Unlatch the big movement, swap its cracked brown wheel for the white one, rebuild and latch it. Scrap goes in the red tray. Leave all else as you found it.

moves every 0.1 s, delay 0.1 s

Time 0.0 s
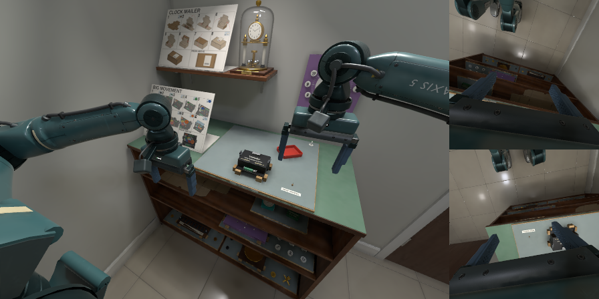C534 R549562327500600499408500539110e598518271 L465585330500600499408500540110e393539310 E523535

hold
B502502500
B506505499
B512511497
B518517496
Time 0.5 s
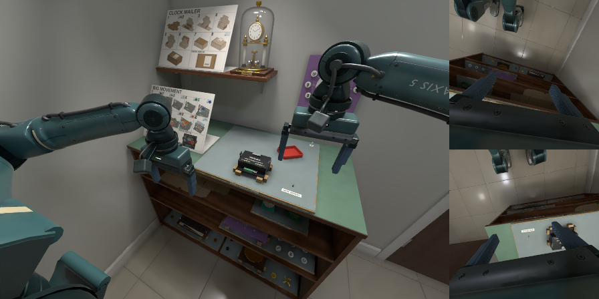C534 R549562327500600500408500539110e598518271 L465585330500600499408500540110e393539310 E523535

B524522495
B529526495
B534530494
B537533493
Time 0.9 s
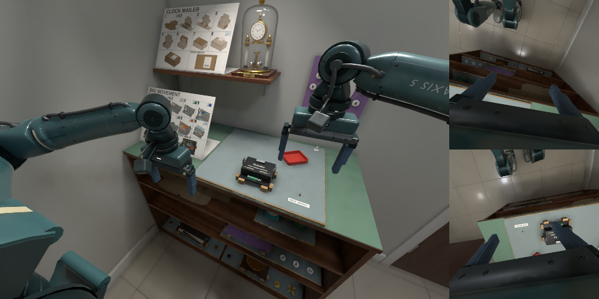C534 R549562327500600500408500539110e599518269 L465585330500600499408500540110e394539308 E523535

B539535492
B540537492
B541537492
B540536492
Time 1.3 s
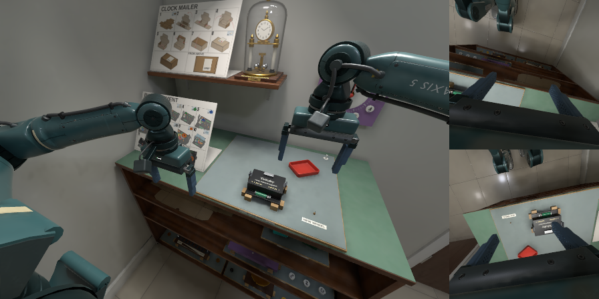C534 R549562327500600499408500539110e599518269 L465585330500600499408500540110e394539307 E523535

B539535492
B537533493
B534531494
B529527495
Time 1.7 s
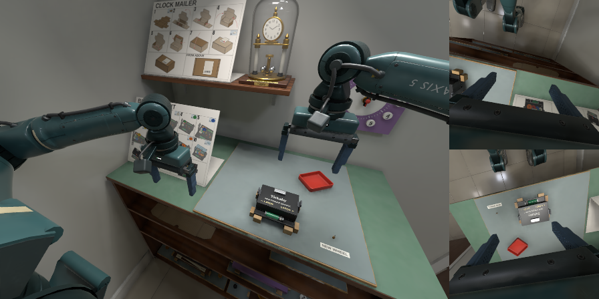C534 R549562327500600499408500539110e599518269 L465585330500600499408501540110e394539308 E523535

B524522495
B519517496
B513512497
B507507499
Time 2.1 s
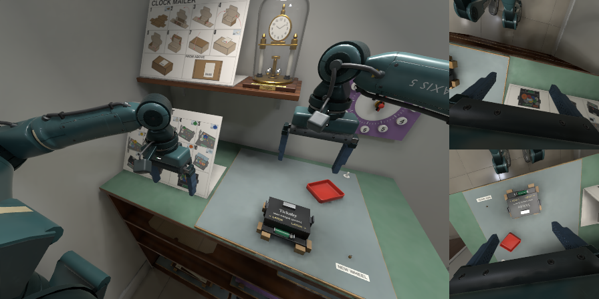C535 R549562327500600499408500539110e598518271 L465585330500600499408501540110e393539310 E523535

hold
hold
hold
hold
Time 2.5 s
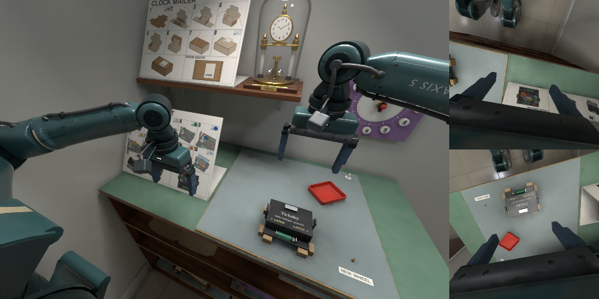C534 R549562327500600499408500539110e598518272 L465585330500600499408500540110e393539311 E523535

hold
R500502500 L500502500
R500508500e500508500 L500508500e500508500
R500517500e500517500 L500517500e500517500
R500524500e500523500 L500524500e500523500
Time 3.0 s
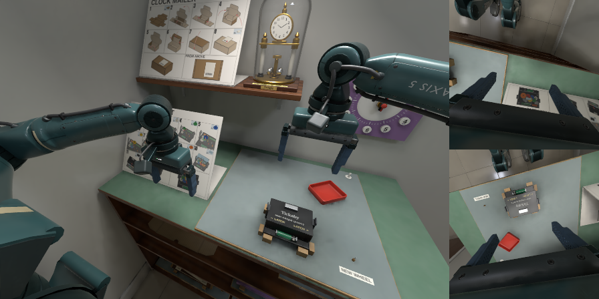C534 R549562327500600500408500539110e598519271 L465585330500600499408500540110e393539310 E523535

R500527500e501525500 L500527500e500524500
R500526500e501524500 L500525500e500523500
R500522500e500521500 L500521500e500521500
R500516500e499519500 L500517500e500520500
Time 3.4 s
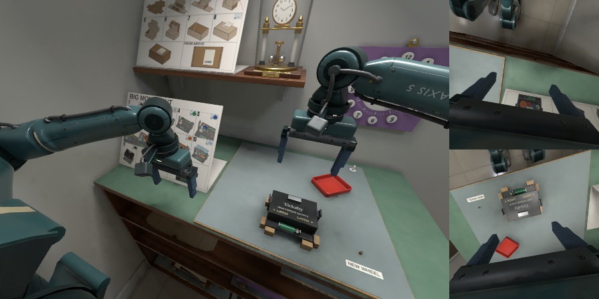C534 R549564327500600499408500539110e598518271 L465587330500600499408501540110e393539310 E523535

R500508500e499513500 L500510500e500514500
hold
L500499500
hold
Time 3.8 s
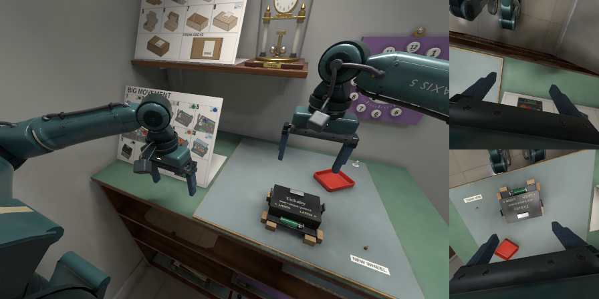C534 R549562327500600500408500539110e598519271 L465585330500600499408501540110e393539310 E523535

hold
R500501500
E488505
E461514
E428527
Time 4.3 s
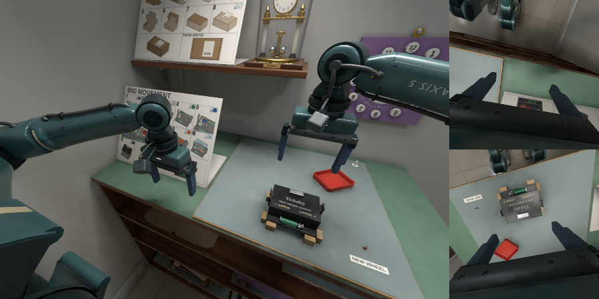C534 R549562327500600499408500539110e598519272 L465585330500600499408500540110e393539310 E523535

E401536
E392540
E403536
E434525
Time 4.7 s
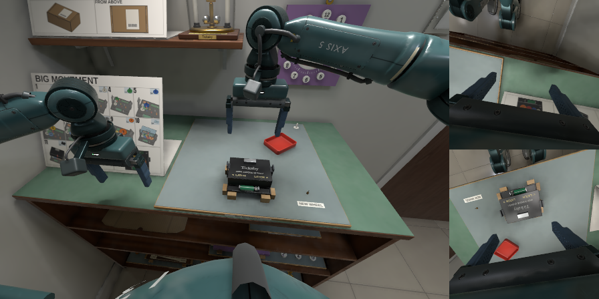C542 R512559340500600500400500505110e577516305 L432583313500600499400500505110e371537270 E503542

hold
hold
hold
hold
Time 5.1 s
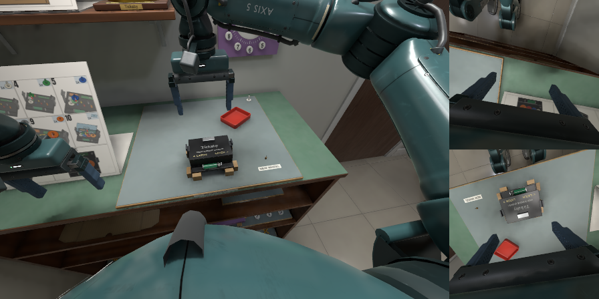C547 R487558341500600500401500483110e559514321 L415581297501600499401500483110e366535242 E490547

hold
hold
R492510496500500500460 L510499501503500500460
R484520492500500500460 L521497502506500501460
R481532490500500500460 L535496504511500502462
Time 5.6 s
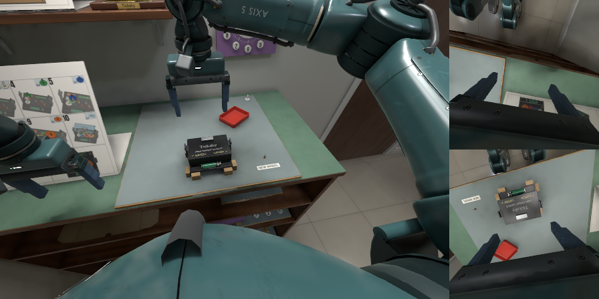C547 R484560340500600499402500482101e557515322 L417581297501600502402501483101e366535241 E490547

R484537492500500500460 L546494506514500503500
R490533495500500500460 L553494508516500503500
R495522498501500501460 L553494509517500503500
R498511499501500501460 L553495509517500503500e528494557
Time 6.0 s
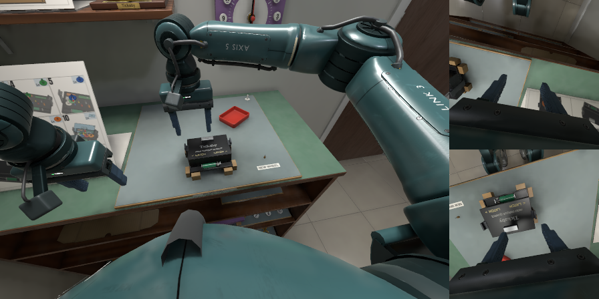C547 R479574337501600500402501482065e552521323 L437578299496597522402500483068e370535254 E490547

R500504500500500500460 L553496509516499502500e538492560
R500500500500500500465 L553497510516499502500e549492561
L554498511516500502500e556486557
L554500513516500502500e564472549
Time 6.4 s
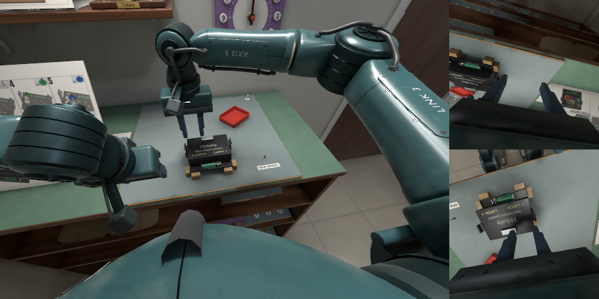C547 R478575337500600500402500482029e552523323 L459576303492589545402500482068e386531280 E490547

L552502515516500502500e569461538
L550506518516500503500e571469531
L548509520515500503500e570481523
L540512520513500502500e559488514
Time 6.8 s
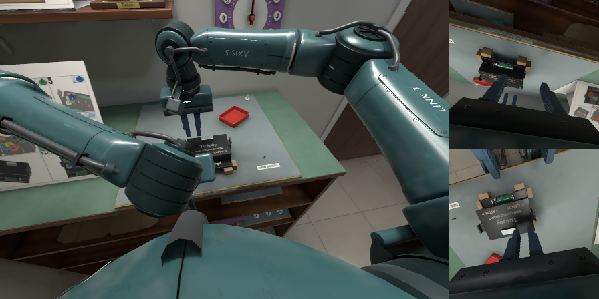C547 R478575337500600500402500482017e552523323 L480578310488576564402499482068e414519297 E490547

L529513518511500501500e544496508
R500500500 L518511514508500501500
L511508510505501501500
L505505506
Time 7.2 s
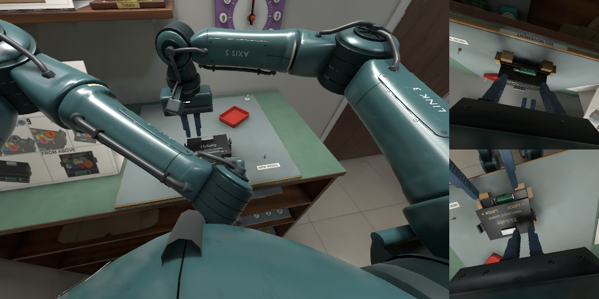C547 R478575337500600500402500482017e553522323 L491583317486565574402500481068e434517302 E490547

L502502502501500500500
hold
hold
R500496500
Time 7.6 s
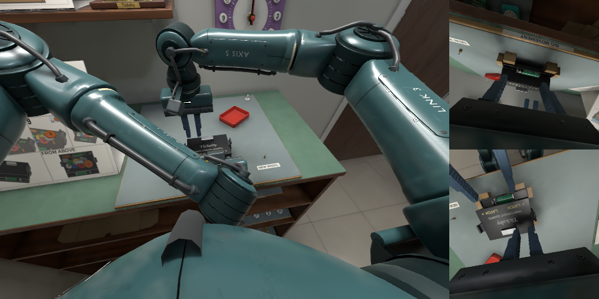C547 R478575337500600500402500482017e553523323 L492584318486564576402500482068e437518302 E490547

R500494499
R499498497
R498505495500499500500
R498512495
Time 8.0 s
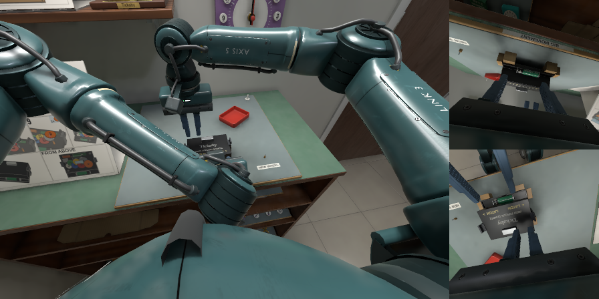C547 R478574336500600500402500482017e553522323 L492584318486564575402500482068e436518302 E490547

R499516497
R499517498
R500514500
R500508500
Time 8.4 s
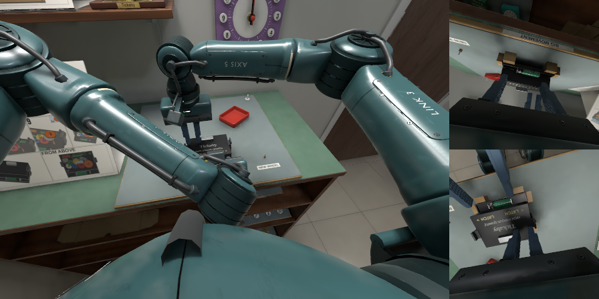C547 R478581335500600500402500481017e552525324 L492584318486564575402500482068e436518302 E490547

R500504500500500500519
hold
R499501500
R499501500
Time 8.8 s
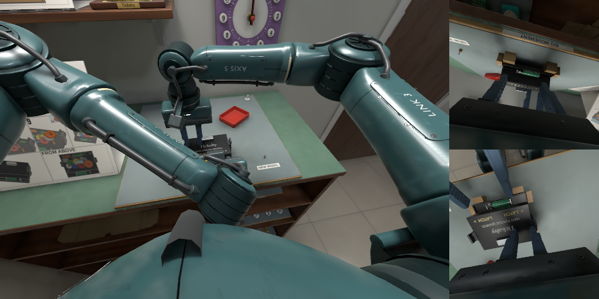C547 R478582335500600500402500481025e552526324 L492584318486564575402500482068e436518302 E490547

R502502501
R502502501
hold
hold
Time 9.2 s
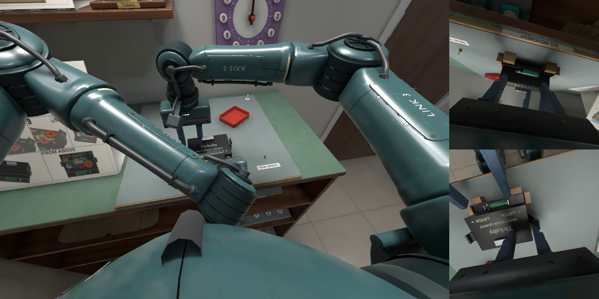C547 R477582334499600500402499481035e552526324 L492584319486564575402500482068e437518302 E490547

R500502501
R497502500
R495502499
R494501499
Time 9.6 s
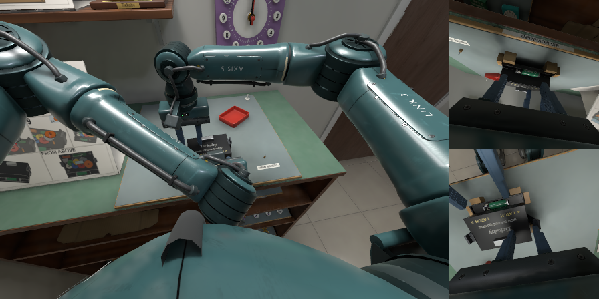C547 R476582334500600500402500481036e551526324 L492584318486564575402500482068e436518302 E490547

R494501499
R496499500
R498495500
R500491500500500500481
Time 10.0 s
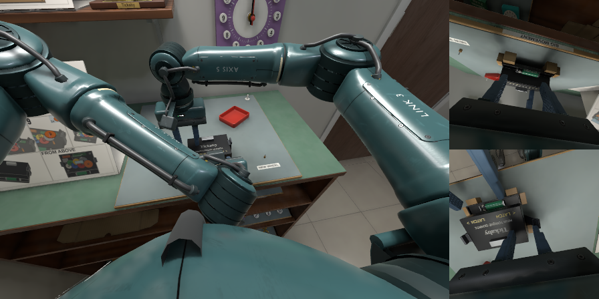C547 R474582334500600500402500481036e549526324 L492584318486564575402500482068e437518302 E490547

R506490501
R515491503
R528494505e527494500
R538498508e537496499
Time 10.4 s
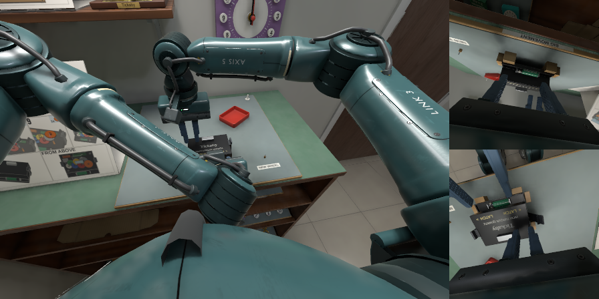C547 R478578335500600500402500481017e551524324 L492584318486564575402500482068e437518302 E490547

R542500508
R540501507
R529502505
R517505504
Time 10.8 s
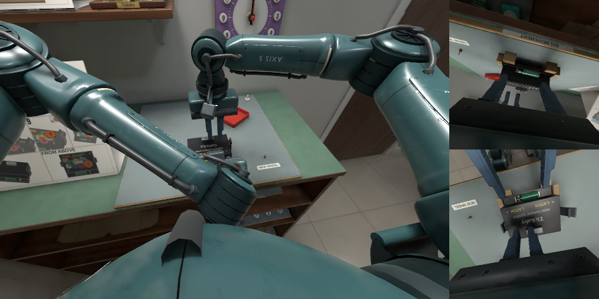C547 R495578338500600500402500481017e567524323 L492584318486564575402500482068e436518302 E490547

R507508502
R502510501
R500509500
R500505500500500500519
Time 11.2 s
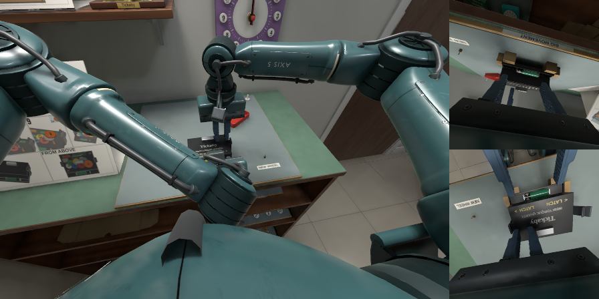C547 R498581339500600500402500481017e571525322 L492584318486564575402500482068e436518302 E490547

R500502500
R501501500
hold
R499502500
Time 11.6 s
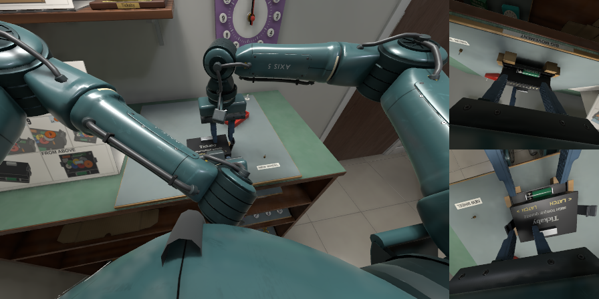C547 R498582339501600500402501481035e571526322 L492584318486564575402500482068e436518302 E490547

hold
hold
R501502500
R503502500
R506502501
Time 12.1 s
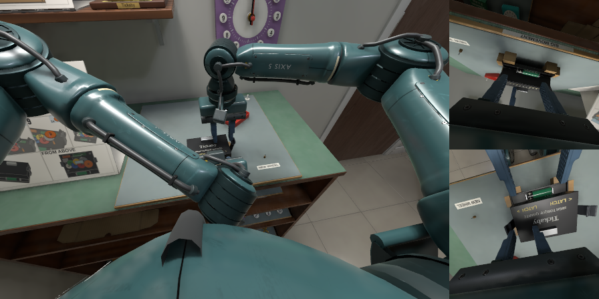C547 R499582339500600500402500481036e572526322 L492584318486564575402500482068e436518302 E490547

R507501501
R505501501
R503499501
R501495501
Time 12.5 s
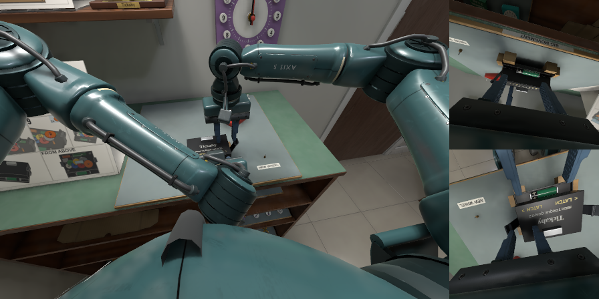C547 R501582339500600500402500481036e574526322 L492584318486564575402500482068e436518302 E490547

R500490500500501500540
R498489499500506500540
R497491499500512500540
R494495498500521500540
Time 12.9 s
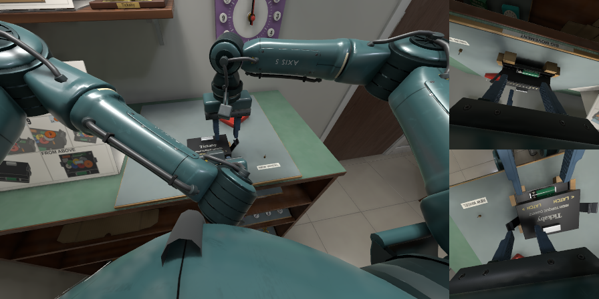C547 R501579339500600500401500485048e574525321 L492584318486564575402500482068e436518302 E490547

R492499496500528500540
R490500495500533500532e491494501
R490500496500534500500e491494501
R490500496500535501500e491495501
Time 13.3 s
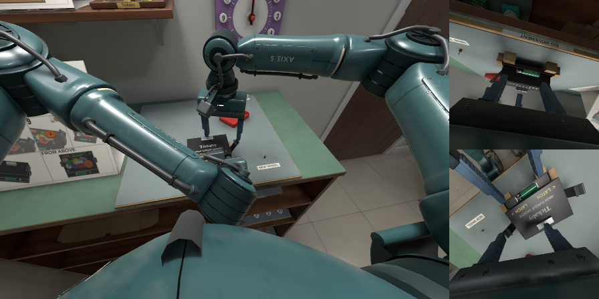C547 R499578338500600500401500516080e571523322 L492584318486564575402500482068e436518302 E490547

R490501496500535501500
R490500496500535500500
R490500496500535500500
R490500495500534500500
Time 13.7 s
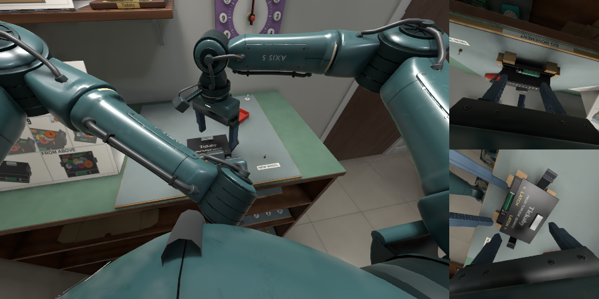C547 R494578336500600500426500567098e568521322 L492584318486564575402500482068e436518302 E490547

R490500496500534501500
R491502496500531501500
R493506497500526500500 L499501501
R495513498500517500500 L495508505500501500500
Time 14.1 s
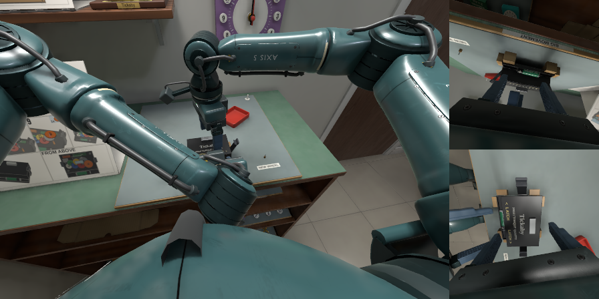C547 R490578334500600500465500594098e564520322 L492584318486564575402500482068e437518302 E490547

R497519499500508500500 L492514510500502500500
R499520500500503500500e499506501 L493515510
R500517500 L497512507
R500510500 L499511503
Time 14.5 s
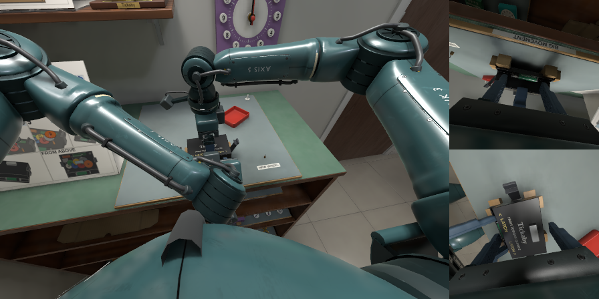C547 R488585334500600500481500598098e562522323 L490588321487564576401500483068e434520302 E490547

R500506500500500500460 L500510501
R500502500500500500460 L500507500
R501501500500500500460
R501500501500500500460 L500507500
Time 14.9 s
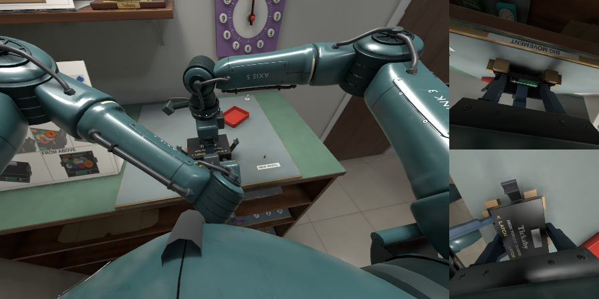C547 R488588334500600500482500598083e562524324 L490590323487563577401500483068e434521303 E490547

R501500501499500500490
R500500501500500500490
R500500501500500500490
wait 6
R501500501
hold
R501500502
hold
hold
R501499502 L500508500
R501497502 L500509500
R501495501 L500510500
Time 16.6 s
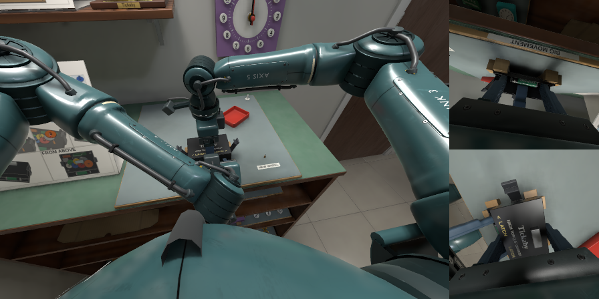C547 R488588334500600500482500598080e562524324 L490590323487563577401500483068e434521303 E490547

R501493501 L500512500
R501492501 L500512499497501499500
R500496500
R499496500499499500500
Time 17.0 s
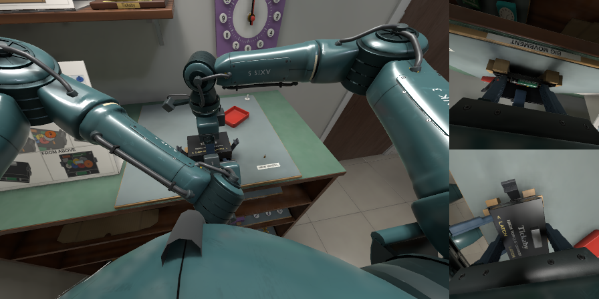C547 R489586334500600501482499598080e563523323 L490591323487562577401500483068e434522303 E490547

R499496500
R500498500
hold
hold
R500500501
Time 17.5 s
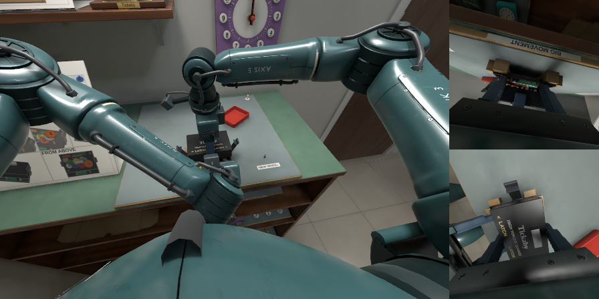C547 R488584334500600500481500598080e563522323 L490591323487562577401500484068e434522303 E490547

R500499501 L500509498
R500493501 L500503498
R500486501 L500496497e499494498
R501479500 L502486488e501489498
R504475501 L502479480e502488498
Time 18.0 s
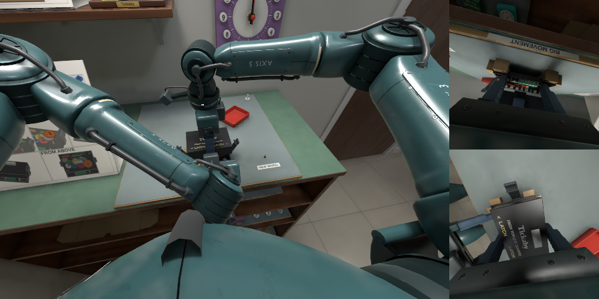C547 R488582334500600500481500598080e563521323 L490590322487564576401500484068e434521302 E490547

R514481506 L493485482498500500500e493490497
R525489512 L481493489495501500500
R539495517 L466495492492502499500
R548498521 L455493492490502499500
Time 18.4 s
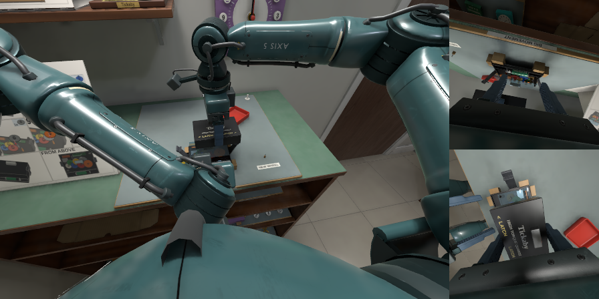C547 R496573337500600500481500598080e568517321 L485584315489568573401499485068e430516301 E490547

R551501523 L450491492489502499500e432487469
R551504522 L450489493489503500500e431486459
R548511521 L450487495489503500500e433490450
R543519519 L450486497488502500500e438495443
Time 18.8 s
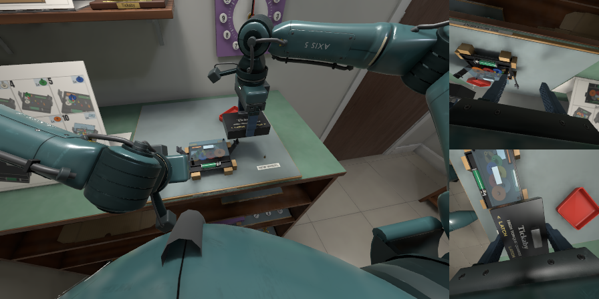C547 R517574347500600500481500598080e585520317 L464580312493578562401499489068e402512289 E490547

R530527513 L450484498488502499500
R516531507 L450483497489502499500
R506531503 L450482498489502499500
R501528501 L451481499488503500500
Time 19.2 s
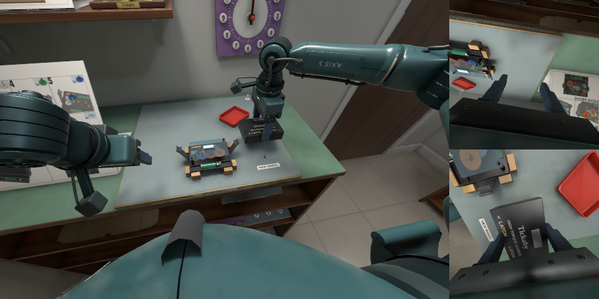C547 R528584351500600500481500598080e593525314 L446574311496587550400499492068e378512263 E490547

R500522500 L452480501488503500500
R499516500 L453480501489503500500
R500510500 L459483500490502500500e493505477
R500505500 L467485501492502500500e497501486
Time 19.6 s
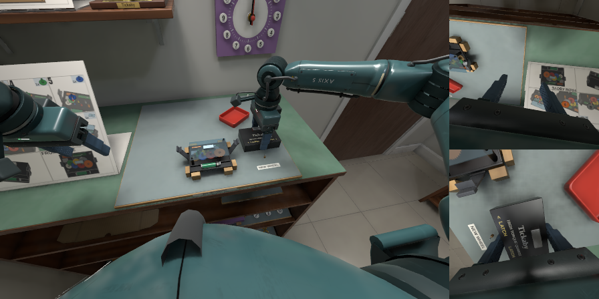C547 R528594352500600500481500598080e593530314 L426565311499594535400500496068e369518245 E490547

Re499496500 L476489501494501500500
L484493501496501500500
L492497501
hold
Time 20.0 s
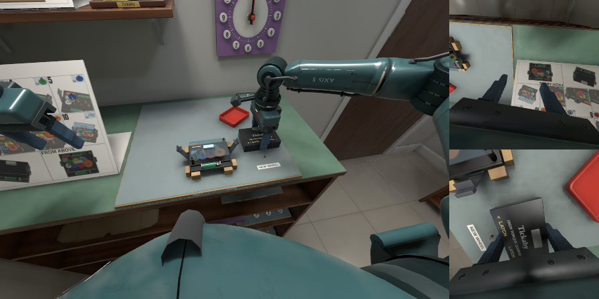C547 R528594352500600500481500598080e593528314 L415560312500596526400500499068e368518240 E490547

hold
hold
hold
hold
hold
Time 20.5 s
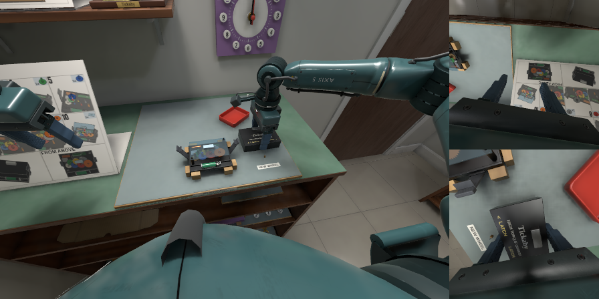C547 R528594352500600500481500598080e593528314 L414560312500596526400500499068e368518240 E490547

hold
R500503500500500500511
hold
hold
L500500500
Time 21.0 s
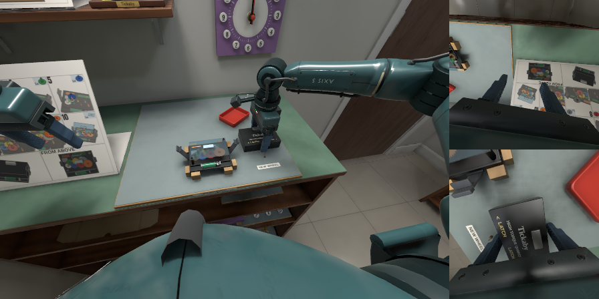C547 R528595352500600500481500598091e593529314 L414560312500597526400500499068e368518240 E490547

R500496500
R500490500
R500482500
R500474500
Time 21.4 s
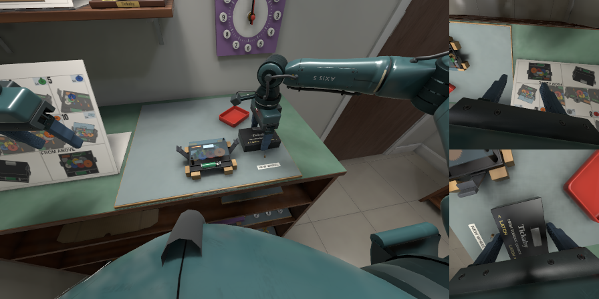C547 R528592352500600500481500598091e593528314 L414560312500596526400500499068e368518240 E490547

R497471498500497500460
R493472497500493500460
R486480494500485500460
R479489491500476500464
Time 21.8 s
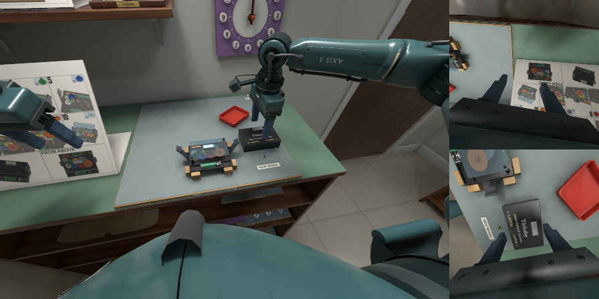C547 R527582351500600500476500597077e593524314 L414560312500596526400500499068e368518240 E490547

R474497488500471499500
R471499487500468499500
R471500487500467500500
R471501487499467500500
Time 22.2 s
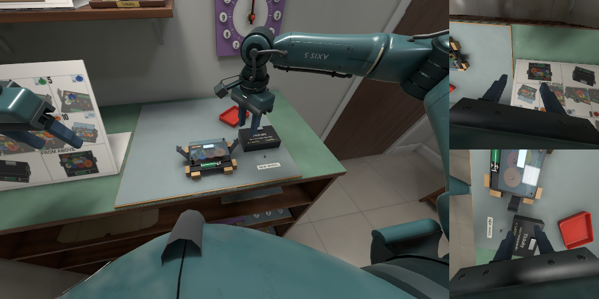C547 R517579347501600501441500581041e586523317 L415560312500597526400500499068e368518240 E490547

R471500487500468500500
R471500487500467500500e478497507
R471500487500467500500
R471500488500468500500
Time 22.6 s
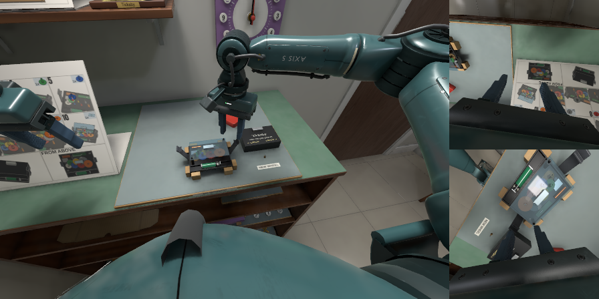C547 R503579340500600500407500538041e577523320 L415560312500596526400500499068e368518240 E490547

R471501488500468500500
R472501488500469500500
R478505490500475500500
R485511493500483500500
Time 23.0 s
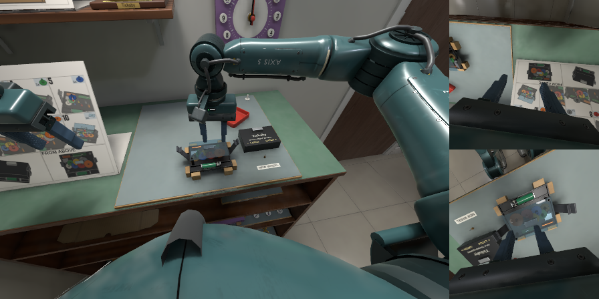C547 R491580335500600500400500493041e567523323 L415560312500597526400500499068e368518240 E490547

R492515497500490500500
R497516499
R500512500
R500507500
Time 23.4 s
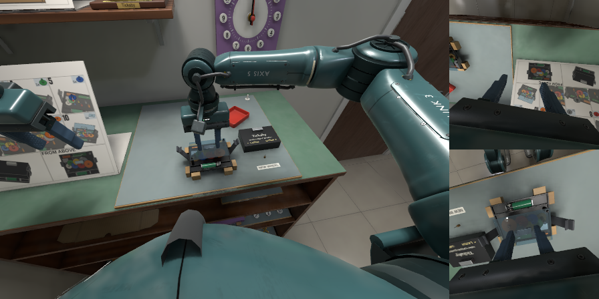C547 R488586334501600500402501481041e563526324 L415560312500597526400500499068e368518240 E490547

R500505500
L500501501
hold
hold
hold
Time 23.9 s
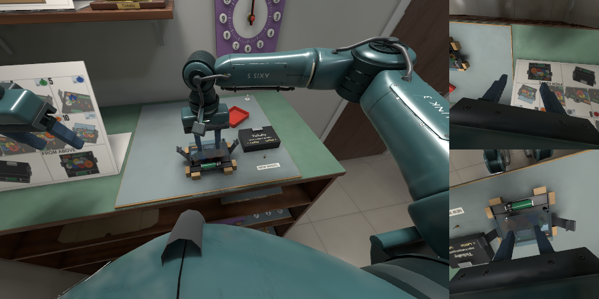C547 R488586334500600500402500481040e563527324 L415561312500596526400500499068e368518240 E490547

R500502500
R500500500500501500460
hold
R501500500500500500500
hold
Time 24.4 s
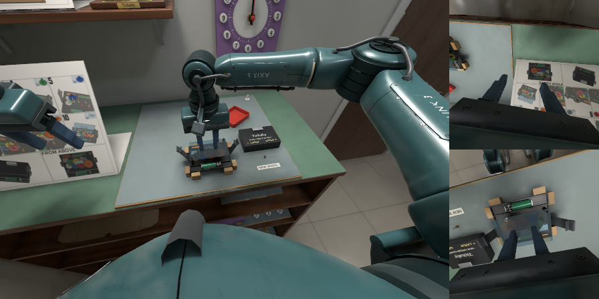C547 R488586334500600500402500481029e563527324 L415560312500596526400500499068e368518240 E490547

R500499500
R500495500
R500491500
R500490501
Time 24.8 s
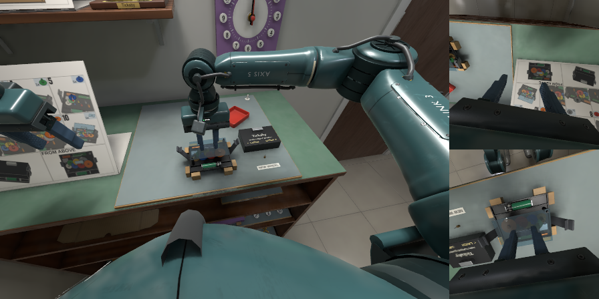C547 R488584334500600500402500481029e563527324 L415560312500596526400500499068e368518240 E490547

R499493504
R496497514 L500500500
R492499526
R489502538
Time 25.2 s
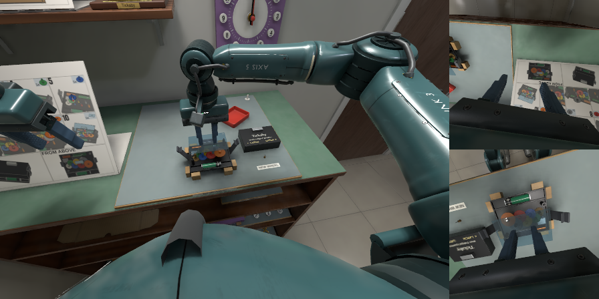C547 R487582338500600500402500481029e562525324 L415560312500596526400500499068e368518240 E490547

R486506546
R485514550
R485520551
R487524545
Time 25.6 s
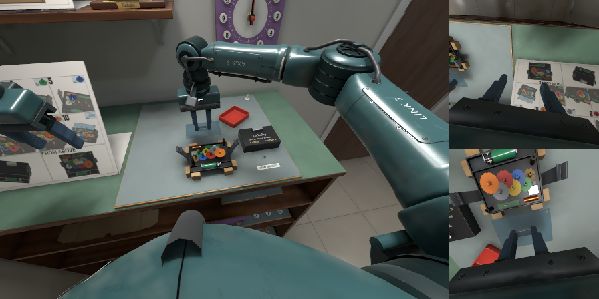C547 R481586357500600499402500481029e551528324 L415560312500596526400500499068e368518240 E490547

R490524536
R494520522
R497515510
R499509503
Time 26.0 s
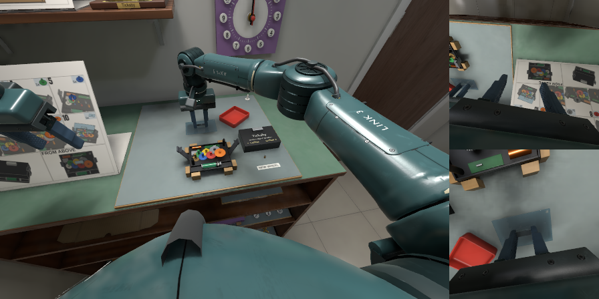C547 R478594369500600499402500481029e536535322 L415560312500596526400500499068e368518240 E490547

R500505501
R500502500500501500500
R500501500
hold
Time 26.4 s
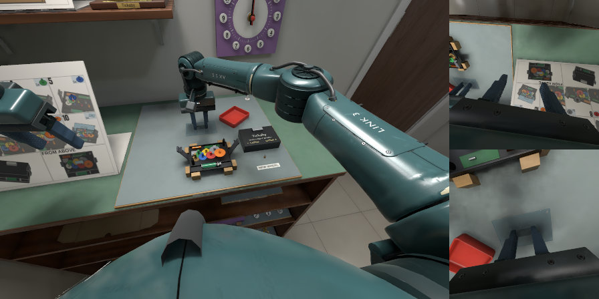C547 R478596370500600500402500482029e535536322 L415560312500596526400500499068e368518240 E490547

hold
hold
R500501500500500500512
hold
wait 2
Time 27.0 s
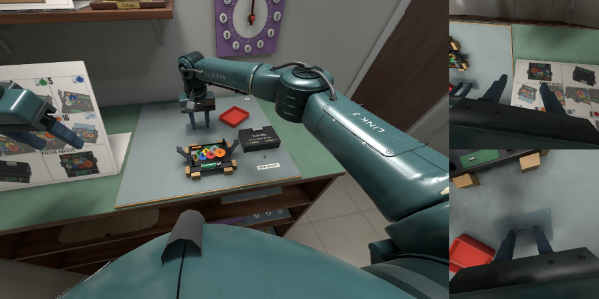C547 R478596370500600500402500482041e536536322 L415560312500596526400500499068e368518240 E490547

R500500500
R500494500
R500486499500500500476
R503477494
R507472486
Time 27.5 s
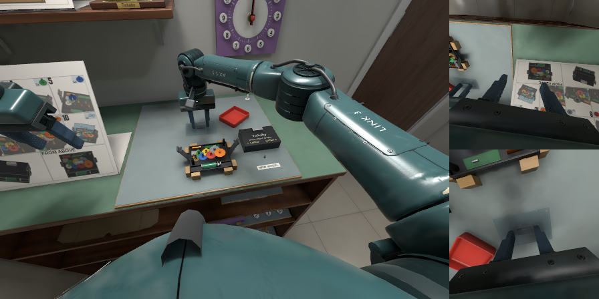C547 R478594370500600500402500482036e536535322 L415560312500597526400500499068e368518240 E490547

R513473473
R519479461
R523489453e547488502
R525496450e544489499
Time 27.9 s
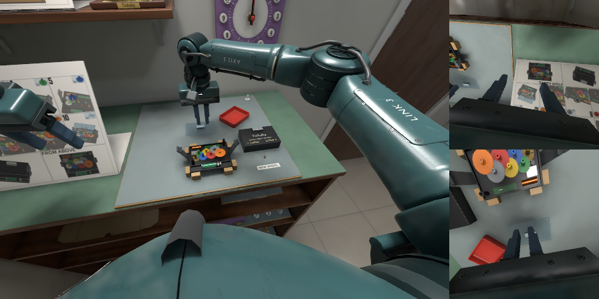C547 R482584362500600501402500482017e550528324 L415560312500596526400500499068e368518240 E490547

R525500450
R523501453
R518504462
R513508473
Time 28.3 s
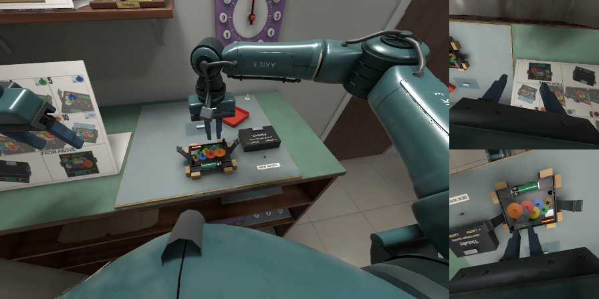C547 R493582339500600501402500482017e567525323 L415560312500596526400500499068e368518240 E490547

R507513485
R502514495
R500511499
R500506500
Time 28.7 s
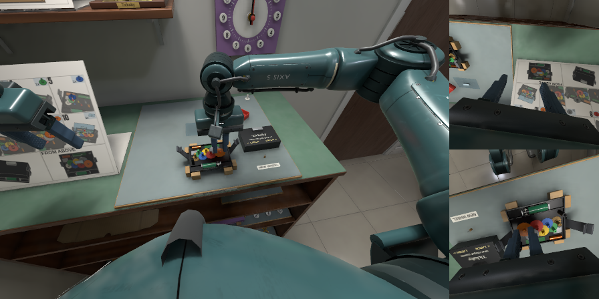C547 R496586332500600501402500482017e571527322 L415560312500596526400500499068e368518240 E490547

hold
hold
R500501500
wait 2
R500501499
R500501499500500500483
hold
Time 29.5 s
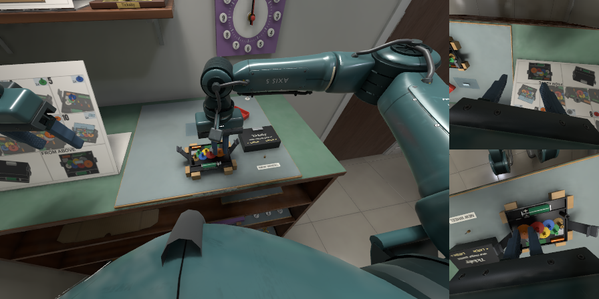C547 R497588332500600500402500482017e571527322 L415560312500596526400500499068e368518240 E490547

hold
hold
hold
hold
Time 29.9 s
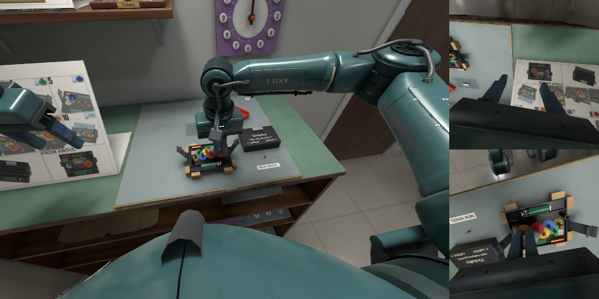C547 R497588331500600500402500482006e571527322 L415560312500596526400500499068e368518240 E490547

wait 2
R500495499
R500489500
R501481504
R503478511
R505481524
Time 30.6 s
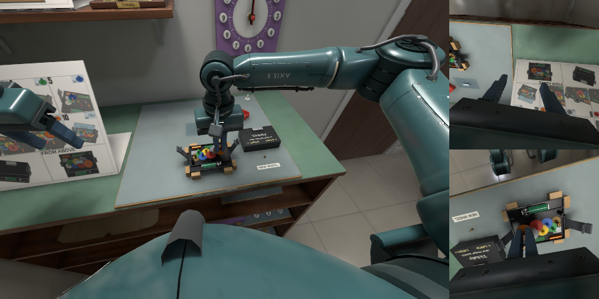C547 R497585331500600500402500482006e571526322 L415560312500597526400500499068e368518240 E490547

R508490535
R510505543
R511519543
R509527535
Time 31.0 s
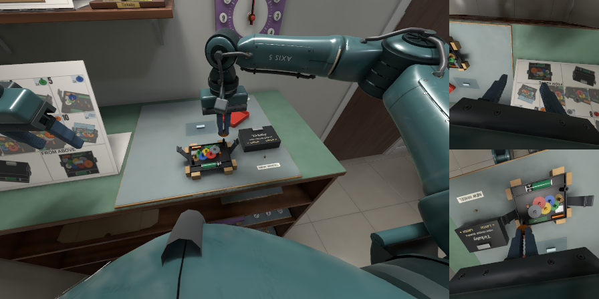C547 R500579345500600500402500482006e571525322 L415560312500596526400500499068e368518240 E490547

R506528524
R502526513
R500523504
R500518500
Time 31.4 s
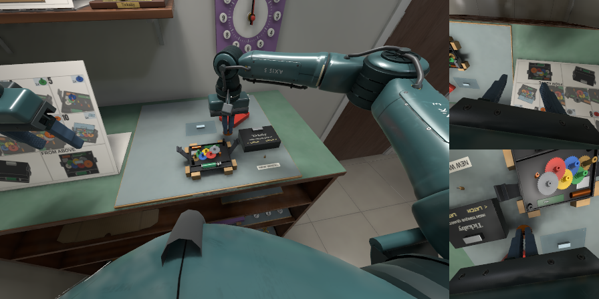C547 R502591356500600500402500482006e570531323 L415560312500596526400500499068e368518240 E490547

R500513500
R500507500
R500504500
hold
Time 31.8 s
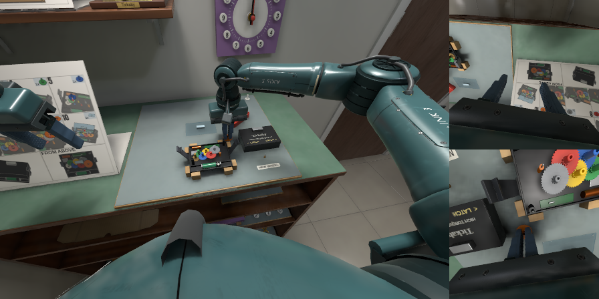C547 R502596356500600500402500482006e570534323 L415560312500596526400500499068e368518240 E490547

hold
R500502500500500500510
R500502500500500500506
hold
hold
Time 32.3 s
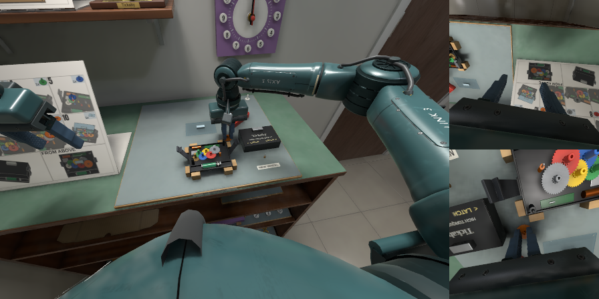C547 R502596356500600500402500482013e570534323 L415560312500596526400500499068e368518240 E490547

R499499499
R499493499
R499483498e499488500
R498474496
R494472488
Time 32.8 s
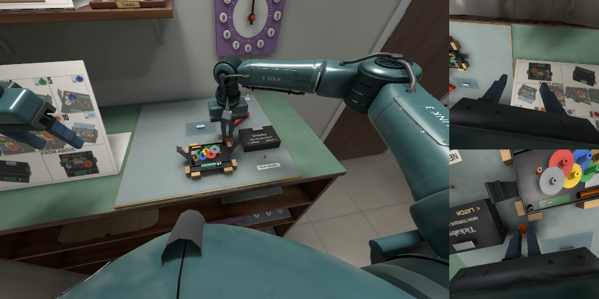C547 R502593356500600500402500482012e570532323 L415560312500597526400500499068e368518240 E490547

R488475475
R484482465
R481490461
R483500465
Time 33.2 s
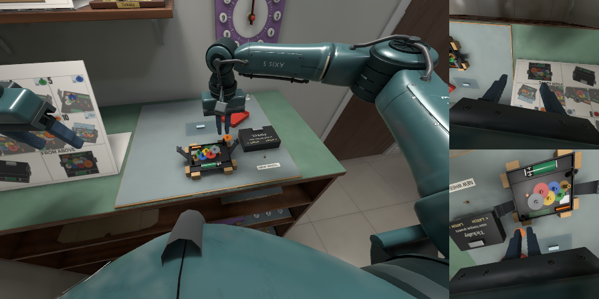C547 R499584349500600501402500482012e569526323 L415560312500597526400500499068e368518240 E490547

R488507475
R494512487
R498514495
R499512499
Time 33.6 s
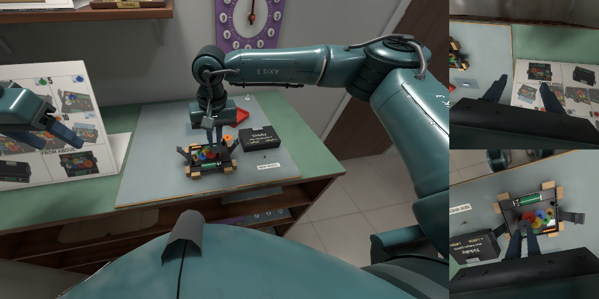C547 R493584336500600501402500482012e567526323 L415560312500596526400500499068e368518240 E490547

R500508500
hold
hold
R500501500500500500488
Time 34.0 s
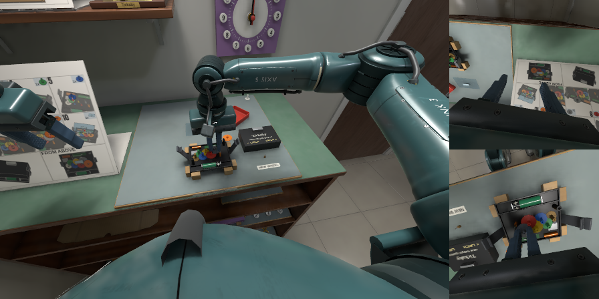C547 R492588335500600500402500482012e567528323 L415560312500596526400500499068e368518240 E490547

hold
hold
hold
hold
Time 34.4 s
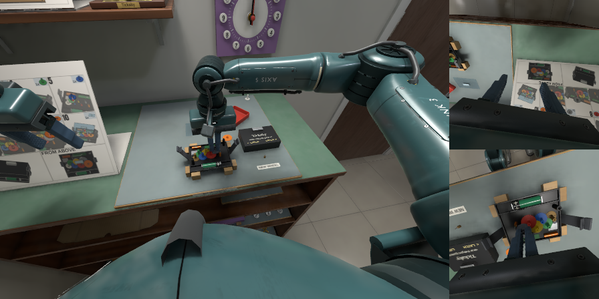C547 R492588336500600500402500482006e567528323 L415560312500596526400500499068e368518240 E490547

hold
R500494500
R500488501
R500481505
R501479512
R501488527
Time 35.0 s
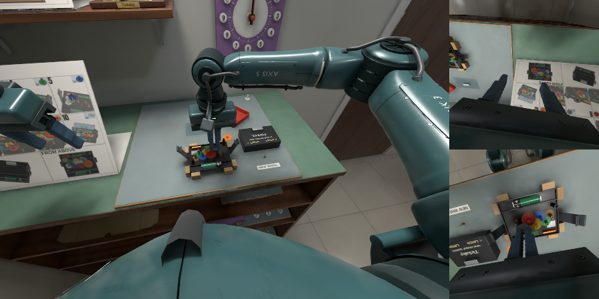C547 R493585336500600500402500482006e567526323 L415560312500596526400500499068e368518240 E490547

R502502539
R502517540
R501525533
R501528520
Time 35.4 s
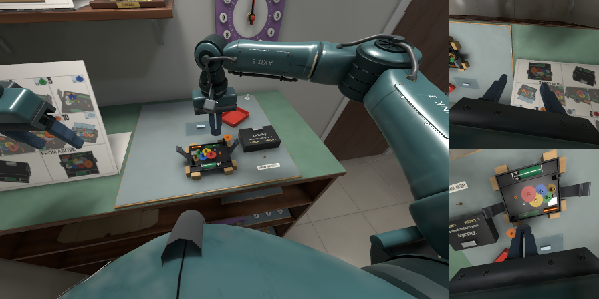C547 R493582348500600500402500482006e564527324 L415560312500596526400500499068e368518240 E490547

R500526509
R500521503
R500516500
R500509500
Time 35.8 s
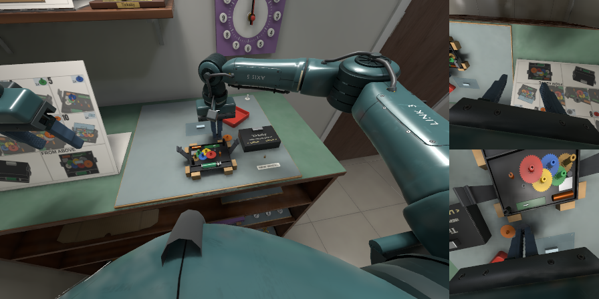C547 R493593355500600500402500482006e562533324 L415560312500596526400500499068e368518240 E490547

R500504500
R500502500
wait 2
R500502500500500500510
R500502500500500500506
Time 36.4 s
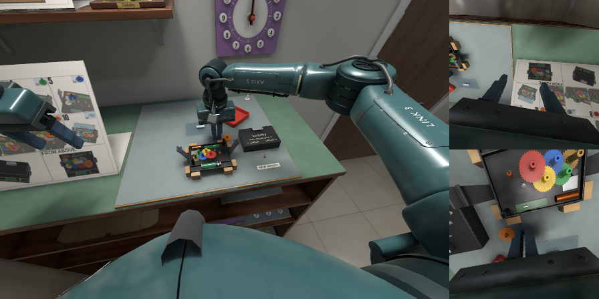C547 R493596355500600500402500482006e562534324 L415560312500596526400500499068e368518240 E490547

hold
hold
R500498500
R500492500
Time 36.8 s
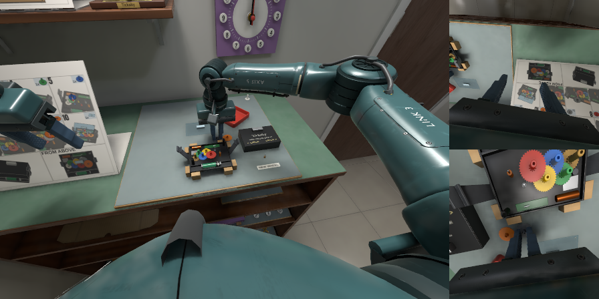C547 R493596356500600500402500482012e562534324 L415560312500596526400500499068e368518240 E490547

R499482498e502488499
R499473495e502484499
R498471486e505483498
R497475472
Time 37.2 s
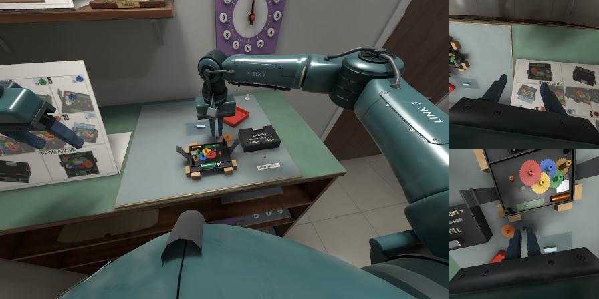C547 R493590354500600500402500482012e562530324 L415560312500596526400500499068e368518240 E490547

R495483459
R494492452
R494501456
R496507468
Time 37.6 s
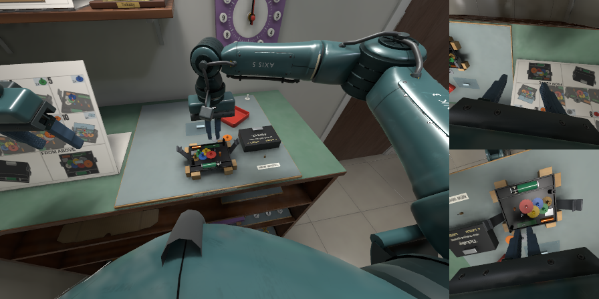C547 R491582339500600501402500482012e565525323 L415560312500596526400500499068e368518240 E490547

R497511482
R499515493
R499514498
R500509500
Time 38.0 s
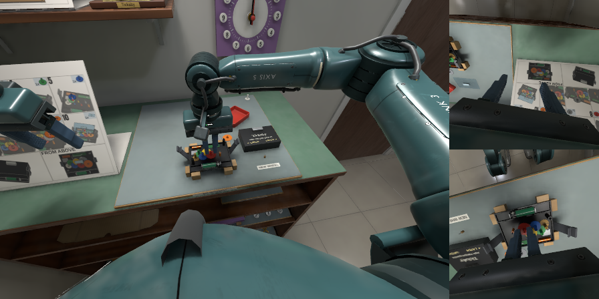C547 R490586330500600501402500482012e565527323 L415560312500596526400500499068e368518240 E490547

R500504500
hold
hold
R500500501500500500488
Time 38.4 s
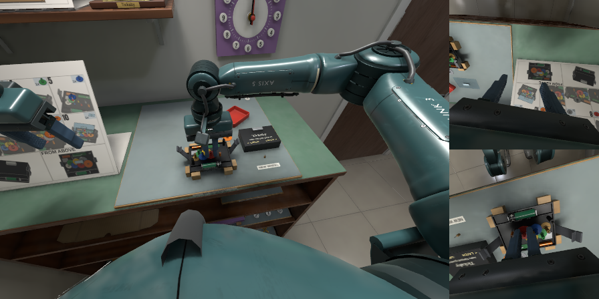C547 R490589330500600500402500482012e565528324 L415560312500596526400500499068e368518240 E490547

hold
hold
hold
hold
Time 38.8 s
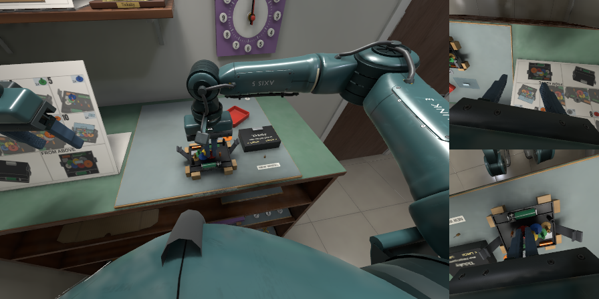C547 R490589330500600500402500482006e565528324 L415560312500596526400500499068e368518240 E490547

hold
hold
hold
R500500499
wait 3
R500495499
R500490499
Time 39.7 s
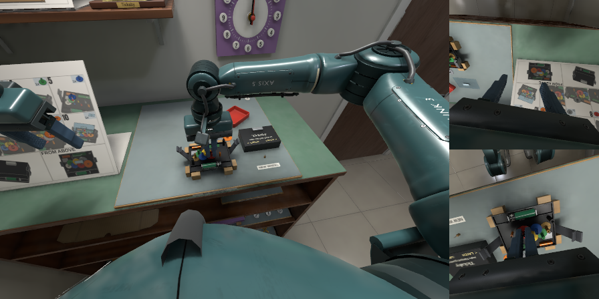C547 R490589330500600500402500482006e565528324 L415560312500597526400500499068e368518240 E490547

R500487499
R500488501
R498493507
R496498516
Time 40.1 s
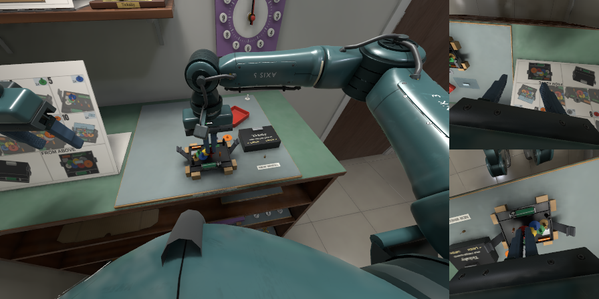C547 R490584330500600500402500482006e565526323 L415560312500596526400500499068e368518240 E490547

R493501529
R491504539
R490511541
R491517537
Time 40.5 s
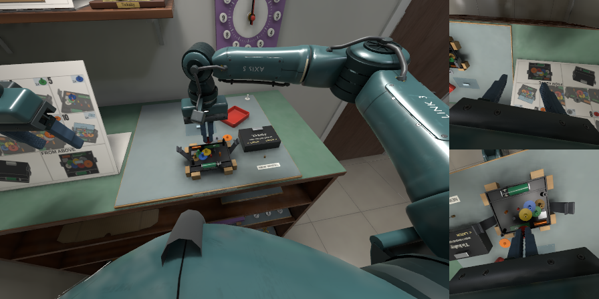C547 R487584341500600500402500482006e561527324 L415560312500596526400500499068e368518240 E490547

R494521525
R497522513
R499519505
R500515502
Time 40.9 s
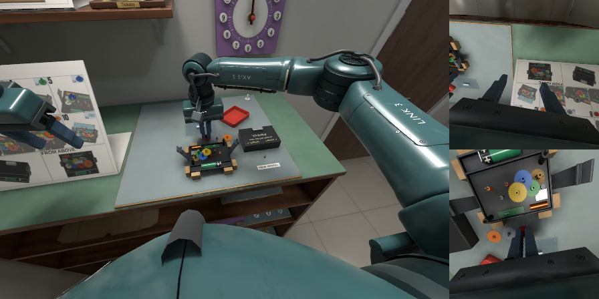C547 R485593352500600500402500482006e554532324 L415560312500596526400500499068e368518240 E490547

R500509500
R500505500
hold
hold
R500502500500500500510
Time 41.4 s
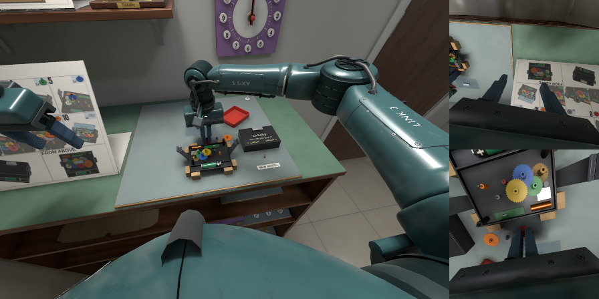C547 R485596353500600500402500482006e554534325 L415560312500596526400500499068e368518240 E490547

R500502500500500500506
hold
hold
R500500500
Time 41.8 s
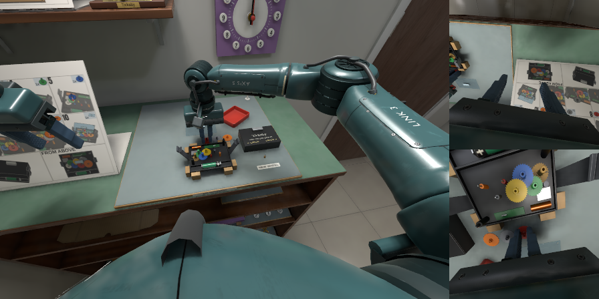C547 R485596352500600500402500482012e554534325 L415560312500596526400500499068e368518240 E490547

R500494500
R500486499e500490500
R501476494e505484499
R501472485
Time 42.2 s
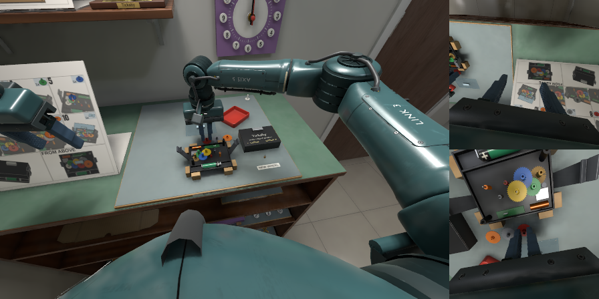C547 R485593352500600500402500482012e554533324 L415560312500596526400500499068e368518240 E490547

R502474471
R503481460
R503493463
R502504473
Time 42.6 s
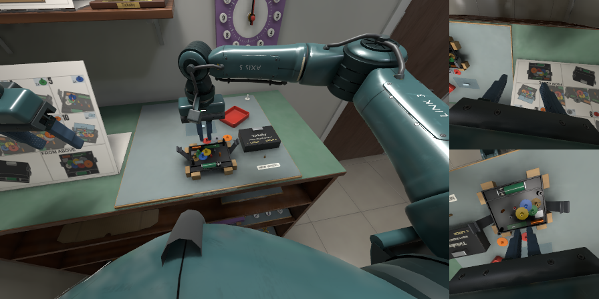C547 R486584341500600501402500482012e559526324 L415560312500596526400500499068e368518240 E490547

R501512486
R500515495
R500512499
R500507500
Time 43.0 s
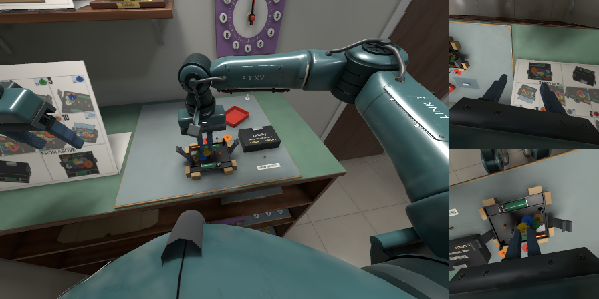C547 R486587334500600501402500482012e561528324 L415560312500596526400500499068e368518240 E490547

hold
hold
R500500500500500500488
hold
hold
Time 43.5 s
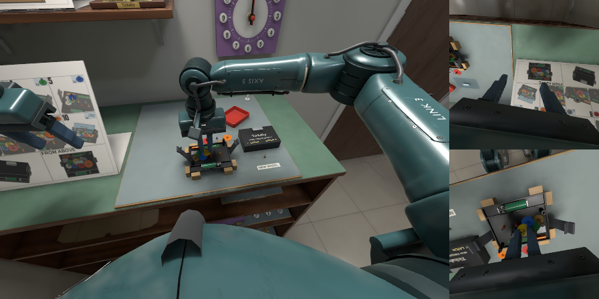C547 R486589334500600500402500482012e561529324 L415560312500596526400500499068e368518240 E490547

hold
hold
hold
R500494500
R500488500
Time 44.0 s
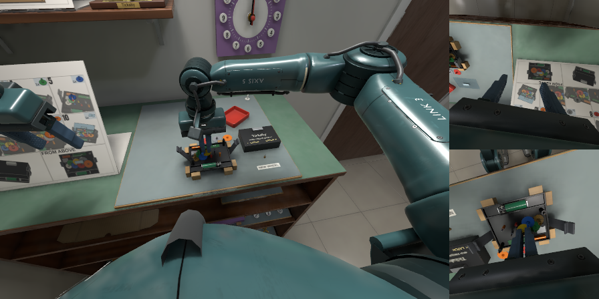C547 R486589334500600500402500482005e561528324 L415560312500597526400500499068e368518240 E490547

R499481501
R497480504
R492489514
R486501524
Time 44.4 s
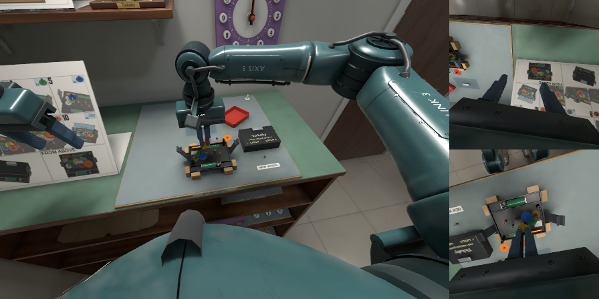C547 R486582335500600500402500482005e560525324 L415560312500596526400500499068e368518240 E490547

R481513533
R479522536
R483526529
R489526518
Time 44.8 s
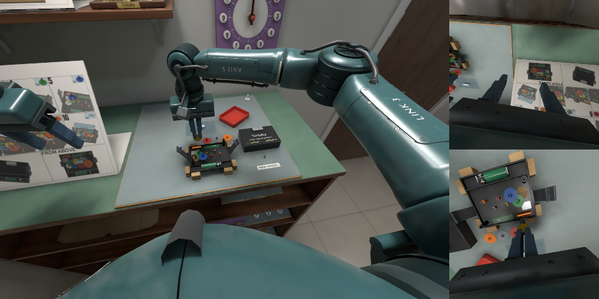C547 R478588349500600500402500482005e550529324 L415560312500596526400500499068e368518240 E490547

R495521508
R499515503
R500509500
R500505500
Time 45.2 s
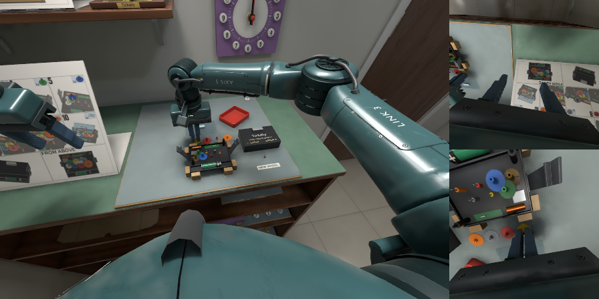C547 R476595352500600500402500482005e545534324 L415560312500596526400500499068e368518240 E490547

hold
hold
R500502500500500500510
R500502500500500500507
hold
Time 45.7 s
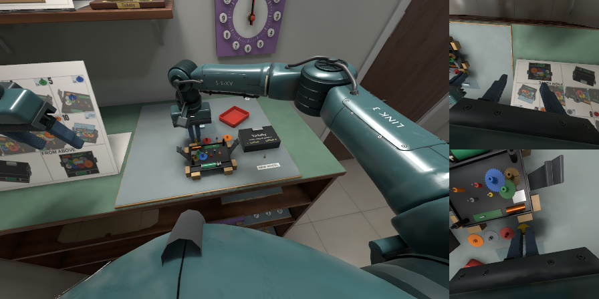C547 R476596352500600500402500482012e545534324 L415560312500596526400500499068e368518240 E490547

hold
R500498500
R500493500
R501487499
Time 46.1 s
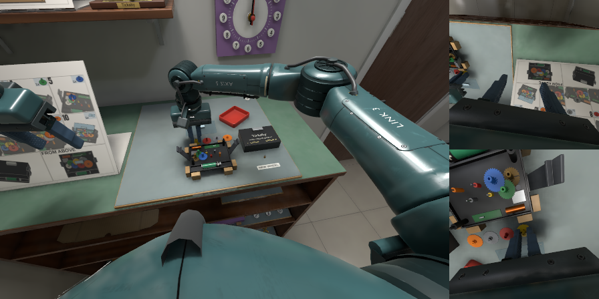C547 R476596352500600500402500482012e545534324 L415560312500597526400500499068e368518240 E490547

R502479496
R504475490
R508478477
R512485464e524486500
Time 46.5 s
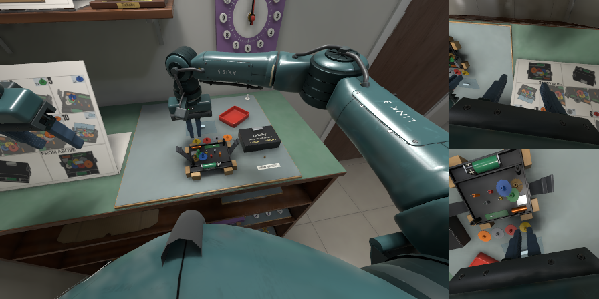C547 R477587349500600501402500482012e547530324 L415560312500596526400500499068e368518240 E490547

R516492458
R516498458
R512502468499500500500
R507505480
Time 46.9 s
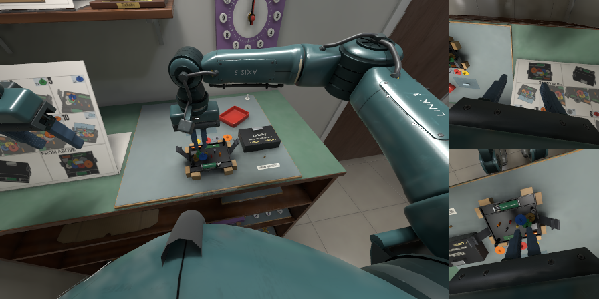C547 R483584332500600501402500482012e557526324 L415560312500596526400500499068e368518240 E490547

R503509491
R501512497
R500510500
R499506500
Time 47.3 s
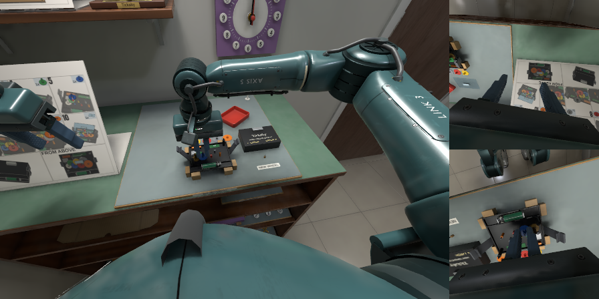C547 R484588329500600500402500482012e559527324 L415560312500597526400500499068e368518240 E490547

hold
R500501500
R500500500500500500488
hold
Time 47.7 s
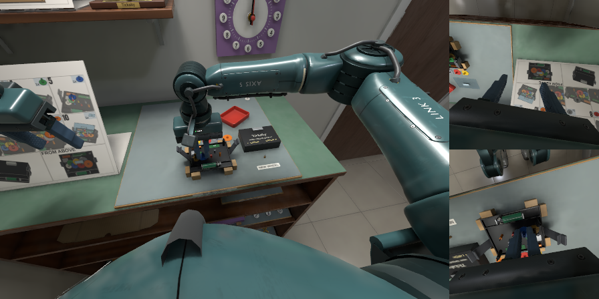C547 R484589329500600500402500482012e559528324 L415560312500596526400500499068e368518240 E490547

R500500500
hold
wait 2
R500495500
R500489500
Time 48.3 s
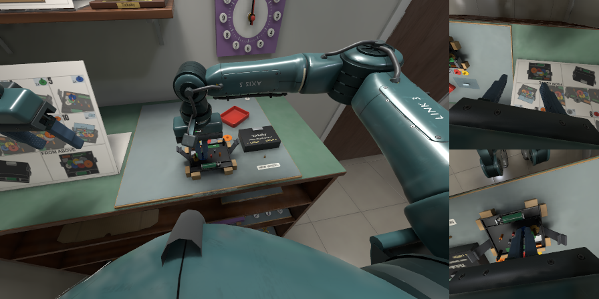C547 R484589329500600500402500482005e559528324 L415560312500596526400500499068e368518240 E490547

R500485500
R500485501
R496491505
R491497510
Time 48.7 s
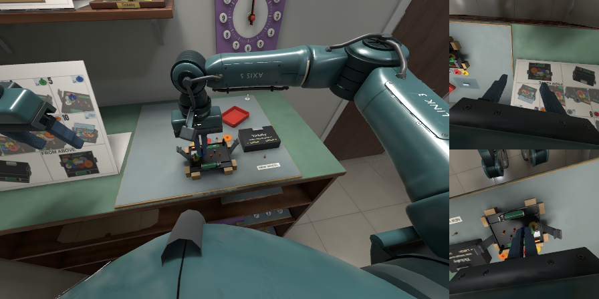C547 R484583329500600500402500482005e559526324 L415560312500596526400500499068e368518240 E490547

R482500520
R474502530
R470509535
R470517535
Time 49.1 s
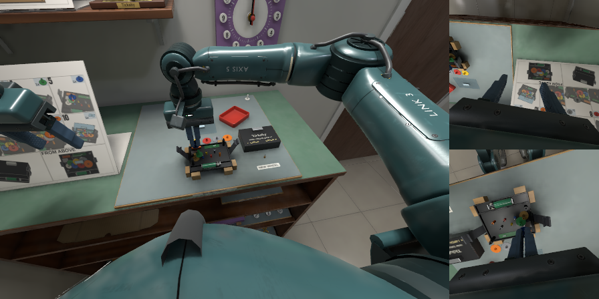C547 R479583335500600500402500482005e551526324 L415560312500596526400500499068e368518240 E490547

R477522527
R486523518
R494520509
R498516503
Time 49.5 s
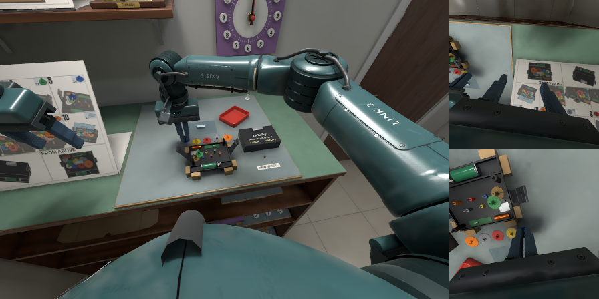C547 R468591348500600500402500482005e538532323 L415560312500596526400500499068e368518240 E490547

R500510500
R500505500
hold
hold
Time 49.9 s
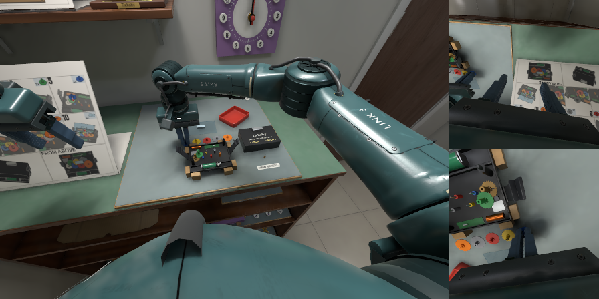C547 R467595349500600500402500482005e537534323 L415560312500596526400500499068e368518240 E490547

R500502500500500500510
R500502500500500500507
hold
hold
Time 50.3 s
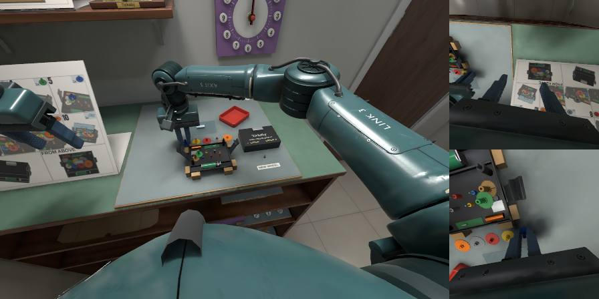C547 R467596349500600500402500482012e537534322 L415560312500597526400500499068e368518240 E490547

R500496500
R500491500
R501484499
R503478496
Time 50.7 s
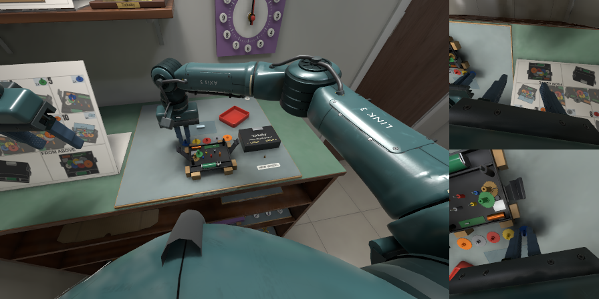C547 R467593349500600500402500482012e537533322 L415560312500597526400500499068e368518240 E490547

R508477490
R516481481
R523488473
R527495469
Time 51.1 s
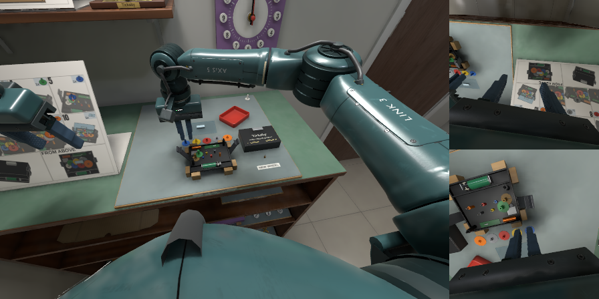C547 R472585343500600500402500482012e543528323 L415560312500596526400500499068e368518240 E490547

R523501473e528493501
R515504482e519496500
R508507491
R503511497
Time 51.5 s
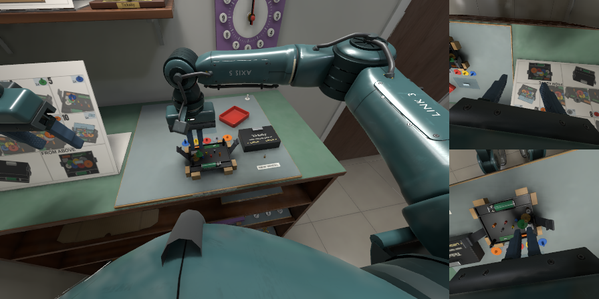C547 R480585333500600501402500482012e554526324 L415560312500596526400500499068e368518240 E490547

R501511499
R500508500
hold
hold
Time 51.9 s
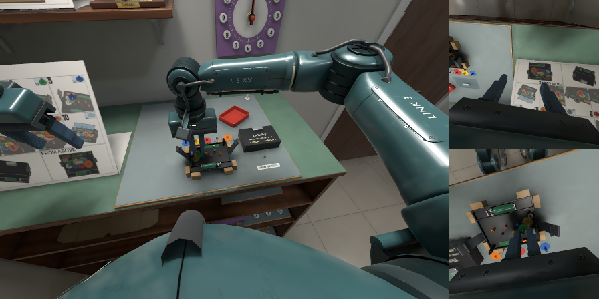C547 R481589333500600500402500482012e555528324 L415560312500596526400500499068e368518240 E490547

R499500500500500500488
hold
R500500500
hold
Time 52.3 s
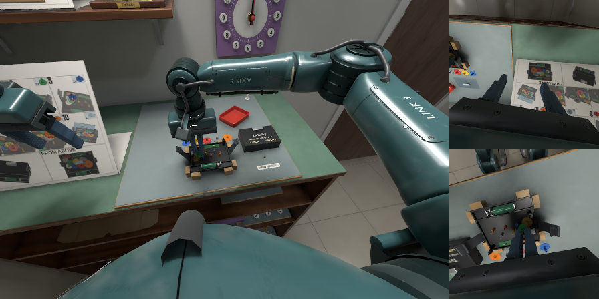C547 R480589333500600500402500482006e555528324 L415560312500596526400500499068e368518240 E490547

hold
hold
R500494500
R500487500
R499479501
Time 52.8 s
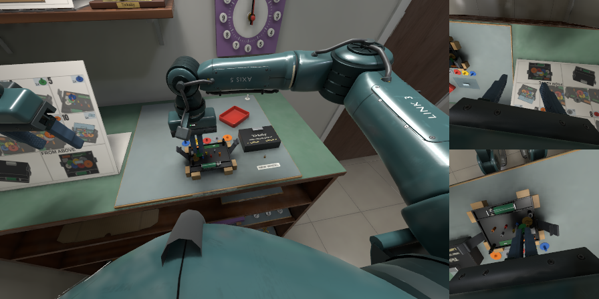C547 R480587333500600500402500482005e555528324 L415560312500597526400500499068e368518240 E490547

R497475503
R488476508
R478483515
R467499522
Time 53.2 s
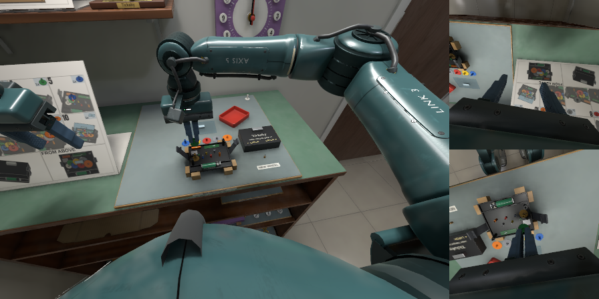C547 R477578336500600500402500482005e553523324 L415560312500596526400500499068e368518240 E490547

R462515526
R463526526
R468529522
R479529515
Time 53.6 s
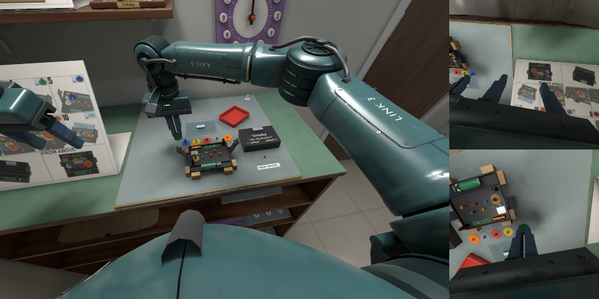C547 R464582344501600499402500482005e535527321 L415560312500597526400500499068e368518240 E490547

R489525508
R496519503
R499514501
R500509500
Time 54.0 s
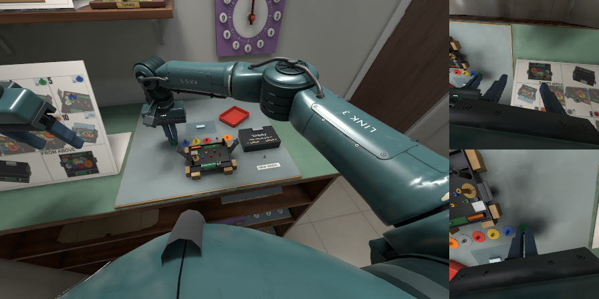C547 R458593349500600500402500482005e527533319 L415560312500596526400500499068e368518240 E490547

hold
R500502500
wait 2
R500502500500500500510
R500502500500500500507
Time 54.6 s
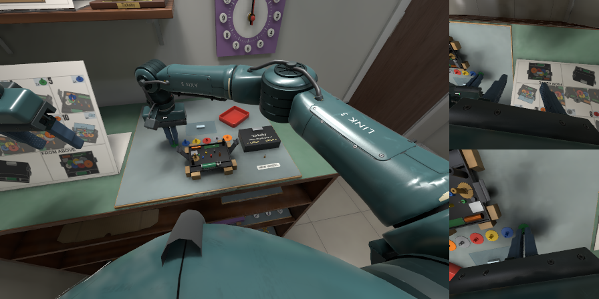C547 R458594349500600500402500482005e527534319 L415560312500596526400500499068e368518240 E490547

hold
hold
R500496500
R500490500
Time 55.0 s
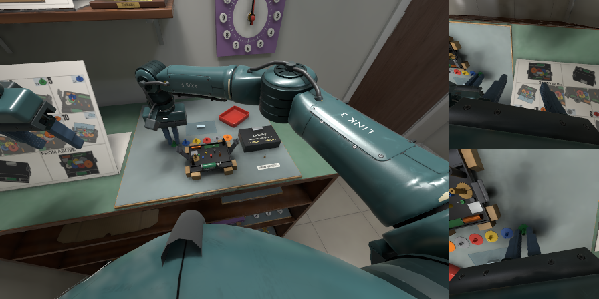C547 R458595349500600500402500482012e527534319 L415560312500597526400500499068e368518240 E490547

R502482498
R505474495
R513470488
R523471479
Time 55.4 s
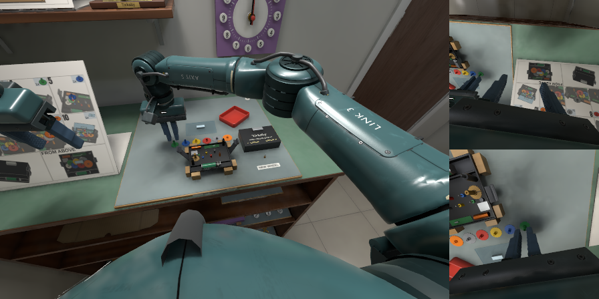C547 R459588348500600500402500482012e529530320 L415560312500597526400500499068e368518240 E490547

R531479471
R536488466
R534498468
R526505475
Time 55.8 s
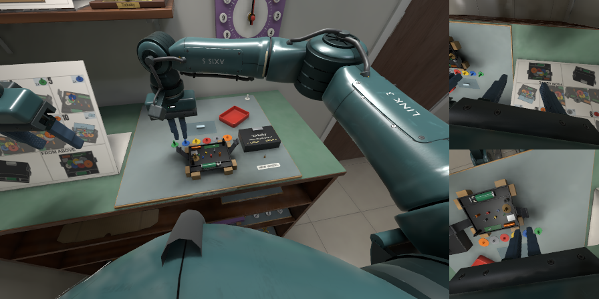C547 R470579337500600501402500482012e545524323 L415560312500596526400500499068e368518240 E490547

R517512484
R508518493
R502520498
R500518499
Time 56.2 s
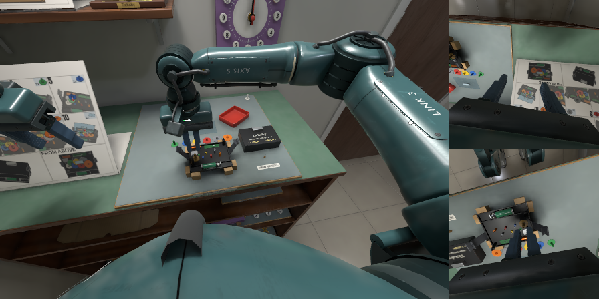C547 R478583329500600501402500482012e554526324 L415560312500596526400500499068e368518240 E490547

R500513500
R500507500
R500503500
hold
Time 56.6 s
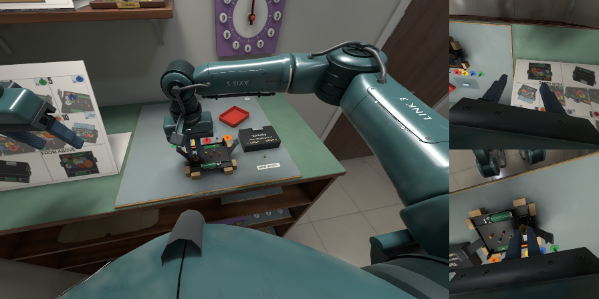C547 R478589329500600500402500482012e553529324 L415560312500596526400500499068e368518240 E490547

R500500500500500500488
hold
hold
hold
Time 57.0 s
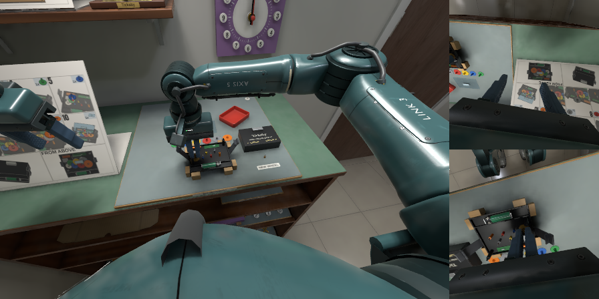C547 R478589329500600500402500482006e553529324 L415560312500596526400500499068e368518240 E490547

hold
hold
R500494500
R500488500
R500482500
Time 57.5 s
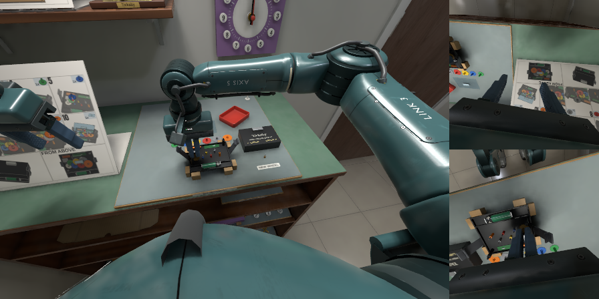C547 R478587329500600500402500482005e553528324 L415560312500597526400500499068e368518240 E490547

R500480501e502485498
R503484506e502490499
R507492513e506495499
R514498526e511501500
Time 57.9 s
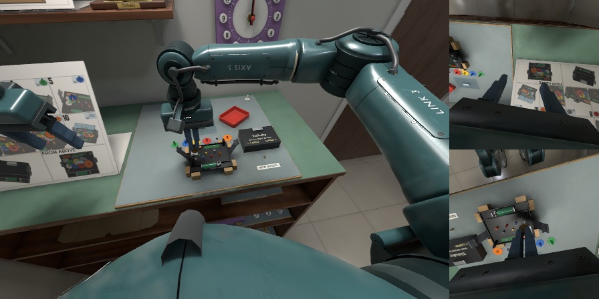C547 R479581331500600500402500482005e554524324 L415561312500596526400500499068e368518240 E490547

R521499537
R525500543
R526501546
R526500548
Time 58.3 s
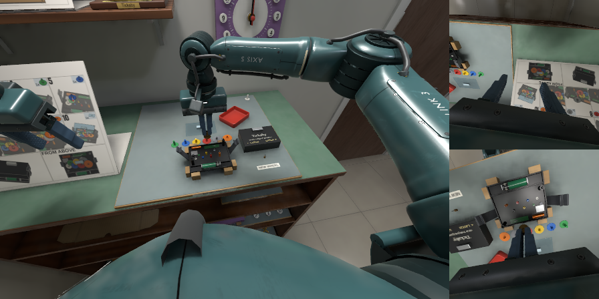C547 R488580346500600500402500482005e559525324 L415560312500596526400500499068e368518240 E490547

R527500548
R527500547
R527502547
R526508546
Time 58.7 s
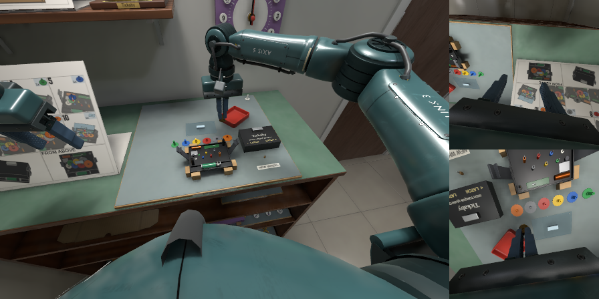C547 R499580366500600499402500482005e561526324 L415560312500596526400500499068e368518240 E490547

R524513543
R518515534
R512515523
R506510512
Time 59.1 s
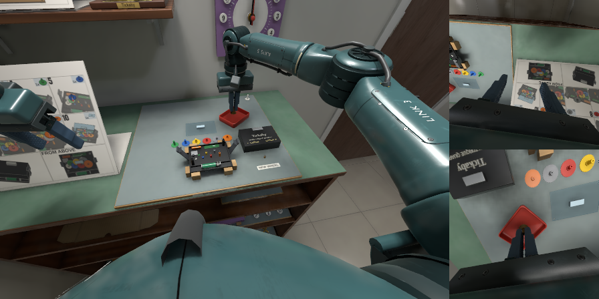C547 R509585382500600499402500482005e557530324 L415560312500596526400500499068e368518240 E490547

R501506504
hold
hold
hold
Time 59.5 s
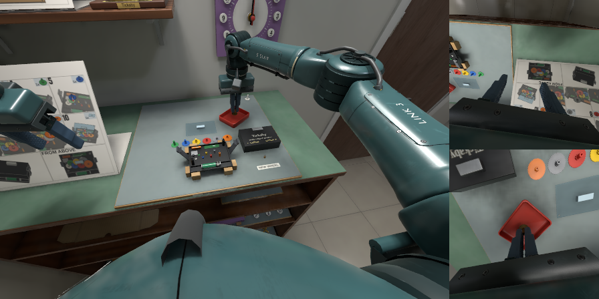C547 R509588384500600500402500482005e555532324 L415560312500596526400500499068e368518240 E490547

hold
R500505500
R500511500
R501513500
R500511500
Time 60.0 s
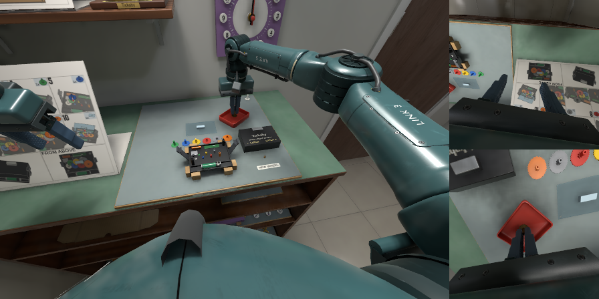C547 R509590384500600500402500482005e555533325 L415560312500596526400500499068e368518240 E490547

R500508500
R500505500500500500510
R500502500500500500507
R500501500
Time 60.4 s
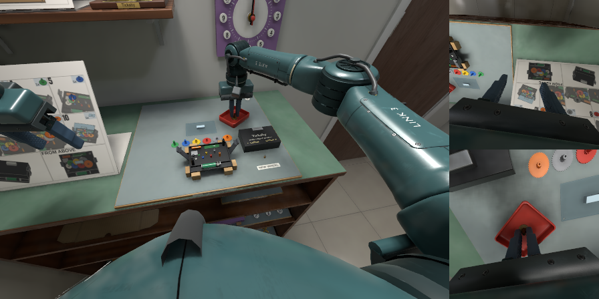C547 R509593384500600500402500482015e555535325 L415560312500596526400500499068e368518240 E490547

hold
R500499500
R500494500
R500489501501500500518
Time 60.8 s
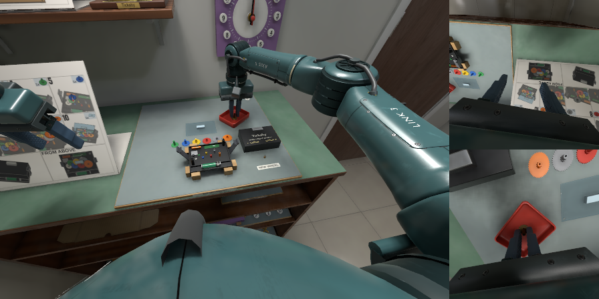C547 R509594384500600500402500482012e555535325 L415560312500596526400500499068e368518240 E490547

R502488505502500500500
R505491510505500501500
R509496520510500502500
R513498530515500503500
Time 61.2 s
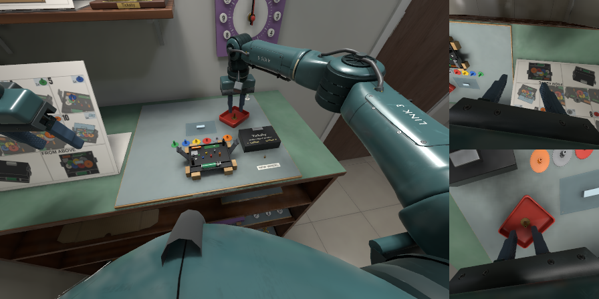C547 R511589388499600505402500482030e556533324 L415560312500596526400500499068e368518240 E490547

R515499536518500503500
R516499538519500504500
R517498538520500504500
R518498539520500504500
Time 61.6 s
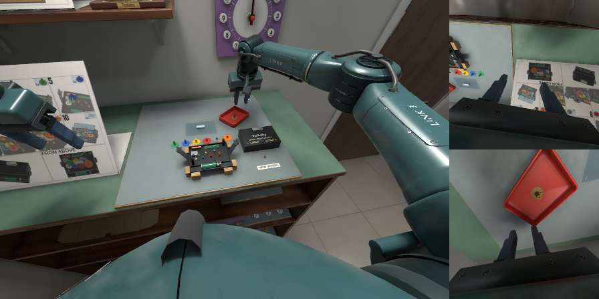C547 R517589403494595531402500482030e562533324 L415560312500596526400500499068e368518240 E490547

R517498539520500504500
R516498537519500503500
R514501531517500503500
R511505523513500502500
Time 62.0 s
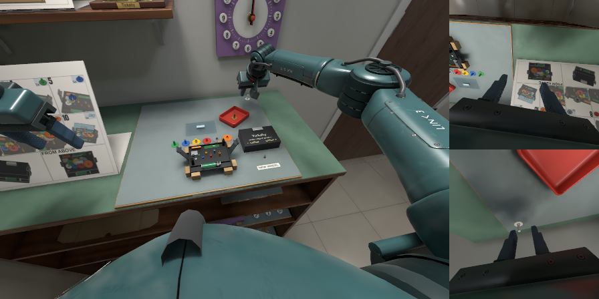C547 R524588418490582556402500482030e568536323 L415560312500596526400500499068e368518240 E490547

R507511514507500501500
R502513506503500501500
R499511501
R500505500
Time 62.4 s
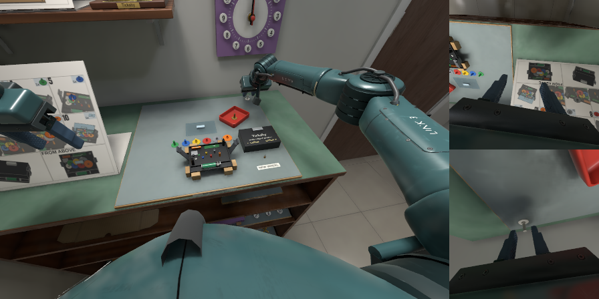C547 R526592423488577563402500482030e569540323 L415560312500596526400500499068e368518240 E490547

R500502500
hold
hold
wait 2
R499502498500500500490
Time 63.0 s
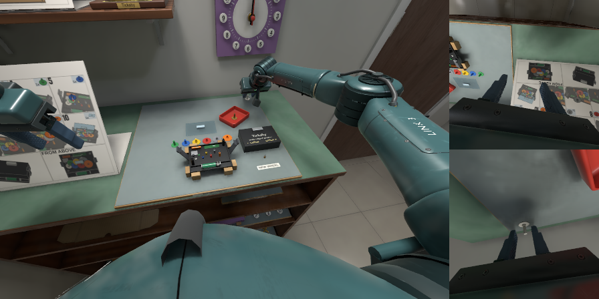C547 R526593423488577563402500482030e569540323 L415560312500596526400500499068e368518240 E490547

R499503496500500500470
R499503497
hold
hold
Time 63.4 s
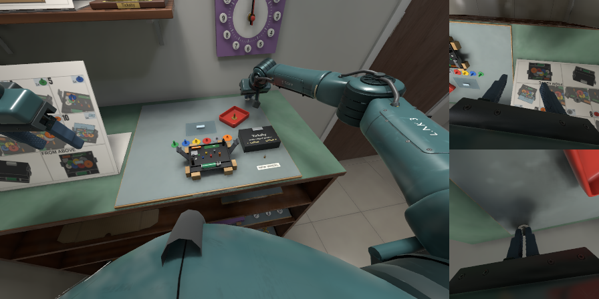C547 R526594422488577563402500482006e570540323 L415560312500596526400500499068e368518240 E490547

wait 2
R500499500
R500494500
R500486499
R496478494
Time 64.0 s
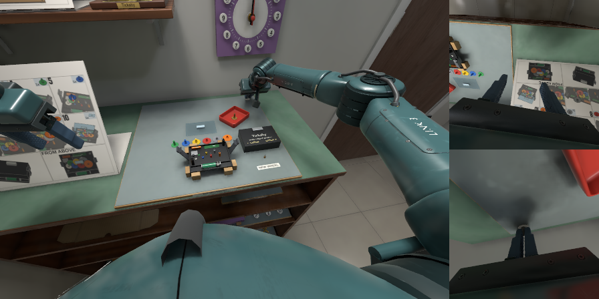C547 R526593422488577563402500482005e570540323 L415560312500597526400500499068e368518240 E490547

R489474487
R479478475
R472485465
R467493459
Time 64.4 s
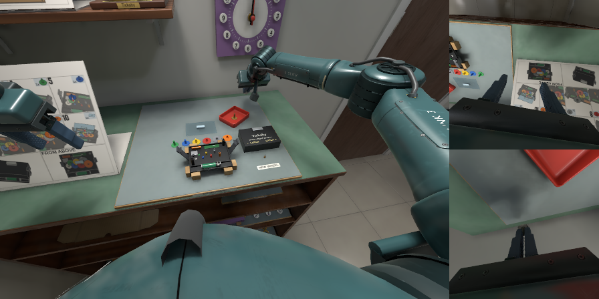C547 R521584417488577563402500482005e573534322 L415560312500597526400500499068e368518240 E490547

R465498458e501488499
R464500457
R464500456
R465501456
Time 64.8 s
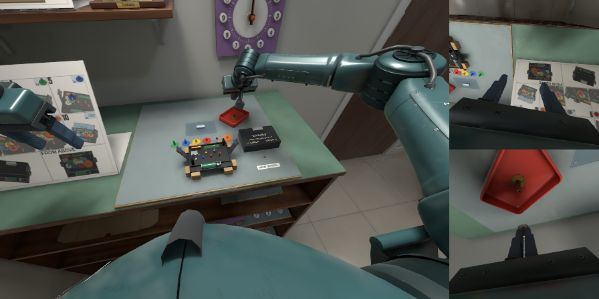C547 R507582399488576564402500482005e575529322 L415560312500597526400500499068e368518240 E490547

R465500457
R464500457
R464500457
R465501457
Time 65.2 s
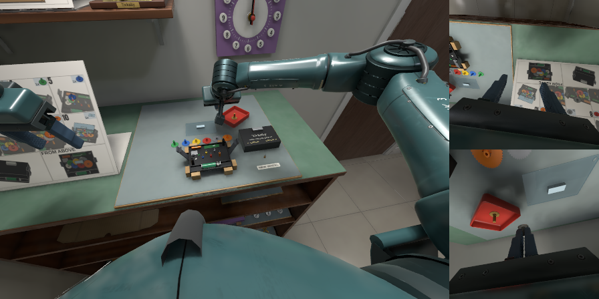C547 R494582383488576563402500482005e569527323 L415560312500597526400500499068e368518240 E490547

R464501456
R464500457
R465500457
R465500457
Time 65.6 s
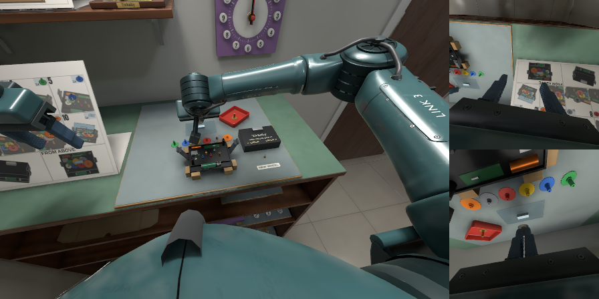C547 R477582362488576563402500482005e558526324 L415560312500597526400500499068e368518240 E490547

R465500457
R465501457
R466502458
R472508465
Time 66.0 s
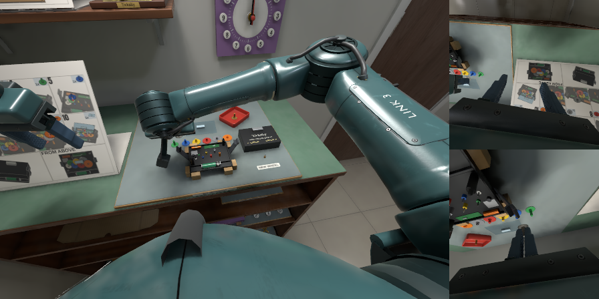C547 R464582346489576563402500482005e542526323 L415560312500597526400500499068e368518240 E490547

R479514474
R489520487
R495523495
R499522499
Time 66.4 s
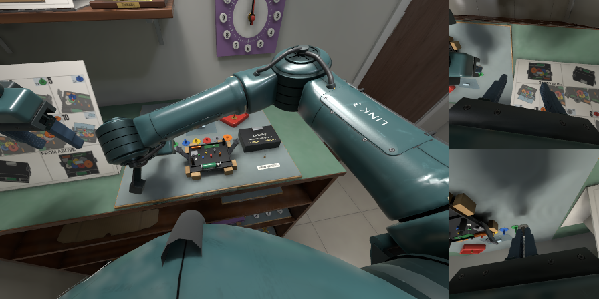C547 R453587333489577563402500482005e530529320 L415560312500597526400500499068e368518240 E490547

R500517500
R500510500
R500505500
hold
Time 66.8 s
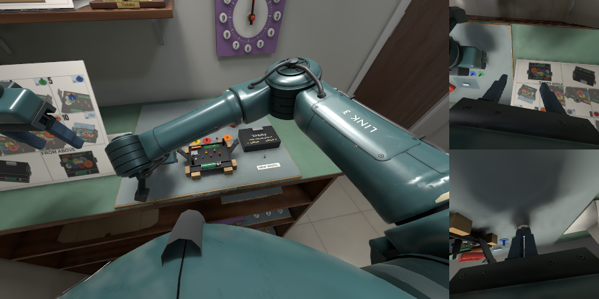C547 R453594333488576564402500482005e529533320 L415560312500596526400500499068e368518240 E490547

hold
R500504500499499500517
hold
hold
hold
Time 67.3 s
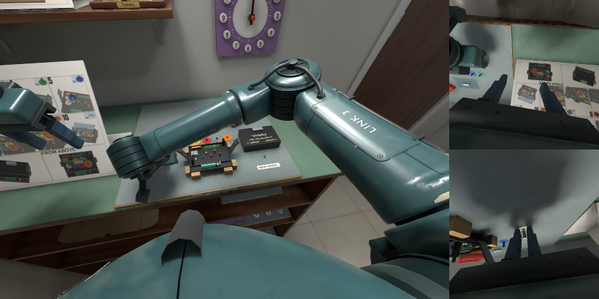C547 R453595332488577563402500481017e529533320 L415560312500597526400500499068e368518240 E490547

R500499500498500499500
R500499500495500499500
R500499501491500499500
R500500501487500498500
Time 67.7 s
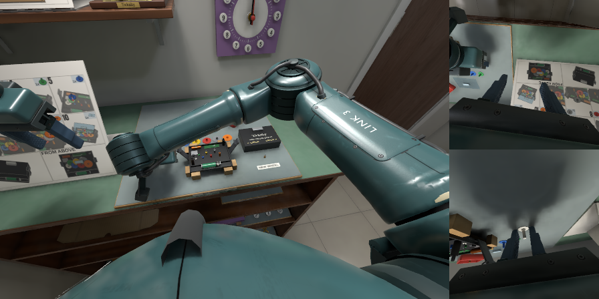C547 R453595332489578562402500481022e529533320 L415560312500596526400500499068e368518240 E490547

R500500500484500497500
R500500500483500497500
R500500500482500497500
R500500500482500496500
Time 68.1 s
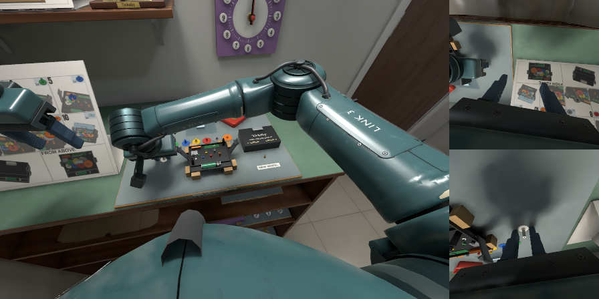C547 R453594333491589545402500481022e531534321 L415560312500596526400500499068e368518240 E490547

R500499500483500496500
R500499500483500497500
R501499500484500497500
R500499500486500497500
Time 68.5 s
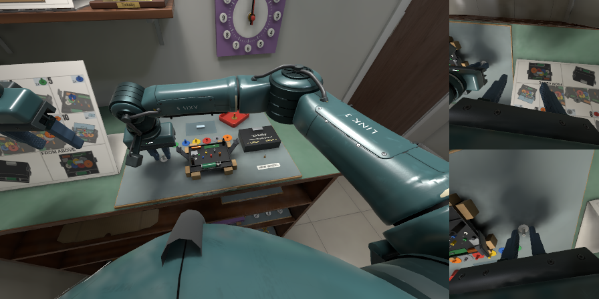C547 R453594333497598518402500482022e530536320 L415560312500596526400500499068e368518240 E490547

R500499500490500498500
R500499500493500499500
R501500500496500499500
hold
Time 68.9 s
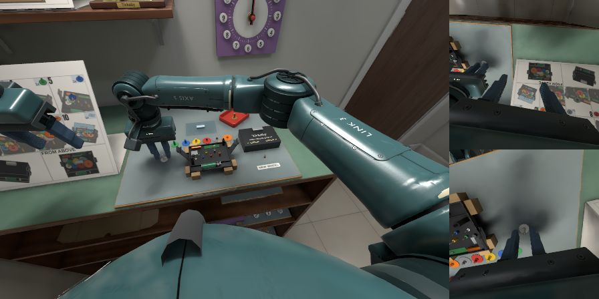C547 R453594333500600501402500481022e528538319 L415560312500596526400500499068e368518240 E490547

hold
hold
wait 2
R500500501500500500478
hold
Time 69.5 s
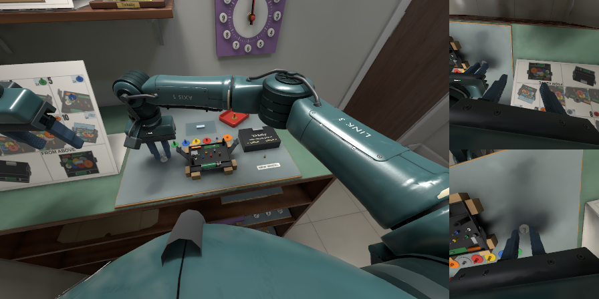C547 R453594333500600500402500481022e527538319 L415560312500596526400500499068e368518240 E490547

hold
hold
hold
hold
R500497500
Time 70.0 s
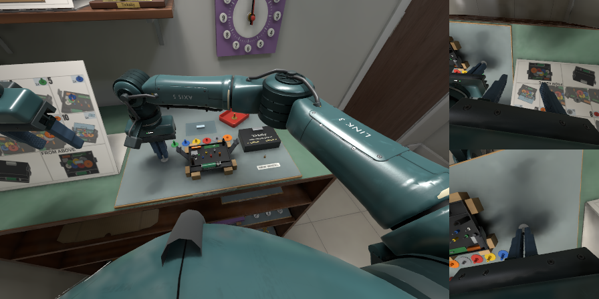C547 R453594333500600500402500481005e527538319 L415560312500596526400500499068e368518240 E490547

R500490499
R500481499
R502472500
R509468499
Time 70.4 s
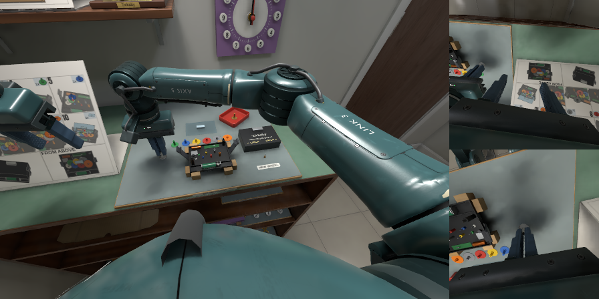C547 R453588333500600500402500481005e527536319 L415560312500596526400500499068e368518240 E490547

R521469497
R534476496
R545485494
R547496493
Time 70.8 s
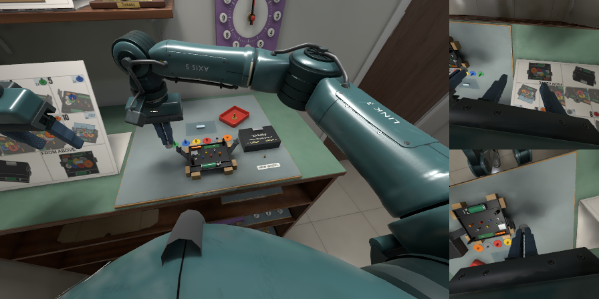C547 R464577331500600501402500481005e536529322 L415560312500596526400500499068e368518240 E490547

R540505495
R526513497
R513519498
R504521499
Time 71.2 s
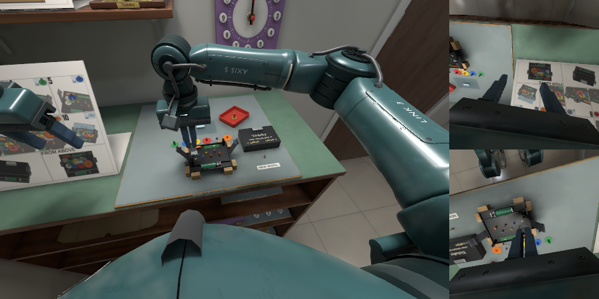C547 R477578329500600500402500481005e552531324 L415560312500596526400500499068e368518240 E490547

R501518500
R500513500
R500507500
R500503500
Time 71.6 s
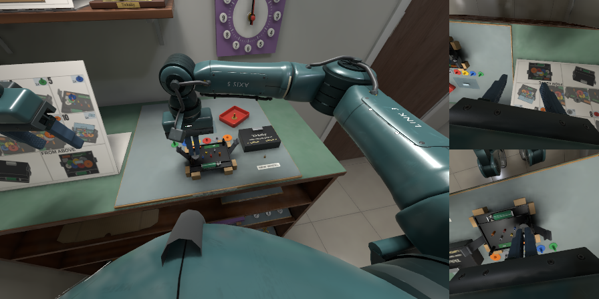C547 R479586329500600500402500481005e554534325 L415560312500596526400500499068e368518240 E490547

R500501500
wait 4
R499501500
R499501501
R500502501
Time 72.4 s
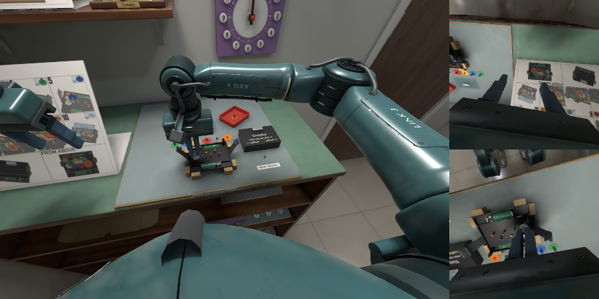C547 R479586329500600500402500481005e554535325 L415560312500596526400500499068e368518240 E490547

R500502500
R500503500
R500503500
hold
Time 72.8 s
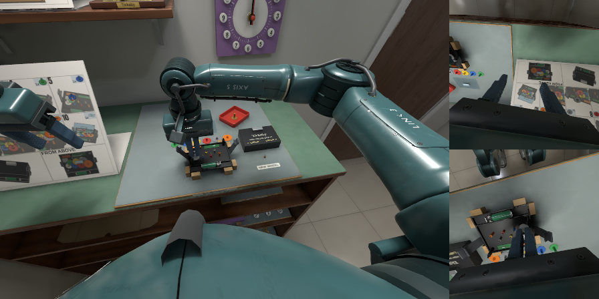C547 R478587329500600500402500481005e553535325 L415560312500596526400500499068e368518240 E490547

hold
hold
R500501500
R500503500
R500503500
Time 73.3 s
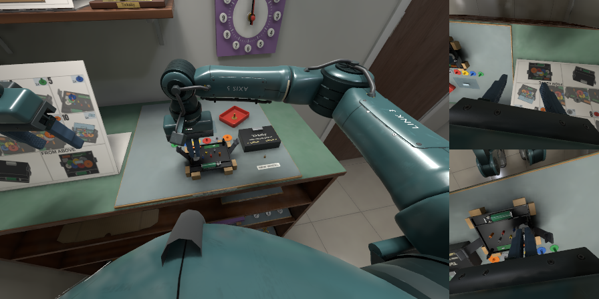C547 R478588329500600500402500481005e554536325 L415560312500596526400500499068e368518240 E490547

R500503500500500500510
R500502500500500500507
hold
hold
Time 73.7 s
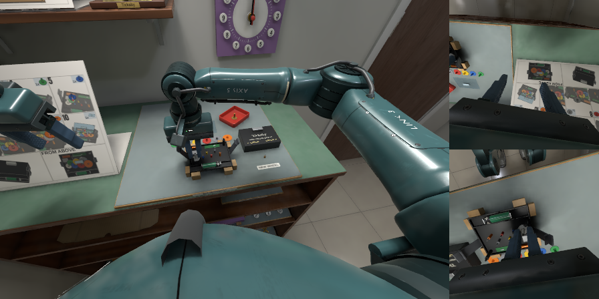C547 R478589329500600500402500481012e554536324 L415560312500596526400500499068e368518240 E490547

R500499500
R500494500
R500488500
R499481500
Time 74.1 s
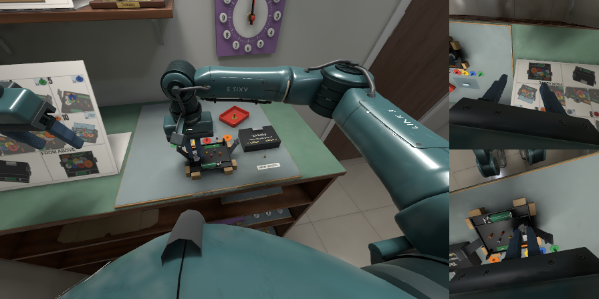C547 R478588329500600500402500481012e554536324 L415560312500597526400500499068e368518240 E490547

R497478502
R491482508
R483488516
R474499525
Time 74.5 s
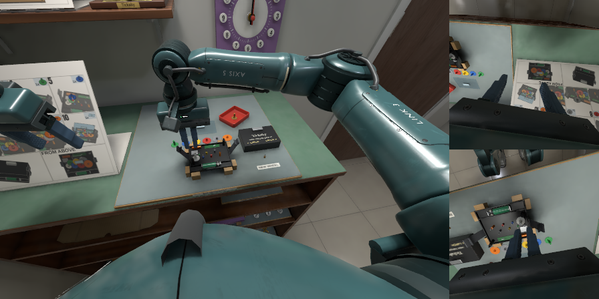C547 R477580331500600500402500481012e551532324 L415560312500596526400500499068e368518240 E490547

R468507531
R467517532
R469523530
R478526521
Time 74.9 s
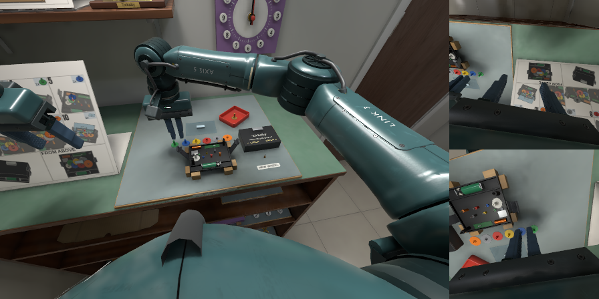C547 R463584344500600499402500481012e537532322 L415560312500596526400500499068e368518240 E490547

R487524512
R495519506
R499514503
R500509501
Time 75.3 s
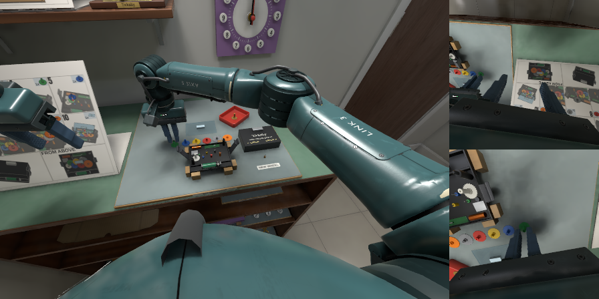C547 R458593349500600500402500481012e527537319 L415560312500596526400500499068e368518240 E490547

R500505500
hold
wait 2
R499500500
R499500500500500500488
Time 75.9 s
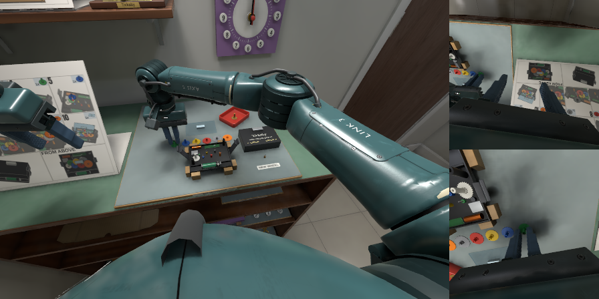C547 R458595349500600500402500481012e527538319 L415560312500596526400500499068e368518240 E490547

hold
hold
hold
R500499500
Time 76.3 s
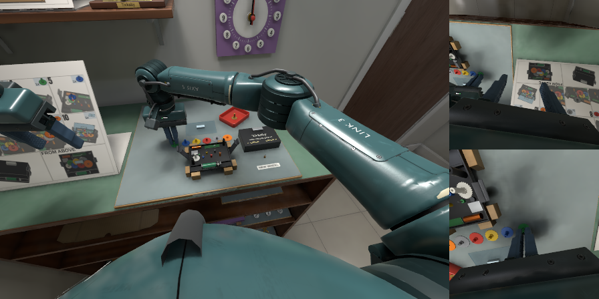C547 R458595349500600500402500481005e527538319 L415560312500596526400500499068e368518240 E490547

R500494499
R501488498
R507481495
R515475490
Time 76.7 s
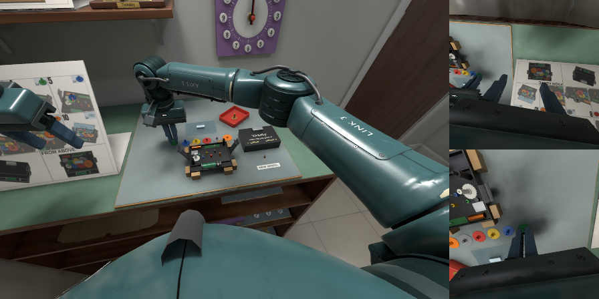C547 R458592348500600500402500481005e528537319 L415560312500596526400500499068e368518240 E490547

R525470484
R533471478
R536476475
R535485476
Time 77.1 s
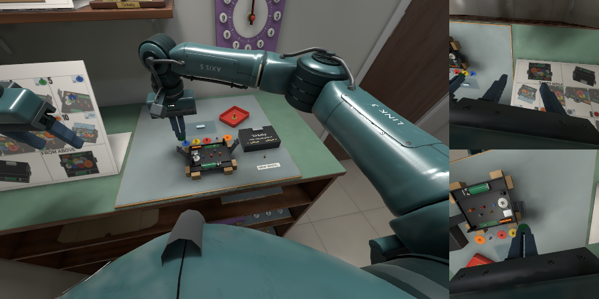C547 R469579341500600501402500481005e540531323 L415560312500596526400500499068e368518240 E490547

R528499480
R520512486
R511519493
R504519497
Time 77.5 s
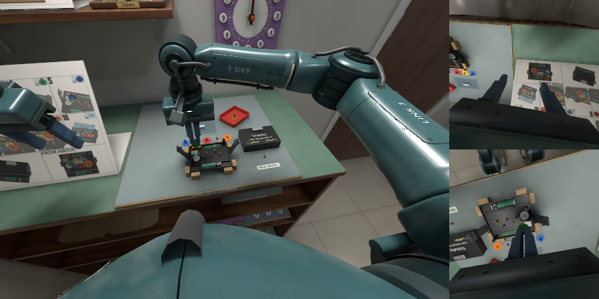C547 R480580334500600500402500481005e554531324 L415560312500596526400500499068e368518240 E490547

R501516499
R500512500
R500507501
hold
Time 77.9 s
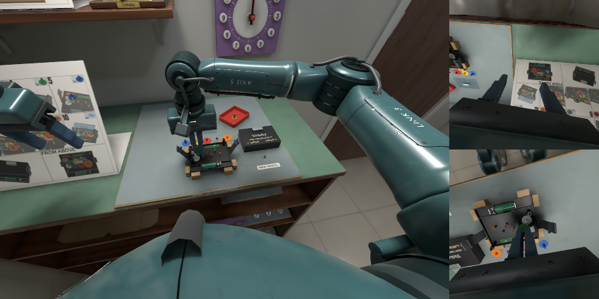C547 R480586333500600500402500481005e555535325 L415560312500596526400500499068e368518240 E490547

R500501500
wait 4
R500501500
hold
R500502500
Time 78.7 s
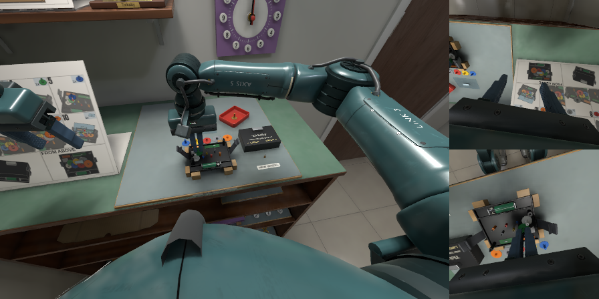C547 R480587333500600500402500481005e555535325 L415560312500596526400500499068e368518240 E490547

R500502500
R500503500
R500503500
hold
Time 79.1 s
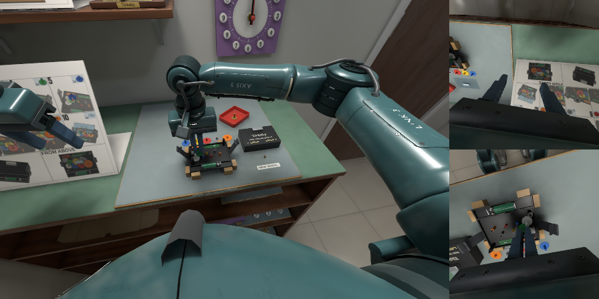C547 R480588333500600500402500481005e555536325 L415560312500596526400500499068e368518240 E490547

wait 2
R500501500
R500503500
R500504500
R500503500500500500510
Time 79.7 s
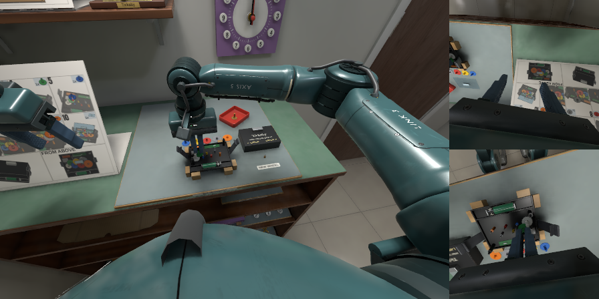C547 R480589333500600500402500481005e555536325 L415560312500596526400500499068e368518240 E490547

R500502500500500500507
hold
hold
R500499500
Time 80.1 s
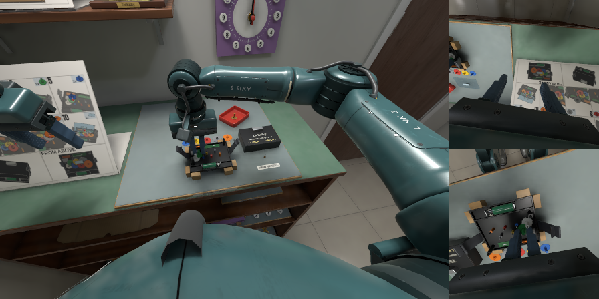C547 R480589333500600500402500481012e555536325 L415560312500597526400500499068e368518240 E490547

R500494500
R500490501
R499488501
R498490503
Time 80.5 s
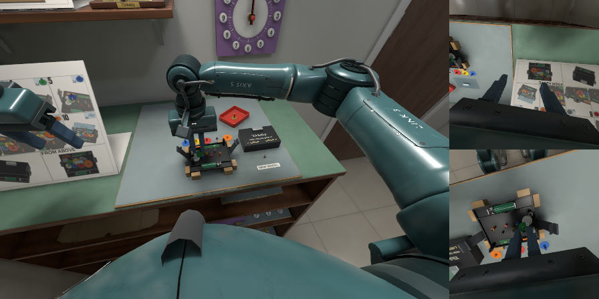C547 R481587333500600500402500481012e555535325 L415560312500596526400500499068e368518240 E490547

R491494510
R484498519
R476504528
R473510532
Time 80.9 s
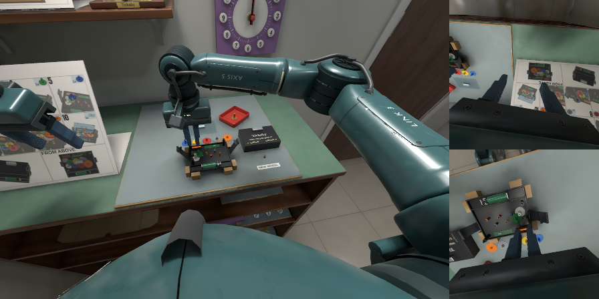C547 R476585339500600500402500481012e551534324 L415560312500596526400500499068e368518240 E490547

R478516526
R485520517
R493519509
R498515503
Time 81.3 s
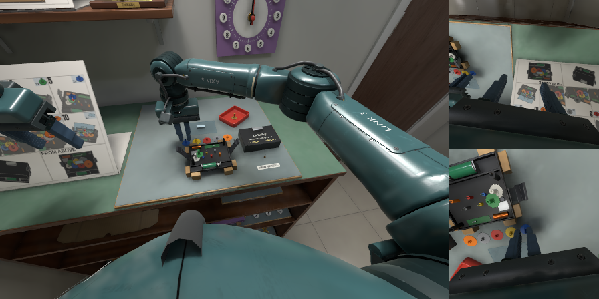C547 R467591349500600500402500481012e539536323 L415560312500596526400500499068e368518240 E490547

R500510501
R500505500
R500502500
hold
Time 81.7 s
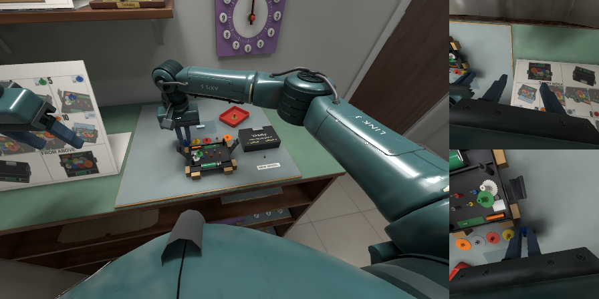C547 R467595349500600500402500481012e538539323 L415560312500596526400500499068e368518240 E490547

hold
hold
R500499500500500500488
hold
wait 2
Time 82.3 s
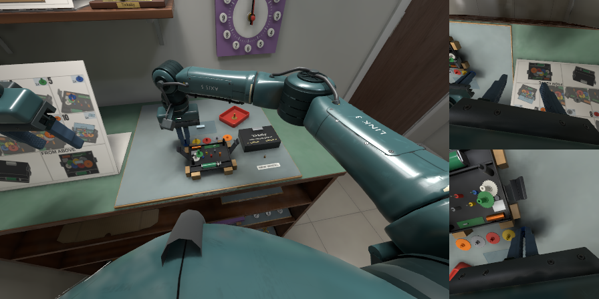C547 R467595349500600500402500481006e538539323 L415560312500596526400500499068e368518240 E490547

R500497500
R500492500
R503485496
R508479490
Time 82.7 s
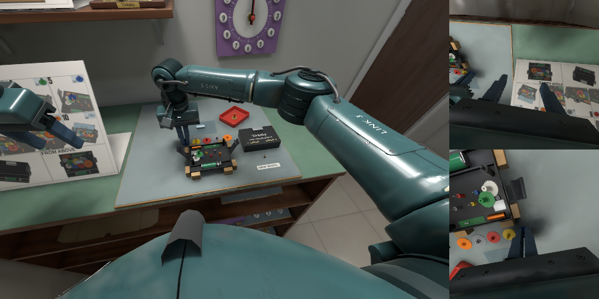C547 R467594349500600500402500481005e538538323 L415560312500597526400500499068e368518240 E490547

R516477481
R524478472
R528485466
R529493465
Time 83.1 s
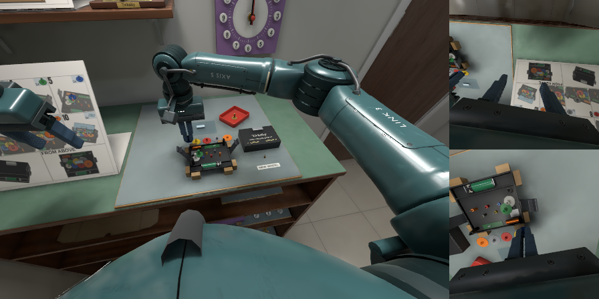C547 R473584342500600501402500481005e547534324 L415560312500596526400500499068e368518240 E490547

R524500471
R516503481
R509506489
R503510496
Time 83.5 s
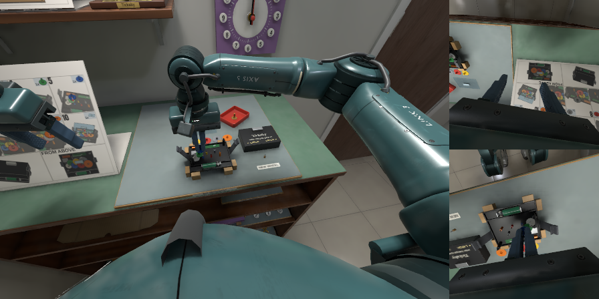C547 R483583330500600501402500481005e558533324 L415560312500596526400500499068e368518240 E490547

R501510499
R500507500
R500503500
hold
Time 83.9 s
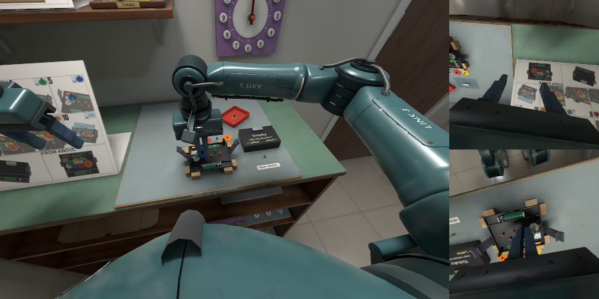C547 R484586329500600500402500481005e559535324 L415560312500597526400500499068e368518240 E490547

R500501500
hold
hold
hold
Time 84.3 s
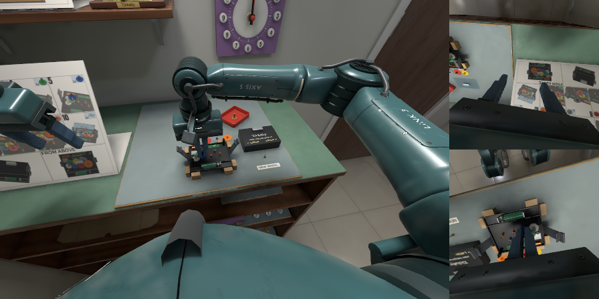C547 R484587329500600500402500481005e559535324 L415560312500596526400500499068e368518240 E490547

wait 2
R500501500
R500502500
R500503500
R500503500
R500502500
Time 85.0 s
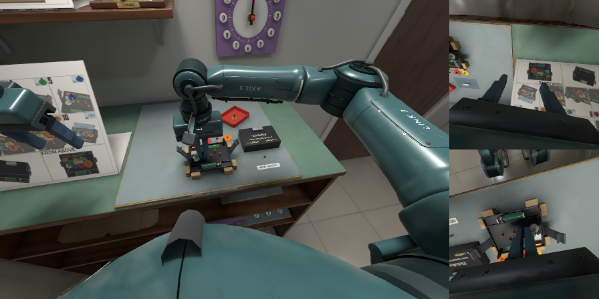C547 R484588329500600500402500481005e559536324 L415560312500596526400500499068e368518240 E490547

hold
hold
R500502500
R500503500
R500503500
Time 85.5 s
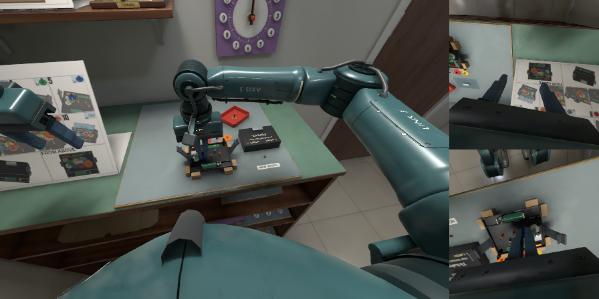C547 R484588329500600500402500481005e559536324 L415560312500596526400500499068e368518240 E490547

R500503500500500500510
R500503500500500500507
hold
hold
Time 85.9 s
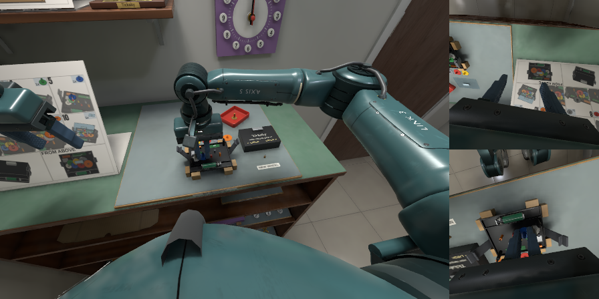C547 R484589329500600500402500481013e559537324 L415560312500596526400500499068e368518240 E490547

R500498500
R500494500
R500488501
R499485502
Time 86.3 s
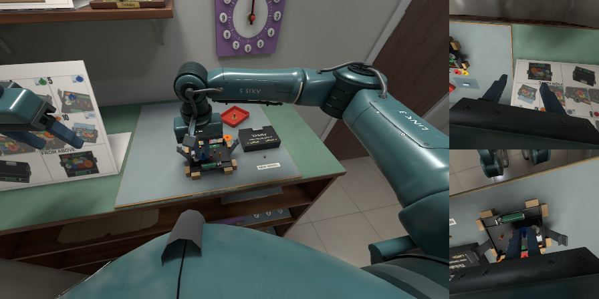C547 R484589329500600500402500481012e559536324 L415560312500597526400500499068e368518240 E490547

R498486505
R494492517
R489498530
R485506541
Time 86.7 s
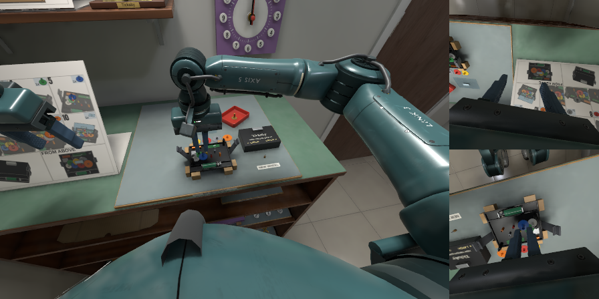C547 R484583330500600500402500481012e558534324 L415560312500596526400500499068e368518240 E490547

R483513545
R486519537
R491523525
R496522513
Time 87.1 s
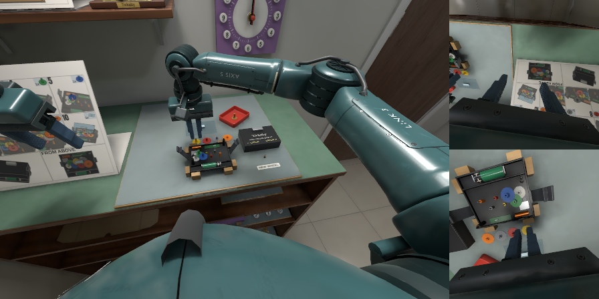C547 R477588349500600499402500481012e548535324 L415560312500597526400500499068e368518240 E490547

R499517505
R499511500
R500505500
hold
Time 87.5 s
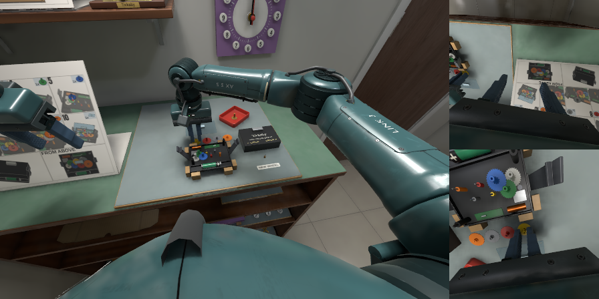C547 R476595352500600500402500481012e546539324 L415560312500596526400500499068e368518240 E490547

hold
hold
R499500500
R499500500500500500488
hold
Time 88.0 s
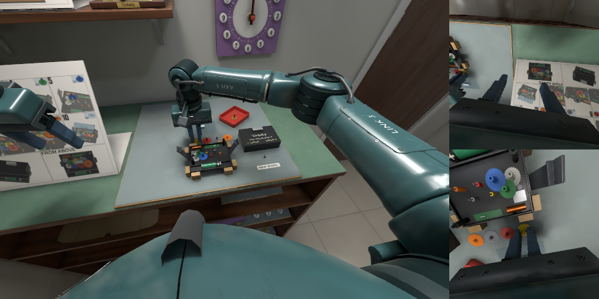C547 R476595352500600500402500481012e546539324 L415560312500596526400500499068e368518240 E490547

hold
hold
R499499500
R499494500
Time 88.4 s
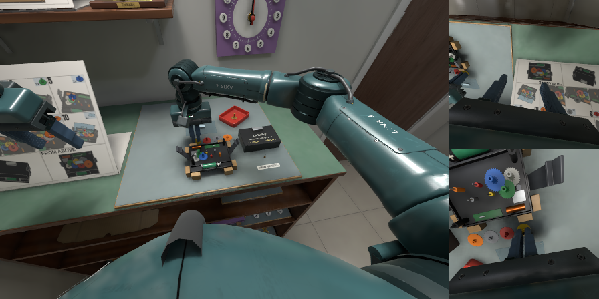C547 R476596352500600500402500481005e545539324 L415560312500596526400500499068e368518240 E490547

R501487498
R505479493
R509474485
R516477473
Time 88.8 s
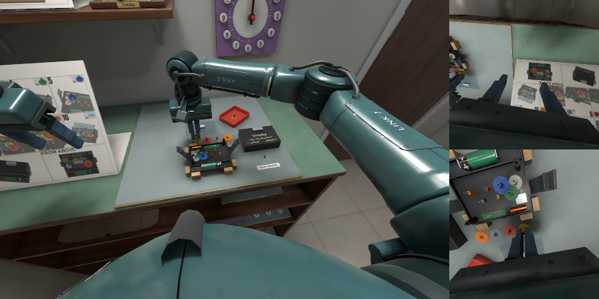C547 R476591351500600500402500481005e547537324 L415560312500597526400500499068e368518240 E490547

R522483464
R521492466
R516498474
R509506485
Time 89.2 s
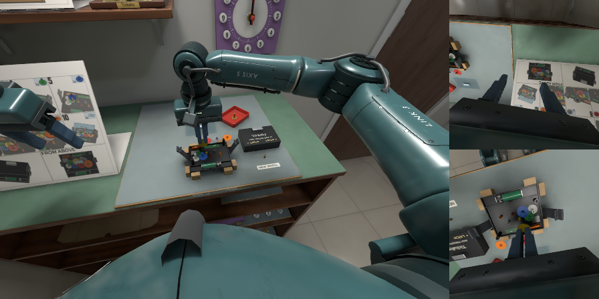C547 R484583338500600501402500481005e558533324 L415560312500596526400500499068e368518240 E490547

R504510494
R500509499
R500505500
R500503500
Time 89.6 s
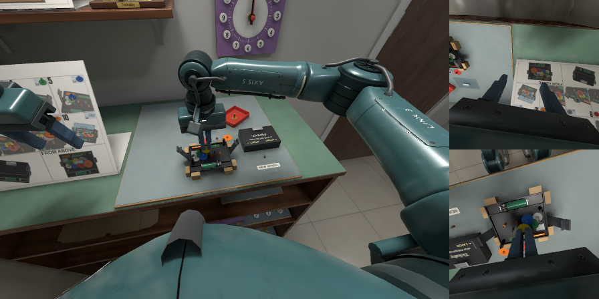C547 R486586334500600500402500481005e561535324 L415560312500597526400500499068e368518240 E490547

hold
hold
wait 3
R500501500
hold
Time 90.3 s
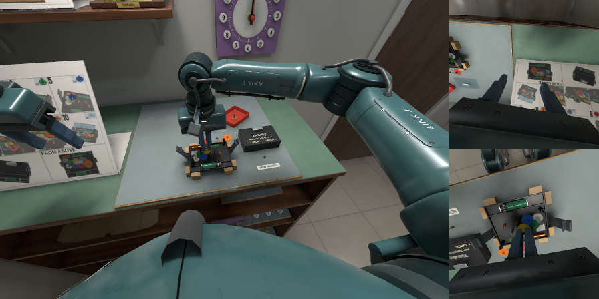C547 R486587334500600500402500481005e561535324 L415560312500596526400500499068e368518240 E490547

R500502500
R500503500
R500503500
R500502500
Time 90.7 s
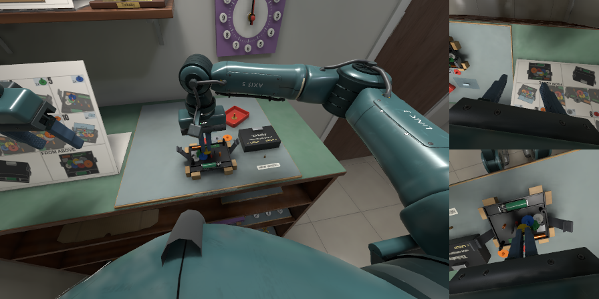C547 R486587334500600500402500481005e561536324 L415560312500596526400500499068e368518240 E490547

hold
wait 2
R500501500
R500503500
R500504500
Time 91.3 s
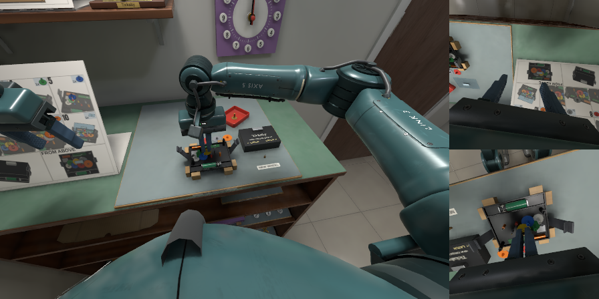C547 R486588334500600500402500481005e561536324 L415560312500596526400500499068e368518240 E490547

R500503500500500500510
R500502500500500500507
hold
hold
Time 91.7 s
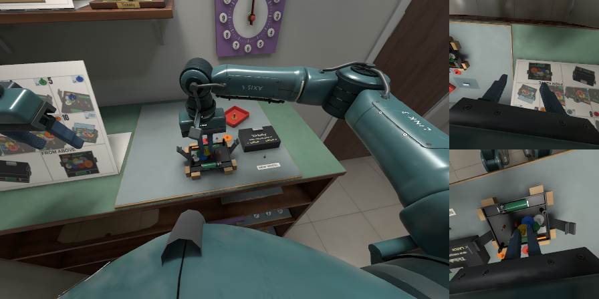C547 R486589334500600500402500481013e561537324 L415560312500596526400500499068e368518240 E490547

R500499500
R500493500
R500487501
R499483506
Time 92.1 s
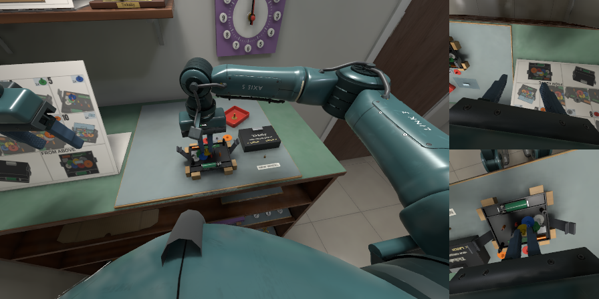C547 R486588334500600500402500481012e561536324 L415560312500597526400500499068e368518240 E490547

R499484514
R498497528
R497513539
R498524537
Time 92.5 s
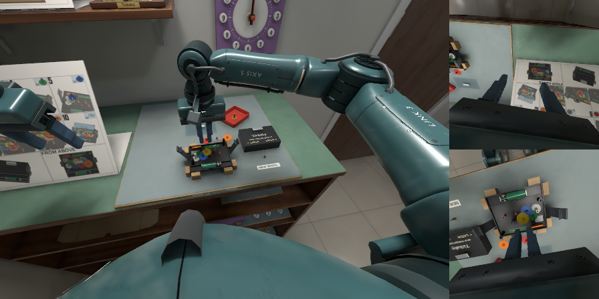C547 R486583341500600500402500481012e559534325 L415560312500596526400500499068e368518240 E490547

R498526527
R499523514
R500518505
R500511501
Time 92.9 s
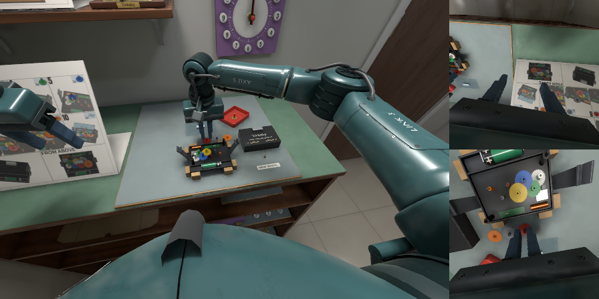C547 R485592352500600500402500481012e555538324 L415560312500596526400500499068e368518240 E490547

R500506500
hold
hold
hold
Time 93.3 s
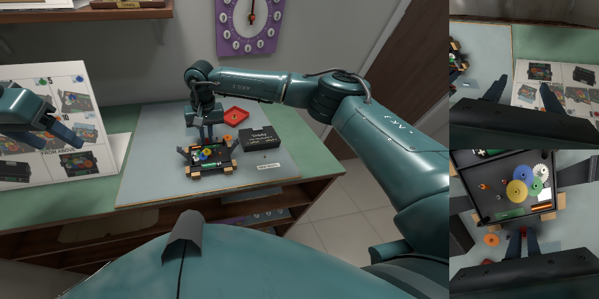C547 R485596352500600500402500481012e555540324 L415560312500596526400500499068e368518240 E490547

R501500500500500500488
hold
R500500500
hold
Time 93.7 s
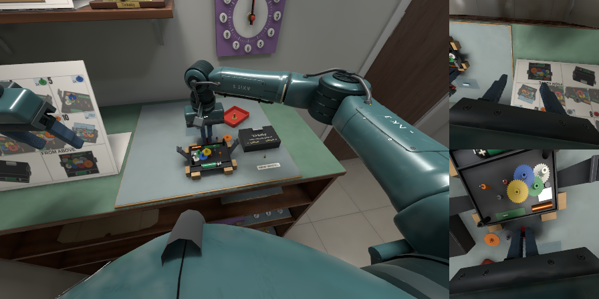C547 R485596352500600500402500481007e555540324 L415560312500596526400500499068e368518240 E490547

R499496500
R500490500
R501482496
R503475489
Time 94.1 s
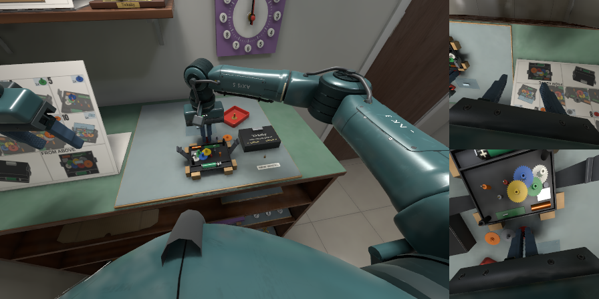C547 R485594352500600500402500481006e555539324 L415560312500597526400500499068e368518240 E490547

R505472477
R508477463
R510485457
R510495459
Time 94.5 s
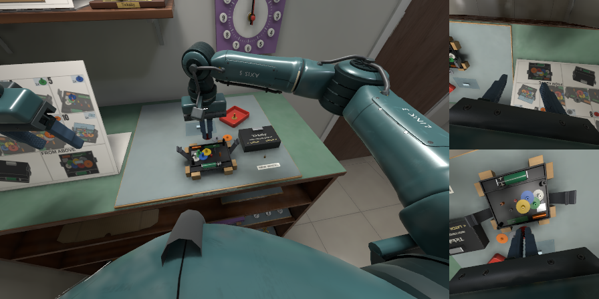C547 R487584343500600501402500481006e560534324 L415560312500597526400500499068e368518240 E490547

R507503470
R504510484
R501511494
R500508498
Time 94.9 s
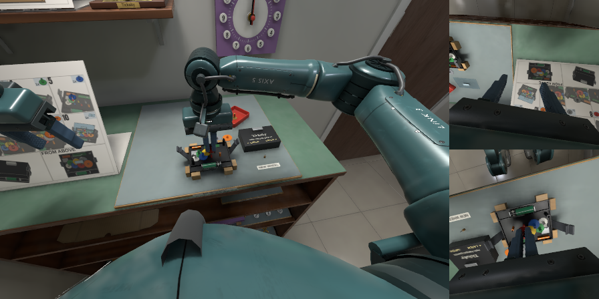C547 R490584330500600501402500481006e565535324 L415560312500596526400500499068e368518240 E490547

R500504500
R500502500
hold
hold
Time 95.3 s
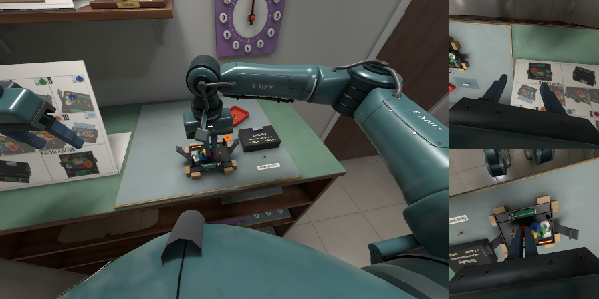C547 R490586330500600500402500481006e565536324 L415560312500596526400500499068e368518240 E490547

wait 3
R500501501
R500502501
R500503500
R500503500
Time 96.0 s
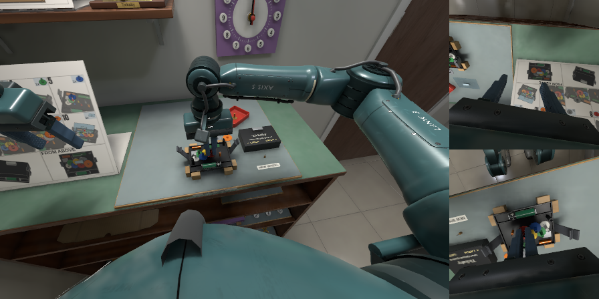C547 R490587330500600500402500481006e565536324 L415560312500596526400500499068e368518240 E490547

R500503500
hold
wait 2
R500501500
R500503500
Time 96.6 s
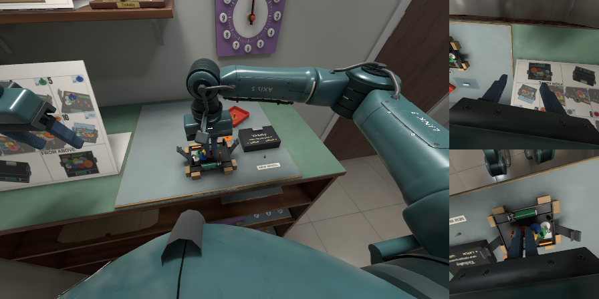C547 R490588330500600500402500481006e565537324 L415560312500596526400500499068e368518240 E490547

R500504500
R500503500500500500510
R500502500500500500506
hold
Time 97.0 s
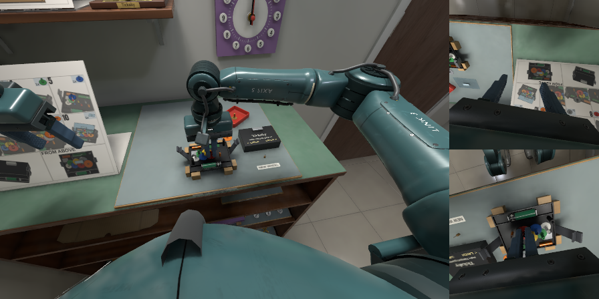C547 R490589330500600500402500481008e565537324 L415560312500596526400500499068e368518240 E490547

hold
R500500500
R500495500
R500488501
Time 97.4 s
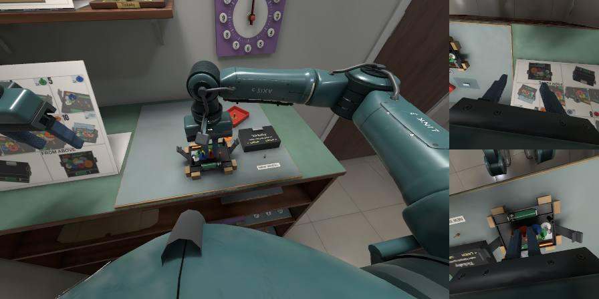C547 R490589330500600500402500481012e565537324 L415560312500596526400500499068e368518240 E490547

R501482505
R502482512
R504489527
R506498541
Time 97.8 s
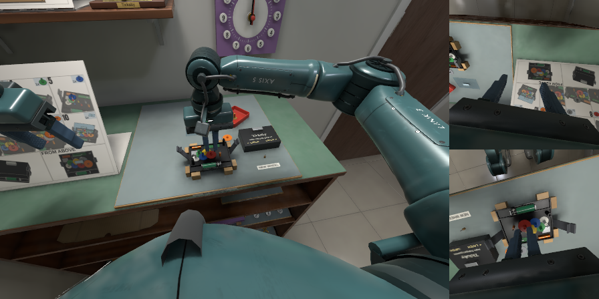C547 R490584331500600500402500481012e565534324 L415560312500596526400500499068e368518240 E490547

R506510547
R506519545
R505525533
R503526519
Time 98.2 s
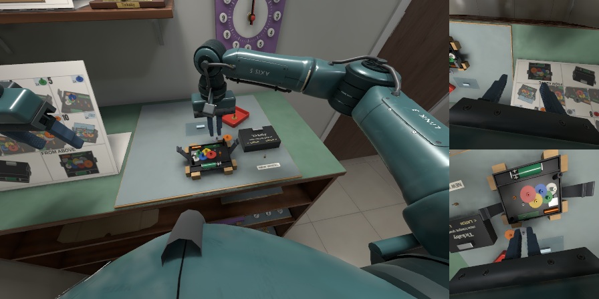C547 R493585348500600500402500481012e563535324 L415560312500596526400500499068e368518240 E490547

R501523507
R500518502
R499510500
R499505500
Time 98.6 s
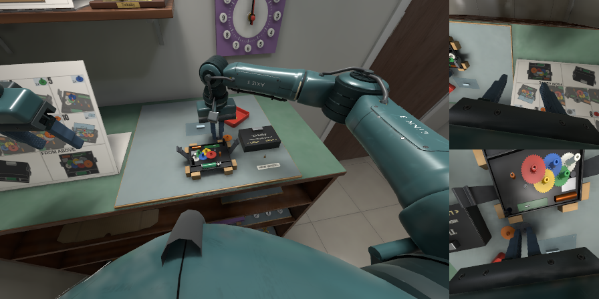C547 R494595355500600500402500481012e562540324 L415560312500596526400500499068e368518240 E490547

R500502500
hold
hold
R501501500500501500488
hold
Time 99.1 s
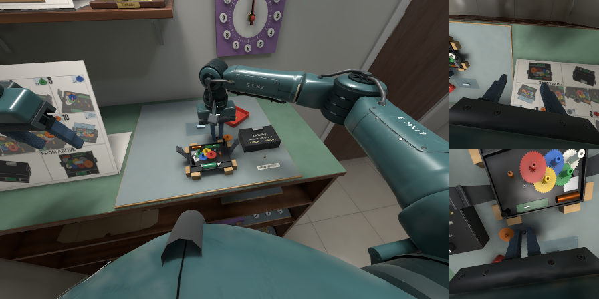C547 R493596355500600500402500481011e562540324 L415560312500596526400500499068e368518240 E490547

R500501500500500500500
hold
R500497500
R500490500
R500481499
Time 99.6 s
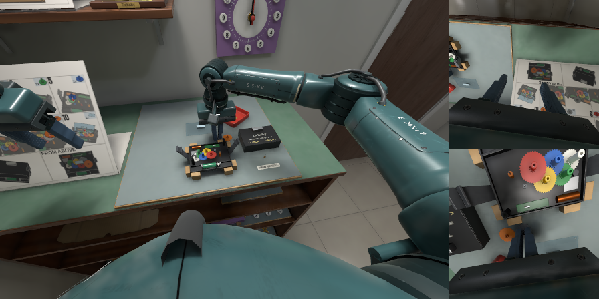C547 R494596355500600500402500482006e562540324 L415560312500596526400500499068e368518240 E490547

R500473497
R499472489
R498475475
R498484464
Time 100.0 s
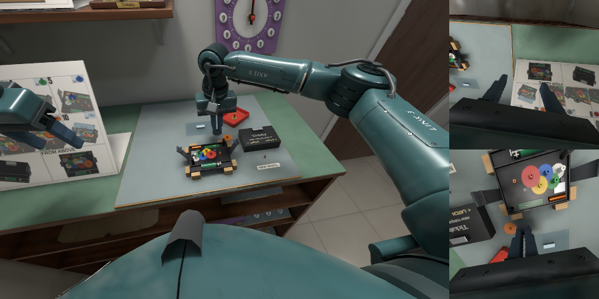C547 R494586353500600500402500482006e563536324 L415560312500597526400500499068e368518240 E490547

R498494459
R498503464
R498509477
R499511490
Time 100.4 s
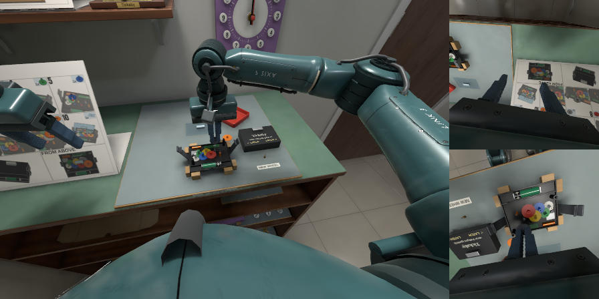C547 R493582339500600501402500482006e566534324 L415560312500596526400500499068e368518240 E490547

R500509497
hold
R500501500
hold
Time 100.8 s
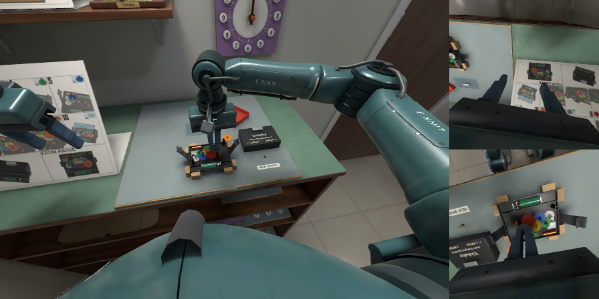C547 R492586335500600500402500482006e567536324 L415560312500597526400500499068e368518240 E490547

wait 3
R500501500
hold
R500502500
R500502501
R500503501
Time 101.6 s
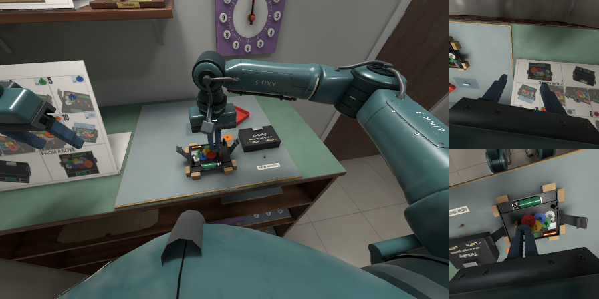C547 R492586335500600500402500482006e567536324 L415560312500596526400500499068e368518240 E490547

R500504500
hold
hold
hold
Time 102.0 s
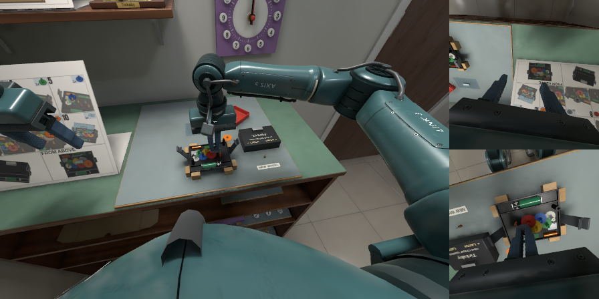C547 R492587335500600500402500482006e567537324 L415560312500596526400500499068e368518240 E490547

R500502500
R500503500
R500503500
R500502500500500500510
R500502500500500500506
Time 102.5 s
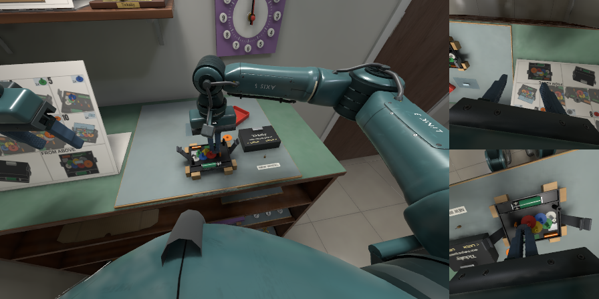C547 R492588335500600500402500482006e567537324 L415560312500596526400500499068e368518240 E490547

hold
hold
hold
hold
R500501500
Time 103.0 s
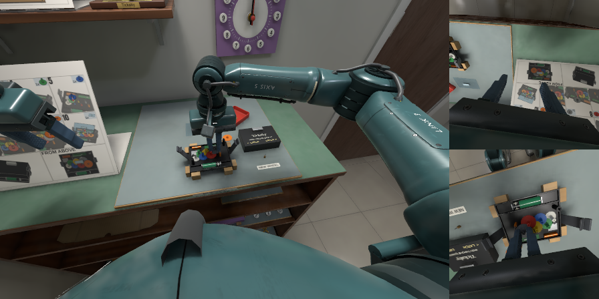C547 R492588335500600500402500482012e567537324 L415560312500596526400500499068e368518240 E490547

R500496500
R501489501
R502482505
R505480511
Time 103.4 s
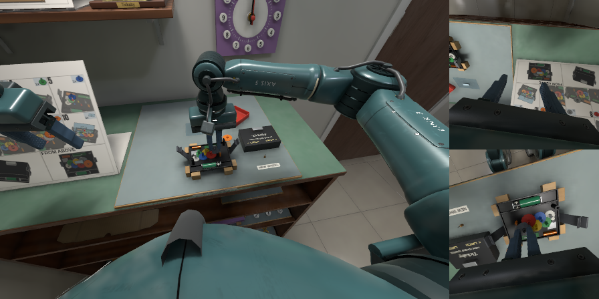C547 R493585336500600500402500482012e567536324 L415560312500597526400500499068e368518240 E490547

R512489523
R517502534
R519515540
R518523537
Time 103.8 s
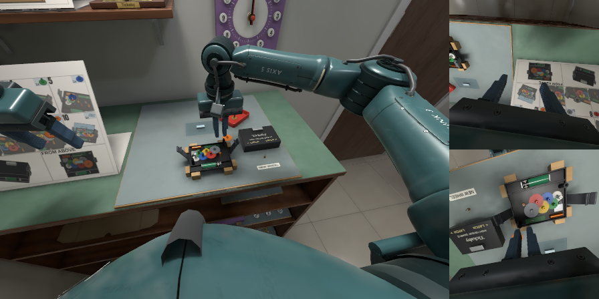C547 R497582344500600500402500482012e569534323 L415560312500596526400500499068e368518240 E490547

R514526526
R507524514
R502520506
R501515502
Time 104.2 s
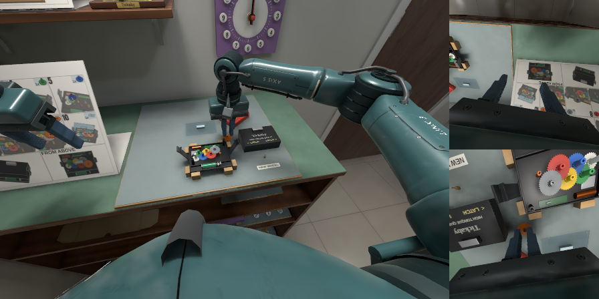C547 R503592356500600500402500482012e570539323 L415560312500596526400500499068e368518240 E490547

R500509500
hold
R499501500
hold
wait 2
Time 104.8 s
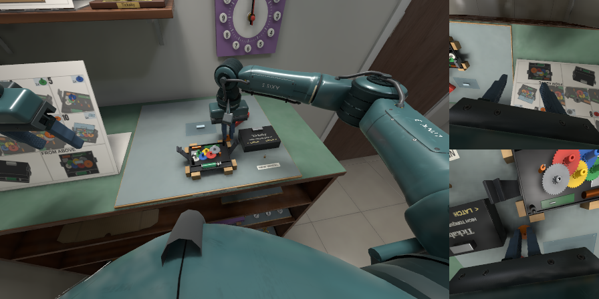C547 R503596356500600500402500482012e570541323 L415560312500596526400500499068e368518240 E490547

R499501500500500500488
hold
hold
hold
R499500500
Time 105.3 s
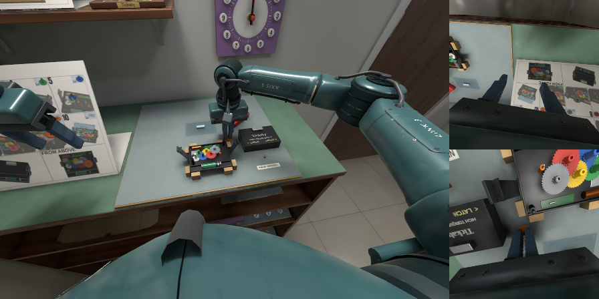C547 R503596356500600500402500482006e570541323 L415560312500596526400500499068e368518240 E490547

R499494500
R499486499
R499476494
R498469488
R494468475
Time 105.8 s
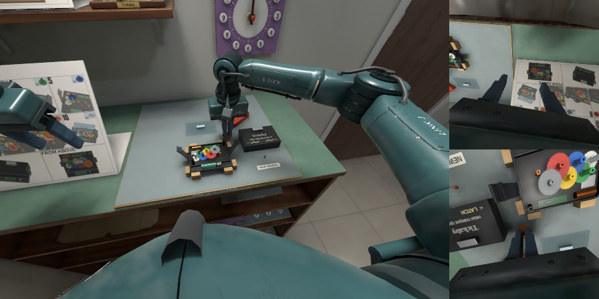C547 R502591355500600500402500482006e570538323 L415560312500597526400500499068e368518240 E490547

R491471462
R490481455
R490491456
R492503467
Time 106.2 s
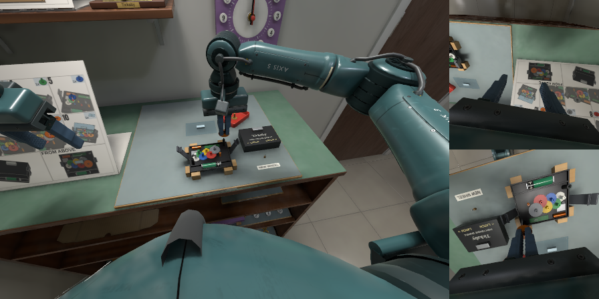C547 R499580344500600501402500482006e571533323 L415560312500596526400500499068e368518240 E490547

R495512479
R498516490
R499515497
R500511500
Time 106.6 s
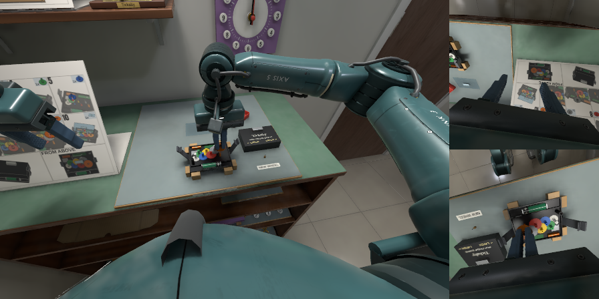C547 R497583331500600500402500482006e571535323 L415560312500597526400500499068e368518240 E490547

R500506501
hold
hold
hold
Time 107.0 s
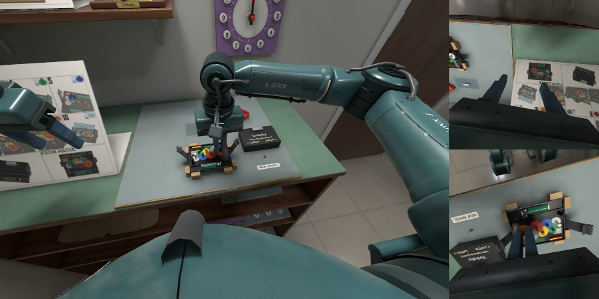C547 R496586331500600500402500482006e571537323 L415560312500596526400500499068e368518240 E490547

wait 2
R500501500
hold
R500502500
R500502500
R500503500
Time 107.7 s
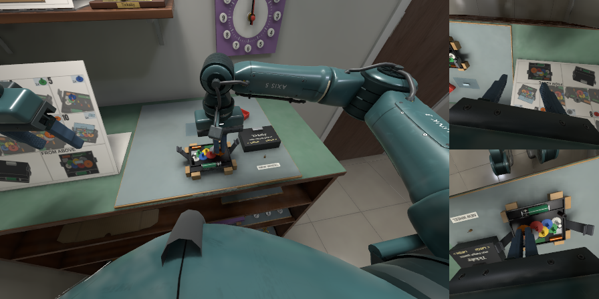C547 R496586331500600500402500482006e571537323 L415560312500596526400500499068e368518240 E490547

R500503500
hold
hold
hold
R500502500
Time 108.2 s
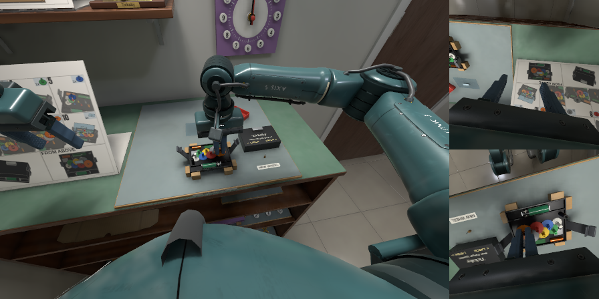C547 R496587331500600500402500482006e571537323 L415560312500596526400500499068e368518240 E490547

R500503500
R500503500
R500502500500500500510
R500502500500500500506
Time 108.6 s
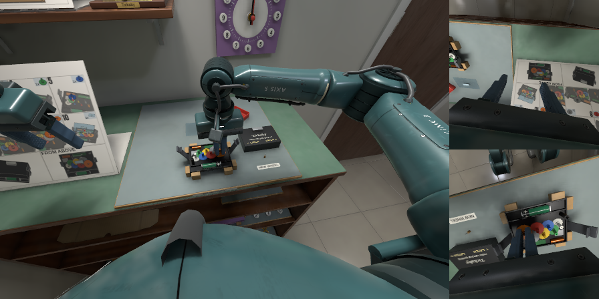C547 R496588331500600500402500482006e571538323 L415560312500596526400500499068e368518240 E490547

hold
hold
R500501500
R500496500
R500491501500500500529
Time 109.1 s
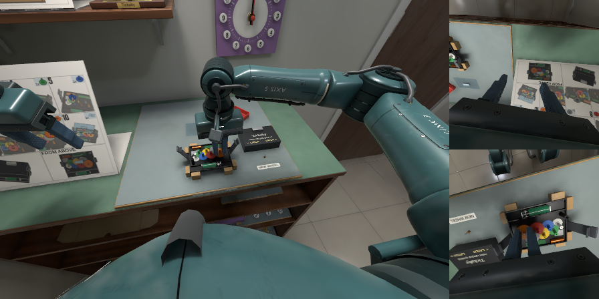C547 R496588331500600500402500482012e571538323 L415560312500596526400500499068e368518240 E490547

R497487506
R493487514
R487491527
R481497539
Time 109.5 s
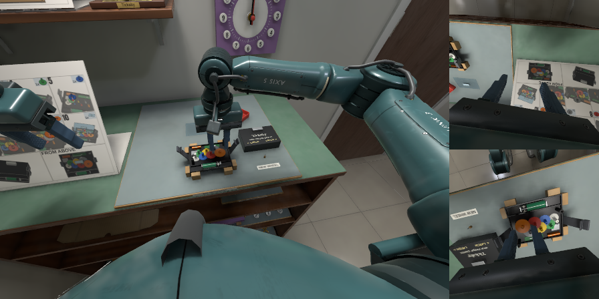C547 R496584333500600500402500482030e569536323 L415560312500596526400500499068e368518240 E490547

R477500546
R476502549
R476509550
R477517548
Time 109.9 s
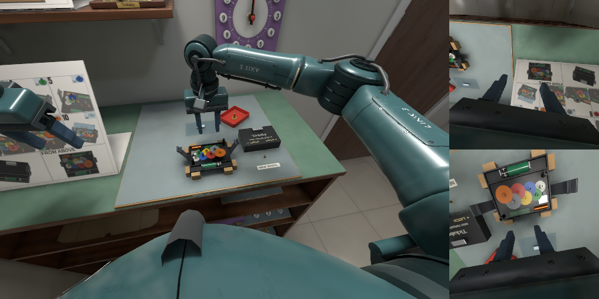C547 R486583352500600500402500482041e556534325 L415560312500596526400500499068e368518240 E490547

R482523539
R487524527
R493521515
R497517506
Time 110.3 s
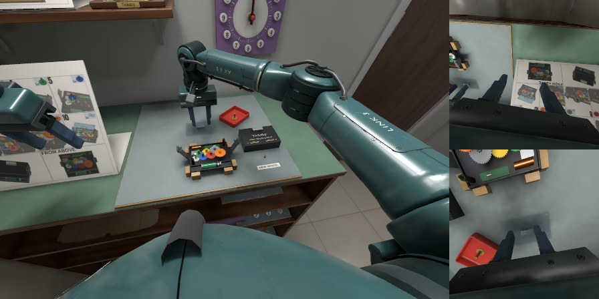C547 R479591368500600499402500482041e539537323 L415560312500596526400500499068e368518240 E490547

R500511501
R500505500
R500502500
hold
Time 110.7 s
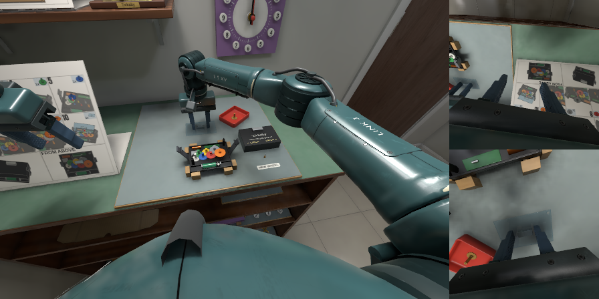C547 R478596370500600500402500482041e537540322 L415560312500596526400500499068e368518240 E490547

hold
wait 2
R500500500500500500460
hold
hold
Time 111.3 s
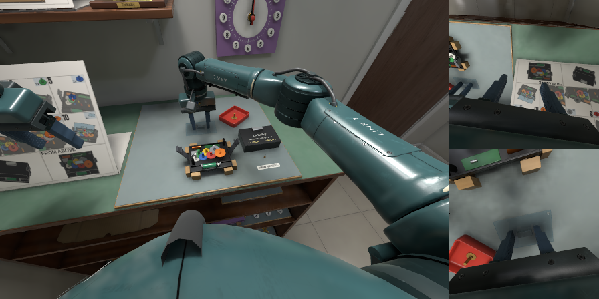C547 R478596369500600500402500482036e537540322 L415560312500597526400500499068e368518240 E490547

hold
hold
hold
R500497500
R500492499
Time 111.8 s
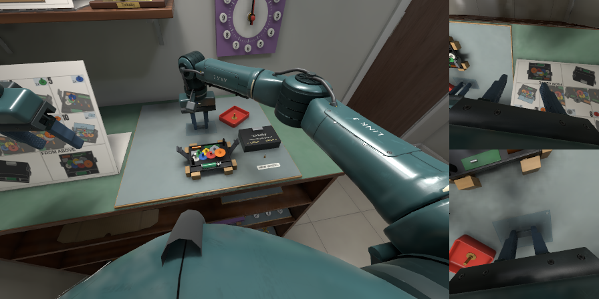C547 R478596369500600500402500482029e537540322 L415560312500596526400500499068e368518240 E490547

R502484494
R505477485
R508473473
R511475461499500500500
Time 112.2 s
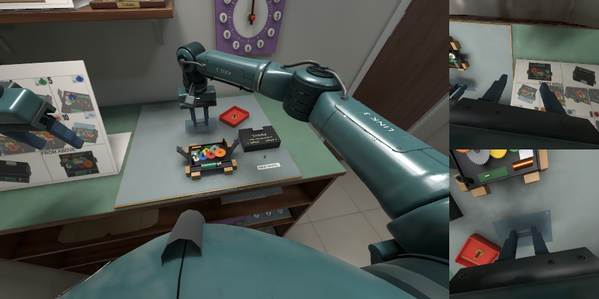C547 R479589365500600501402500482029e541537323 L415560312500597526400500499068e368518240 E490547

R513481455
R514490452
R513496453
R512500456
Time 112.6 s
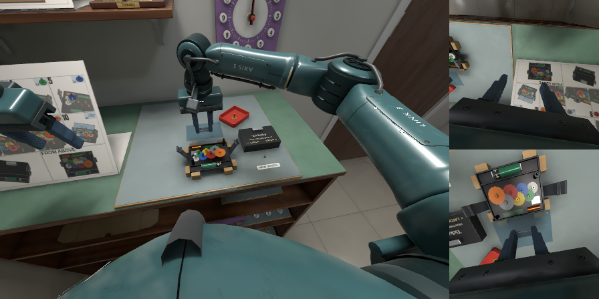C547 R484582349500600501402500482029e555534325 L415560312500596526400500499068e368518240 E490547

R510502464
R506503476
R503504488
R501504496
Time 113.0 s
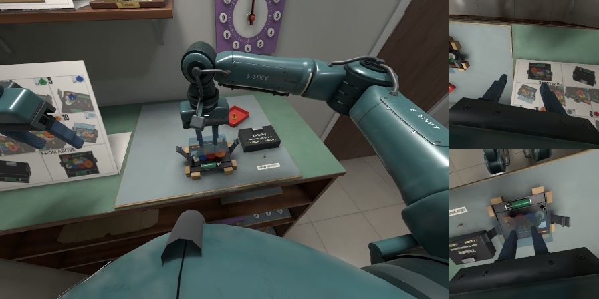C547 R488582334500600500402500482029e562535324 L415560312500596526400500499068e368518240 E490547

R500504499
hold
hold
hold
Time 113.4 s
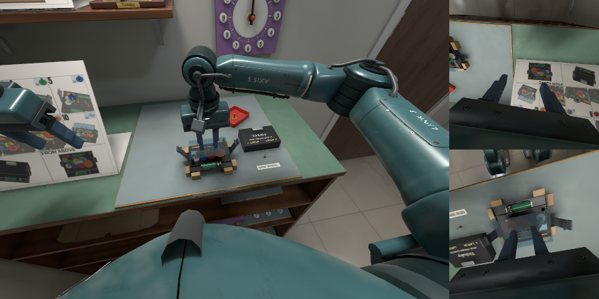C547 R488584333500600500402500482029e563536324 L415560312500596526400500499068e368518240 E490547

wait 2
R500500500500499500500
R500501500
R500502500
R500503500
R500503500
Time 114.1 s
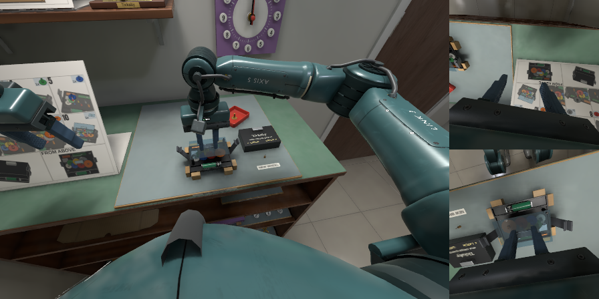C547 R488584333500600500402500481029e563536324 L415560312500596526400500499068e368518240 E490547

R500503500
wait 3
R500501500
R500502500
R500502500
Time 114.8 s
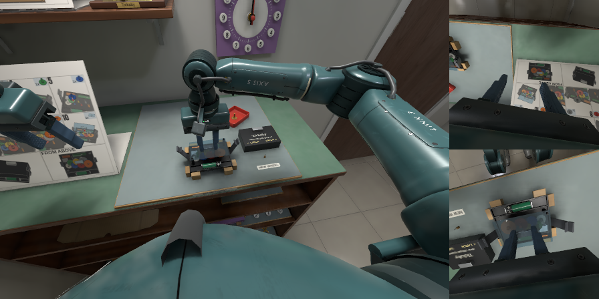C547 R488585333500600500402500481029e563536324 L415560312500596526400500499068e368518240 E490547

R500503500500500500512
hold
hold
hold
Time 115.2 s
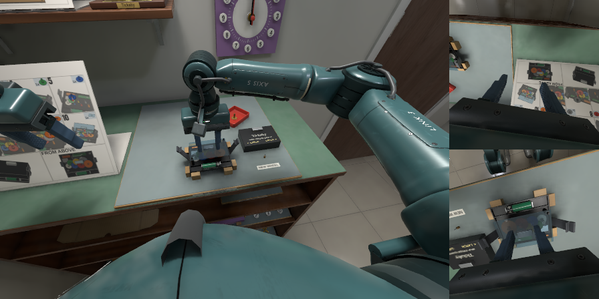C547 R488585333500600500402500481040e563537324 L415560312500596526400500499068e368518240 E490547

R499502500
R499497500
R500491500500500500507
R504485502
R510483506
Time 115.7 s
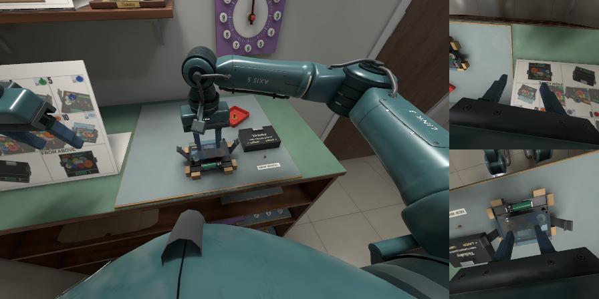C547 R489583333500600500402500481047e563536324 L415560312500597526400500499068e368518240 E490547

R521488513
R533494520
R541498524e534498493
R544500526e535496491
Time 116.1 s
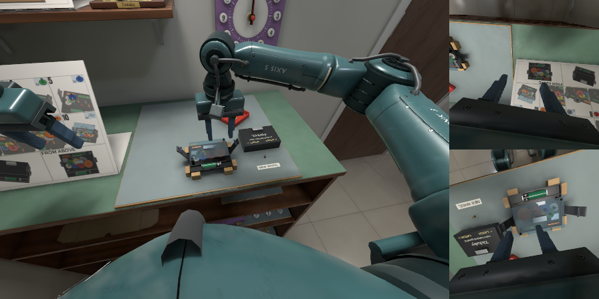C547 R499579339500600500402500481047e570534323 L415560312500596526400500499068e368518240 E490547

R545500527e533499490
R546501528
R543505526
R537510522
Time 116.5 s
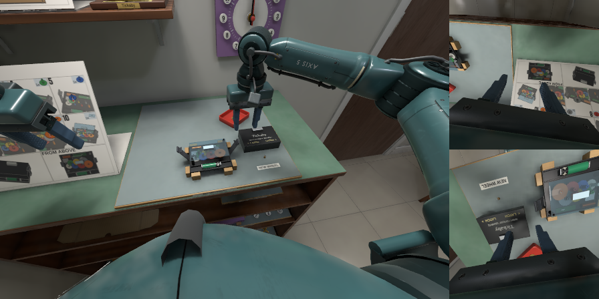C547 R518579351500600500402500481047e584534319 L415561312500596526400500499068e368518240 E490547

R526516515
R515520509
R506518504
R502514501
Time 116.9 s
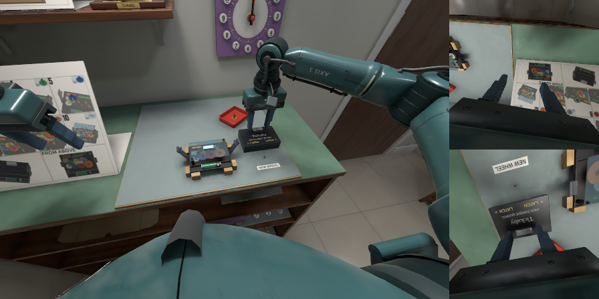C547 R527585356500600500402500481047e591536316 L415561312500596526400500499068e368518240 E490547

R500509500
R499505500
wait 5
R499502500500500500460
R499502500500500500460
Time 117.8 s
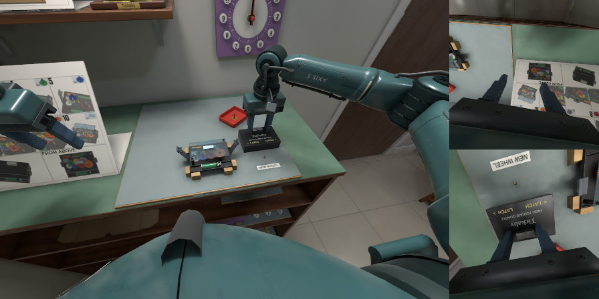C547 R528589357500600500402500481047e591538316 L415561312500596526400500499068e368518240 E490547

R499502500500500500460
R500502500500501500462
hold
hold
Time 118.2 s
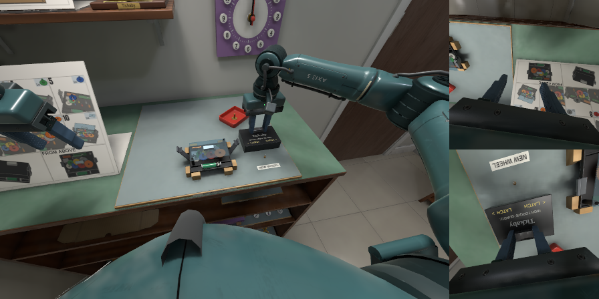C547 R528589357500600500402500481035e591538316 L415561312500596526400500499068e368518240 E490547

R501498500
R501491500
R500480500
R499469500
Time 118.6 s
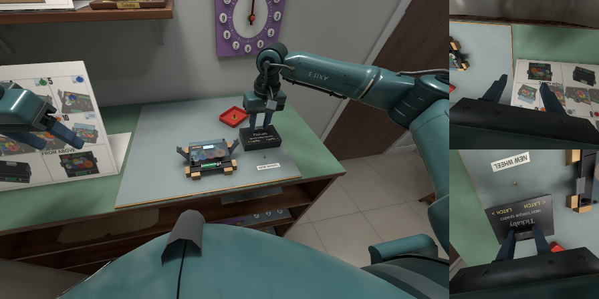C547 R528587357500600500402500482035e591538316 L415561312500597526400500499068e368518240 E490547

R495465498
R488466494
R475473488
R462484482
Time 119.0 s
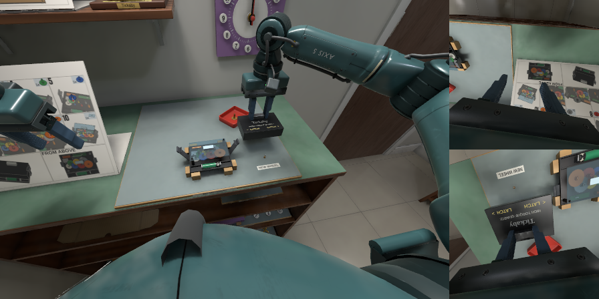C547 R526574356500600500402500482035e589532317 L415560312500596526400500499068e368518240 E490547

R453493479
R450498477e465494511
R449499476e464493509
R450500476
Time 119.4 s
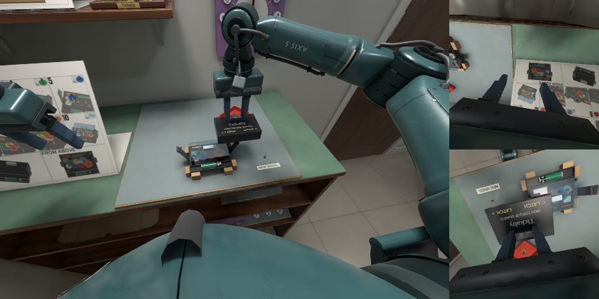C547 R505570346500600500402501482035e577529321 L415560312500597526400500499068e368518240 E490547

R456504480
R467510485
R481515491
R492516496
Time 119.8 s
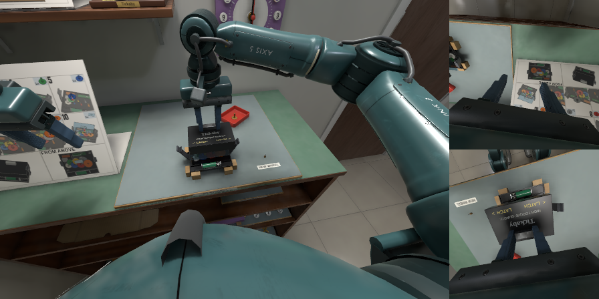C547 R489571339501600500402501482035e562528324 L415560312500596526400500499068e368518240 E490547

R498513499
R500508500
hold
R500501501
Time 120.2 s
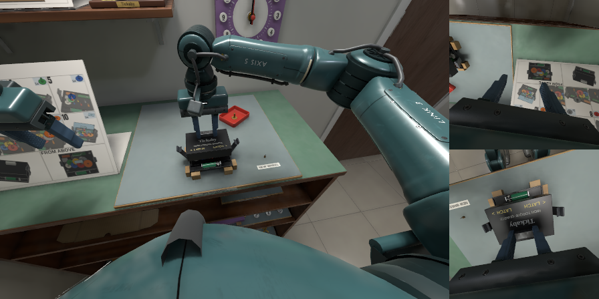C547 R487577338500600500402500482035e561530324 L415560312500596526400500499068e368518240 E490547

hold
R500501500
hold
hold
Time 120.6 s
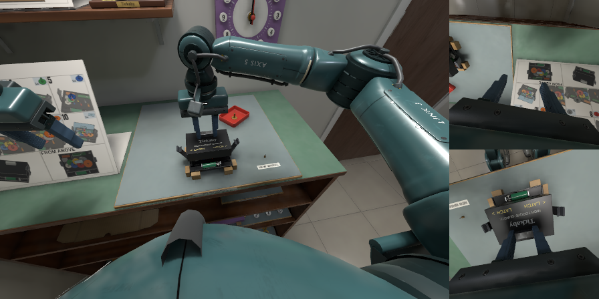C547 R487577338500600500402500482035e561531324 L415560312500596526400500499068e368518240 E490547

hold
R500501500500499500500
R500503500
R500507500500499500500
R500509500
R500509500
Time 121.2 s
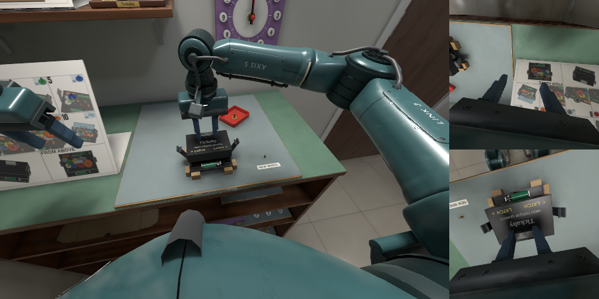C547 R487579338500600500402500480035e561532324 L415560312500596526400500499068e368518240 E490547

R500507500
R500504500
hold
R500500500
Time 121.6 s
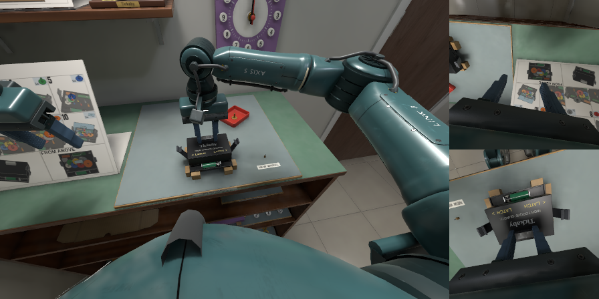C547 R487581338500600500402500480035e561533324 L415560312500596526400500499068e368518240 E490547

hold
R500500500
R500502500
R500503500
R500504500
R500505500
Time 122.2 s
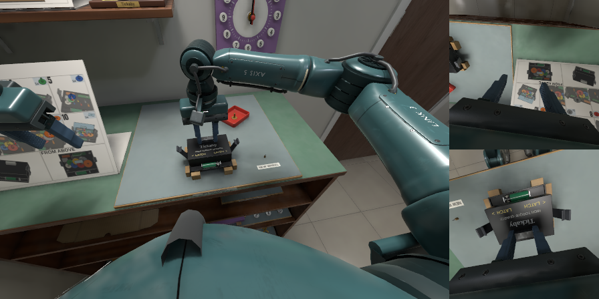C547 R487582338500600500402500480035e561533324 L415560312500596526400500499068e368518240 E490547

R500507500
R500508500
R500507499
R500504499
R500501499
R500499499
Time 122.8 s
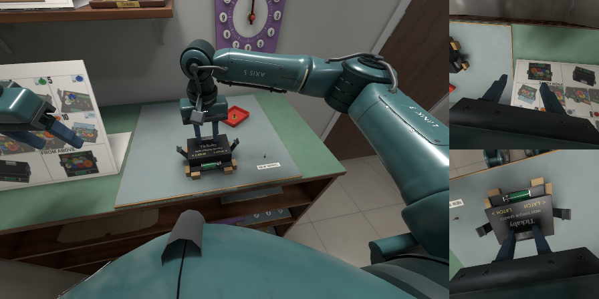C547 R487582338500600500402500480035e561533324 L415560312500596526400500499068e368518240 E490547

R500498499
hold
R500498499
hold
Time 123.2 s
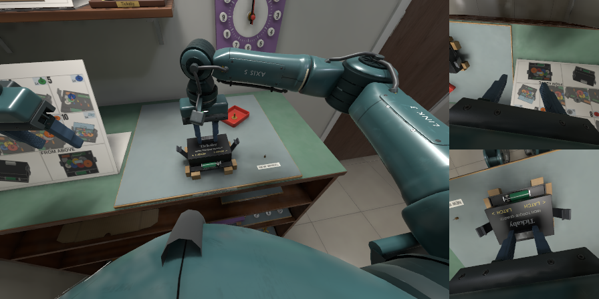C547 R487582338500600501402500480035e561533324 L415560312500597526400500499068e368518240 E490547

hold
R500500499
R500502499
R500506499
R500509499
R500512499
R500514499
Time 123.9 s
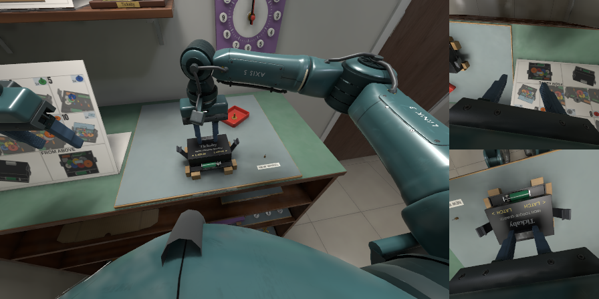C547 R487582338500600500402500480035e561534324 L415560312500596526400500499068e368518240 E490547

R500511499
R500506499
R500503499
R500500499
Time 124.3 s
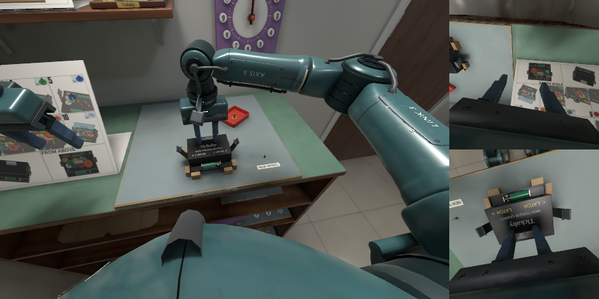C547 R487582338500600501402500480035e561534324 L415560312500596526400500499068e368518240 E490547

R500498499
R500497499
hold
hold
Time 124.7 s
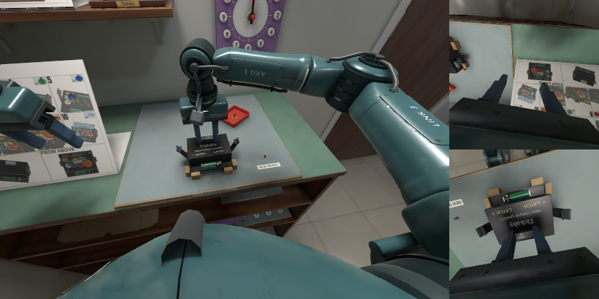C547 R487582338500600501402500480035e561533324 L415560312500597526400500499068e368518240 E490547

hold
R500501499
R500502499
R500503499
R500503499499500500512
hold
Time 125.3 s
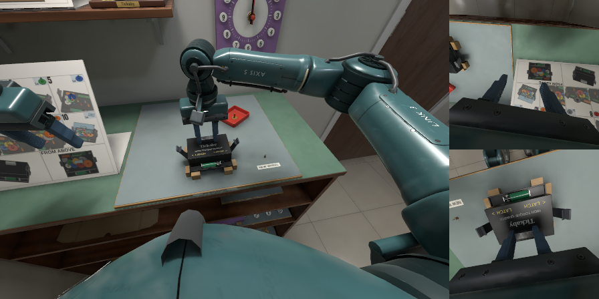C547 R487582338500600501402500480035e561533324 L415560312500597526400500499068e368518240 E490547

hold
hold
R501501501500500500540
R501497500500500500540
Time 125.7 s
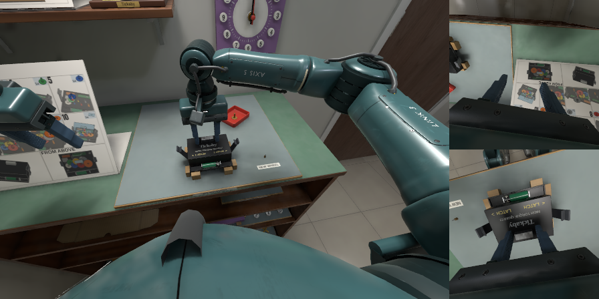C547 R487582338500600500402500480047e561534324 L415560312500596526400500499068e368518240 E490547

R501492500500500500540
R497488498500500499540
R493489496501501498536
R484494489501501496500
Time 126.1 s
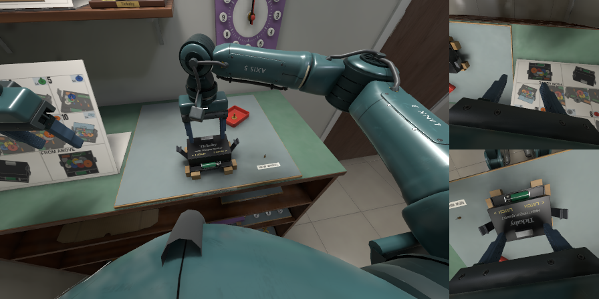C547 R487580338500600500402500480078e560532324 L415560312500597526400500499068e368518240 E490547

R478499485501501495500
R479503486501501495500
R486507491
R493511495500500499500
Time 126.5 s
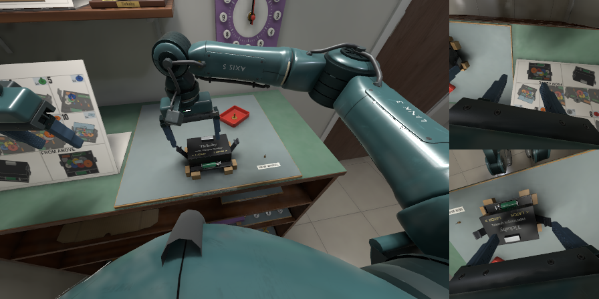C547 R479578333507600501402507482110e550530324 L415560312500596526400500499068e368518240 E490547

R498513498
R500510500
R501506501
R503502501500500501500
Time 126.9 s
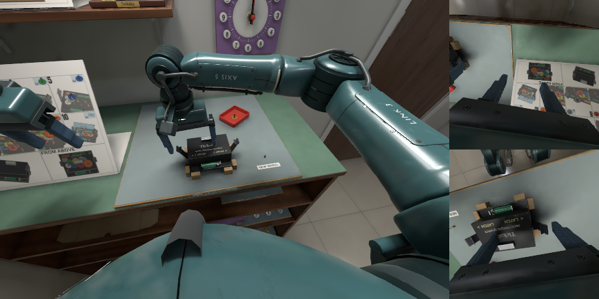C547 R478582331508600501402508482110e548532324 L415560312500596526400500499068e368518240 E490547

R507499502500500503500
R509498503499500504500
R509498505499500504500
R505499508499500503500
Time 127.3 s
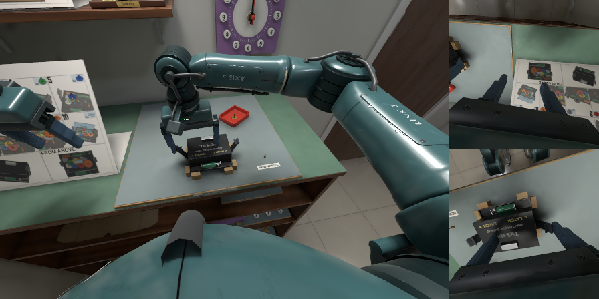C547 R480583332504600501402504482110e552533324 L415560312500596526400500499068e368518240 E490547

R502499510500500503500
R501499508500500502500
hold
hold
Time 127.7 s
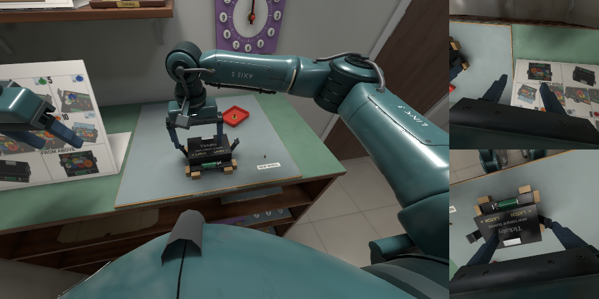C547 R481582335500600500402500482110e556533325 L415560312500596526400500499068e368518240 E490547

R500500500500500500481
hold
hold
hold
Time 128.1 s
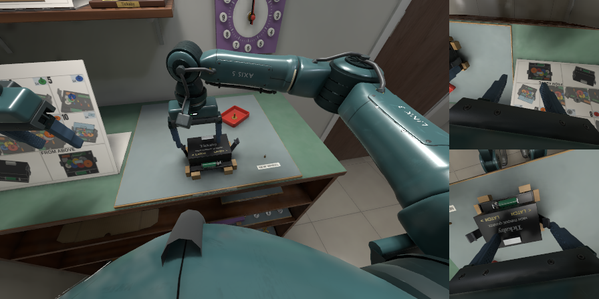C547 R481582335500600500402500481097e556533324 L415560312500596526400500499068e368518240 E490547

R500500500500500500483
R501500500
hold
R501501500
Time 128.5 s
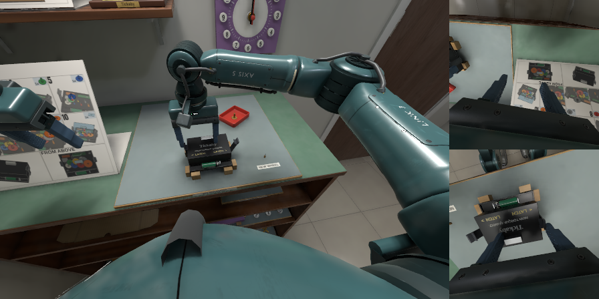C547 R481582335500600500402500482083e556533325 L415560312500596526400500499068e368518240 E490547

hold
hold
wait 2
R500501501500500499517
hold
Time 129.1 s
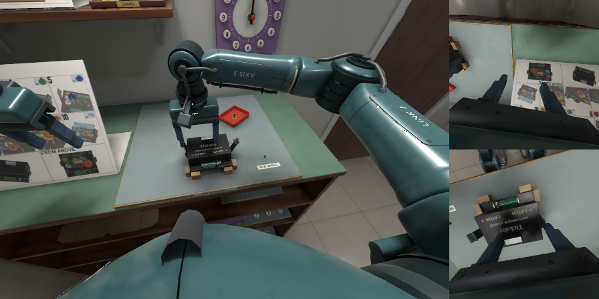C547 R482582335499600500402499482083e556533325 L415560312500596526400500499068e368518240 E490547

R500500501
R501498501501500500518
R500494500
R501489500500500500500
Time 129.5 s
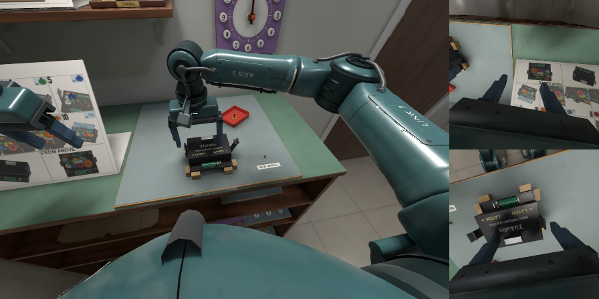C547 R482582336500600500402500482109e556533324 L415560312500597526400500499068e368518240 E490547

R507490500499500501500
R516493500499500502500
R529496499499500504500
R538499499499500505500
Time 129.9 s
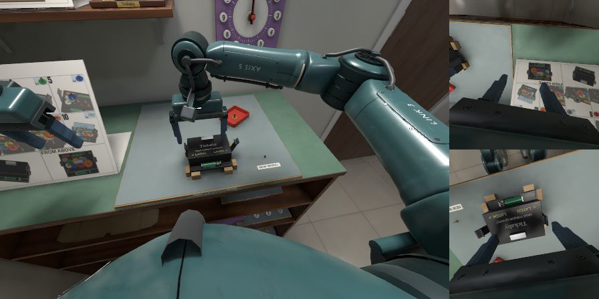C547 R485578336499600500402498482110e560532324 L415560312500596526400500499068e368518240 E490547

R535503499499500504500
R524506500499500503500
R511509500
R504513500500500500500
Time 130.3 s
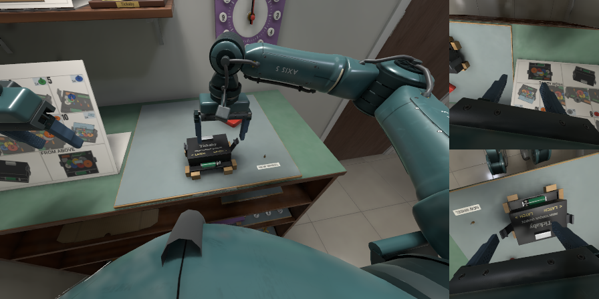C547 R498579335492600499402492482110e576534322 L415560312500596526400500499068e368518240 E490547

R500511500
R499506500
R496502499500500499500
R493500499501500497500
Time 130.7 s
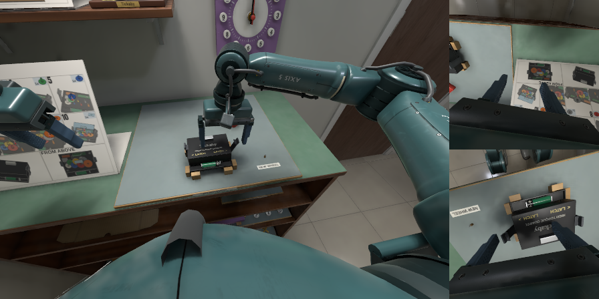C547 R499583335492600499402492482110e577536321 L415560312500597526400500499068e368518240 E490547

R490498500501500496500
R490498502501500496500
R493498506501500496500
R495499508501500497500
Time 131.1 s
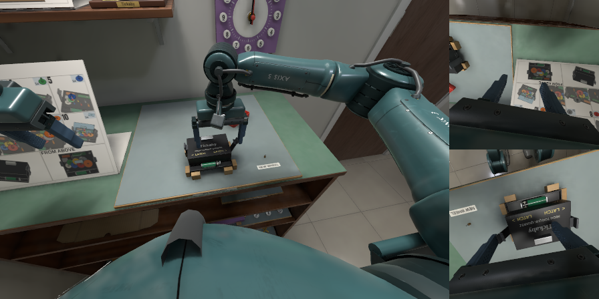C547 R496583335497600499402497482110e571535323 L415560312500596526400500499068e368518240 E490547

R497499506500500498500
hold
hold
R500500500500500500481
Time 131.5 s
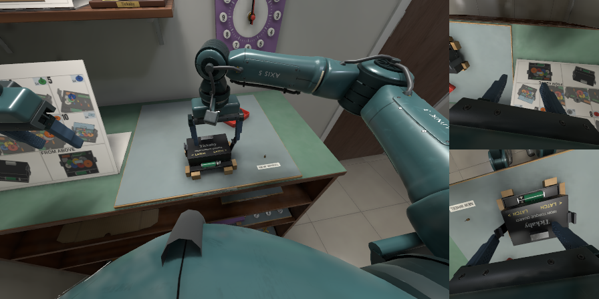C547 R494582338500600500402500482110e568534323 L415560312500596526400500499068e368518240 E490547

hold
hold
R499501500
R499501500500500500483
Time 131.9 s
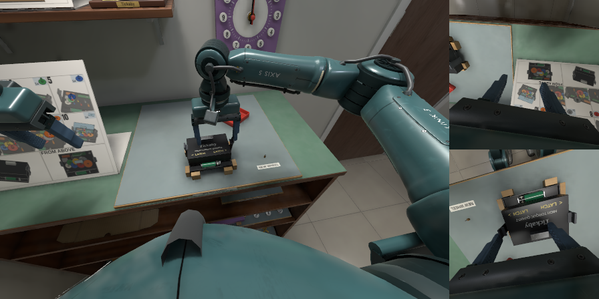C547 R494582338500600500402500482094e568534323 L415560312500596526400500499068e368518240 E490547

hold
R500501500
hold
hold
hold
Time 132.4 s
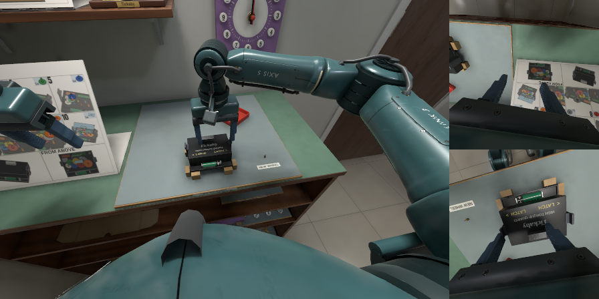C547 R494582338500600500402500482084e567534324 L415560312500596526400500499068e368518240 E490547

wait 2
R500500500500500501516
R500500501
hold
R500498501500500500516
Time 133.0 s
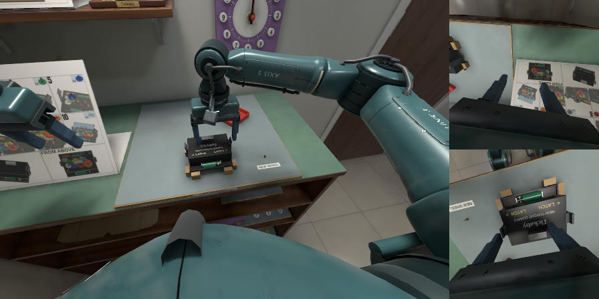C547 R494582338500600500402500482099e567534323 L415560312500597526400500499068e368518240 E490547

R500494500
R500489499
R501481499
R504474497
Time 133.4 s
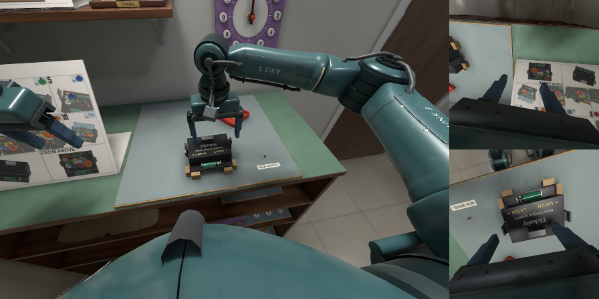C547 R494579338500600500402500482110e567533323 L415560312500596526400500499068e368518240 E490547

R512469493
R520466488e517480495
R529466483e528472490
R535468479e536474486
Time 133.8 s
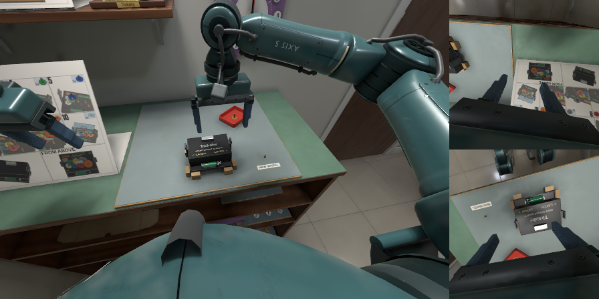C547 R500566334500600500402500482110e571527322 L415560312500597526400500499068e368518240 E490547

R538475477
R538482477e537489483
R535490479e535488481
R531496481e531493482
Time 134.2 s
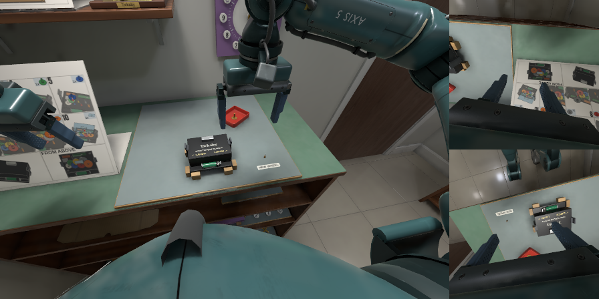C547 R514557326500600500402500482110e586519316 L415560312500597526400500499068e368518240 E490547

R522500487
R513500492
R506500497
hold
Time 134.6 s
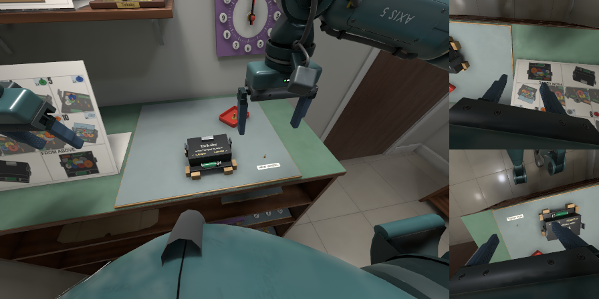C547 R524556320500600500402500482110e596518310 L415560312500597526400500499068e368518240 E490547

hold
hold
hold
hold
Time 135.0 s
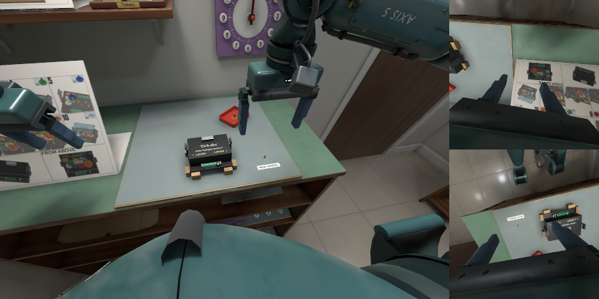C547 R524556320500600500402500482110e597518310 L415560312500596526400500499068e368518240 E490547

hold
hold
hold
hold
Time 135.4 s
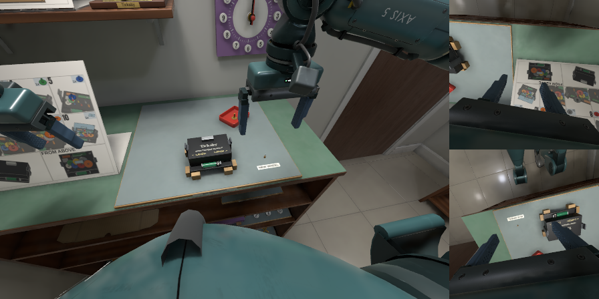C547 R524556320500600500402500482110e597518310 L415560312500596526400500499068e368518240 E490547

done
